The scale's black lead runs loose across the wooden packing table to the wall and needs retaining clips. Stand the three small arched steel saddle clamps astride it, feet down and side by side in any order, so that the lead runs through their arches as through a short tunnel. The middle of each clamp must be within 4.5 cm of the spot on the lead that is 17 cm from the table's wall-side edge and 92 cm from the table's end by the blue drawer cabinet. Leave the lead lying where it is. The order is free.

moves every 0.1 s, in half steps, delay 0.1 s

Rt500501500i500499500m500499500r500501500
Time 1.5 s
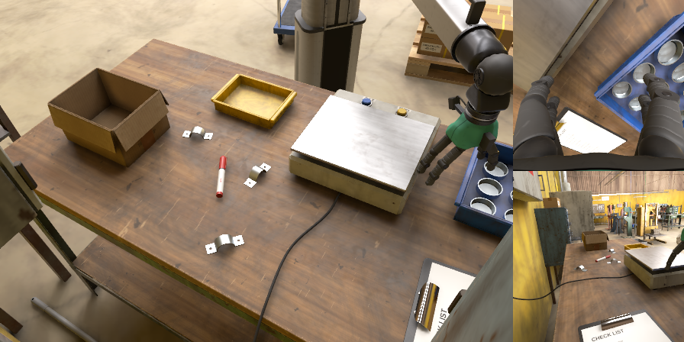C549 R598679403500600500597500524126t518426647i518574647m482574647r482426647e596618428

R489500496497506505500t500509500i500491500m500491500r500509500
R473500487493514514500t500512500i500488500m500488500r500512500
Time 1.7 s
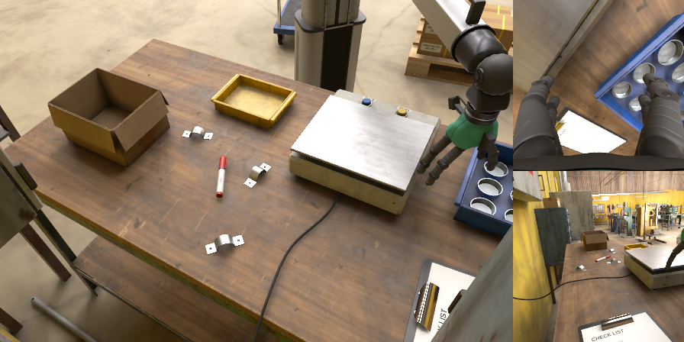C549 R598679403499600500597501523126t518427647i518573647m482573647r482427647e596618428

R455496480490522520500t500511500i500489500m500489500r500511500
R440492475485530527500t500508499i500490499m500490499r500510499
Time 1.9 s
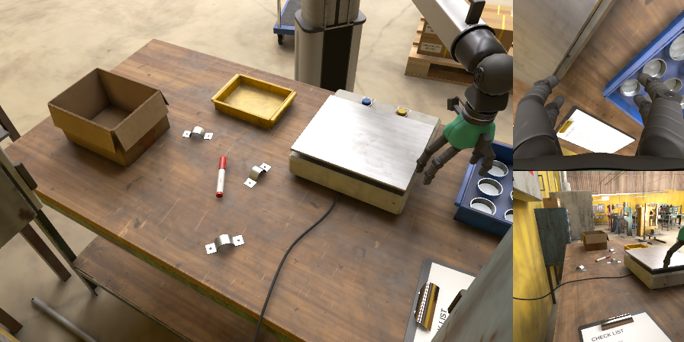C549 R594679401493600497598508516112t518436647i518564647m482564647r482436647e596618429

R425486472478536533500t500506500i500489500m500489500r500511500
R414476468471540536500t500505500i500489500m500489500r500511500
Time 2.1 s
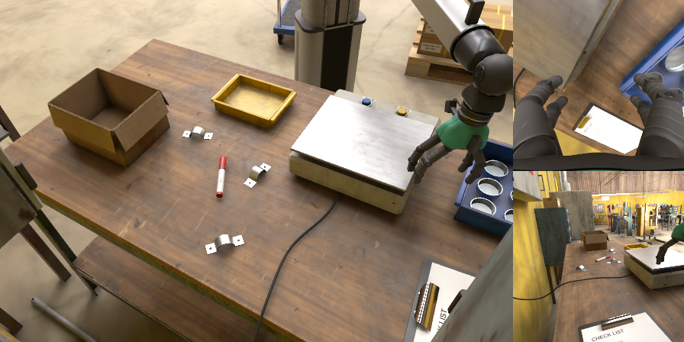C549 R586678398481598492598519503101t518441647i518558647m482558647r482442647e596618428

R408466467467542537500t500506500i500488500m500488500r500512500
R406458470462542536500t500507500i500489500m500489500r500511500
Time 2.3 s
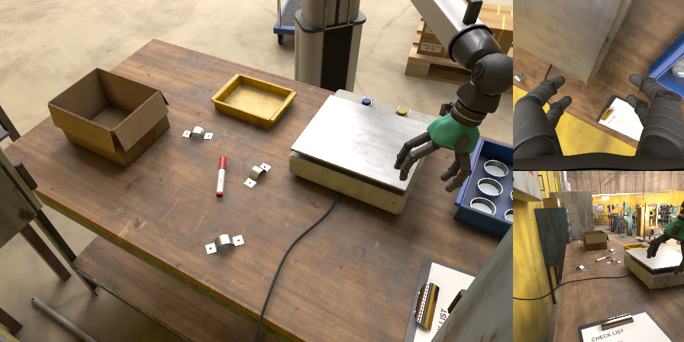C549 R576675395466593485594532485092t518444647i518551647m482551647r482449647e595618429

R407452474458540533500t500508500i500489500m500489500r500511500
R408446477455540529500t500508500i500488500m500488500r500512500
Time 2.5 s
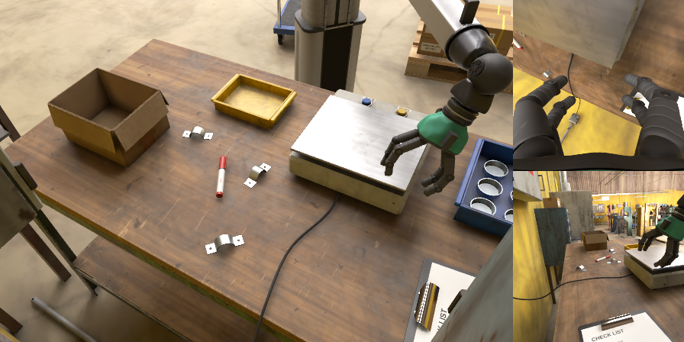C549 R565670391451585478585540465080t518448647i518545647m482545647r482455647e594618429

R411442481452540526500t500509500i500488500m500488500r500512500
R416442486449538522500t500509500i500489500m500489500r500511500
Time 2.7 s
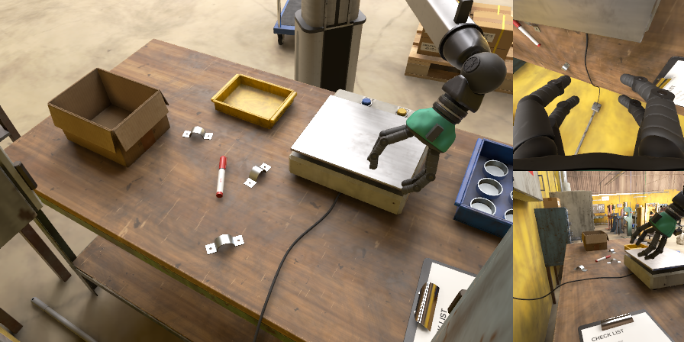C549 R554664388439574473573540445069t518453647i518538647m482538647r482462647e591618430

R422444495448536514500t500509500i500495500m500495500r500505500
R425450503445536509500t500512500i500495500m500495500r500504500
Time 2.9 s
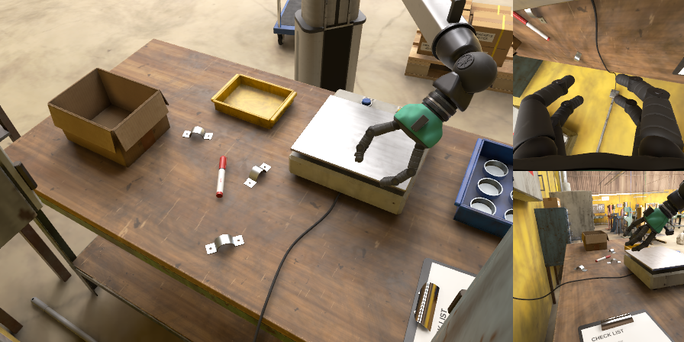C549 R545657387430564469562532428057t518459647i518532647m482532647r482468647e588618431

R429460510445538503500t500505500i500498500m500498500
R432472518446538494500t500507499i500486497m500486497r500515497
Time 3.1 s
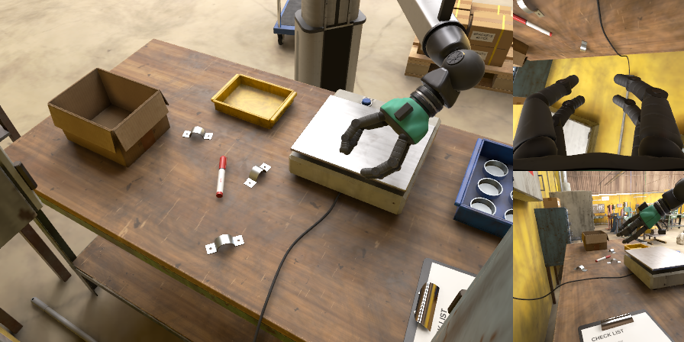C549 R536652388424555466550517415048t518466647i518530647m482530647r482470647e584618433

R438482525447538488500t500504500i500499500m500499500r500501500
R441492530448538484500t500509498i500490497m500490497r500510497
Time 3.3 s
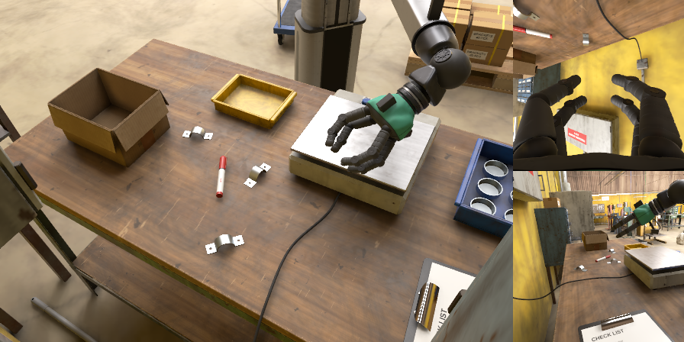C549 R529649390421551467537497407040t518468646i518524646m482524646r482476646e579618435

R443498532449538481500t500502500i500506501m500506501r500494501
R440500534449540481500
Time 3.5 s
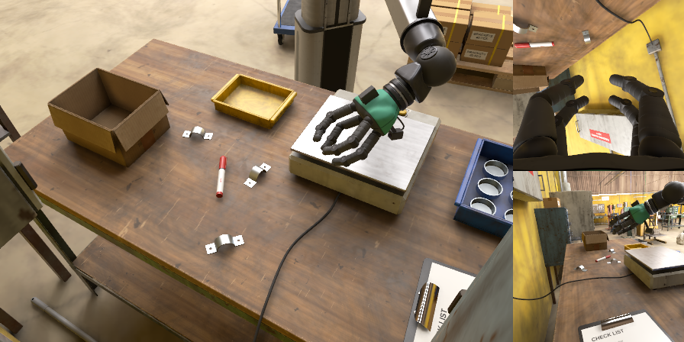C549 R522649393419550468522476405034t518473646i518522645m482522645r482478645e574618437

R438500539449540481500t500498501
R441500540449538481500
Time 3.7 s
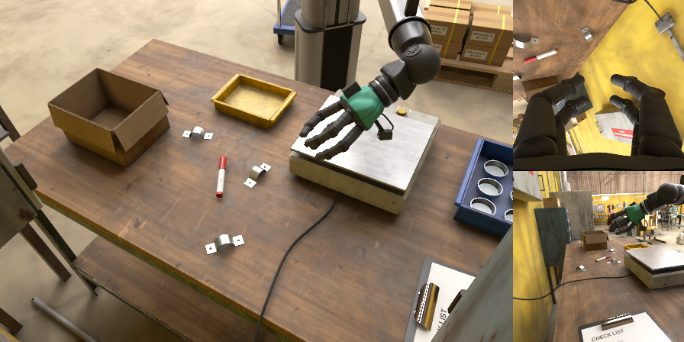C549 R515649398418550471505457410039t518472646i518527646m482527646r482473646e568618439

R439500543450540483500i500501500m500501500
R438500545450540483500
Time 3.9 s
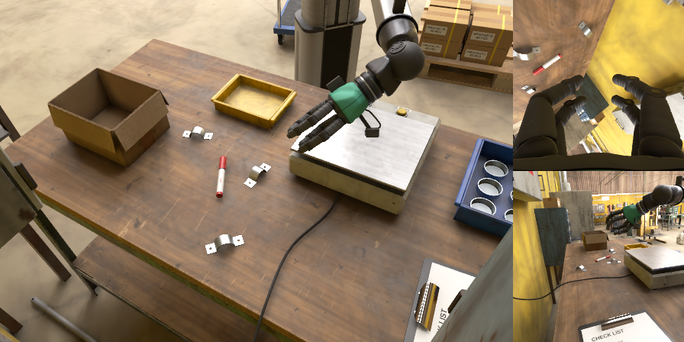C549 R508649402418550473489440421041t518472646i518528646m482528646r482472647e563618443

R436500545448540486500
R436498547448540486500
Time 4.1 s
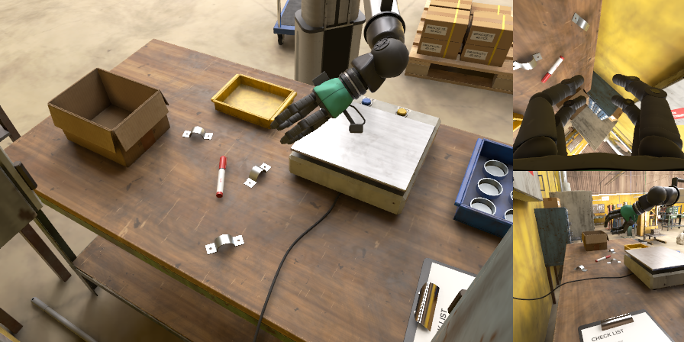C549 R501649408417550477474427437041t518472646i518529646m482529646r482472647e557618446

R436500549449540488500
R437500553449540488500
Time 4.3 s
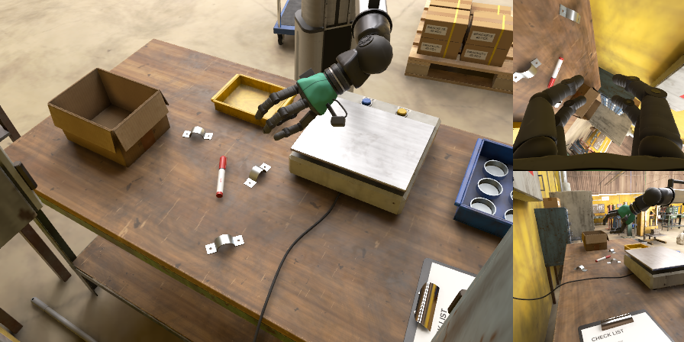C549 R494649413416550479461418458041t518472646i518529646m482529646r482472647e551618449

R438498555449540490500
R438498557449540490500
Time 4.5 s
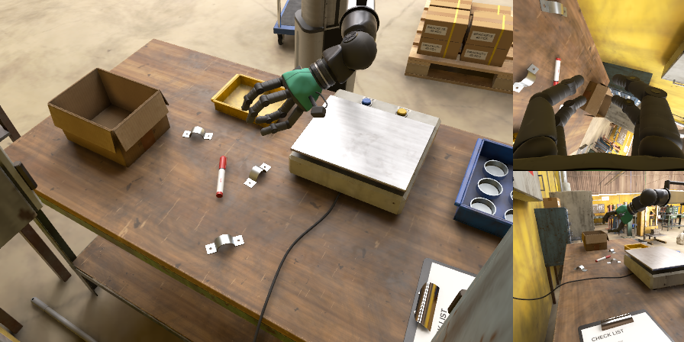C549 R487649419415550483453414482041t518472646i518529646m482529646r482472647e545618453

R438500557447540490500
R438500559447540492500
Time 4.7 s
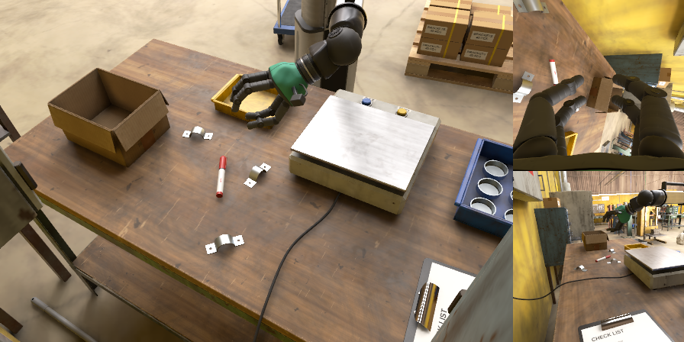C549 R480649426415550486449414507041t518472646i518529646m482529646r482472647e539618458

R441500561448540494500
R441500565448540494500
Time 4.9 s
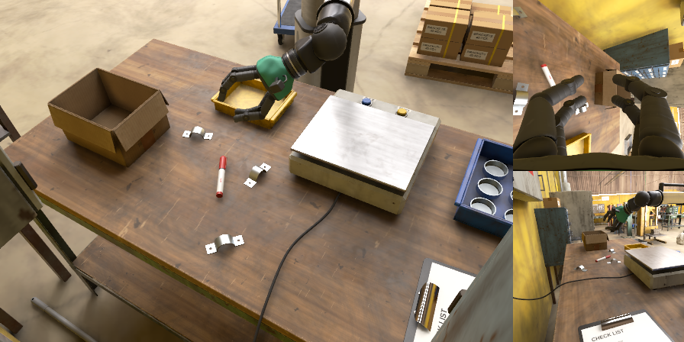C549 R473649433414550489449420532041t518472646i518529646m482529646r482472647e534618462

R442500567448540496500
R444498566448542496500
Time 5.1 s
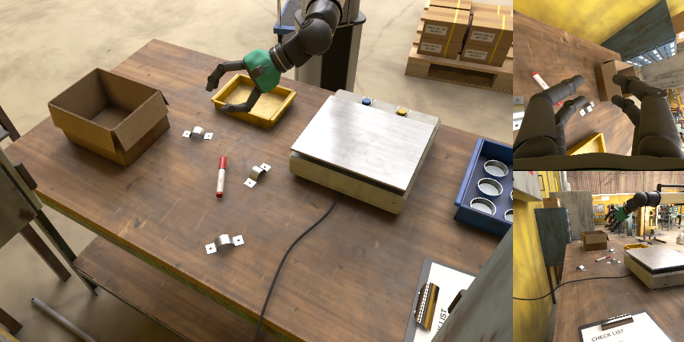C549 R466649440414550492454430555041t518472646i518529646m482529646r482472647e528618468

R444500568449542498500
R447500570449540498500
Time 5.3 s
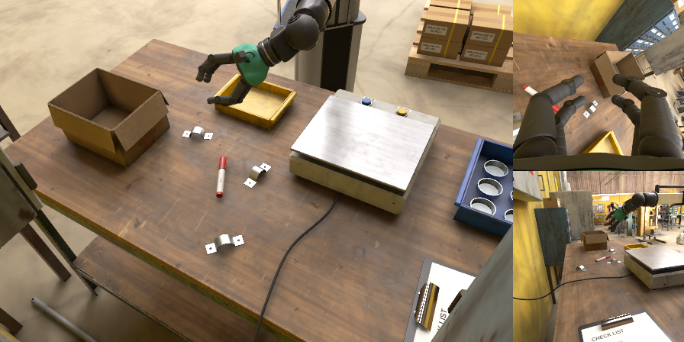C549 R460649448414550496464444574041t518472646i518529646m482529646r482472647e523618473

R449500571449540500500
R452498569451540500500
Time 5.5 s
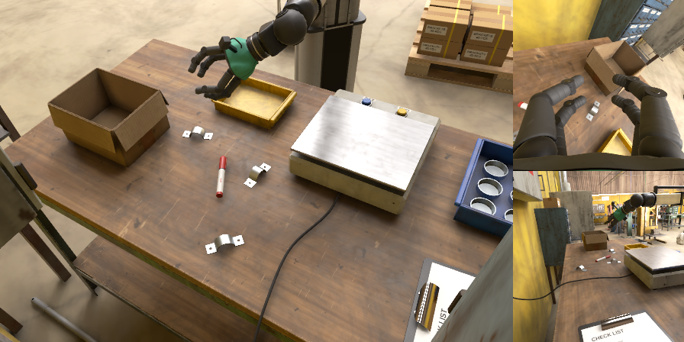C549 R454649456414550499476461589041t518472646i518529646m482529646r482472647e518618478

R459500561455534501500
R466500554462530502500
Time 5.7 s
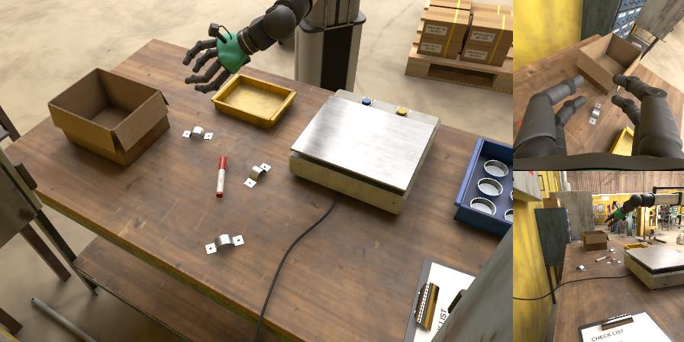C549 R449649464414550502490478597041t518472646i518529646m482529646r482472647e513618484

R474498542470524502500
R480500531478518502500
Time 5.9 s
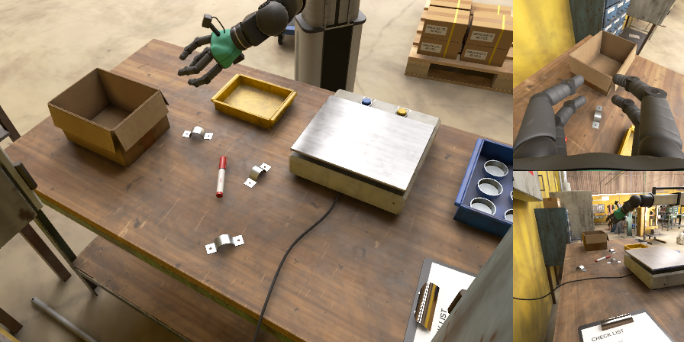C549 R445649469414550505501492600041t518472646i518529646m482529646r482472647e510618488

R488500521488510500500
R496500509496504501500
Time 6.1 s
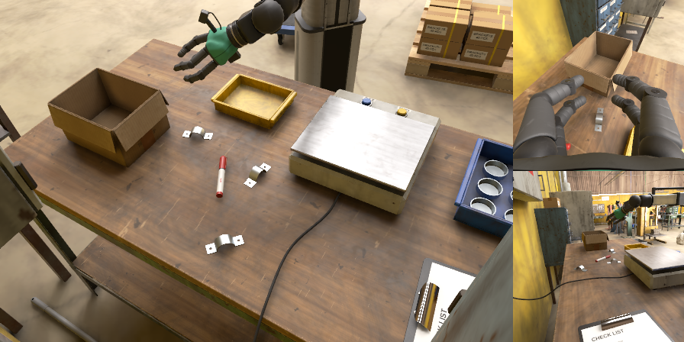C549 R443649472414550506506499600041t518472646i518529646m482529646r482472647e508618491

hold
hold
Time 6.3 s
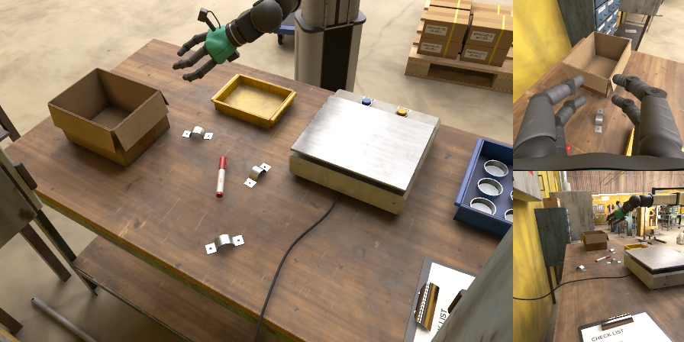C549 R443649473414550506507500600041t518472646i518529646m482529646r482472647e507618492

hold
R500504500
R500512500e500512500
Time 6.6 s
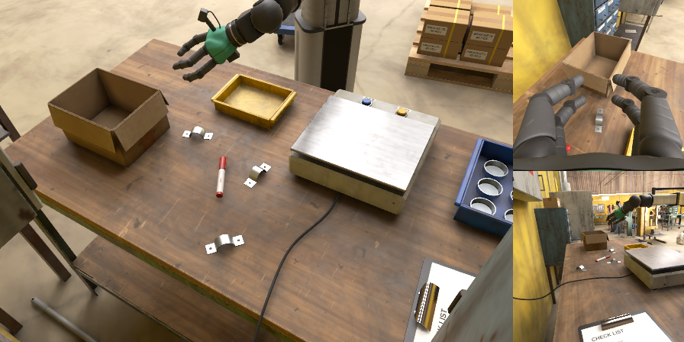C549 R443649473414550506507500600041t518472646i518529646m482529646r482472647e508618491

R500524500e500524500
R500536500e498536500
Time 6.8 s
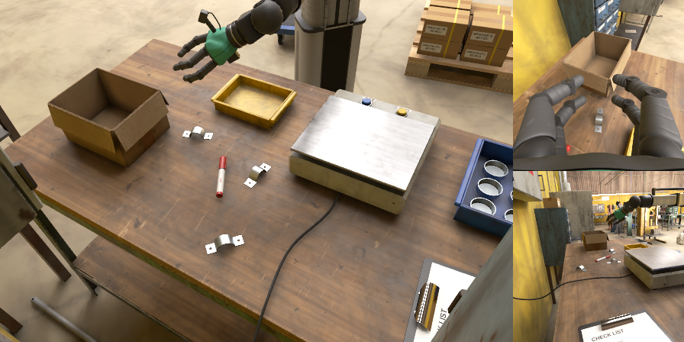C549 R443650473414550506507500600041t518472646i518529646m482529646r482472647e508619491

R500548500e498542500
R500556500e496544499
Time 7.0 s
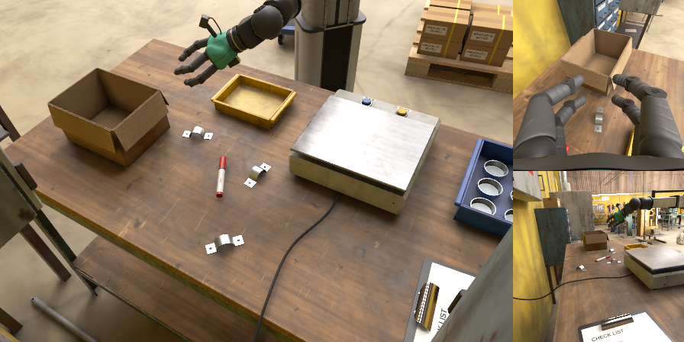C549 R443654473414550506507500600041t518472646i518529646m482529646r482472647e508623491

R500554500e496542499
R500550500e498542498
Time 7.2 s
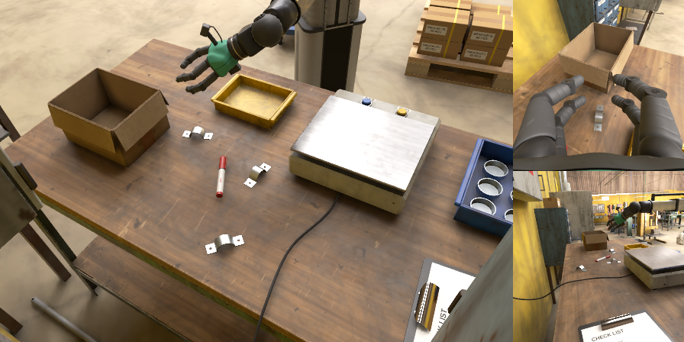C549 R443660473414551506507500600041t518472646i518529646m482529646r482472647e507628491

R500550500e498542498
R500550500e498542498
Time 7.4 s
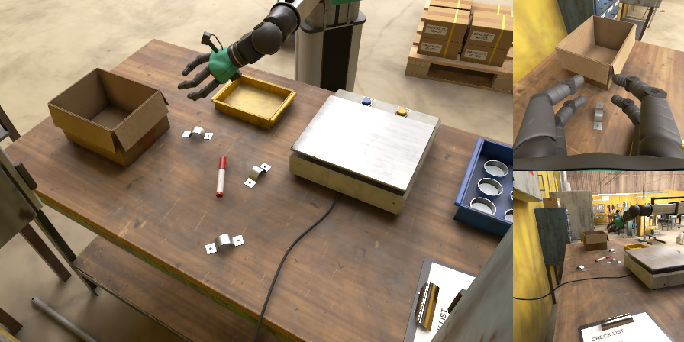C549 R443665473414551506507500600041t518472646i518529646m482529646r482472647e507633491

R500548500e500542500
R500548500e500542498
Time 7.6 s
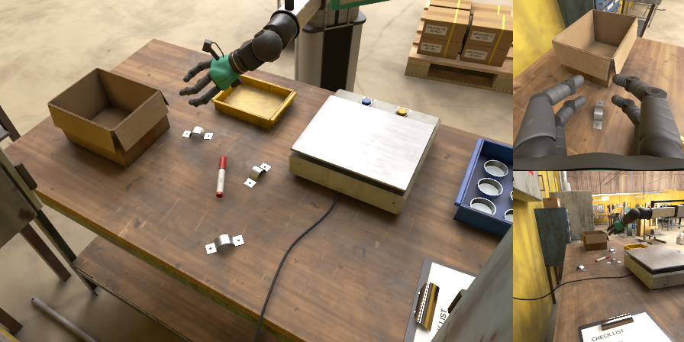C549 R443670473415552506507500600041t518472646i518529646m482529646r482472647e507638491

R500550500e498542498
R500548500e498542498
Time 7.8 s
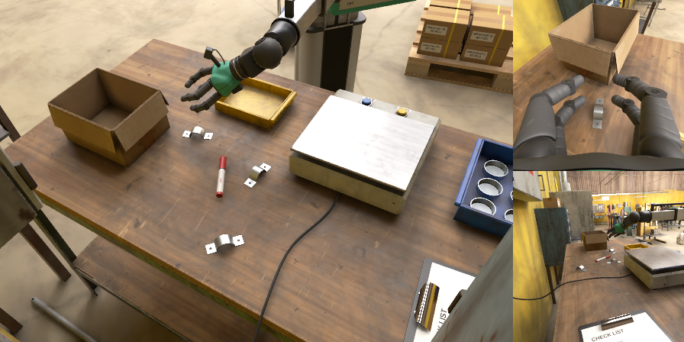C549 R443675473414551506507500600041t518472646i518529646m482529646r482472647e507643491

R500548500e500542498
R500548500e500542498
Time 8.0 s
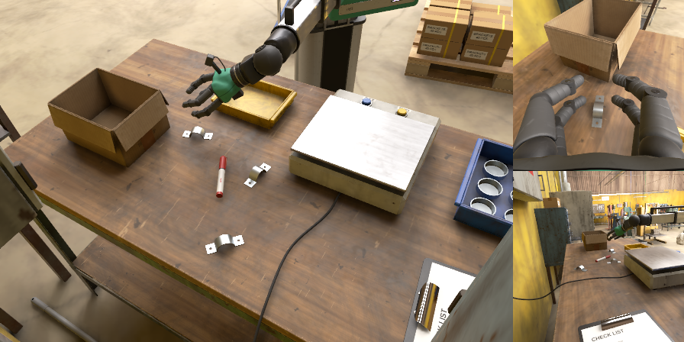C549 R443680473414551506507500600041t518472646i518529646m482529646r482472647e507648491

R500546500e500542498
R500538500e502542500
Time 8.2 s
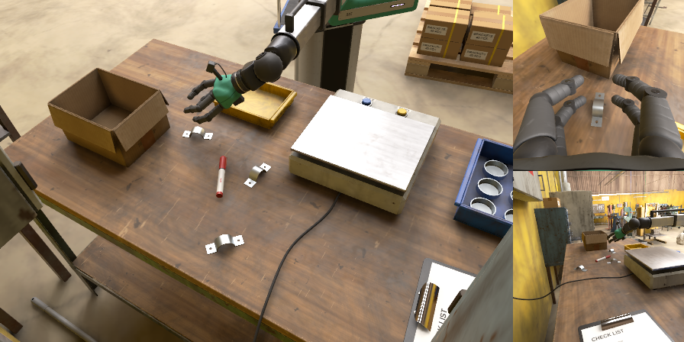C549 R443685473414551506507500600041t518472646i518529646m482529646r482472647e507653491

R500526500e502530500
R500512500
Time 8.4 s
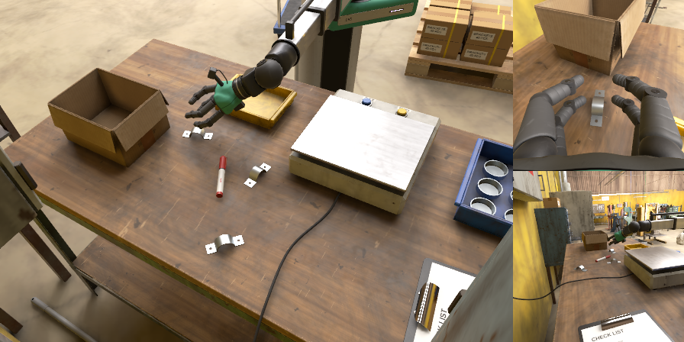C549 R443689473414550506507500600041t518472646i518529646m482529646r482472647e507658491

hold
hold
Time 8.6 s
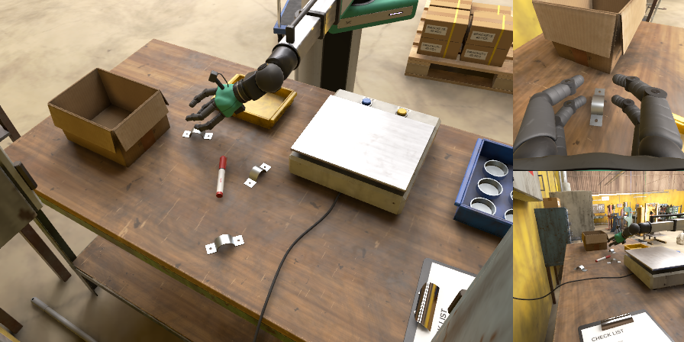C549 R443691473414550506507500600041t518472646i518529646m482529646r482472647e508660491

hold
hold
hold
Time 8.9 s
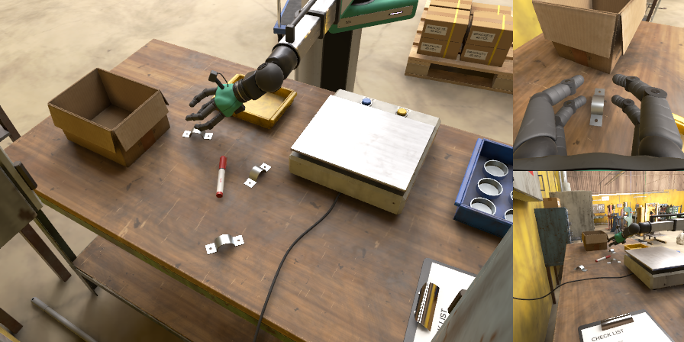C549 R443690473414550506507500600041t518472646i518529646m482529646r482472647e507660491

hold
R498506498500502498500
R496512499499504494500
R489516498498508492500
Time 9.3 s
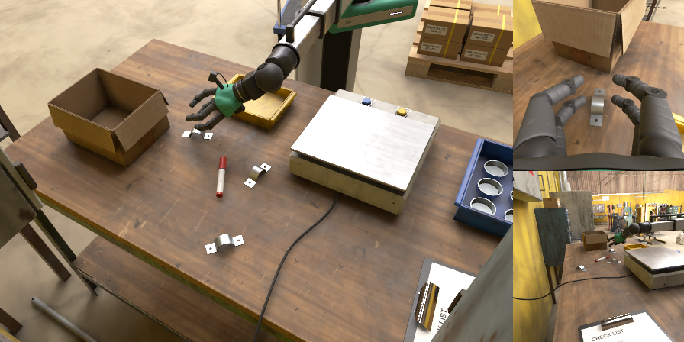C549 R443691473414551507508500600041t518472646i518529646m482529646r482472647e507660491

R485518499498510490500
R485520499500510488500
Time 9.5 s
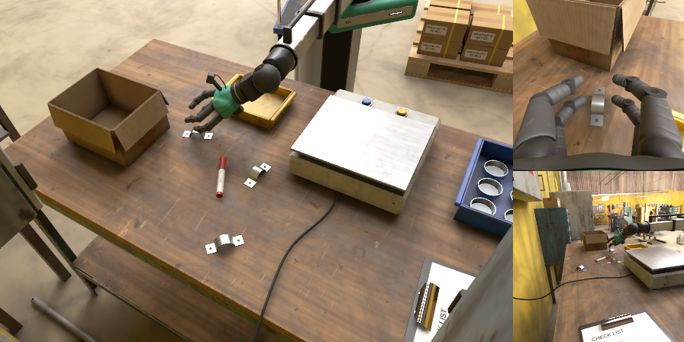C549 R442693473416554509510500599041t518472646i518529646m482529646r482472647e505660490

R488520500500508488500
R490520500498506488500
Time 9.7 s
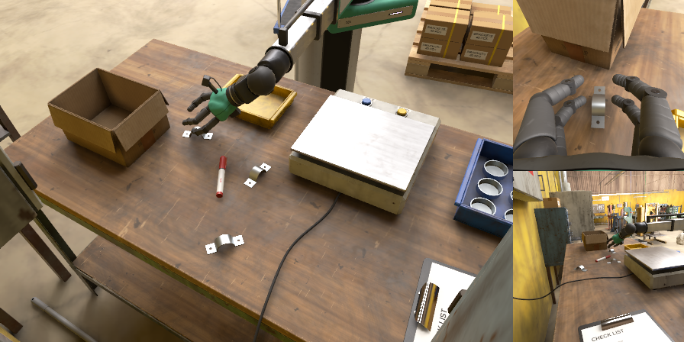C549 R440695473419557512514500599041t518472646i518529646m482529646r482472647e502660488

R494518499498506488500
R498514500498506492500
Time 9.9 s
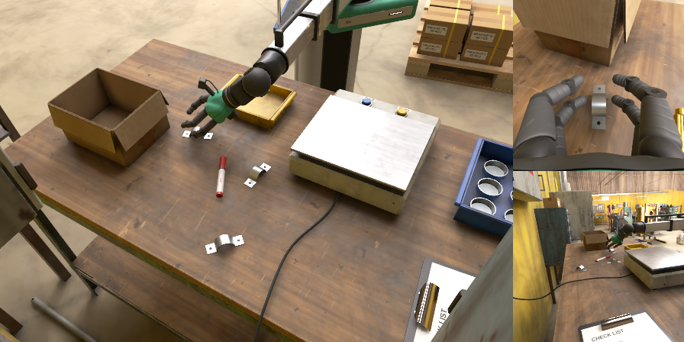C549 R439697473422561513517500599041t518472646i518529646m482529646r482472647e499660487

R500510500499504494500
R500506500
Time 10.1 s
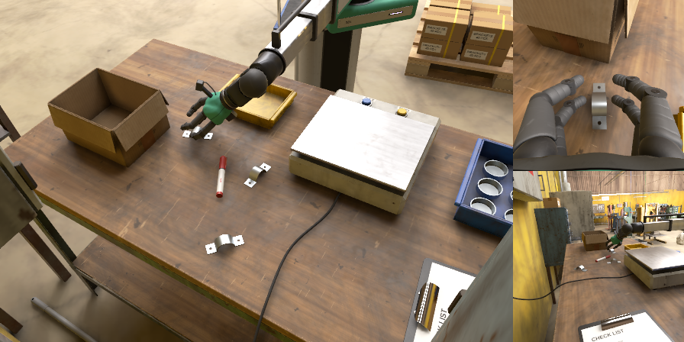C549 R439699473424564515519500598041t518472646i518529646m482529646r482472647e498660486

hold
hold
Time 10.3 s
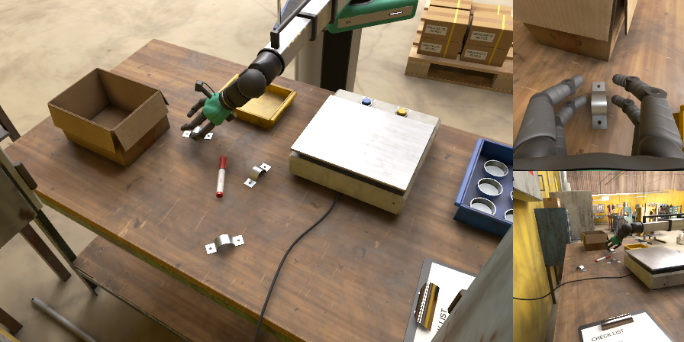C549 R439700473425565515520500598041t518472646i518529646m482529646r482472647e497660485

Rm500491500r500509500
hold
Rm500491500r500509500
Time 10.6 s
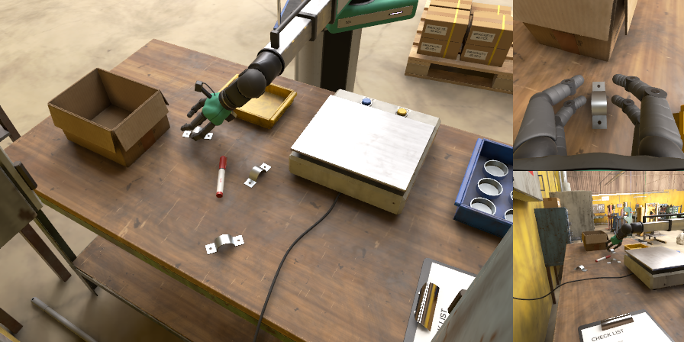C549 R439700473425565515520500598041t518472646i518529646m482527646r482473647e497660486

Rm500493500r500507500
hold
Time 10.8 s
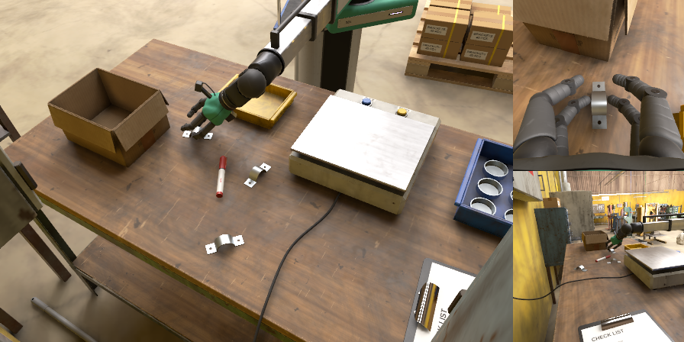C549 R439700473425565515520500598041t518472646i518529646m482521647r482480647e497660486

Rm500494500r500505500
Rm500492499r500507499
Rm500489498r500509498
Rm500487496r500511496
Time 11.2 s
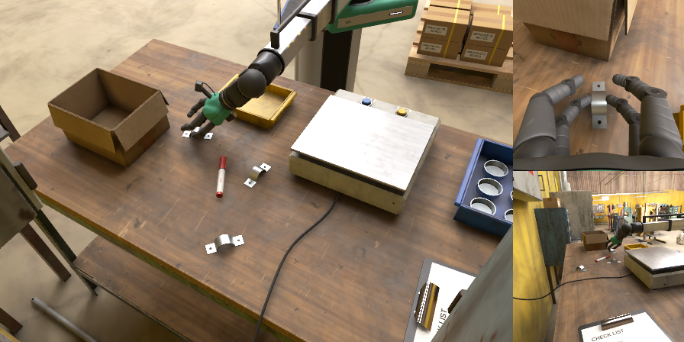C549 R439699473425565515520500598041t518472646i518529646m482518648r482481648e497660486

Rm500486495r500513495
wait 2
R502488500502494508500
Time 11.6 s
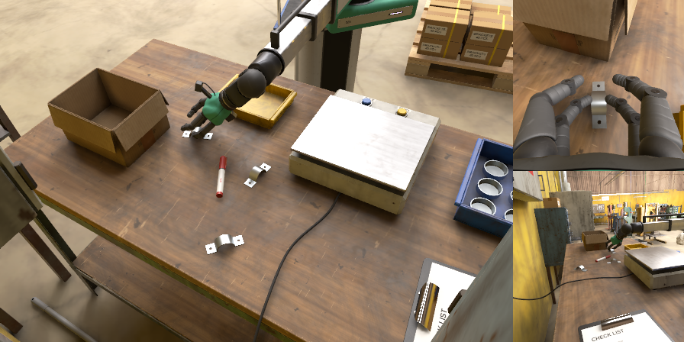C549 R439700473425565515520500598041t518472646i518529646m482518648r482482647e497660486

R504474499504490518500
R507460496503486524500
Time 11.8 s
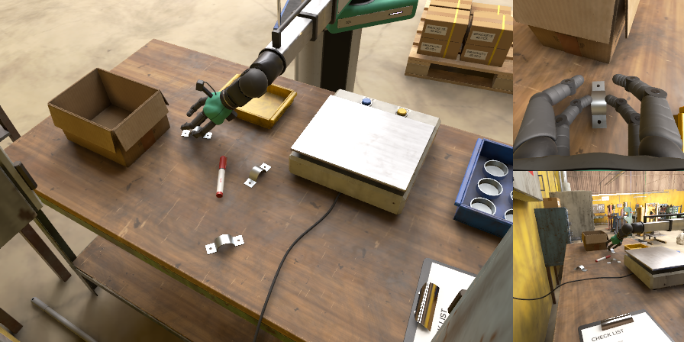C549 R439698473422562513517500599041t518472646i518529646m482518648r482482647e498660486

R512454487503480526500
R529460464502474522500
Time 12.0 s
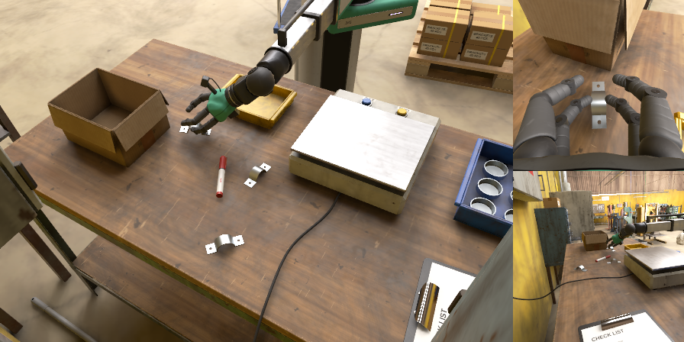C549 R440693472416554509511500599041t518472646i518529646m482518648r482482647e502660488

R543472438499468516500
R545484430498460509500
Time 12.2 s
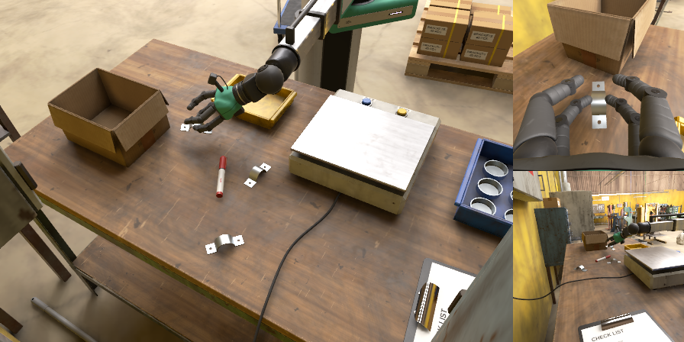C549 R444689466412547500500500600041t518472647i518529646m482518648r482482647e507660489

R542494435499452504500
R539500437500450500500
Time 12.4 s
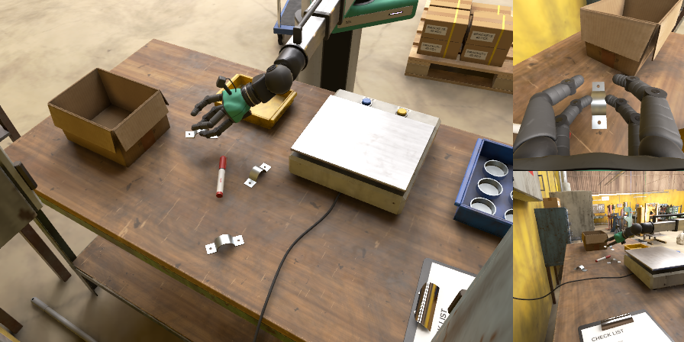C549 R449687458412545485483500599041t518472647i518529646m482518648r482482647e512660489

R539502437500450500500
R539500437500448500500
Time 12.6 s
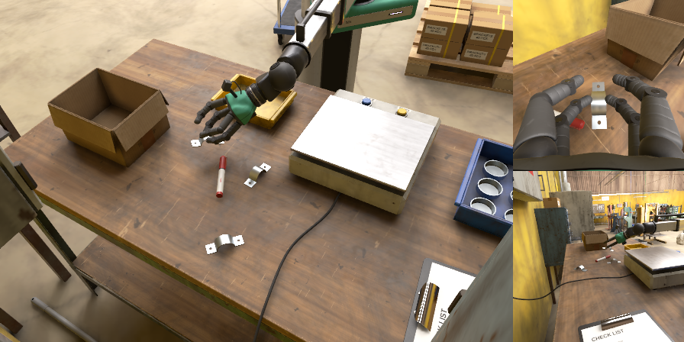C549 R453687450417545469465500594041t518472647i518529646m482518648r482482647e515660492

R539500437500448500500
R536502436500450498500
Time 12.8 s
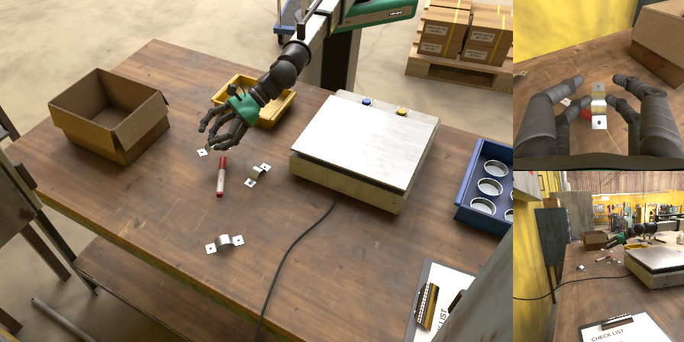C549 R458687443424545453447500585041t518472647i518529646m482518648r482482647e515660494

R536502436500448498500
R537500438500448500500
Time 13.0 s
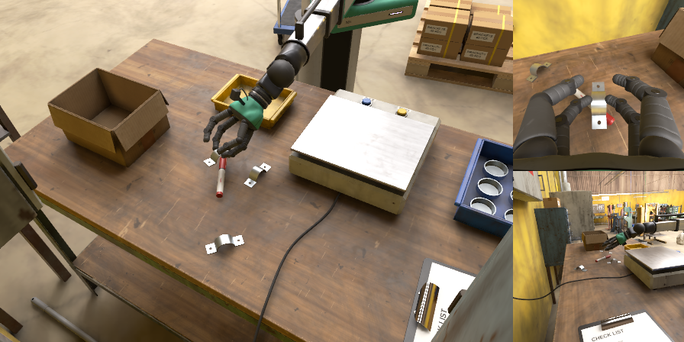C549 R462688435435546440432500573041t518472647i518529646m482518648r482482647e514660495

R537500438500450500500
R536500436500450498500
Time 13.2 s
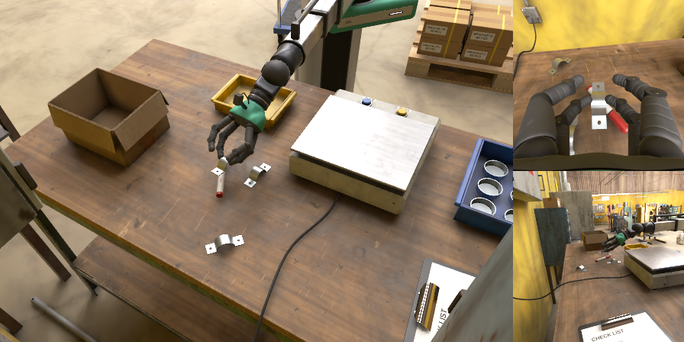C549 R467688428447546428419499559041t518472647i518529646m482518648r482482647e511660495

R534500436498450498500
R534500436498450498500
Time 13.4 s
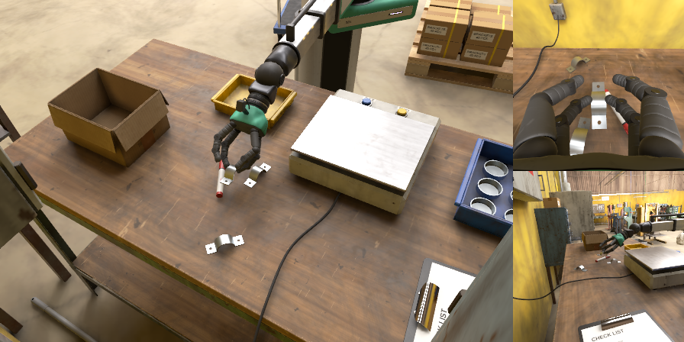C549 R471688420462546420410500543041t518472647i518529646m482518648r482482647e508660493

R536500434500448500500
R536500434500448500500
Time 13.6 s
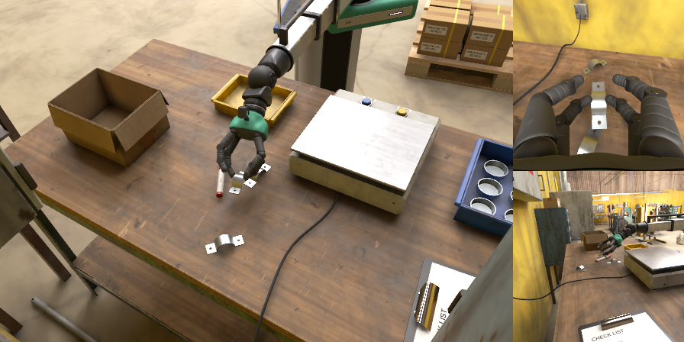C549 R476688413477545414403500526041t518472647i518529646m482518648r482482647e503660489

R536498434500448498500
R537498431498448498500
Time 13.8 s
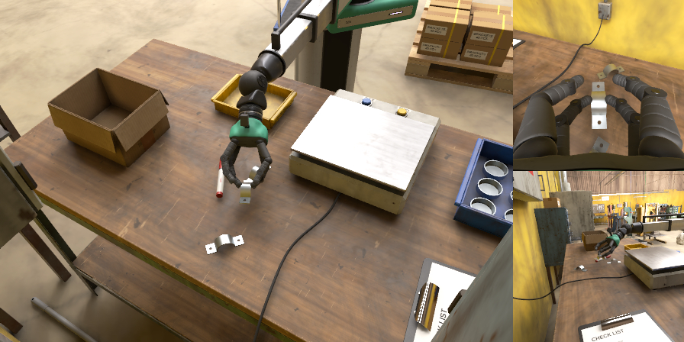C549 R480688406494546411400499506041t518472647i518529646m482518648r482482647e498660484

R537498431498448498500
R538498433500448498500
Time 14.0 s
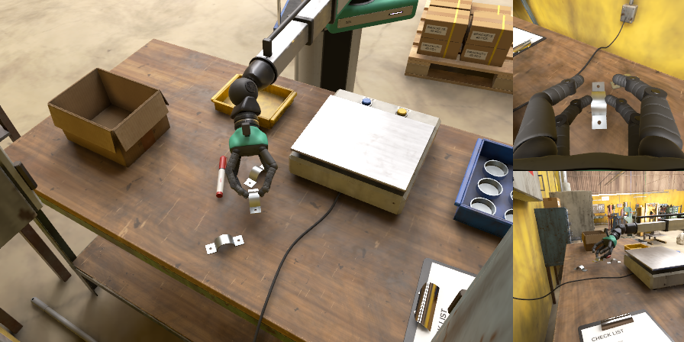C549 R485687398511545412401500487041t518472647i518529646m482518648r482482647e492660476

R538498433500448498500
R537498431500448498500
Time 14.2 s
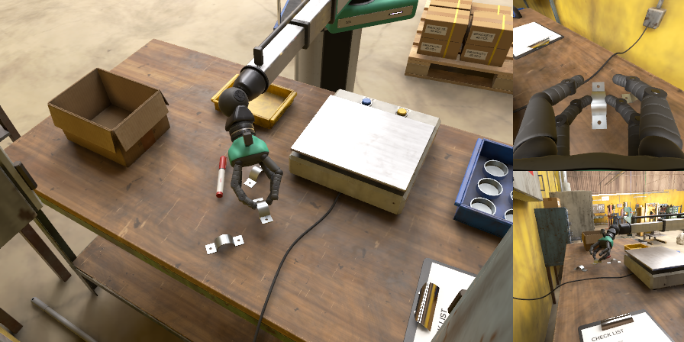C549 R490687391528545415405500468041t518472647i518529646m482518648r482482647e486660467

R537500431500448500500
R536500434500450500500
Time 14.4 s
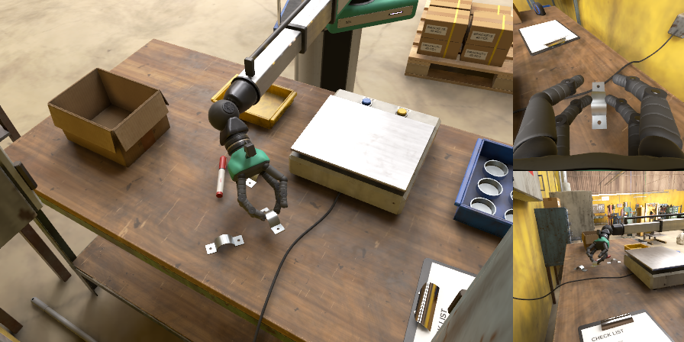C549 R494687383544545423413500450041t518472647i518529646m482518648r482482647e481660456

R533498438500454498500
R527498450500462498500
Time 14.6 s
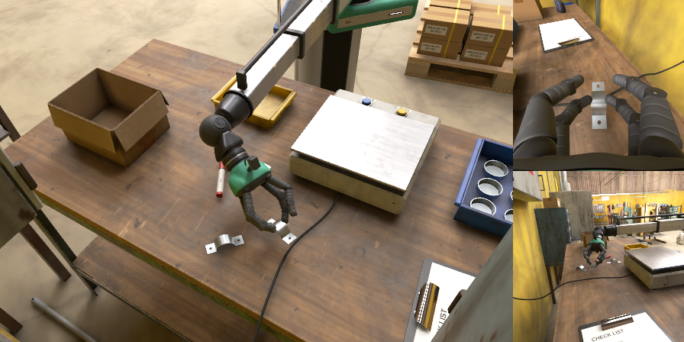C549 R499687376558545432424500435041t518472647i518529646m482518648r482482647e476660443

R521500461500470500500
R517504470500480502500
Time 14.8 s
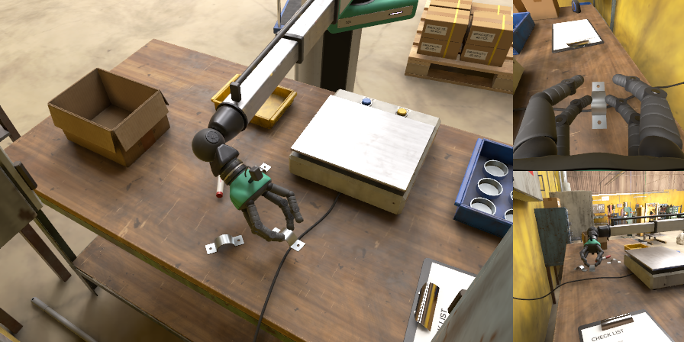C549 R502687371567545441434500425041t518472647i518529646m482518648r482482647e473660432

R511514482505488505500
R505518493507494507500
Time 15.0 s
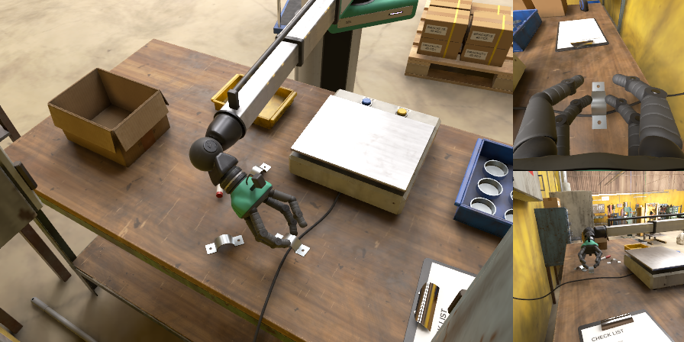C549 R504688368570547446439500421041t518472647i518529646m482518648r482482647e472660425

R502510498
R500504500500500502500
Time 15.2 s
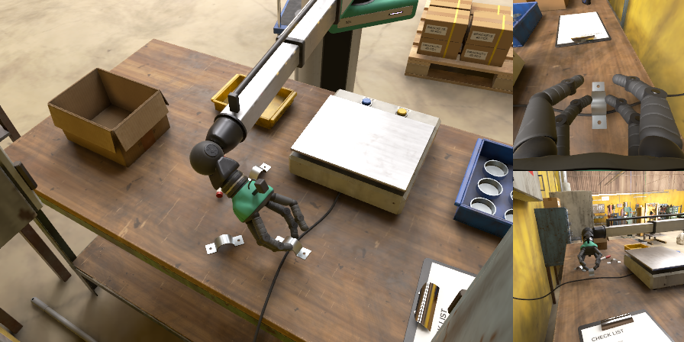C549 R504690368570550448440500420041t518472647i518529646m482518648r482482647e472660422

hold
hold
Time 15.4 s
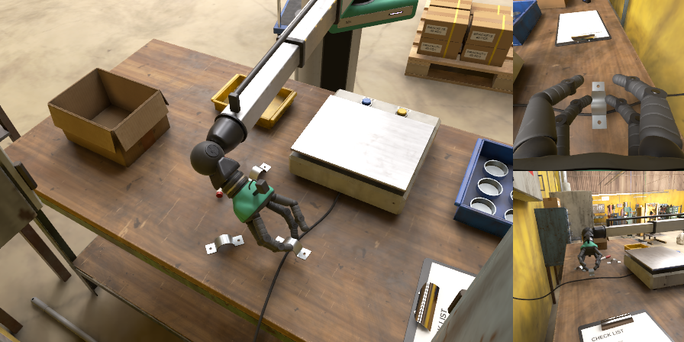C549 R504690368569550448440500420041t518472647i518529646m482518648r482482647e473660422

R500506500502500502500
R500514500505502507500
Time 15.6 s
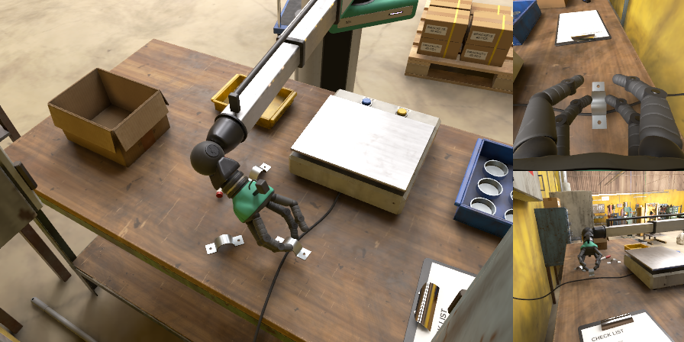C549 R504691368569550448440500420041t518472647i518529646m482518648r482482647e473660422

R502522498506502511500
R502526498509502513500
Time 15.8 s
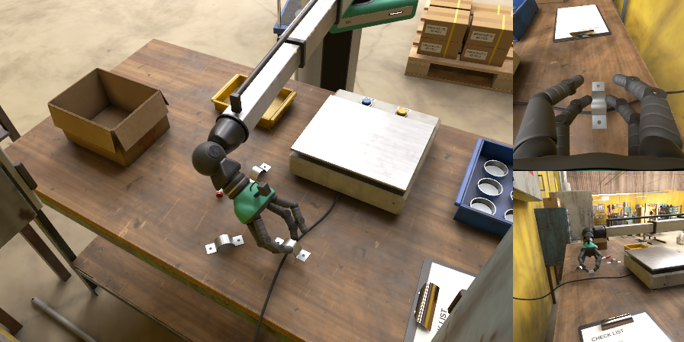C549 R504693368567554449439500420041t518472647i518529646m482518648r482482647e474660422

R502526498511502512500
R504524499508500511500
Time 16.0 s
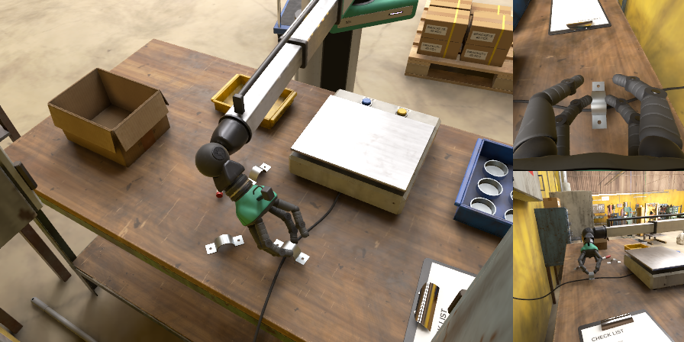C549 R504696368564559451439500421041t518472647i518529646m482518648r482482647e475660421

R504518499506500509500
R502514498505500507500
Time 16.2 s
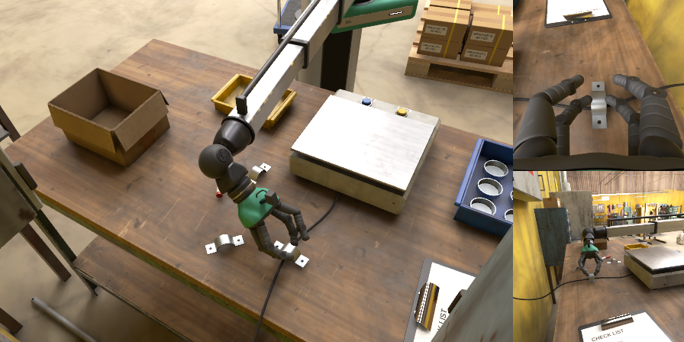C549 R504698368562563452439500421041t518472647i518529646m482518648r482482647e477660420

hold
hold
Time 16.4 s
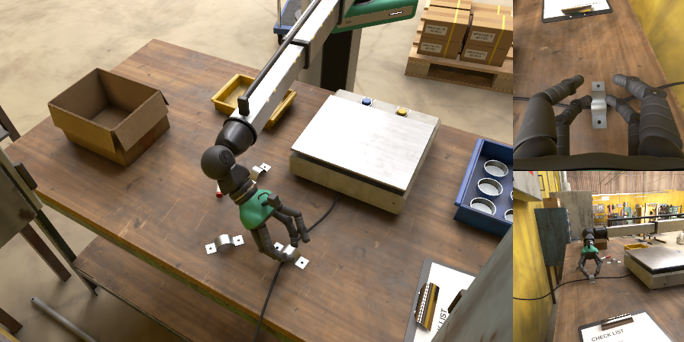C549 R505699367560565454439500421041t518472647i518529646m482518648r482482647e478660419

hold
Rm500510500r500490500
Rm500509499r500491499
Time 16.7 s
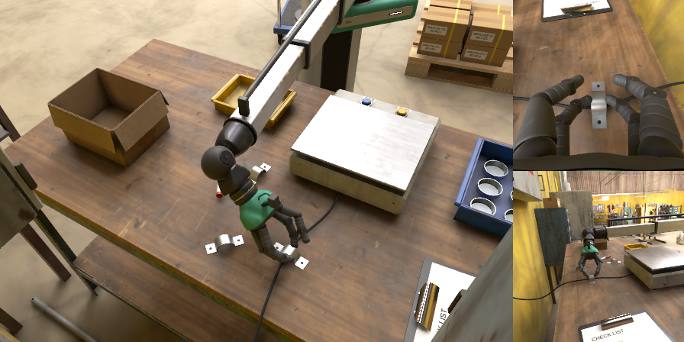C549 R505699367560565454439500421041t518472647i518529646m482518648r482482647e478660419

hold
Rm500510500r500490500
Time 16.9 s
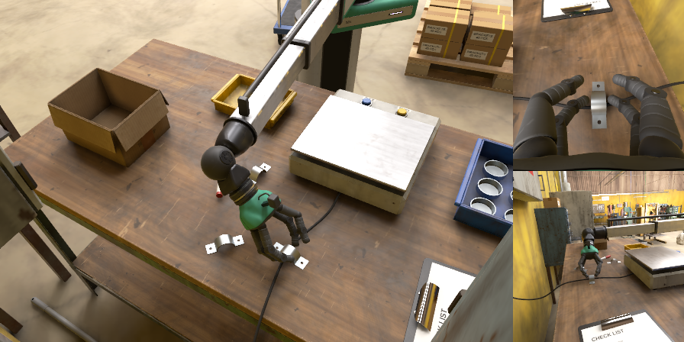C549 R504699367560565454439500421041t518472647i518529646m482524647r482475647e478660419

Rm500507500r500494500
Rm500504500r500496500
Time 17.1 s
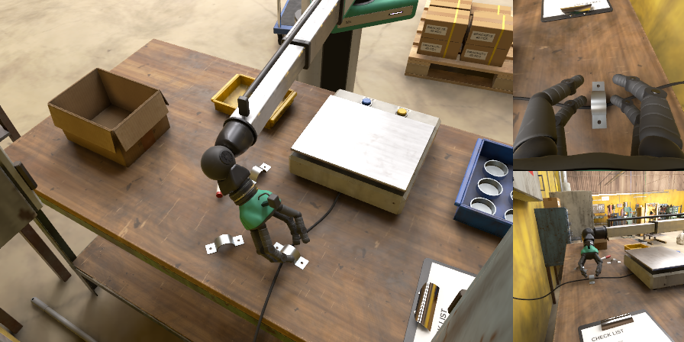C549 R504699367560565454439500421041t518472647i518529646m482528647r482471647e478660419

hold
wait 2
R498486502495500493500
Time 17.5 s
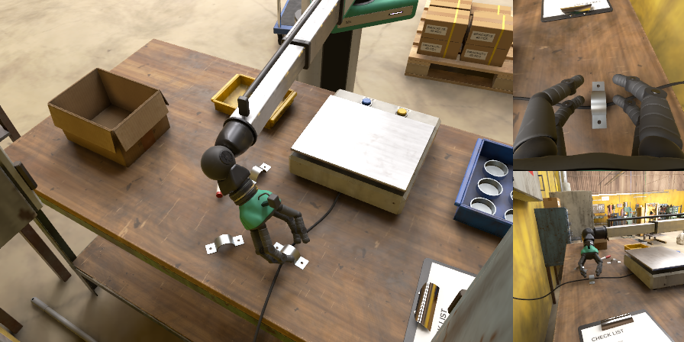C549 R504699367560565454439500421041t518472647i518529646m482531647r482469647e478660419

R496470503489502484500
R493456505484506479500
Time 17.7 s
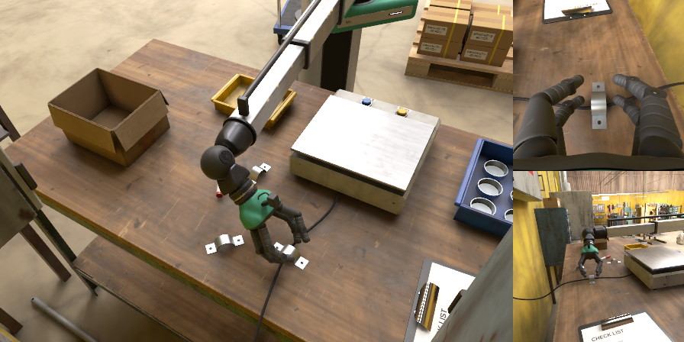C549 R504698368562563452439500421041t518472647i518529646m482531647r482469647e477660419

R489450506481512477500
R481462508485528485500
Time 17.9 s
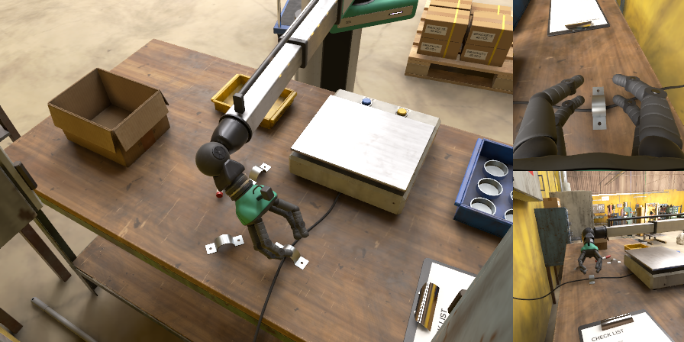C549 R504693368565555448437500422041t518472647i518529646m482531647r482469647e475660422

R473478509490542492500
R474490511495548497500
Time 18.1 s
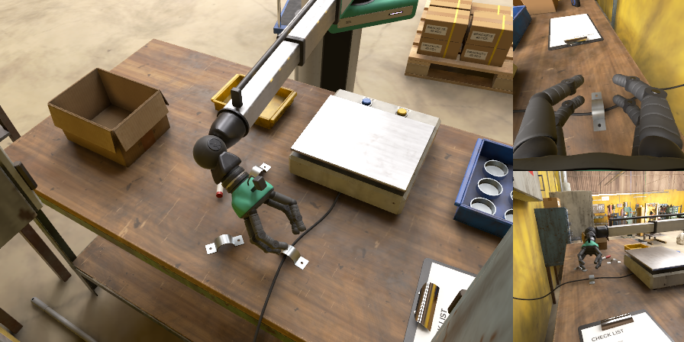C549 R502689368563547438430500429041t518472647i518529646m482531647r482469647e474660429

R473498509498550498500
R475500509500552500500
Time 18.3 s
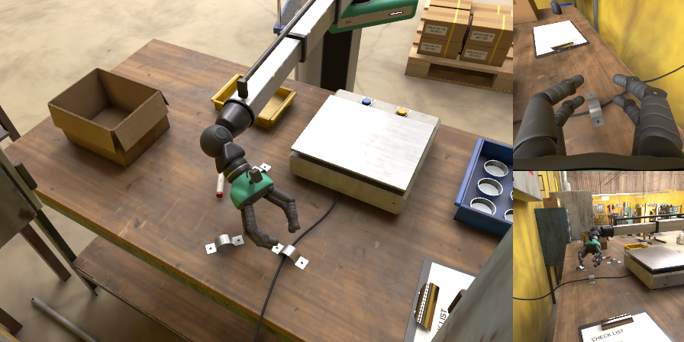C549 R498687369551545427418500443041t518472647i518529646m482531647r482469647e478660436

R473500509500552500500
R473500507500552500500
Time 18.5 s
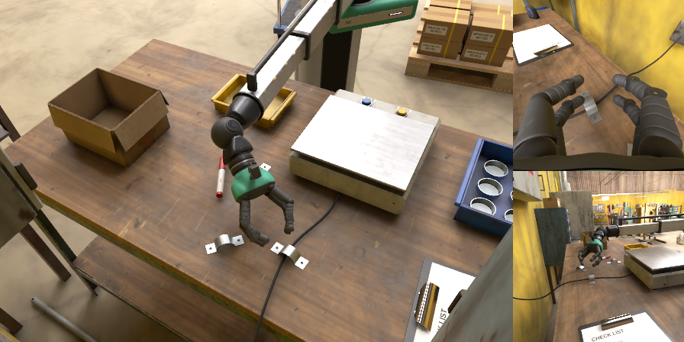C549 R495688370536545418408500460041t518472647i518529646m482531647r482469647e484660443

R473502507500552500500
R475502507500552502500
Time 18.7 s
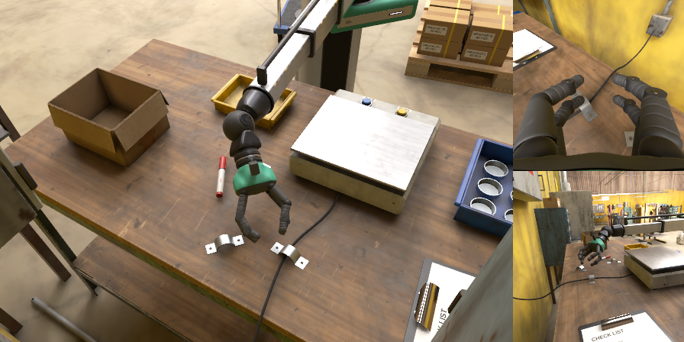C549 R491687371519545413402501479041t518472647i518529646m482531647r482469647e490660447

R475502507500550502500
R475500507500548500500
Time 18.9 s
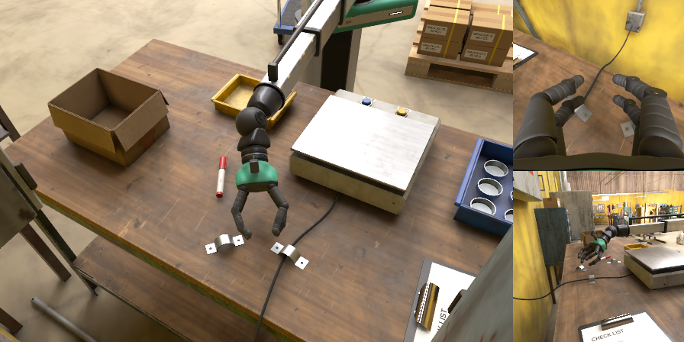C549 R488687372502545411400500498041t518472647i518529646m482531647r482469647e497660449

R476500505500548500500
R476502505500548502500
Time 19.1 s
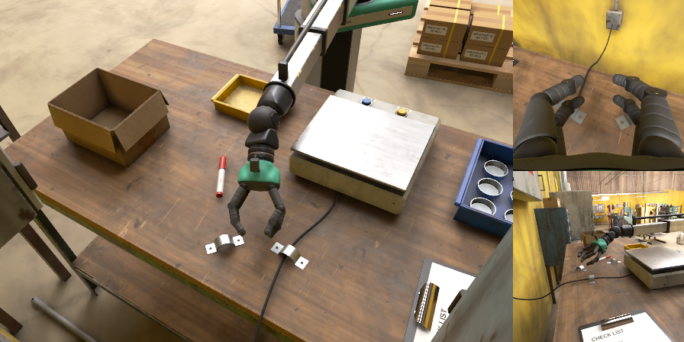C549 R484687373486545412401501517041t518472647i518529646m482531647r482469647e503660450

R476502505500548502500
R474500505500548500500
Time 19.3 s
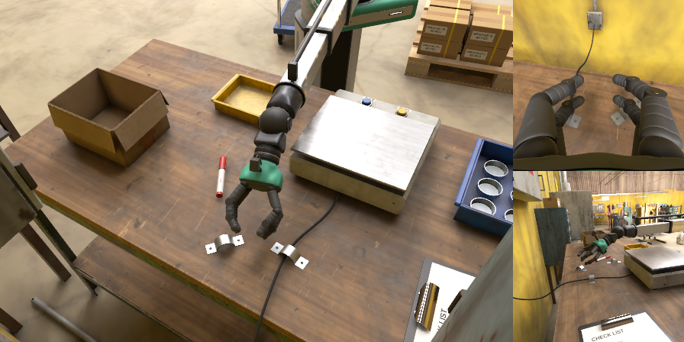C549 R481688373470546416406500534041t518472647i518529646m482531647r482469647e509660448

R474502503500550500500
R470502504500552502500
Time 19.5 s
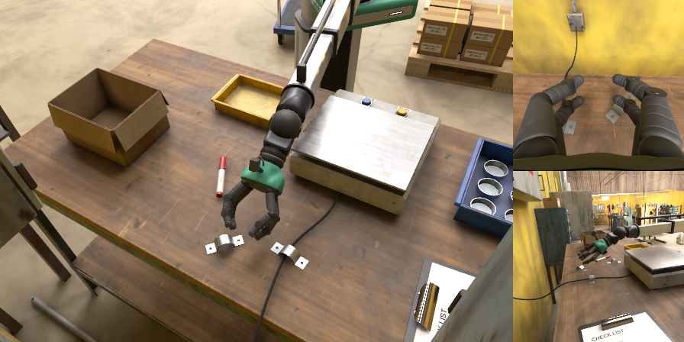C549 R478687374456545423413501550041t518472647i518529646m482531647r482469647e514660445

R470500504500554502500
R470500504500554502500
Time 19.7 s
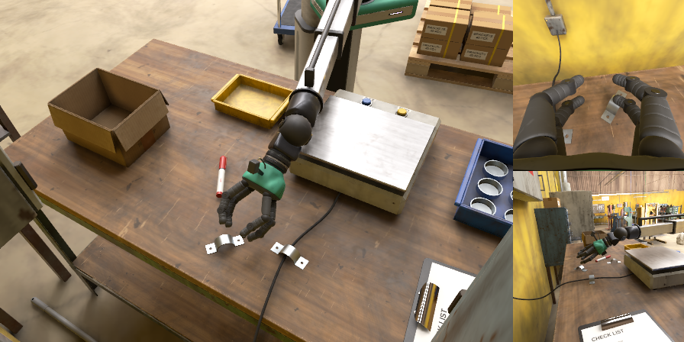C549 R475688375442545432424501565041t518472647i518529646m482531647r482469647e518660440

R472498503502550502500
R476500505502544500500
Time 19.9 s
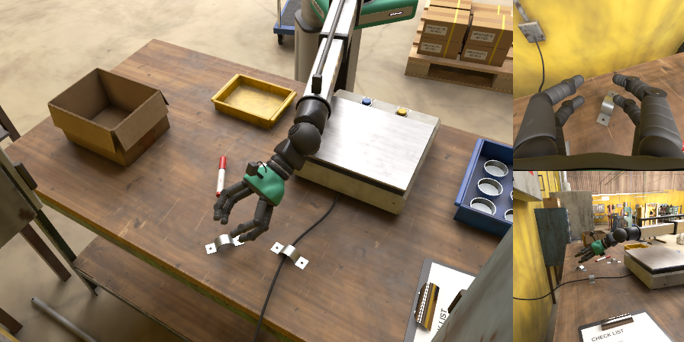C549 R471688376429545445439501579041t518472647i518529646m482531647r482469647e521660433

R480502504502538498500
R486508501503526495500
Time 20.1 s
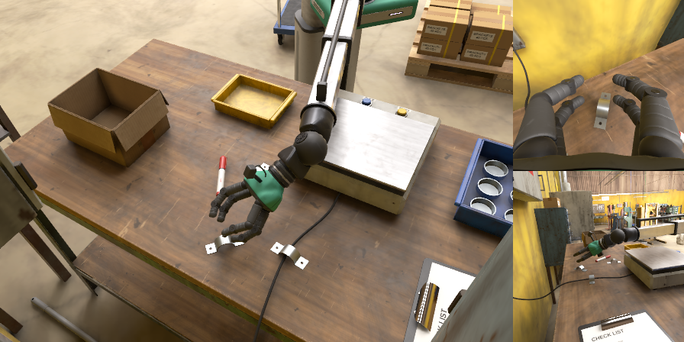C549 R468688377421545458453501588041t518472647i518529646m482531647r482469647e523660427

R491518498504512491500
R496518499504504491500
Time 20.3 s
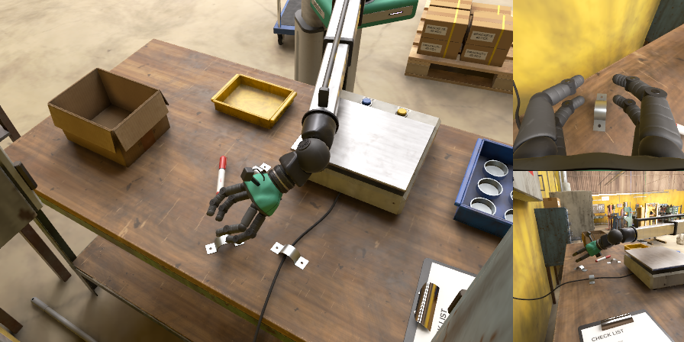C549 R466688377418547467463501593041t518472647i518529646m482531647r482469647e523660422

R498510500503502495500
hold
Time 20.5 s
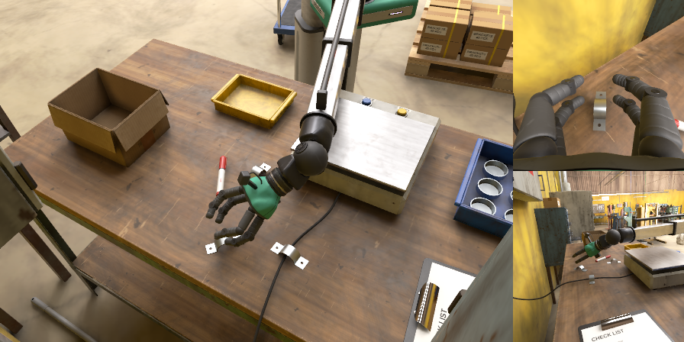C549 R466691377419550469464500593041t518472647i518529646m482531647r482469647e522660420

hold
hold
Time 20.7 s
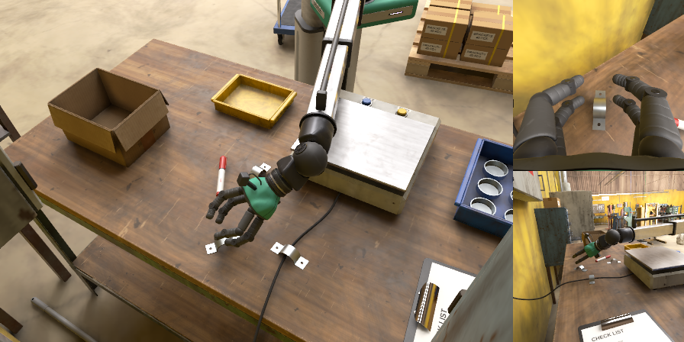C549 R466691377419551470465500594041t518472647i518529646m482531647r482469647e522660420

R498506500502502498500
R496514499503504493500
R494520499504508489500
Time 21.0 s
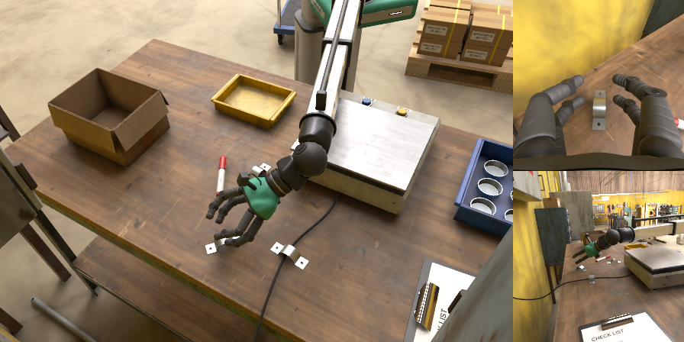C549 R466691377420552470465500594041t518472647i518529646m482531647r482469647e521660419

R492524500504510487500
R492524500506508487500
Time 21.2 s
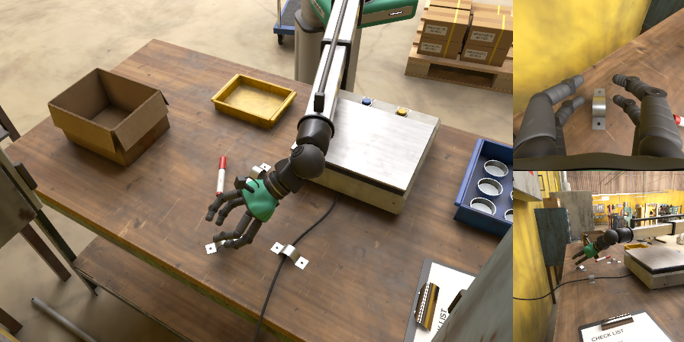C549 R465694377421555473468500595041t518472647i518529646m482531647r482469647e520660418

R494524499506504487500
R496520499504502489500
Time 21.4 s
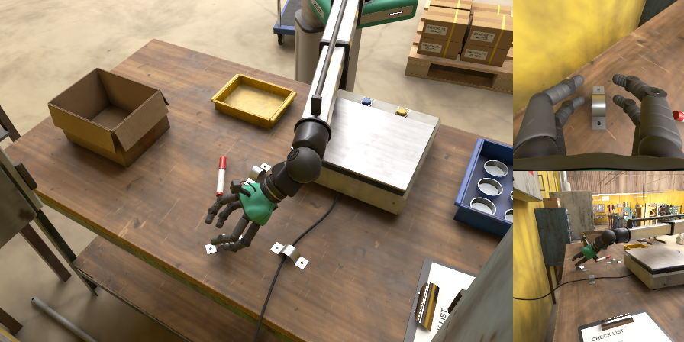C549 R464696377423560477471500596041t518472647i518529646m482531647r482469647e518660415

R498514498502500491500
R500508500
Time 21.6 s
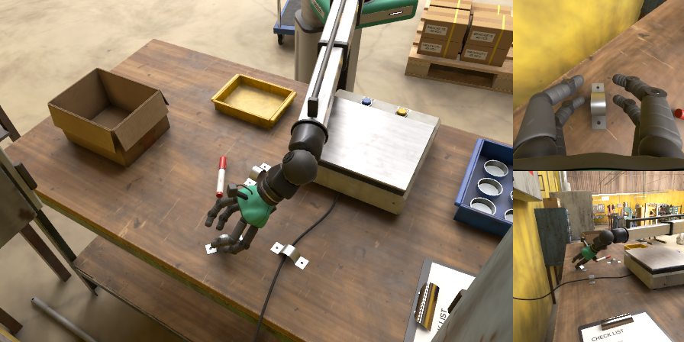C549 R464699377426564479472500596041t518472647i518529646m482531647r482469647e516660414

hold
hold
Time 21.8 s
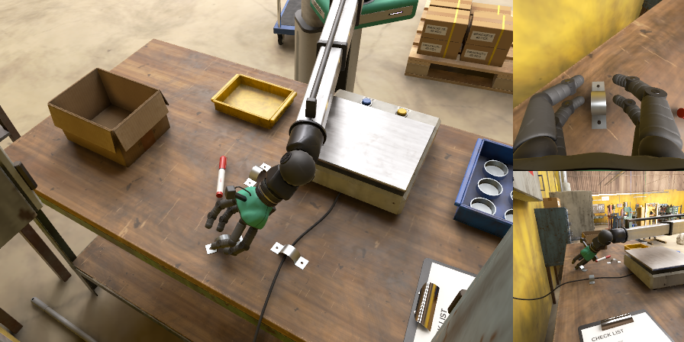C549 R464700377427565479472500596041t518472647i518529646m482531647r482469647e516660414

hold
Rm500490500r500509501
hold
Rm500490500r500510500
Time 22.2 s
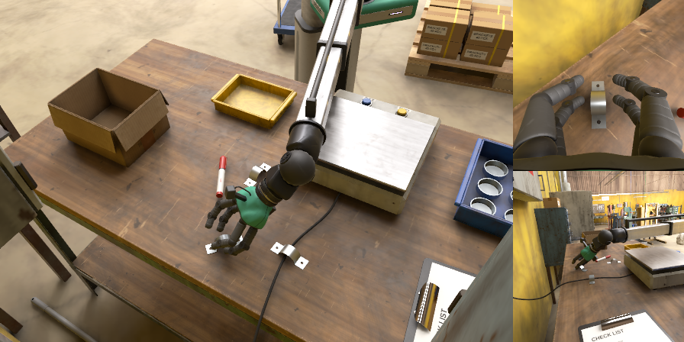C549 R464700377427565479472500596041t518472647i518529646m482530647r482470647e515660414

Rm500491500r500510499
hold
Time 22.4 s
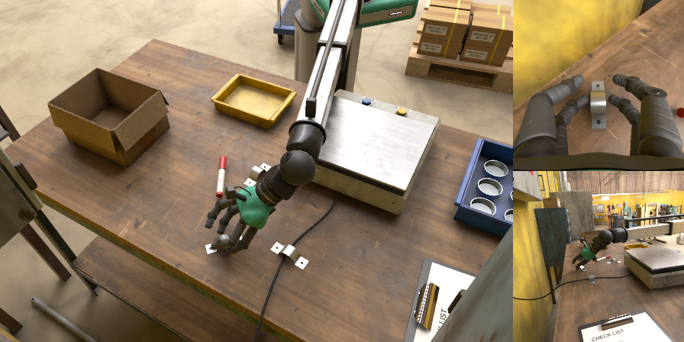C549 R464700377427565479472500596041t518472647i518529646m482522647r482476648e515660414

hold
Rm500495499r500506499
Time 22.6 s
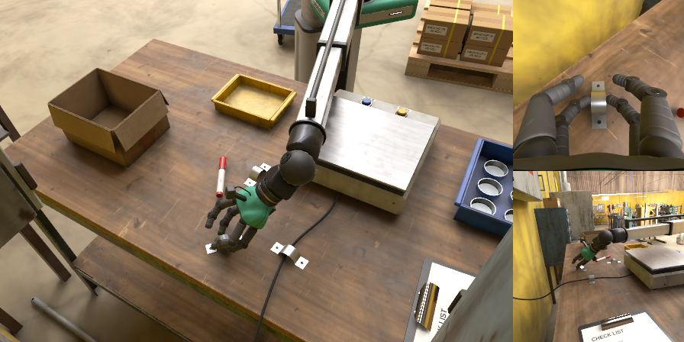C549 R464700377427565479472500596041t518472647i518529646m482519648r482481647e516660414

Rm500493498r500509498
Rm500491496r500512497
Rm500490496r500513496
Rm500489496r500514496
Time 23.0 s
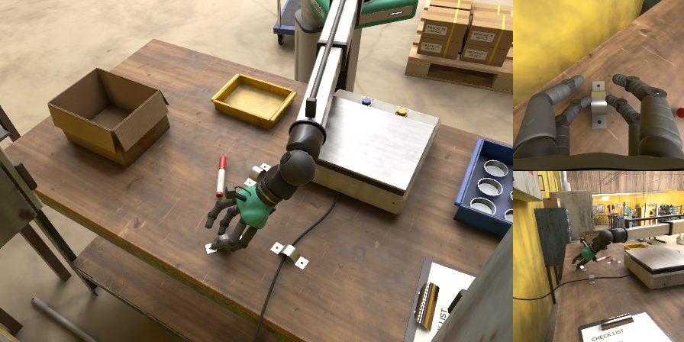C549 R464700377427565479472500596041t518472647i518529646m482519647r482482647e516660414

Rm500487495r500514495
R500498500
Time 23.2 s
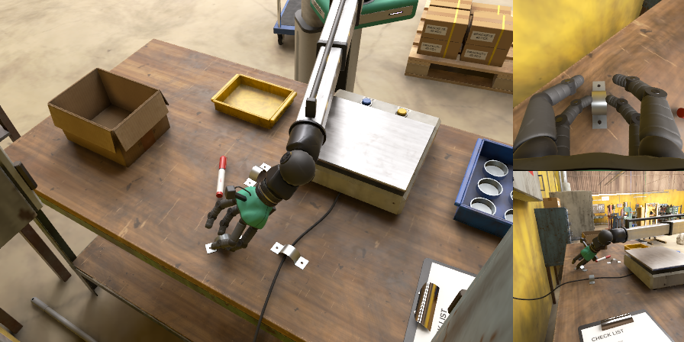C549 R464700377427565479472500596041t518472647i518529646m482519647r482482647e516660414

R500486502498500509500
R504472501493500518500
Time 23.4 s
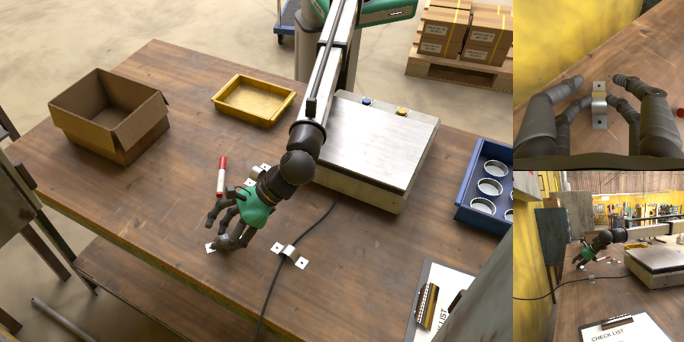C549 R464699377427564479472500596041t518472647i518529646m482519647r482482647e516660414

R509458502491496524500
R513452502491488528500
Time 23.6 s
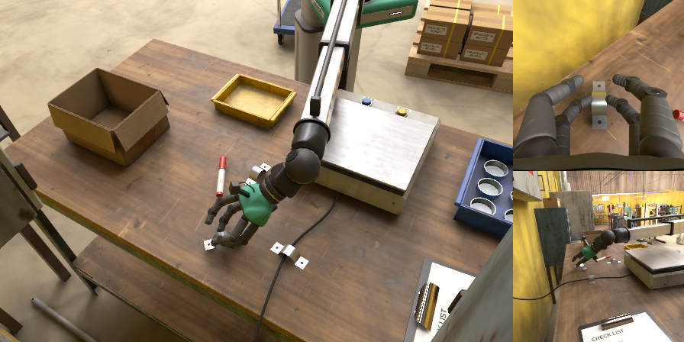C549 R464695377422558476471500596041t518472647i518529646m482519647r482482647e518660415

R523460502492474522500
R531476502494460513500
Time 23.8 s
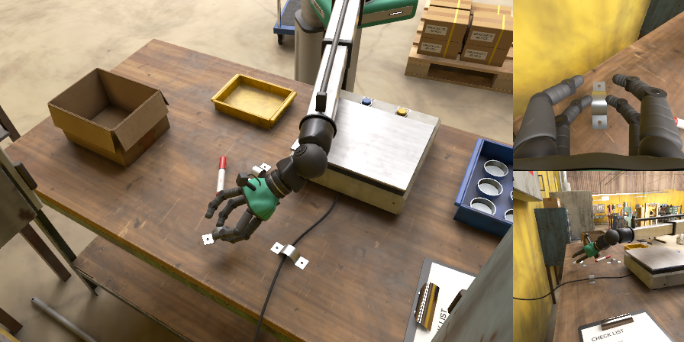C549 R466690377418549470465500594041t518472647i518529646m482519647r482482647e522660419

R531488504497454507500
R531496502498452502500
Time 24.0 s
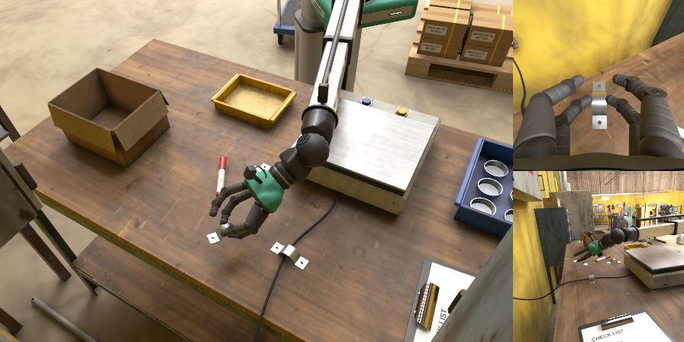C549 R470688377423546456450500587041t518472647i518529646m482519647r482482647e524660426

R531500500500450502500
R531500502502450502500
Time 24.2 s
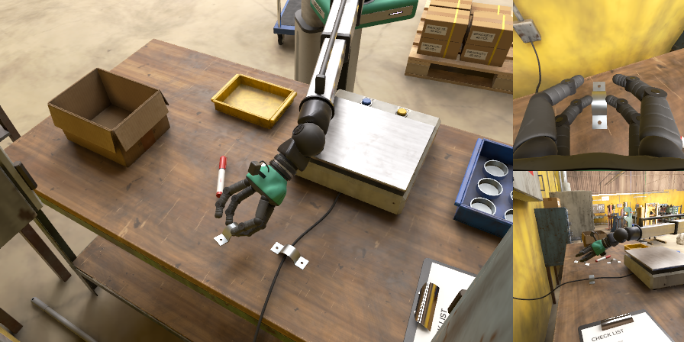C549 R473687377432545442435499576041t518472647i518529646m482519647r482482647e523660434

R531502502502450502500
R531502500503450504500
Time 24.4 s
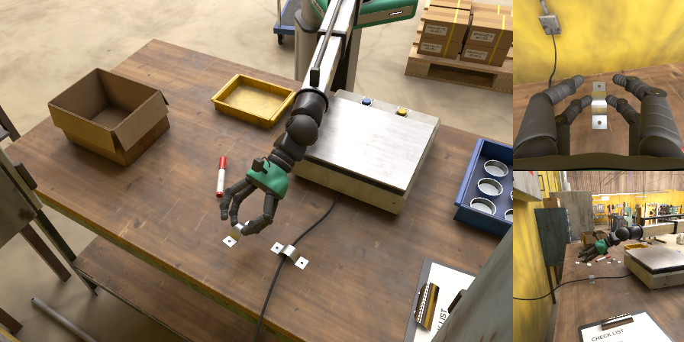C549 R477688377444545431422498562041t518472647i518529646m482519647r482482647e520660441

R529500500503452504500
R531500500501452504500
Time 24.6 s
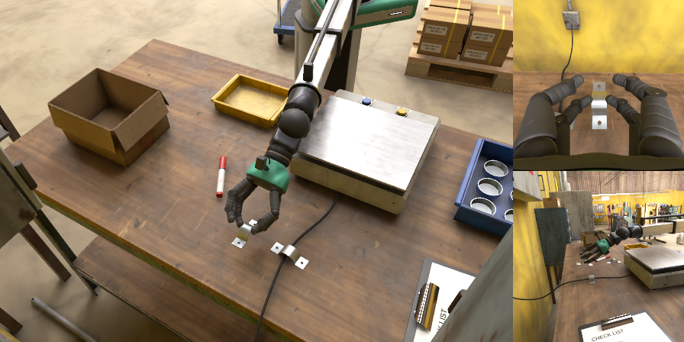C549 R481688376457546422411496546041t518472647i518529646m482519647r482482647e517660447

R531500500501450506500
R528502498501450506500
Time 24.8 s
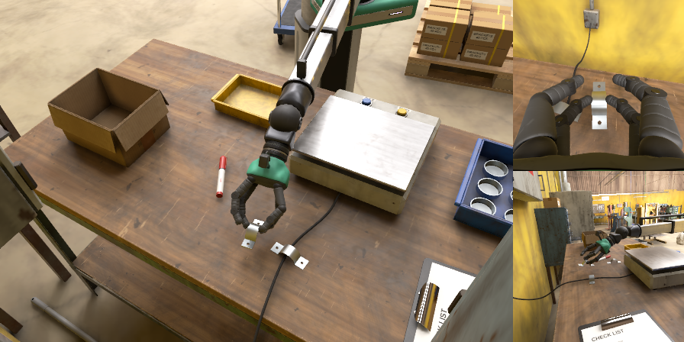C549 R485687376471545416405494529041t518472647i518529646m482518647r482482647e513660451

R532502498502450508500
R533502500502450510500
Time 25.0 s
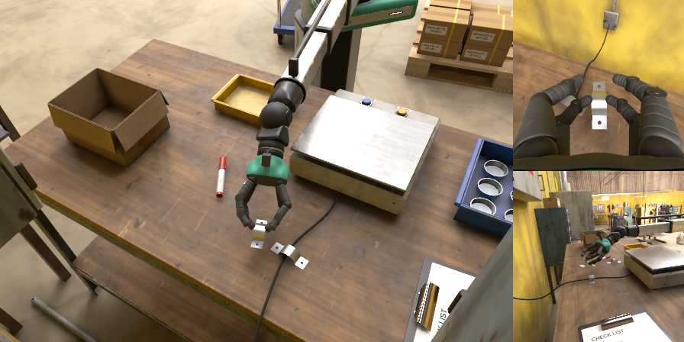C549 R489688376486545412401491511041t518472647i518529646m482519647r482482647e508660453

R533500500500450510500
R533500500500450510500
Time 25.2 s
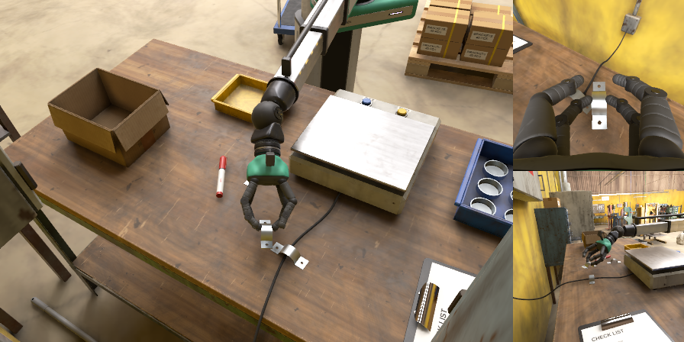C549 R493688376500546411401486493041t518472647i518529646m482518647r482482647e504660454

R533500500498450511500
R533500500496452513500
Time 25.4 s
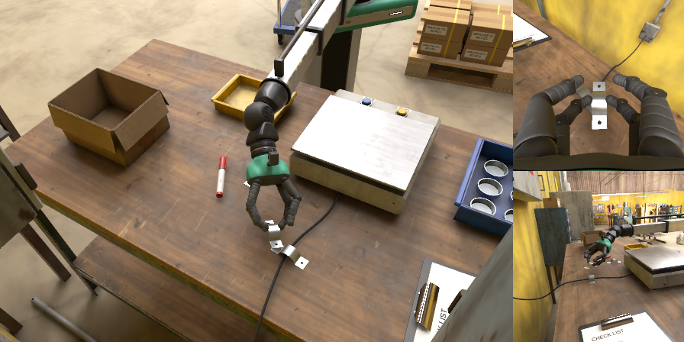C549 R497688376515546412405482475041t518472647i518529646m482518647r482482647e499660453

R533500500495452515500
R531500500495452515500
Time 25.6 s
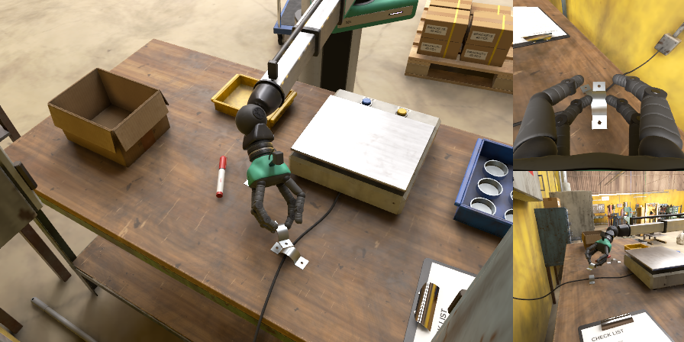C549 R501687376528545415412476458041t518472647i518529646m482518647r482482647e495660451

R529502500493456514500
R527502501493458514500
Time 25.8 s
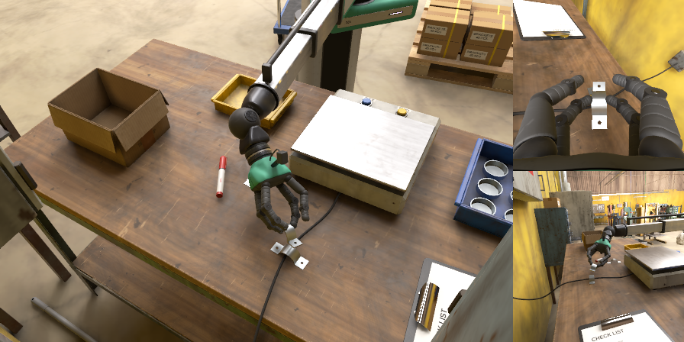C549 R505688376540545420423470444041t518472647i518529646m482518647r482482647e492660449

R525500501493464514500
R520500500494472511500
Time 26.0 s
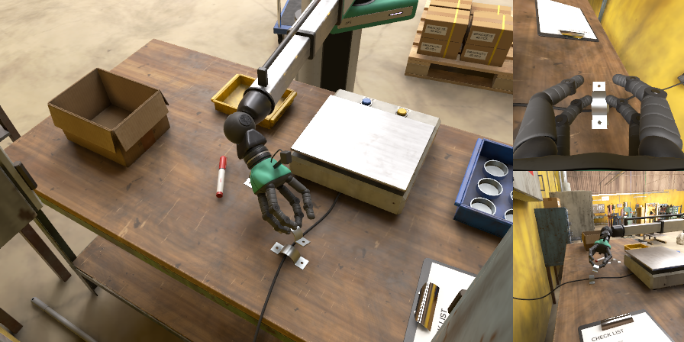C549 R508688377550545426434464434041t518472647i518529646m482518647r482482647e489660446

R515506501498482511500
R508514500502492510500
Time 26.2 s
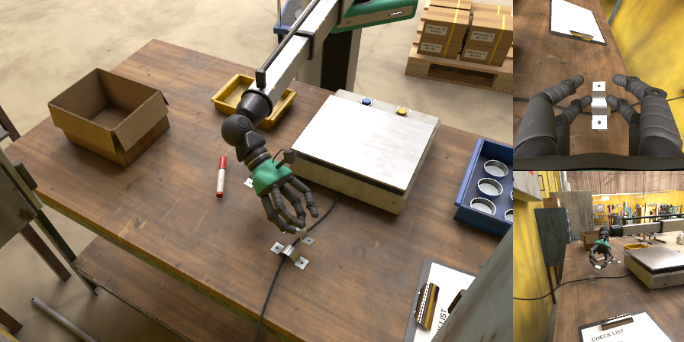C549 R510688377554546430442460429041t518472647i518529646m482518647r482482647e488660443

R504510499503498505500
hold
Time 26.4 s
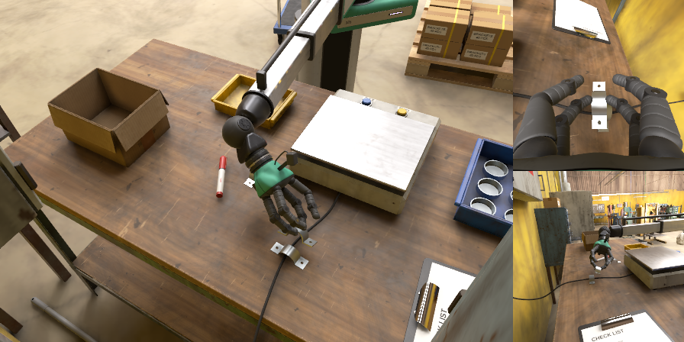C549 R511690377554549431445459427041t518472647i518529646m482518647r482482647e488660442

hold
hold
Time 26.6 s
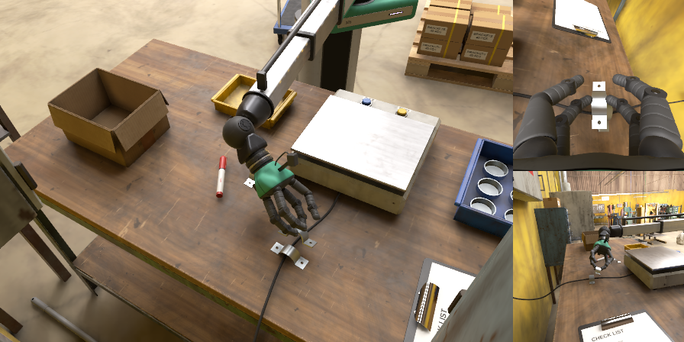C549 R511690377554549432445459427041t518472647i518529646m482518647r482482647e488660441

R500508500503502504500
R502516500506504509500
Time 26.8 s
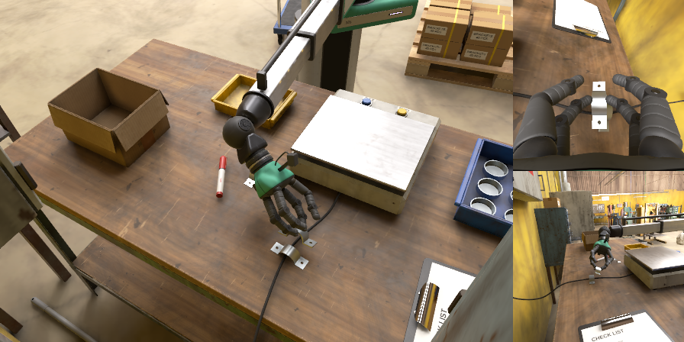C549 R511690377554549432445459427041t518472647i518529646m482518647r482482647e488660441

R504524497509504513500
R504528497511506514500
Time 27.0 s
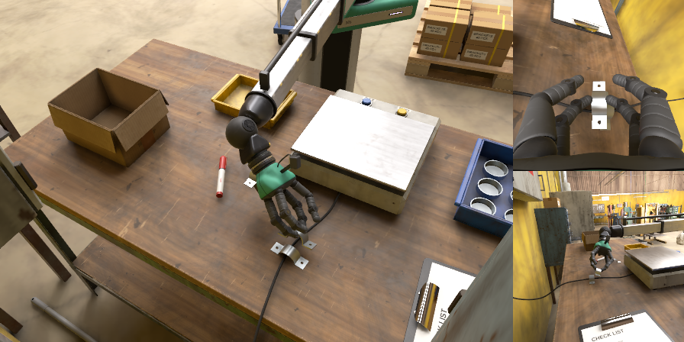C549 R511692377551553432445459427041t518472647i518529646m482518647r482482647e490660441

R504526497511508514500
R504522497509506513500
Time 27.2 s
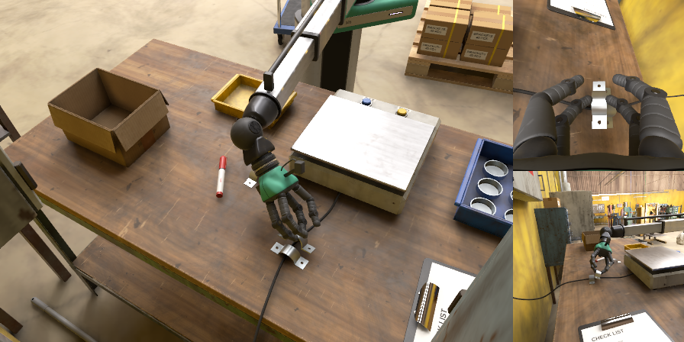C549 R511696376546559433446459427041t518472647i518529646m482518647r482482647e492660440

R502518498506504509500
R500514500505504507500
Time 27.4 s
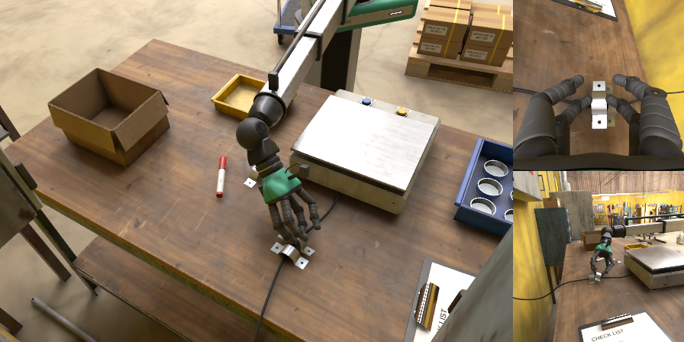C549 R511698376542563434446459426041t518472647i518529646m482518647r482482647e495659440

R500508500
hold
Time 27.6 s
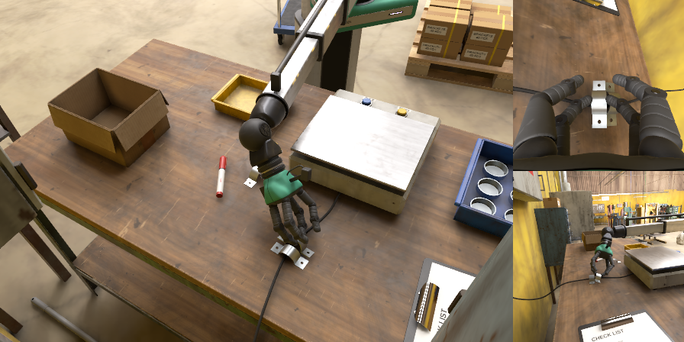C549 R511699376540565435446459426041t518472647i518529646m482518647r482482647e497660439

hold
hold
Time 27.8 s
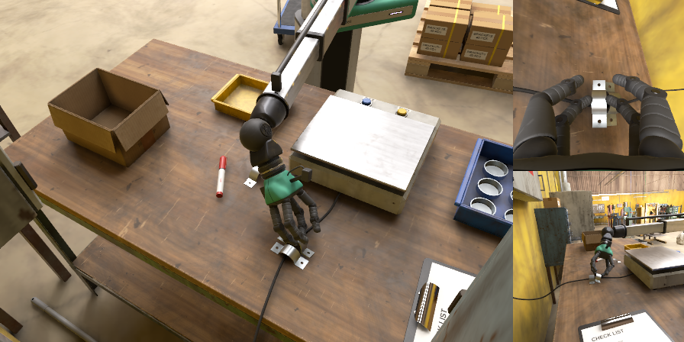C549 R511699376539565435446459426041t518472647i518529646m482518647r482482647e497659439

Rm500510500r500490500
Rm500509500r500491500
Rm500509499r500491499
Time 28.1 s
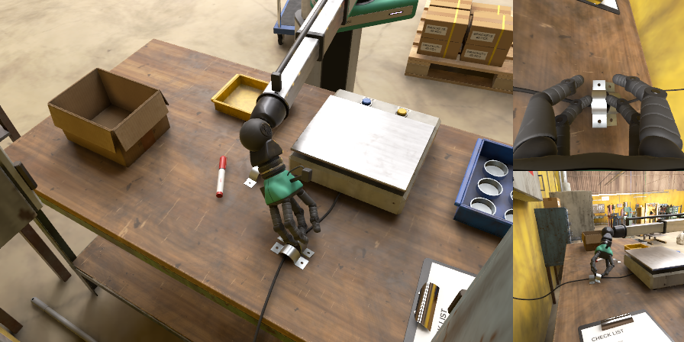C549 R511699376539565435446459426041t518472647i518529646m482519647r482482647e497659439

Rm500510500r500490500
Rm500506500r500494500
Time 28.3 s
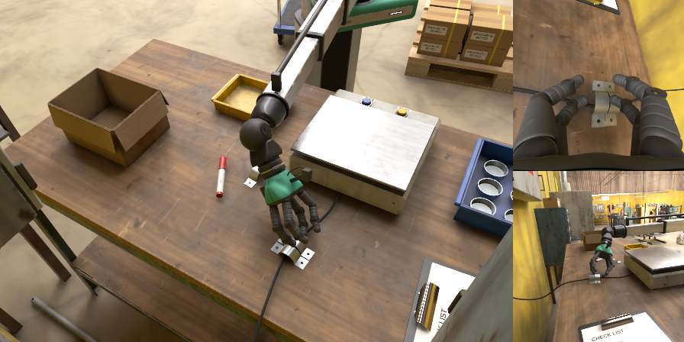C549 R511699376539565435446459426041t518472647i518529646m482526647r482475647e497659439

Rm500503500
hold
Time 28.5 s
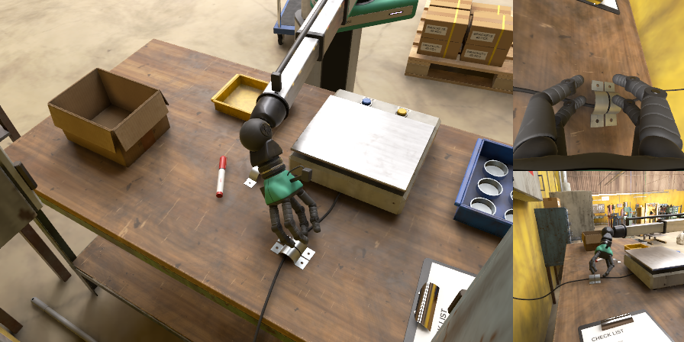C549 R511699376539565435446459426041t518472647i518529646m482531647r482470647e497659439

hold
hold
R498488502495496493500t500491500i500509500m500507500r500493499
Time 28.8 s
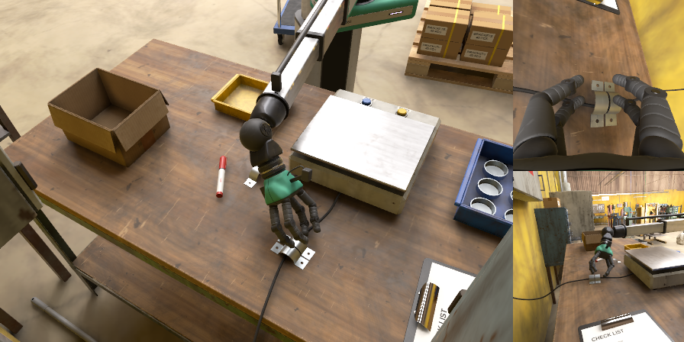C549 R511699376539565435446459426041t518472647i518529646m482531646r482469647e497659439

R496476503489494486500t500485500i500515500m500512500r500487499
R491462506486492478500r500488500
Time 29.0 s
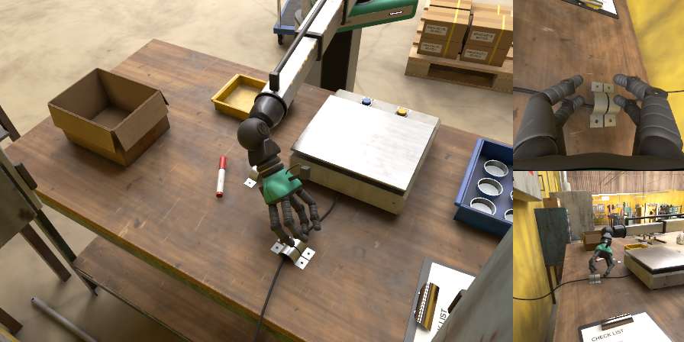C549 R511697376543562434446459427049t518467647i518532647m482534646r482466647e496659439

R486454511483496475500
R469460527489514478500r500497500
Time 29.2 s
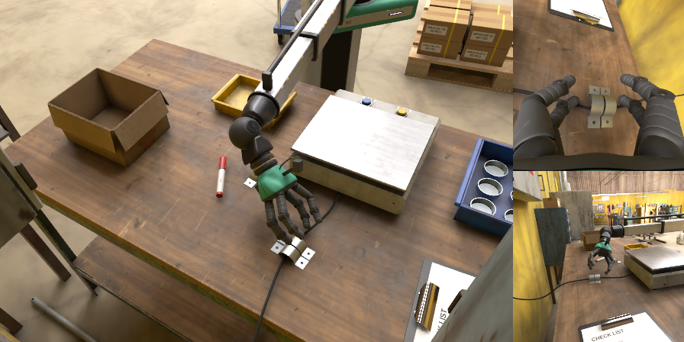C549 R510693377550554432444460428068t518458647i518541647m482541646r482458647e492660441

R453474540496532480500
R448486545501542484500
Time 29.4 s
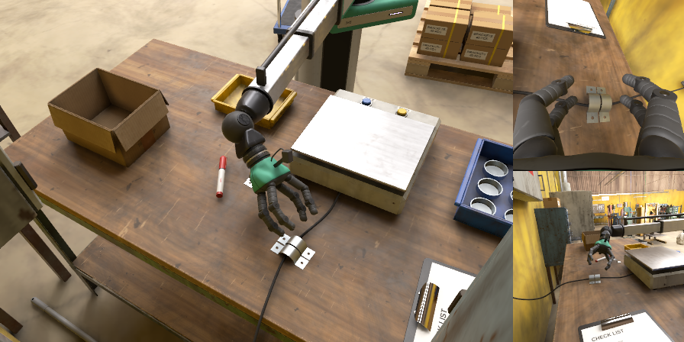C549 R506689380548548426435463434070t518457647i518543646m482543646r482457647e488660446

R448496547504546487500
R452500548504548489500
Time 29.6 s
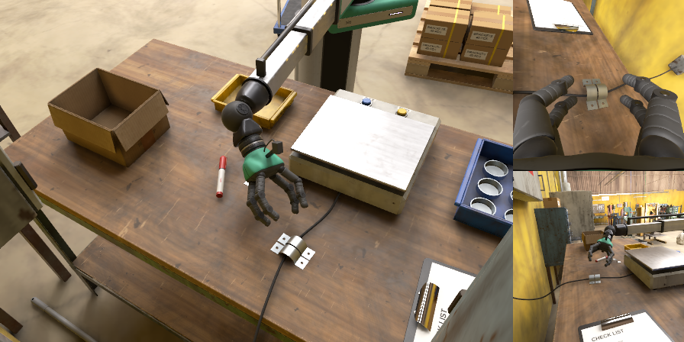C549 R500688385538546419423467445071t518457647i518543646m482543646r482457647e488660455

R457500549504548489500
R461500551504548487500
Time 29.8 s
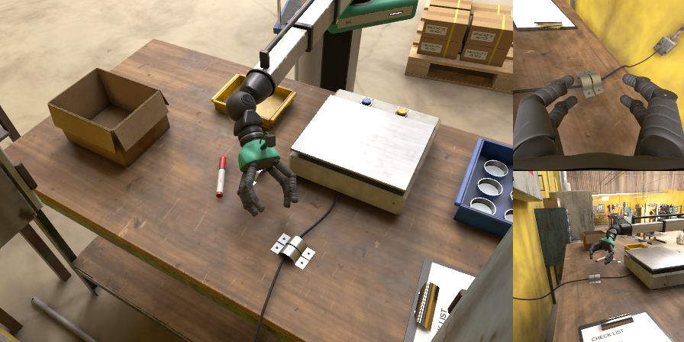C549 R494688391524546414413472460071t518457647i518543646m482543646r482457647e490660463

R465500552502548487500
R472500554502548487500
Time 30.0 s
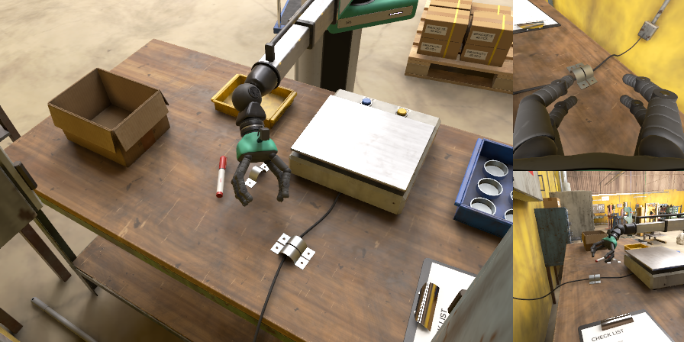C549 R489688396511546412405477477071t518457647i518543646m482543646r482457647e494660471

R477500558500548488500
R481500561500548488500
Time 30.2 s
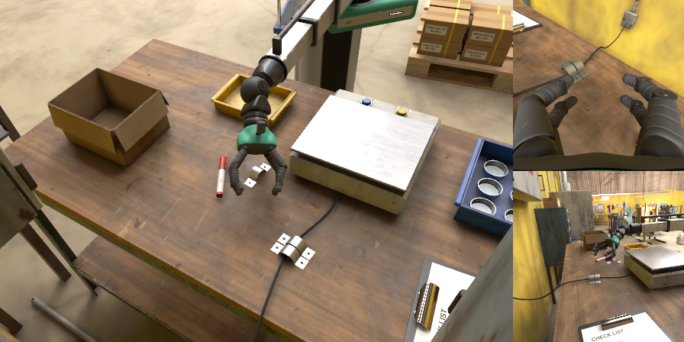C549 R486688403497546411402482495071t518457647i518543646m482543646r482457647e498660478

R486502564500548488500
R490500565498548488500
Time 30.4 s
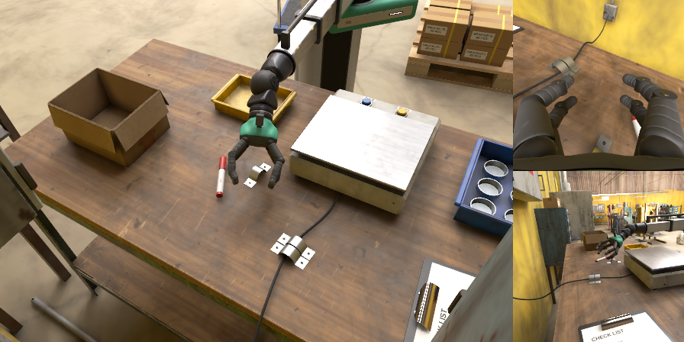C549 R484688410483546413402487513071t518457647i518543646m482543646r482457647e504660484

R495500566496548489500
R499500566496546489500
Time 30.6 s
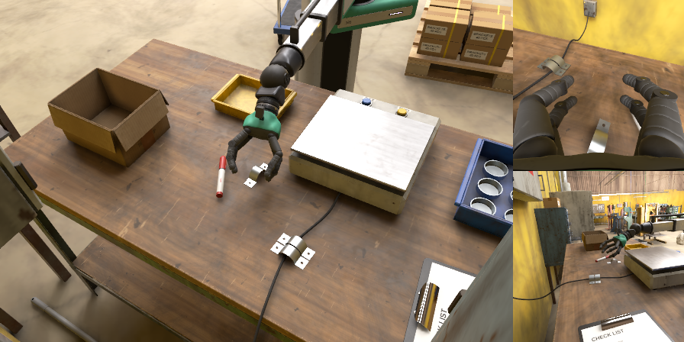C549 R482688417469546417405491530071t518457647i518543646m482543646r482457647e510660490

R498502562496544491500
R498504551498538492500
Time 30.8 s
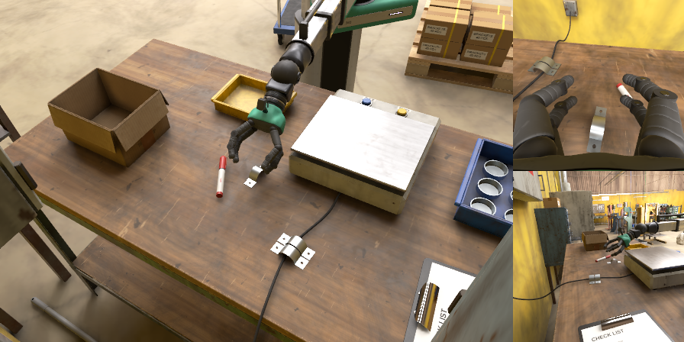C549 R482688425457546422411496546071t518457647i518543646m482543646r482457647e517660495

R500506541498530492500
R497514525502518491500
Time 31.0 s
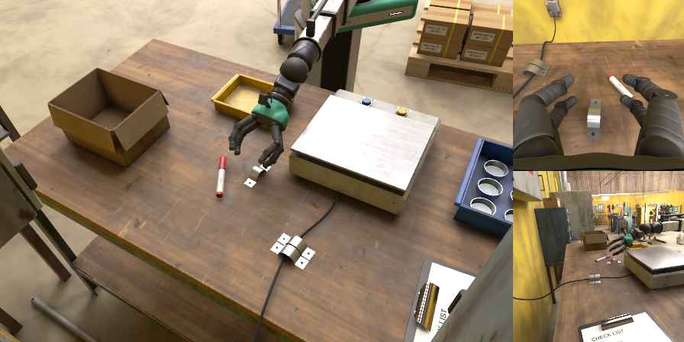C549 R482688430449546428418499557071t518457647i518543646m482543646r482457647e522660497

R498520509509508492500
R498516500507502495500
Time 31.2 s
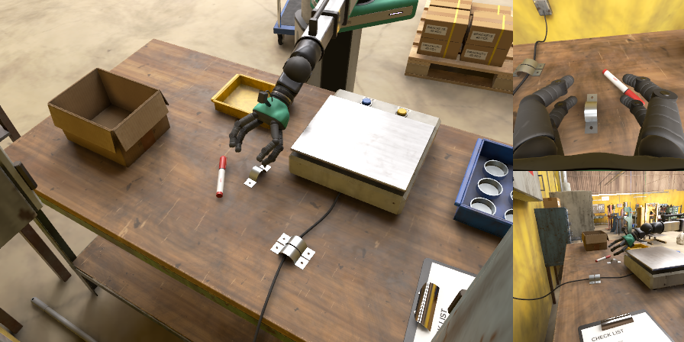C549 R481690433447549431421501562071t518457647i518543646m482543646r482457647e524660498

hold
R500500500
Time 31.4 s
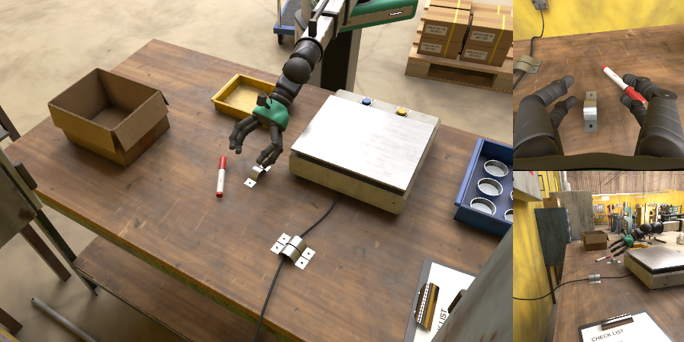C549 R481691433447551432421501562071t518457647i518543646m482543646r482457647e523660497

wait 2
R502506498504500497500
R501514496507500495500
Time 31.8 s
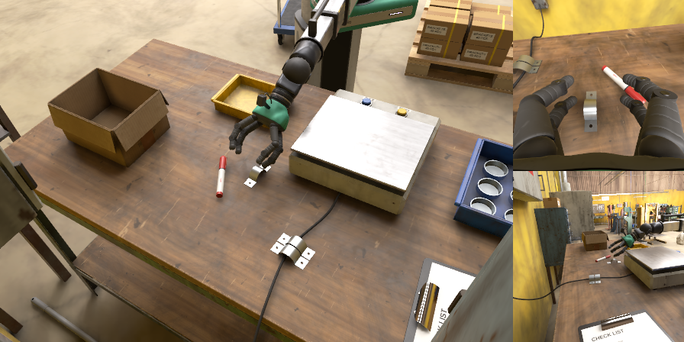C549 R481691433447551432421500562071t518457647i518543646m482543646r482457647e523660497

R501518494509498494500
R502522491511498494500
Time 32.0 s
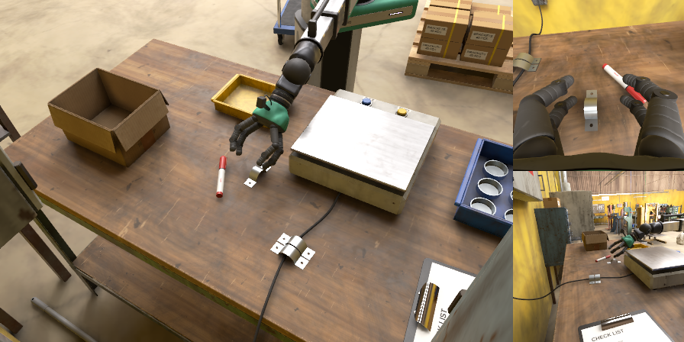C549 R481693432448554434421501562071t518457647i518543646m482543646r482457647e523660496

R502524491511498492500
R499522494511500492500
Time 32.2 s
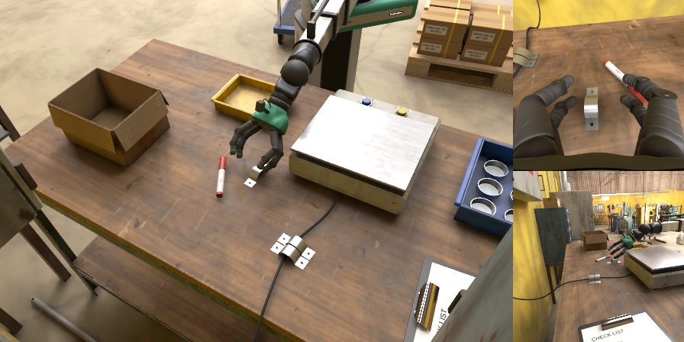C549 R482695431450558436421500561071t518457647i518543646m482543646r482457647e522660494

R498518498509500494500
R500512500507500495500
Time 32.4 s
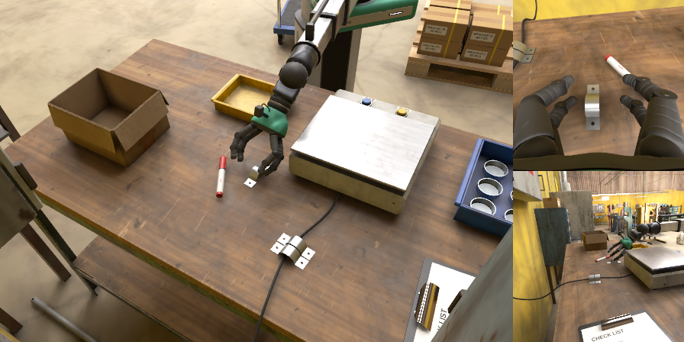C549 R482698431452562438421500561071t518457647i518543646m482543646r482457647e521660492

R500506500
hold
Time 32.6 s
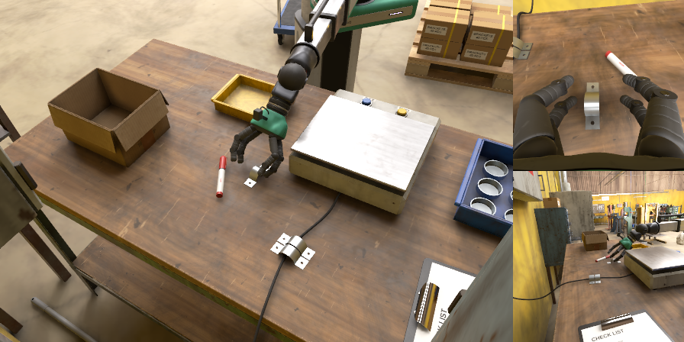C549 R482699431453564439421500561071t518457647i518543646m482543646r482457647e520660491

hold
hold
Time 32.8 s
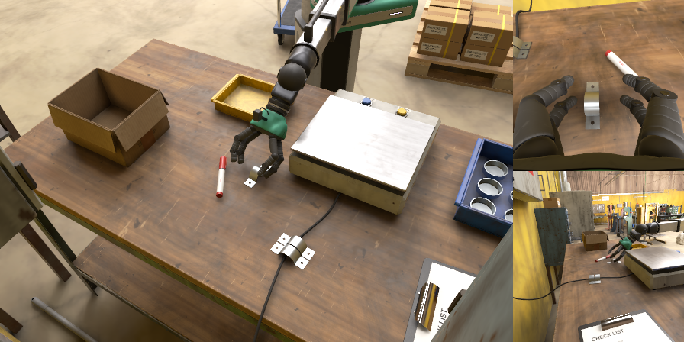C549 R482700431453565440421500561071t518457647i518543646m482543646r482457647e520660491

Rt500512500i500488500m500488500r500513500
Rm500490501r500511501
Rm500490501r500511501
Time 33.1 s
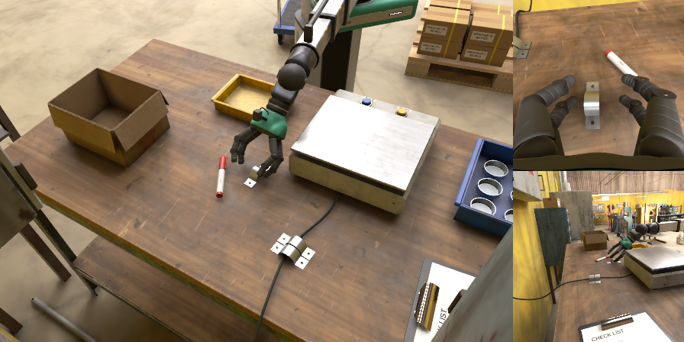C549 R482700431453565440421500561061t518462647i518539647m482538647r482462647e520660491

Rm500490501r500510501
Rm500490500r500511500
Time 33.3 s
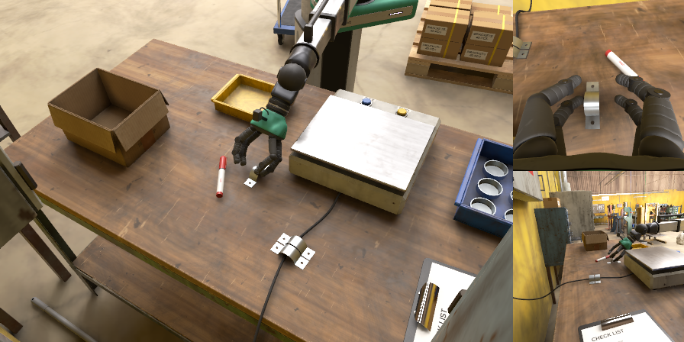C549 R482700431453565440421500561049t518468647i518532647m482533647r482468647e520660491

Rm500489500r500511500
Rm500489499r500511499
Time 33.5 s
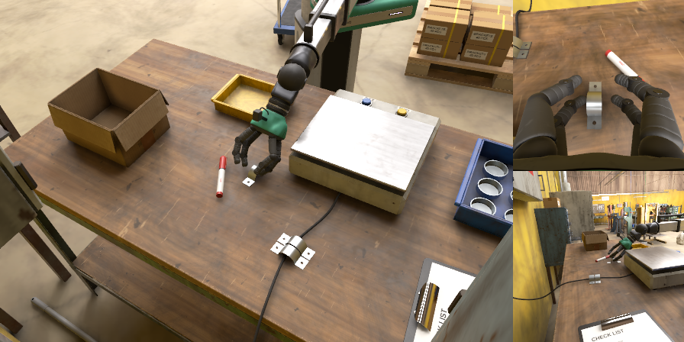C549 R482700431453565440421500561047t518469647i518532646m482526647r482474648e520660491

Rm500491499r500508499
hold
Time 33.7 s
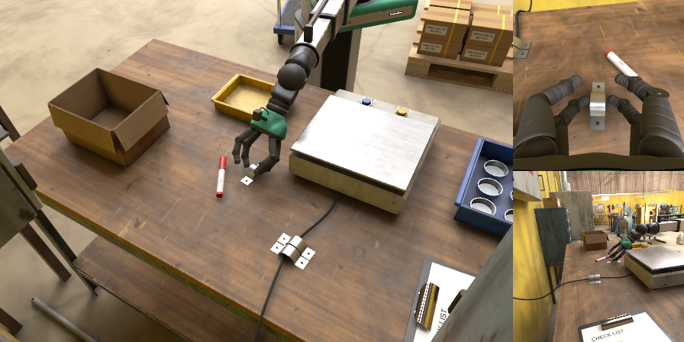C549 R482700431453565440421500561047t518469647i518532646m482520647r482480647e520660491

Rm500495499r500505499
Rm500493499r500507498
Rm500491498r500510497
R500498500498500500500m500489497r500512496
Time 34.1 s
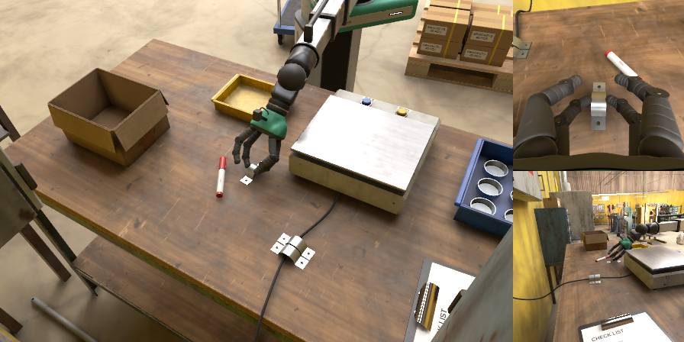C549 R482700431453565440421500561047t518469647i518532646m482519647r482481647e520660491

R502484502493500505500m500487496r500514496
R502470502486498511500m500486495r500514495
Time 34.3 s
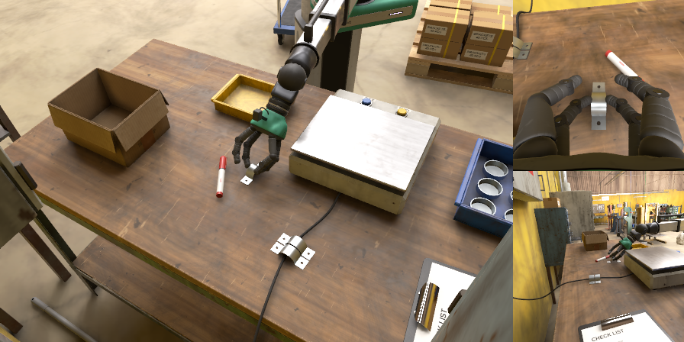C549 R482699431453564439421500561047t518469647i518532646m482518647r482482647e520660491

R502458491480490514500
R499456476478482514500
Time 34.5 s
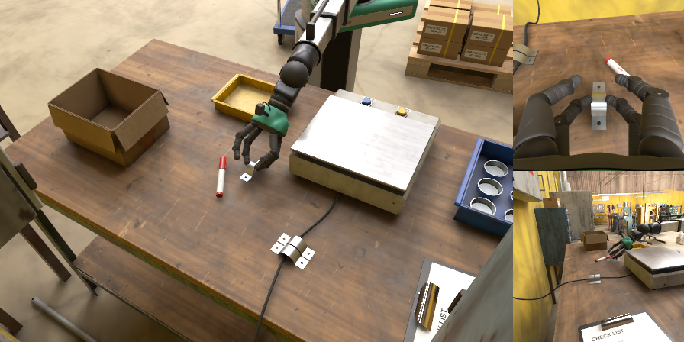C549 R482695430451557434420500560047t518469647i518532646m482518647r482482647e522660493

R495470452485470509500
R491488433495458505500
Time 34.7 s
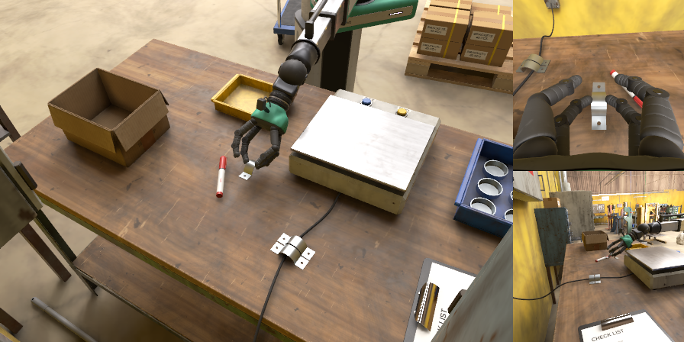C549 R482690427455550426415500552047t518469647i518532646m482518647r482482647e521660495

R491496424499450504500
R497498423501448504500
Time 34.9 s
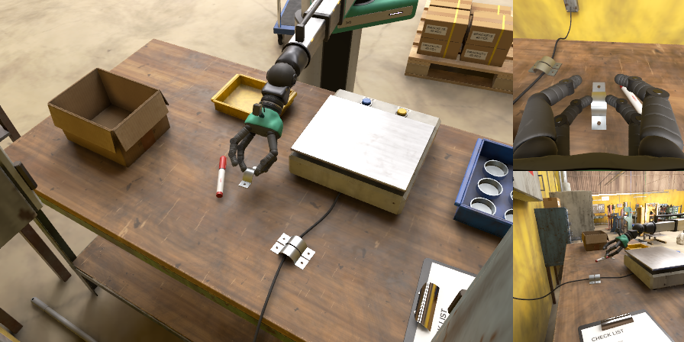C549 R481690418467549419407499537047t518469647i518532646m482518647r482482647e514660492

R506500425501446504500
R513498430501446506500
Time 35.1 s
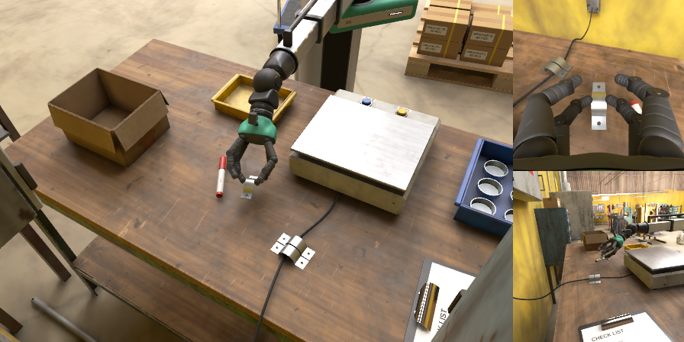C549 R482690409483549414402497518047t518469647i518532646m482518647r482482647e506660486

R522498436500448508500
R531498441500448510500
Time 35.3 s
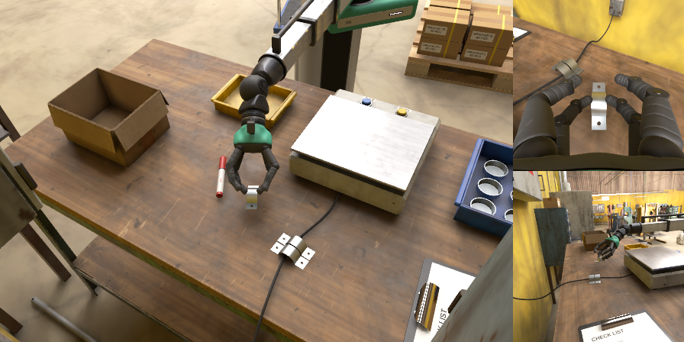C549 R484689402499548412400494498047t518469647i518532646m482518647r482482647e498660480

R539498448498448513500
R546498454497450515500
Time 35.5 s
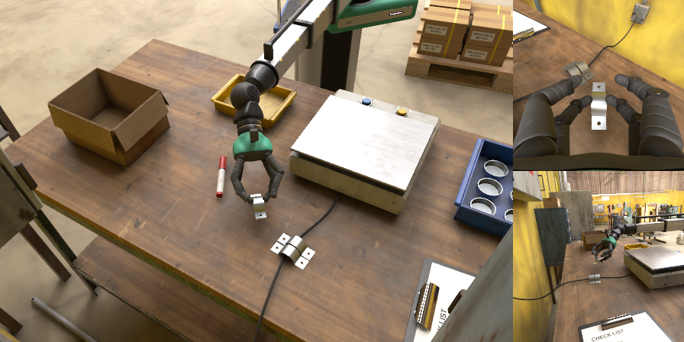C549 R488689396514548414403490479047t518469647i518532646m482518647r482482647e493660472

R553500461495450517500
R558500466493452518500
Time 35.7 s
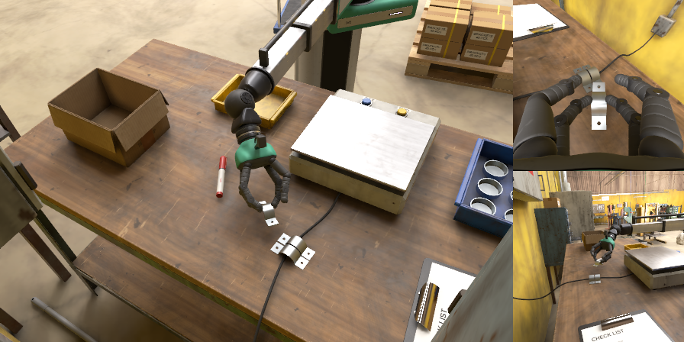C549 R494689391527548417409484461047t518469647i518532646m482518647r482482647e489660466

R561500470491454518500
R562500475490458520500
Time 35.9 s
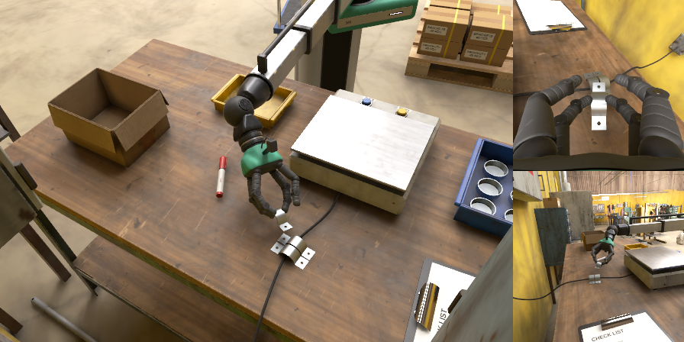C549 R501689387539548421420476446047t518469647i518532646m482518647r482482647e489660459

R555500481489464518500
R546500485491470514500
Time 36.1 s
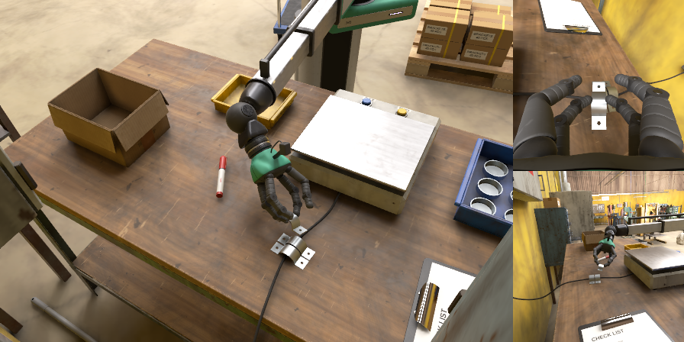C549 R508690385547548426431468435047t518469647i518532646m482518647r482482647e490660454

R535500489494480511500
R525500493495486507500
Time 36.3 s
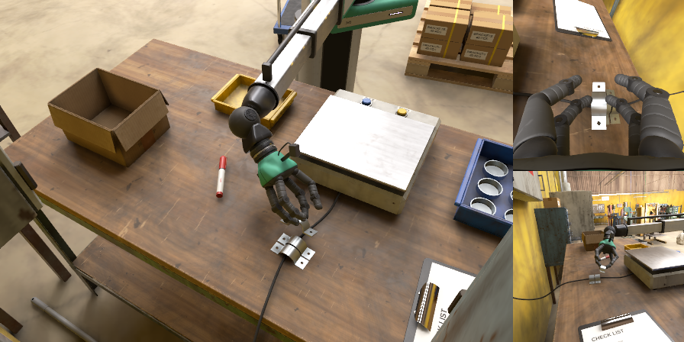C549 R513690383552549430440462430047t518469647i518532646m482518647r482482647e492660450

R512500498496492503500
hold
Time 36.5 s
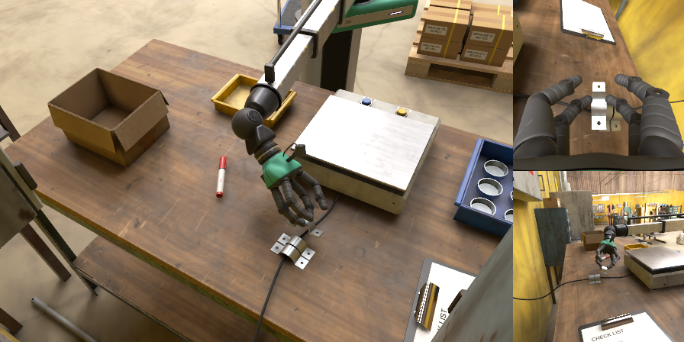C549 R516689383554549431444460428047t518469647i518532646m482518647r482482647e493659448

hold
hold
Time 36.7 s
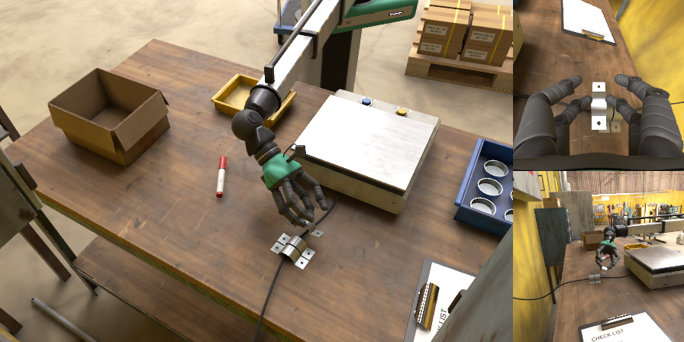C549 R516690383554549431444459428047t518469647i518532646m482518647r482482647e493660448

R500508498503502504500
R502516498506504509500
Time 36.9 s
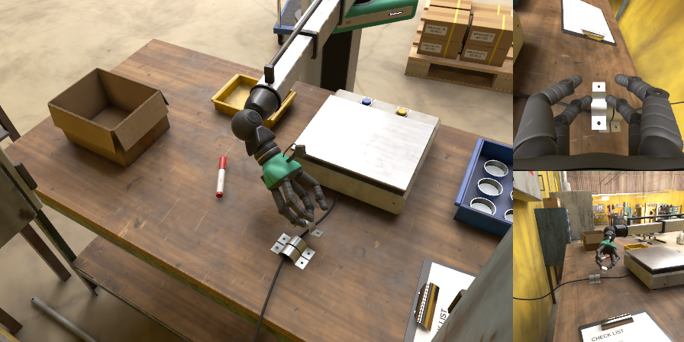C549 R515690383554549431444459428047t518469647i518532646m482518647r482482647e493660448

R504522497509504513500
R505526497511504514500
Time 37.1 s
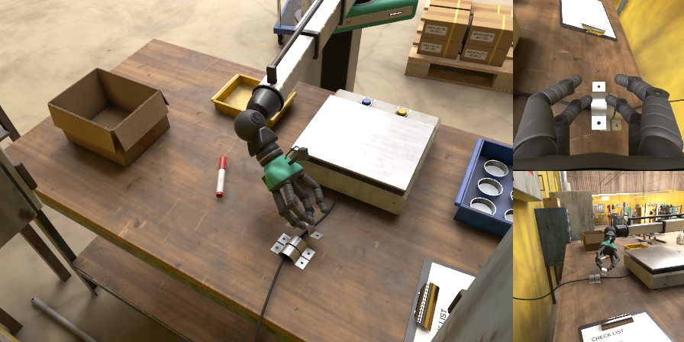C549 R516692382550553432445459427047t518469647i518532646m482518647r482482647e494660447

R505528497511506514500
R504526497509506513500
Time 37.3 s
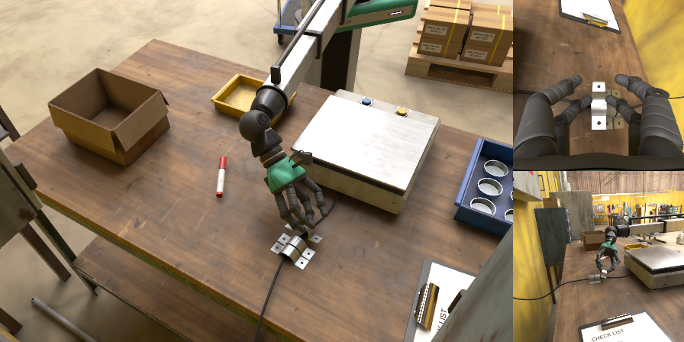C549 R516695382546558433446459427047t518469647i518532646m482518647r482482647e497659446

R502518498506506509500
R502514500505504507500
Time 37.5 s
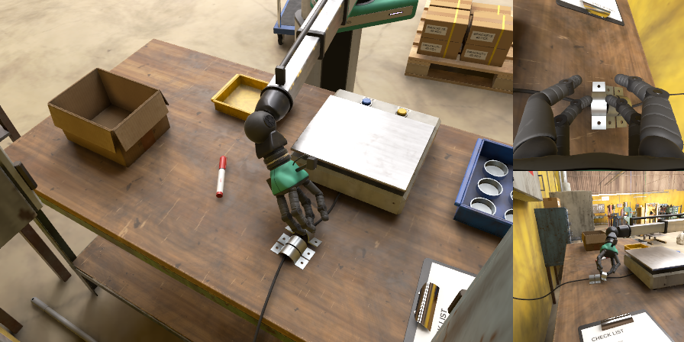C549 R516698382542562434446459427047t518469647i518532646m482518647r482482647e500660445

hold
hold
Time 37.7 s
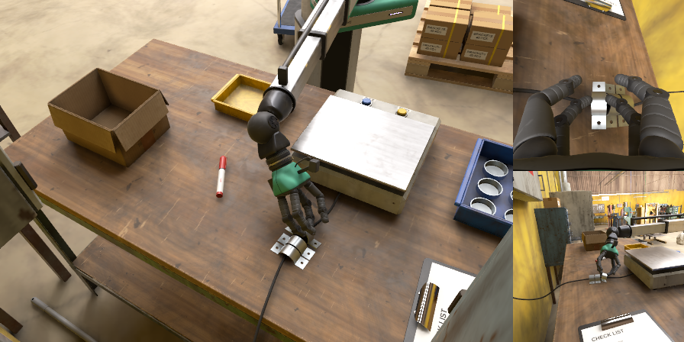C549 R516699382540564435446459427047t518469647i518532646m482518647r482482647e501660445

hold
Rm500510500r500491500
Rm500509499
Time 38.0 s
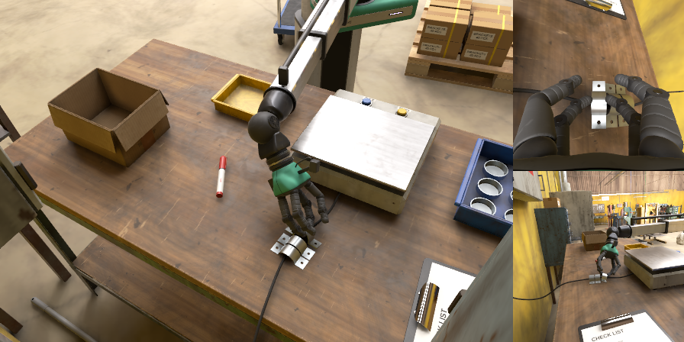C549 R516699382540564435446459427047t518469647i518532646m482518647r482482647e501660445

Rr500492499
Rm500510500r500490500
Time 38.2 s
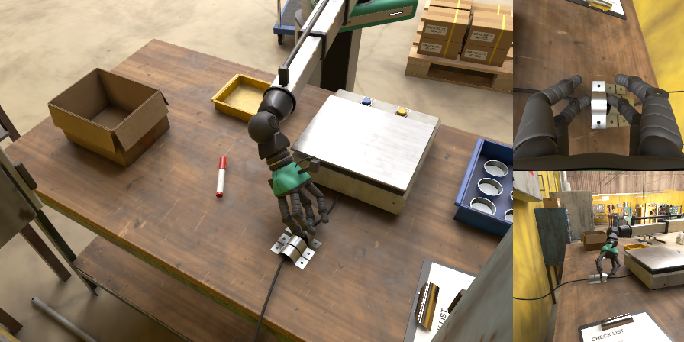C549 R516699382540564435446459427047t518469647i518532646m482523647r482478647e501660445

Rm500506500r500494500
Rm500504500
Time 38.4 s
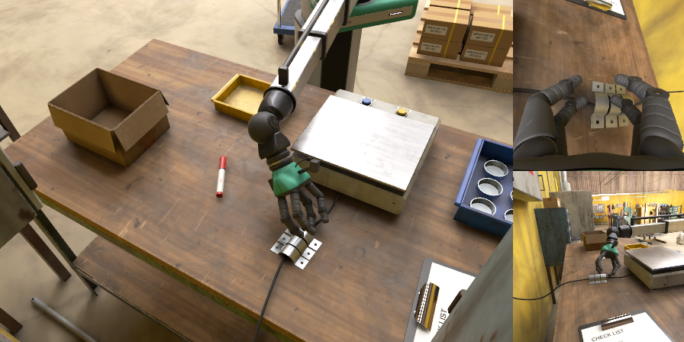C549 R516699382540564435446459427047t518469647i518532646m482527647r482473647e501660445

hold
hold
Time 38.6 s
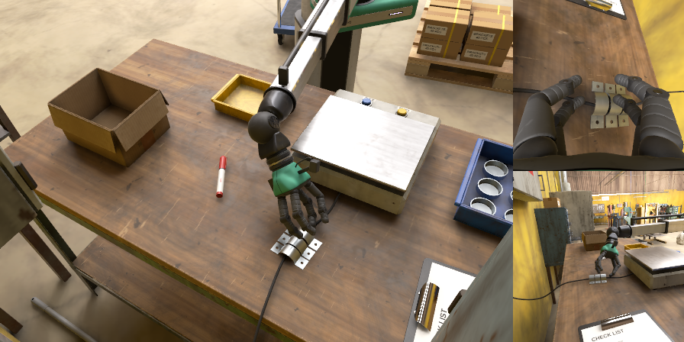C549 R516699382540564435446459427047t518469647i518532646m482531647r482469647e501660445

hold
R498488500497498495500t500492500i500508500m500508500r500491500
R496474501491494487500t500487500i500513500m500513500r500486500
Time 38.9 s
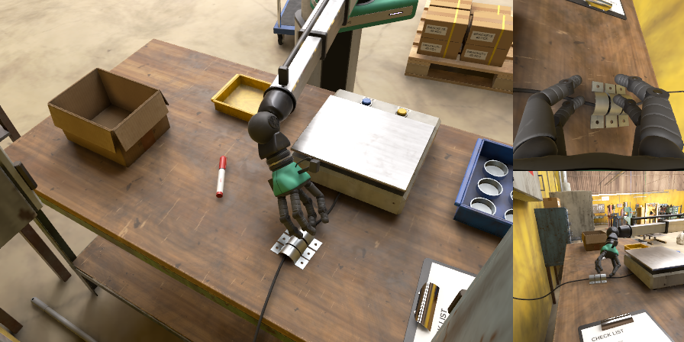C549 R516699382540564435446459427047t518469647i518532646m482531647r482469647e501660445

R493462504486488478500
R489454508482488473500
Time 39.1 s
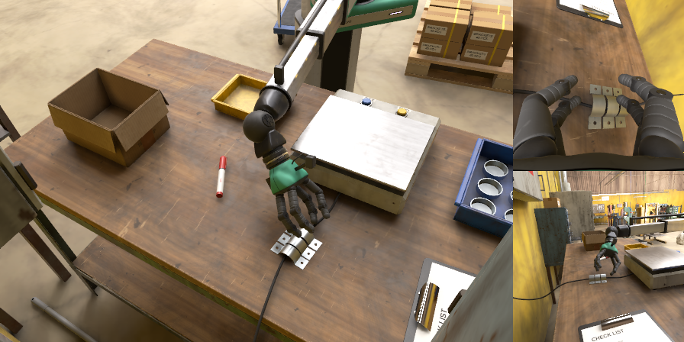C549 R516695382546558433446459427064t518460647i518540647m482539647r482460647e499659446

R471450520489494465500
R454452536500500459500i500501500
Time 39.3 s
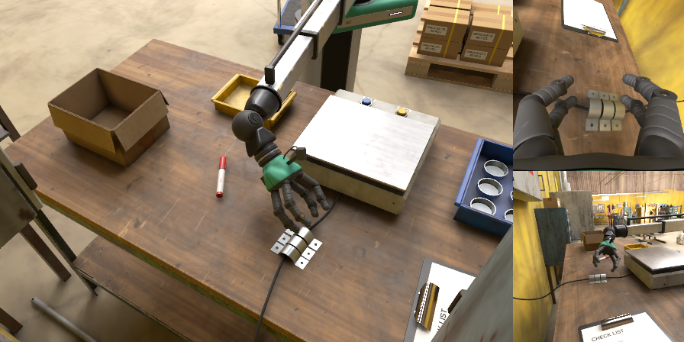C549 R515690383555549432444461427072t518456647i518544647m482543647r482456647e493660447

R441470544511508461500
R440488547520516467500
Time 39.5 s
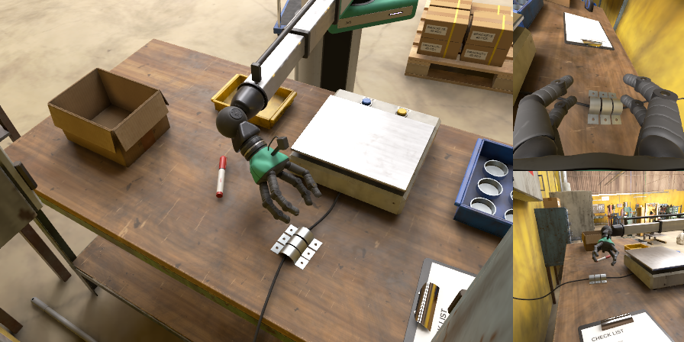C549 R509685388561541432438472427072t518456647i518544647m482544647r482456647e485660450

R445496541521516473500
R456500535518512480500
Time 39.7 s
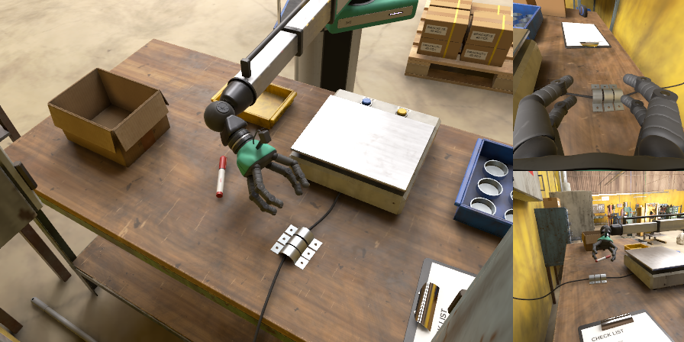C549 R502684393561540432430486430073t518456647i518544647m482544647r482456647e478660455

R466500525513510485500
R477500517508508490500
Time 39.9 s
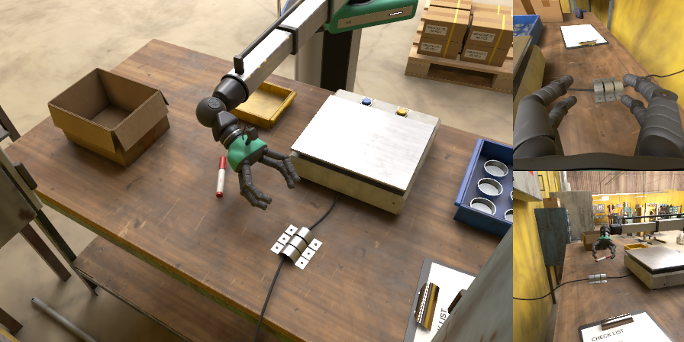C549 R497684396561540431427495432073t518456647i518544647m482544647r482456647e474660459

R489500508505504495500
R496500503
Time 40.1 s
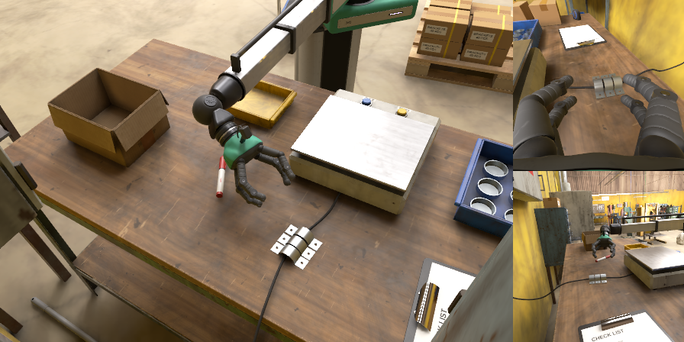C549 R495684398561539431425500434073t518456647i518544647m482544647r482456647e472660461

hold
hold
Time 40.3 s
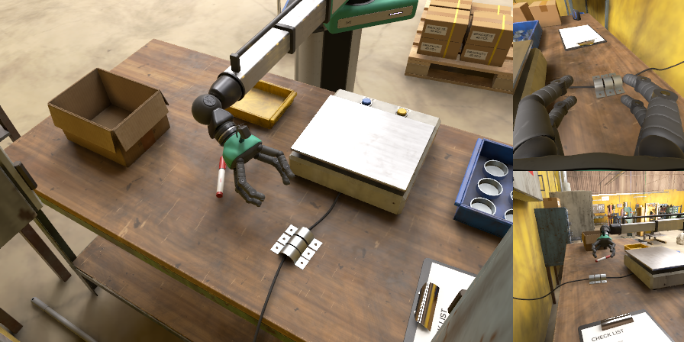C549 R495684398561539431425500434073t518456647i518544647m482544647r482456647e471660462

hold
hold
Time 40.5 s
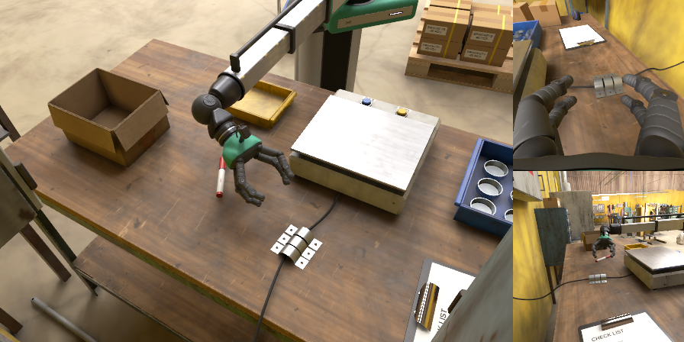C549 R495684398561539431425500434073t518456647i518544647m482544647r482456647e471660462

hold
hold
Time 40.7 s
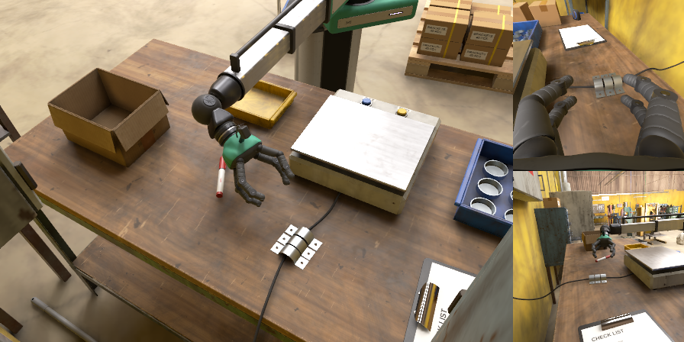C549 R495684398561539431425500434073t518456647i518544647m482544647r482456647e471660462

hold
hold
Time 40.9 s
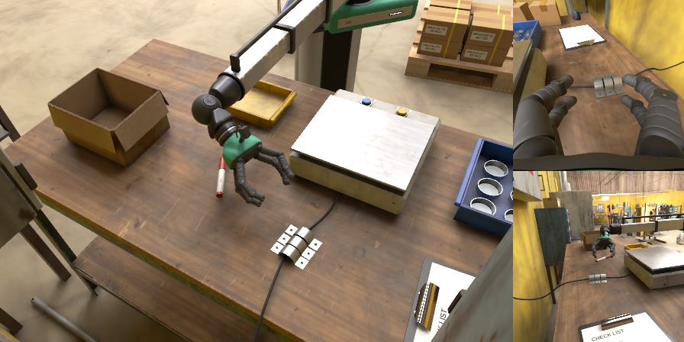C549 R495684398561539431425500434073t518456647i518544647m482544647r482456647e471660462

done
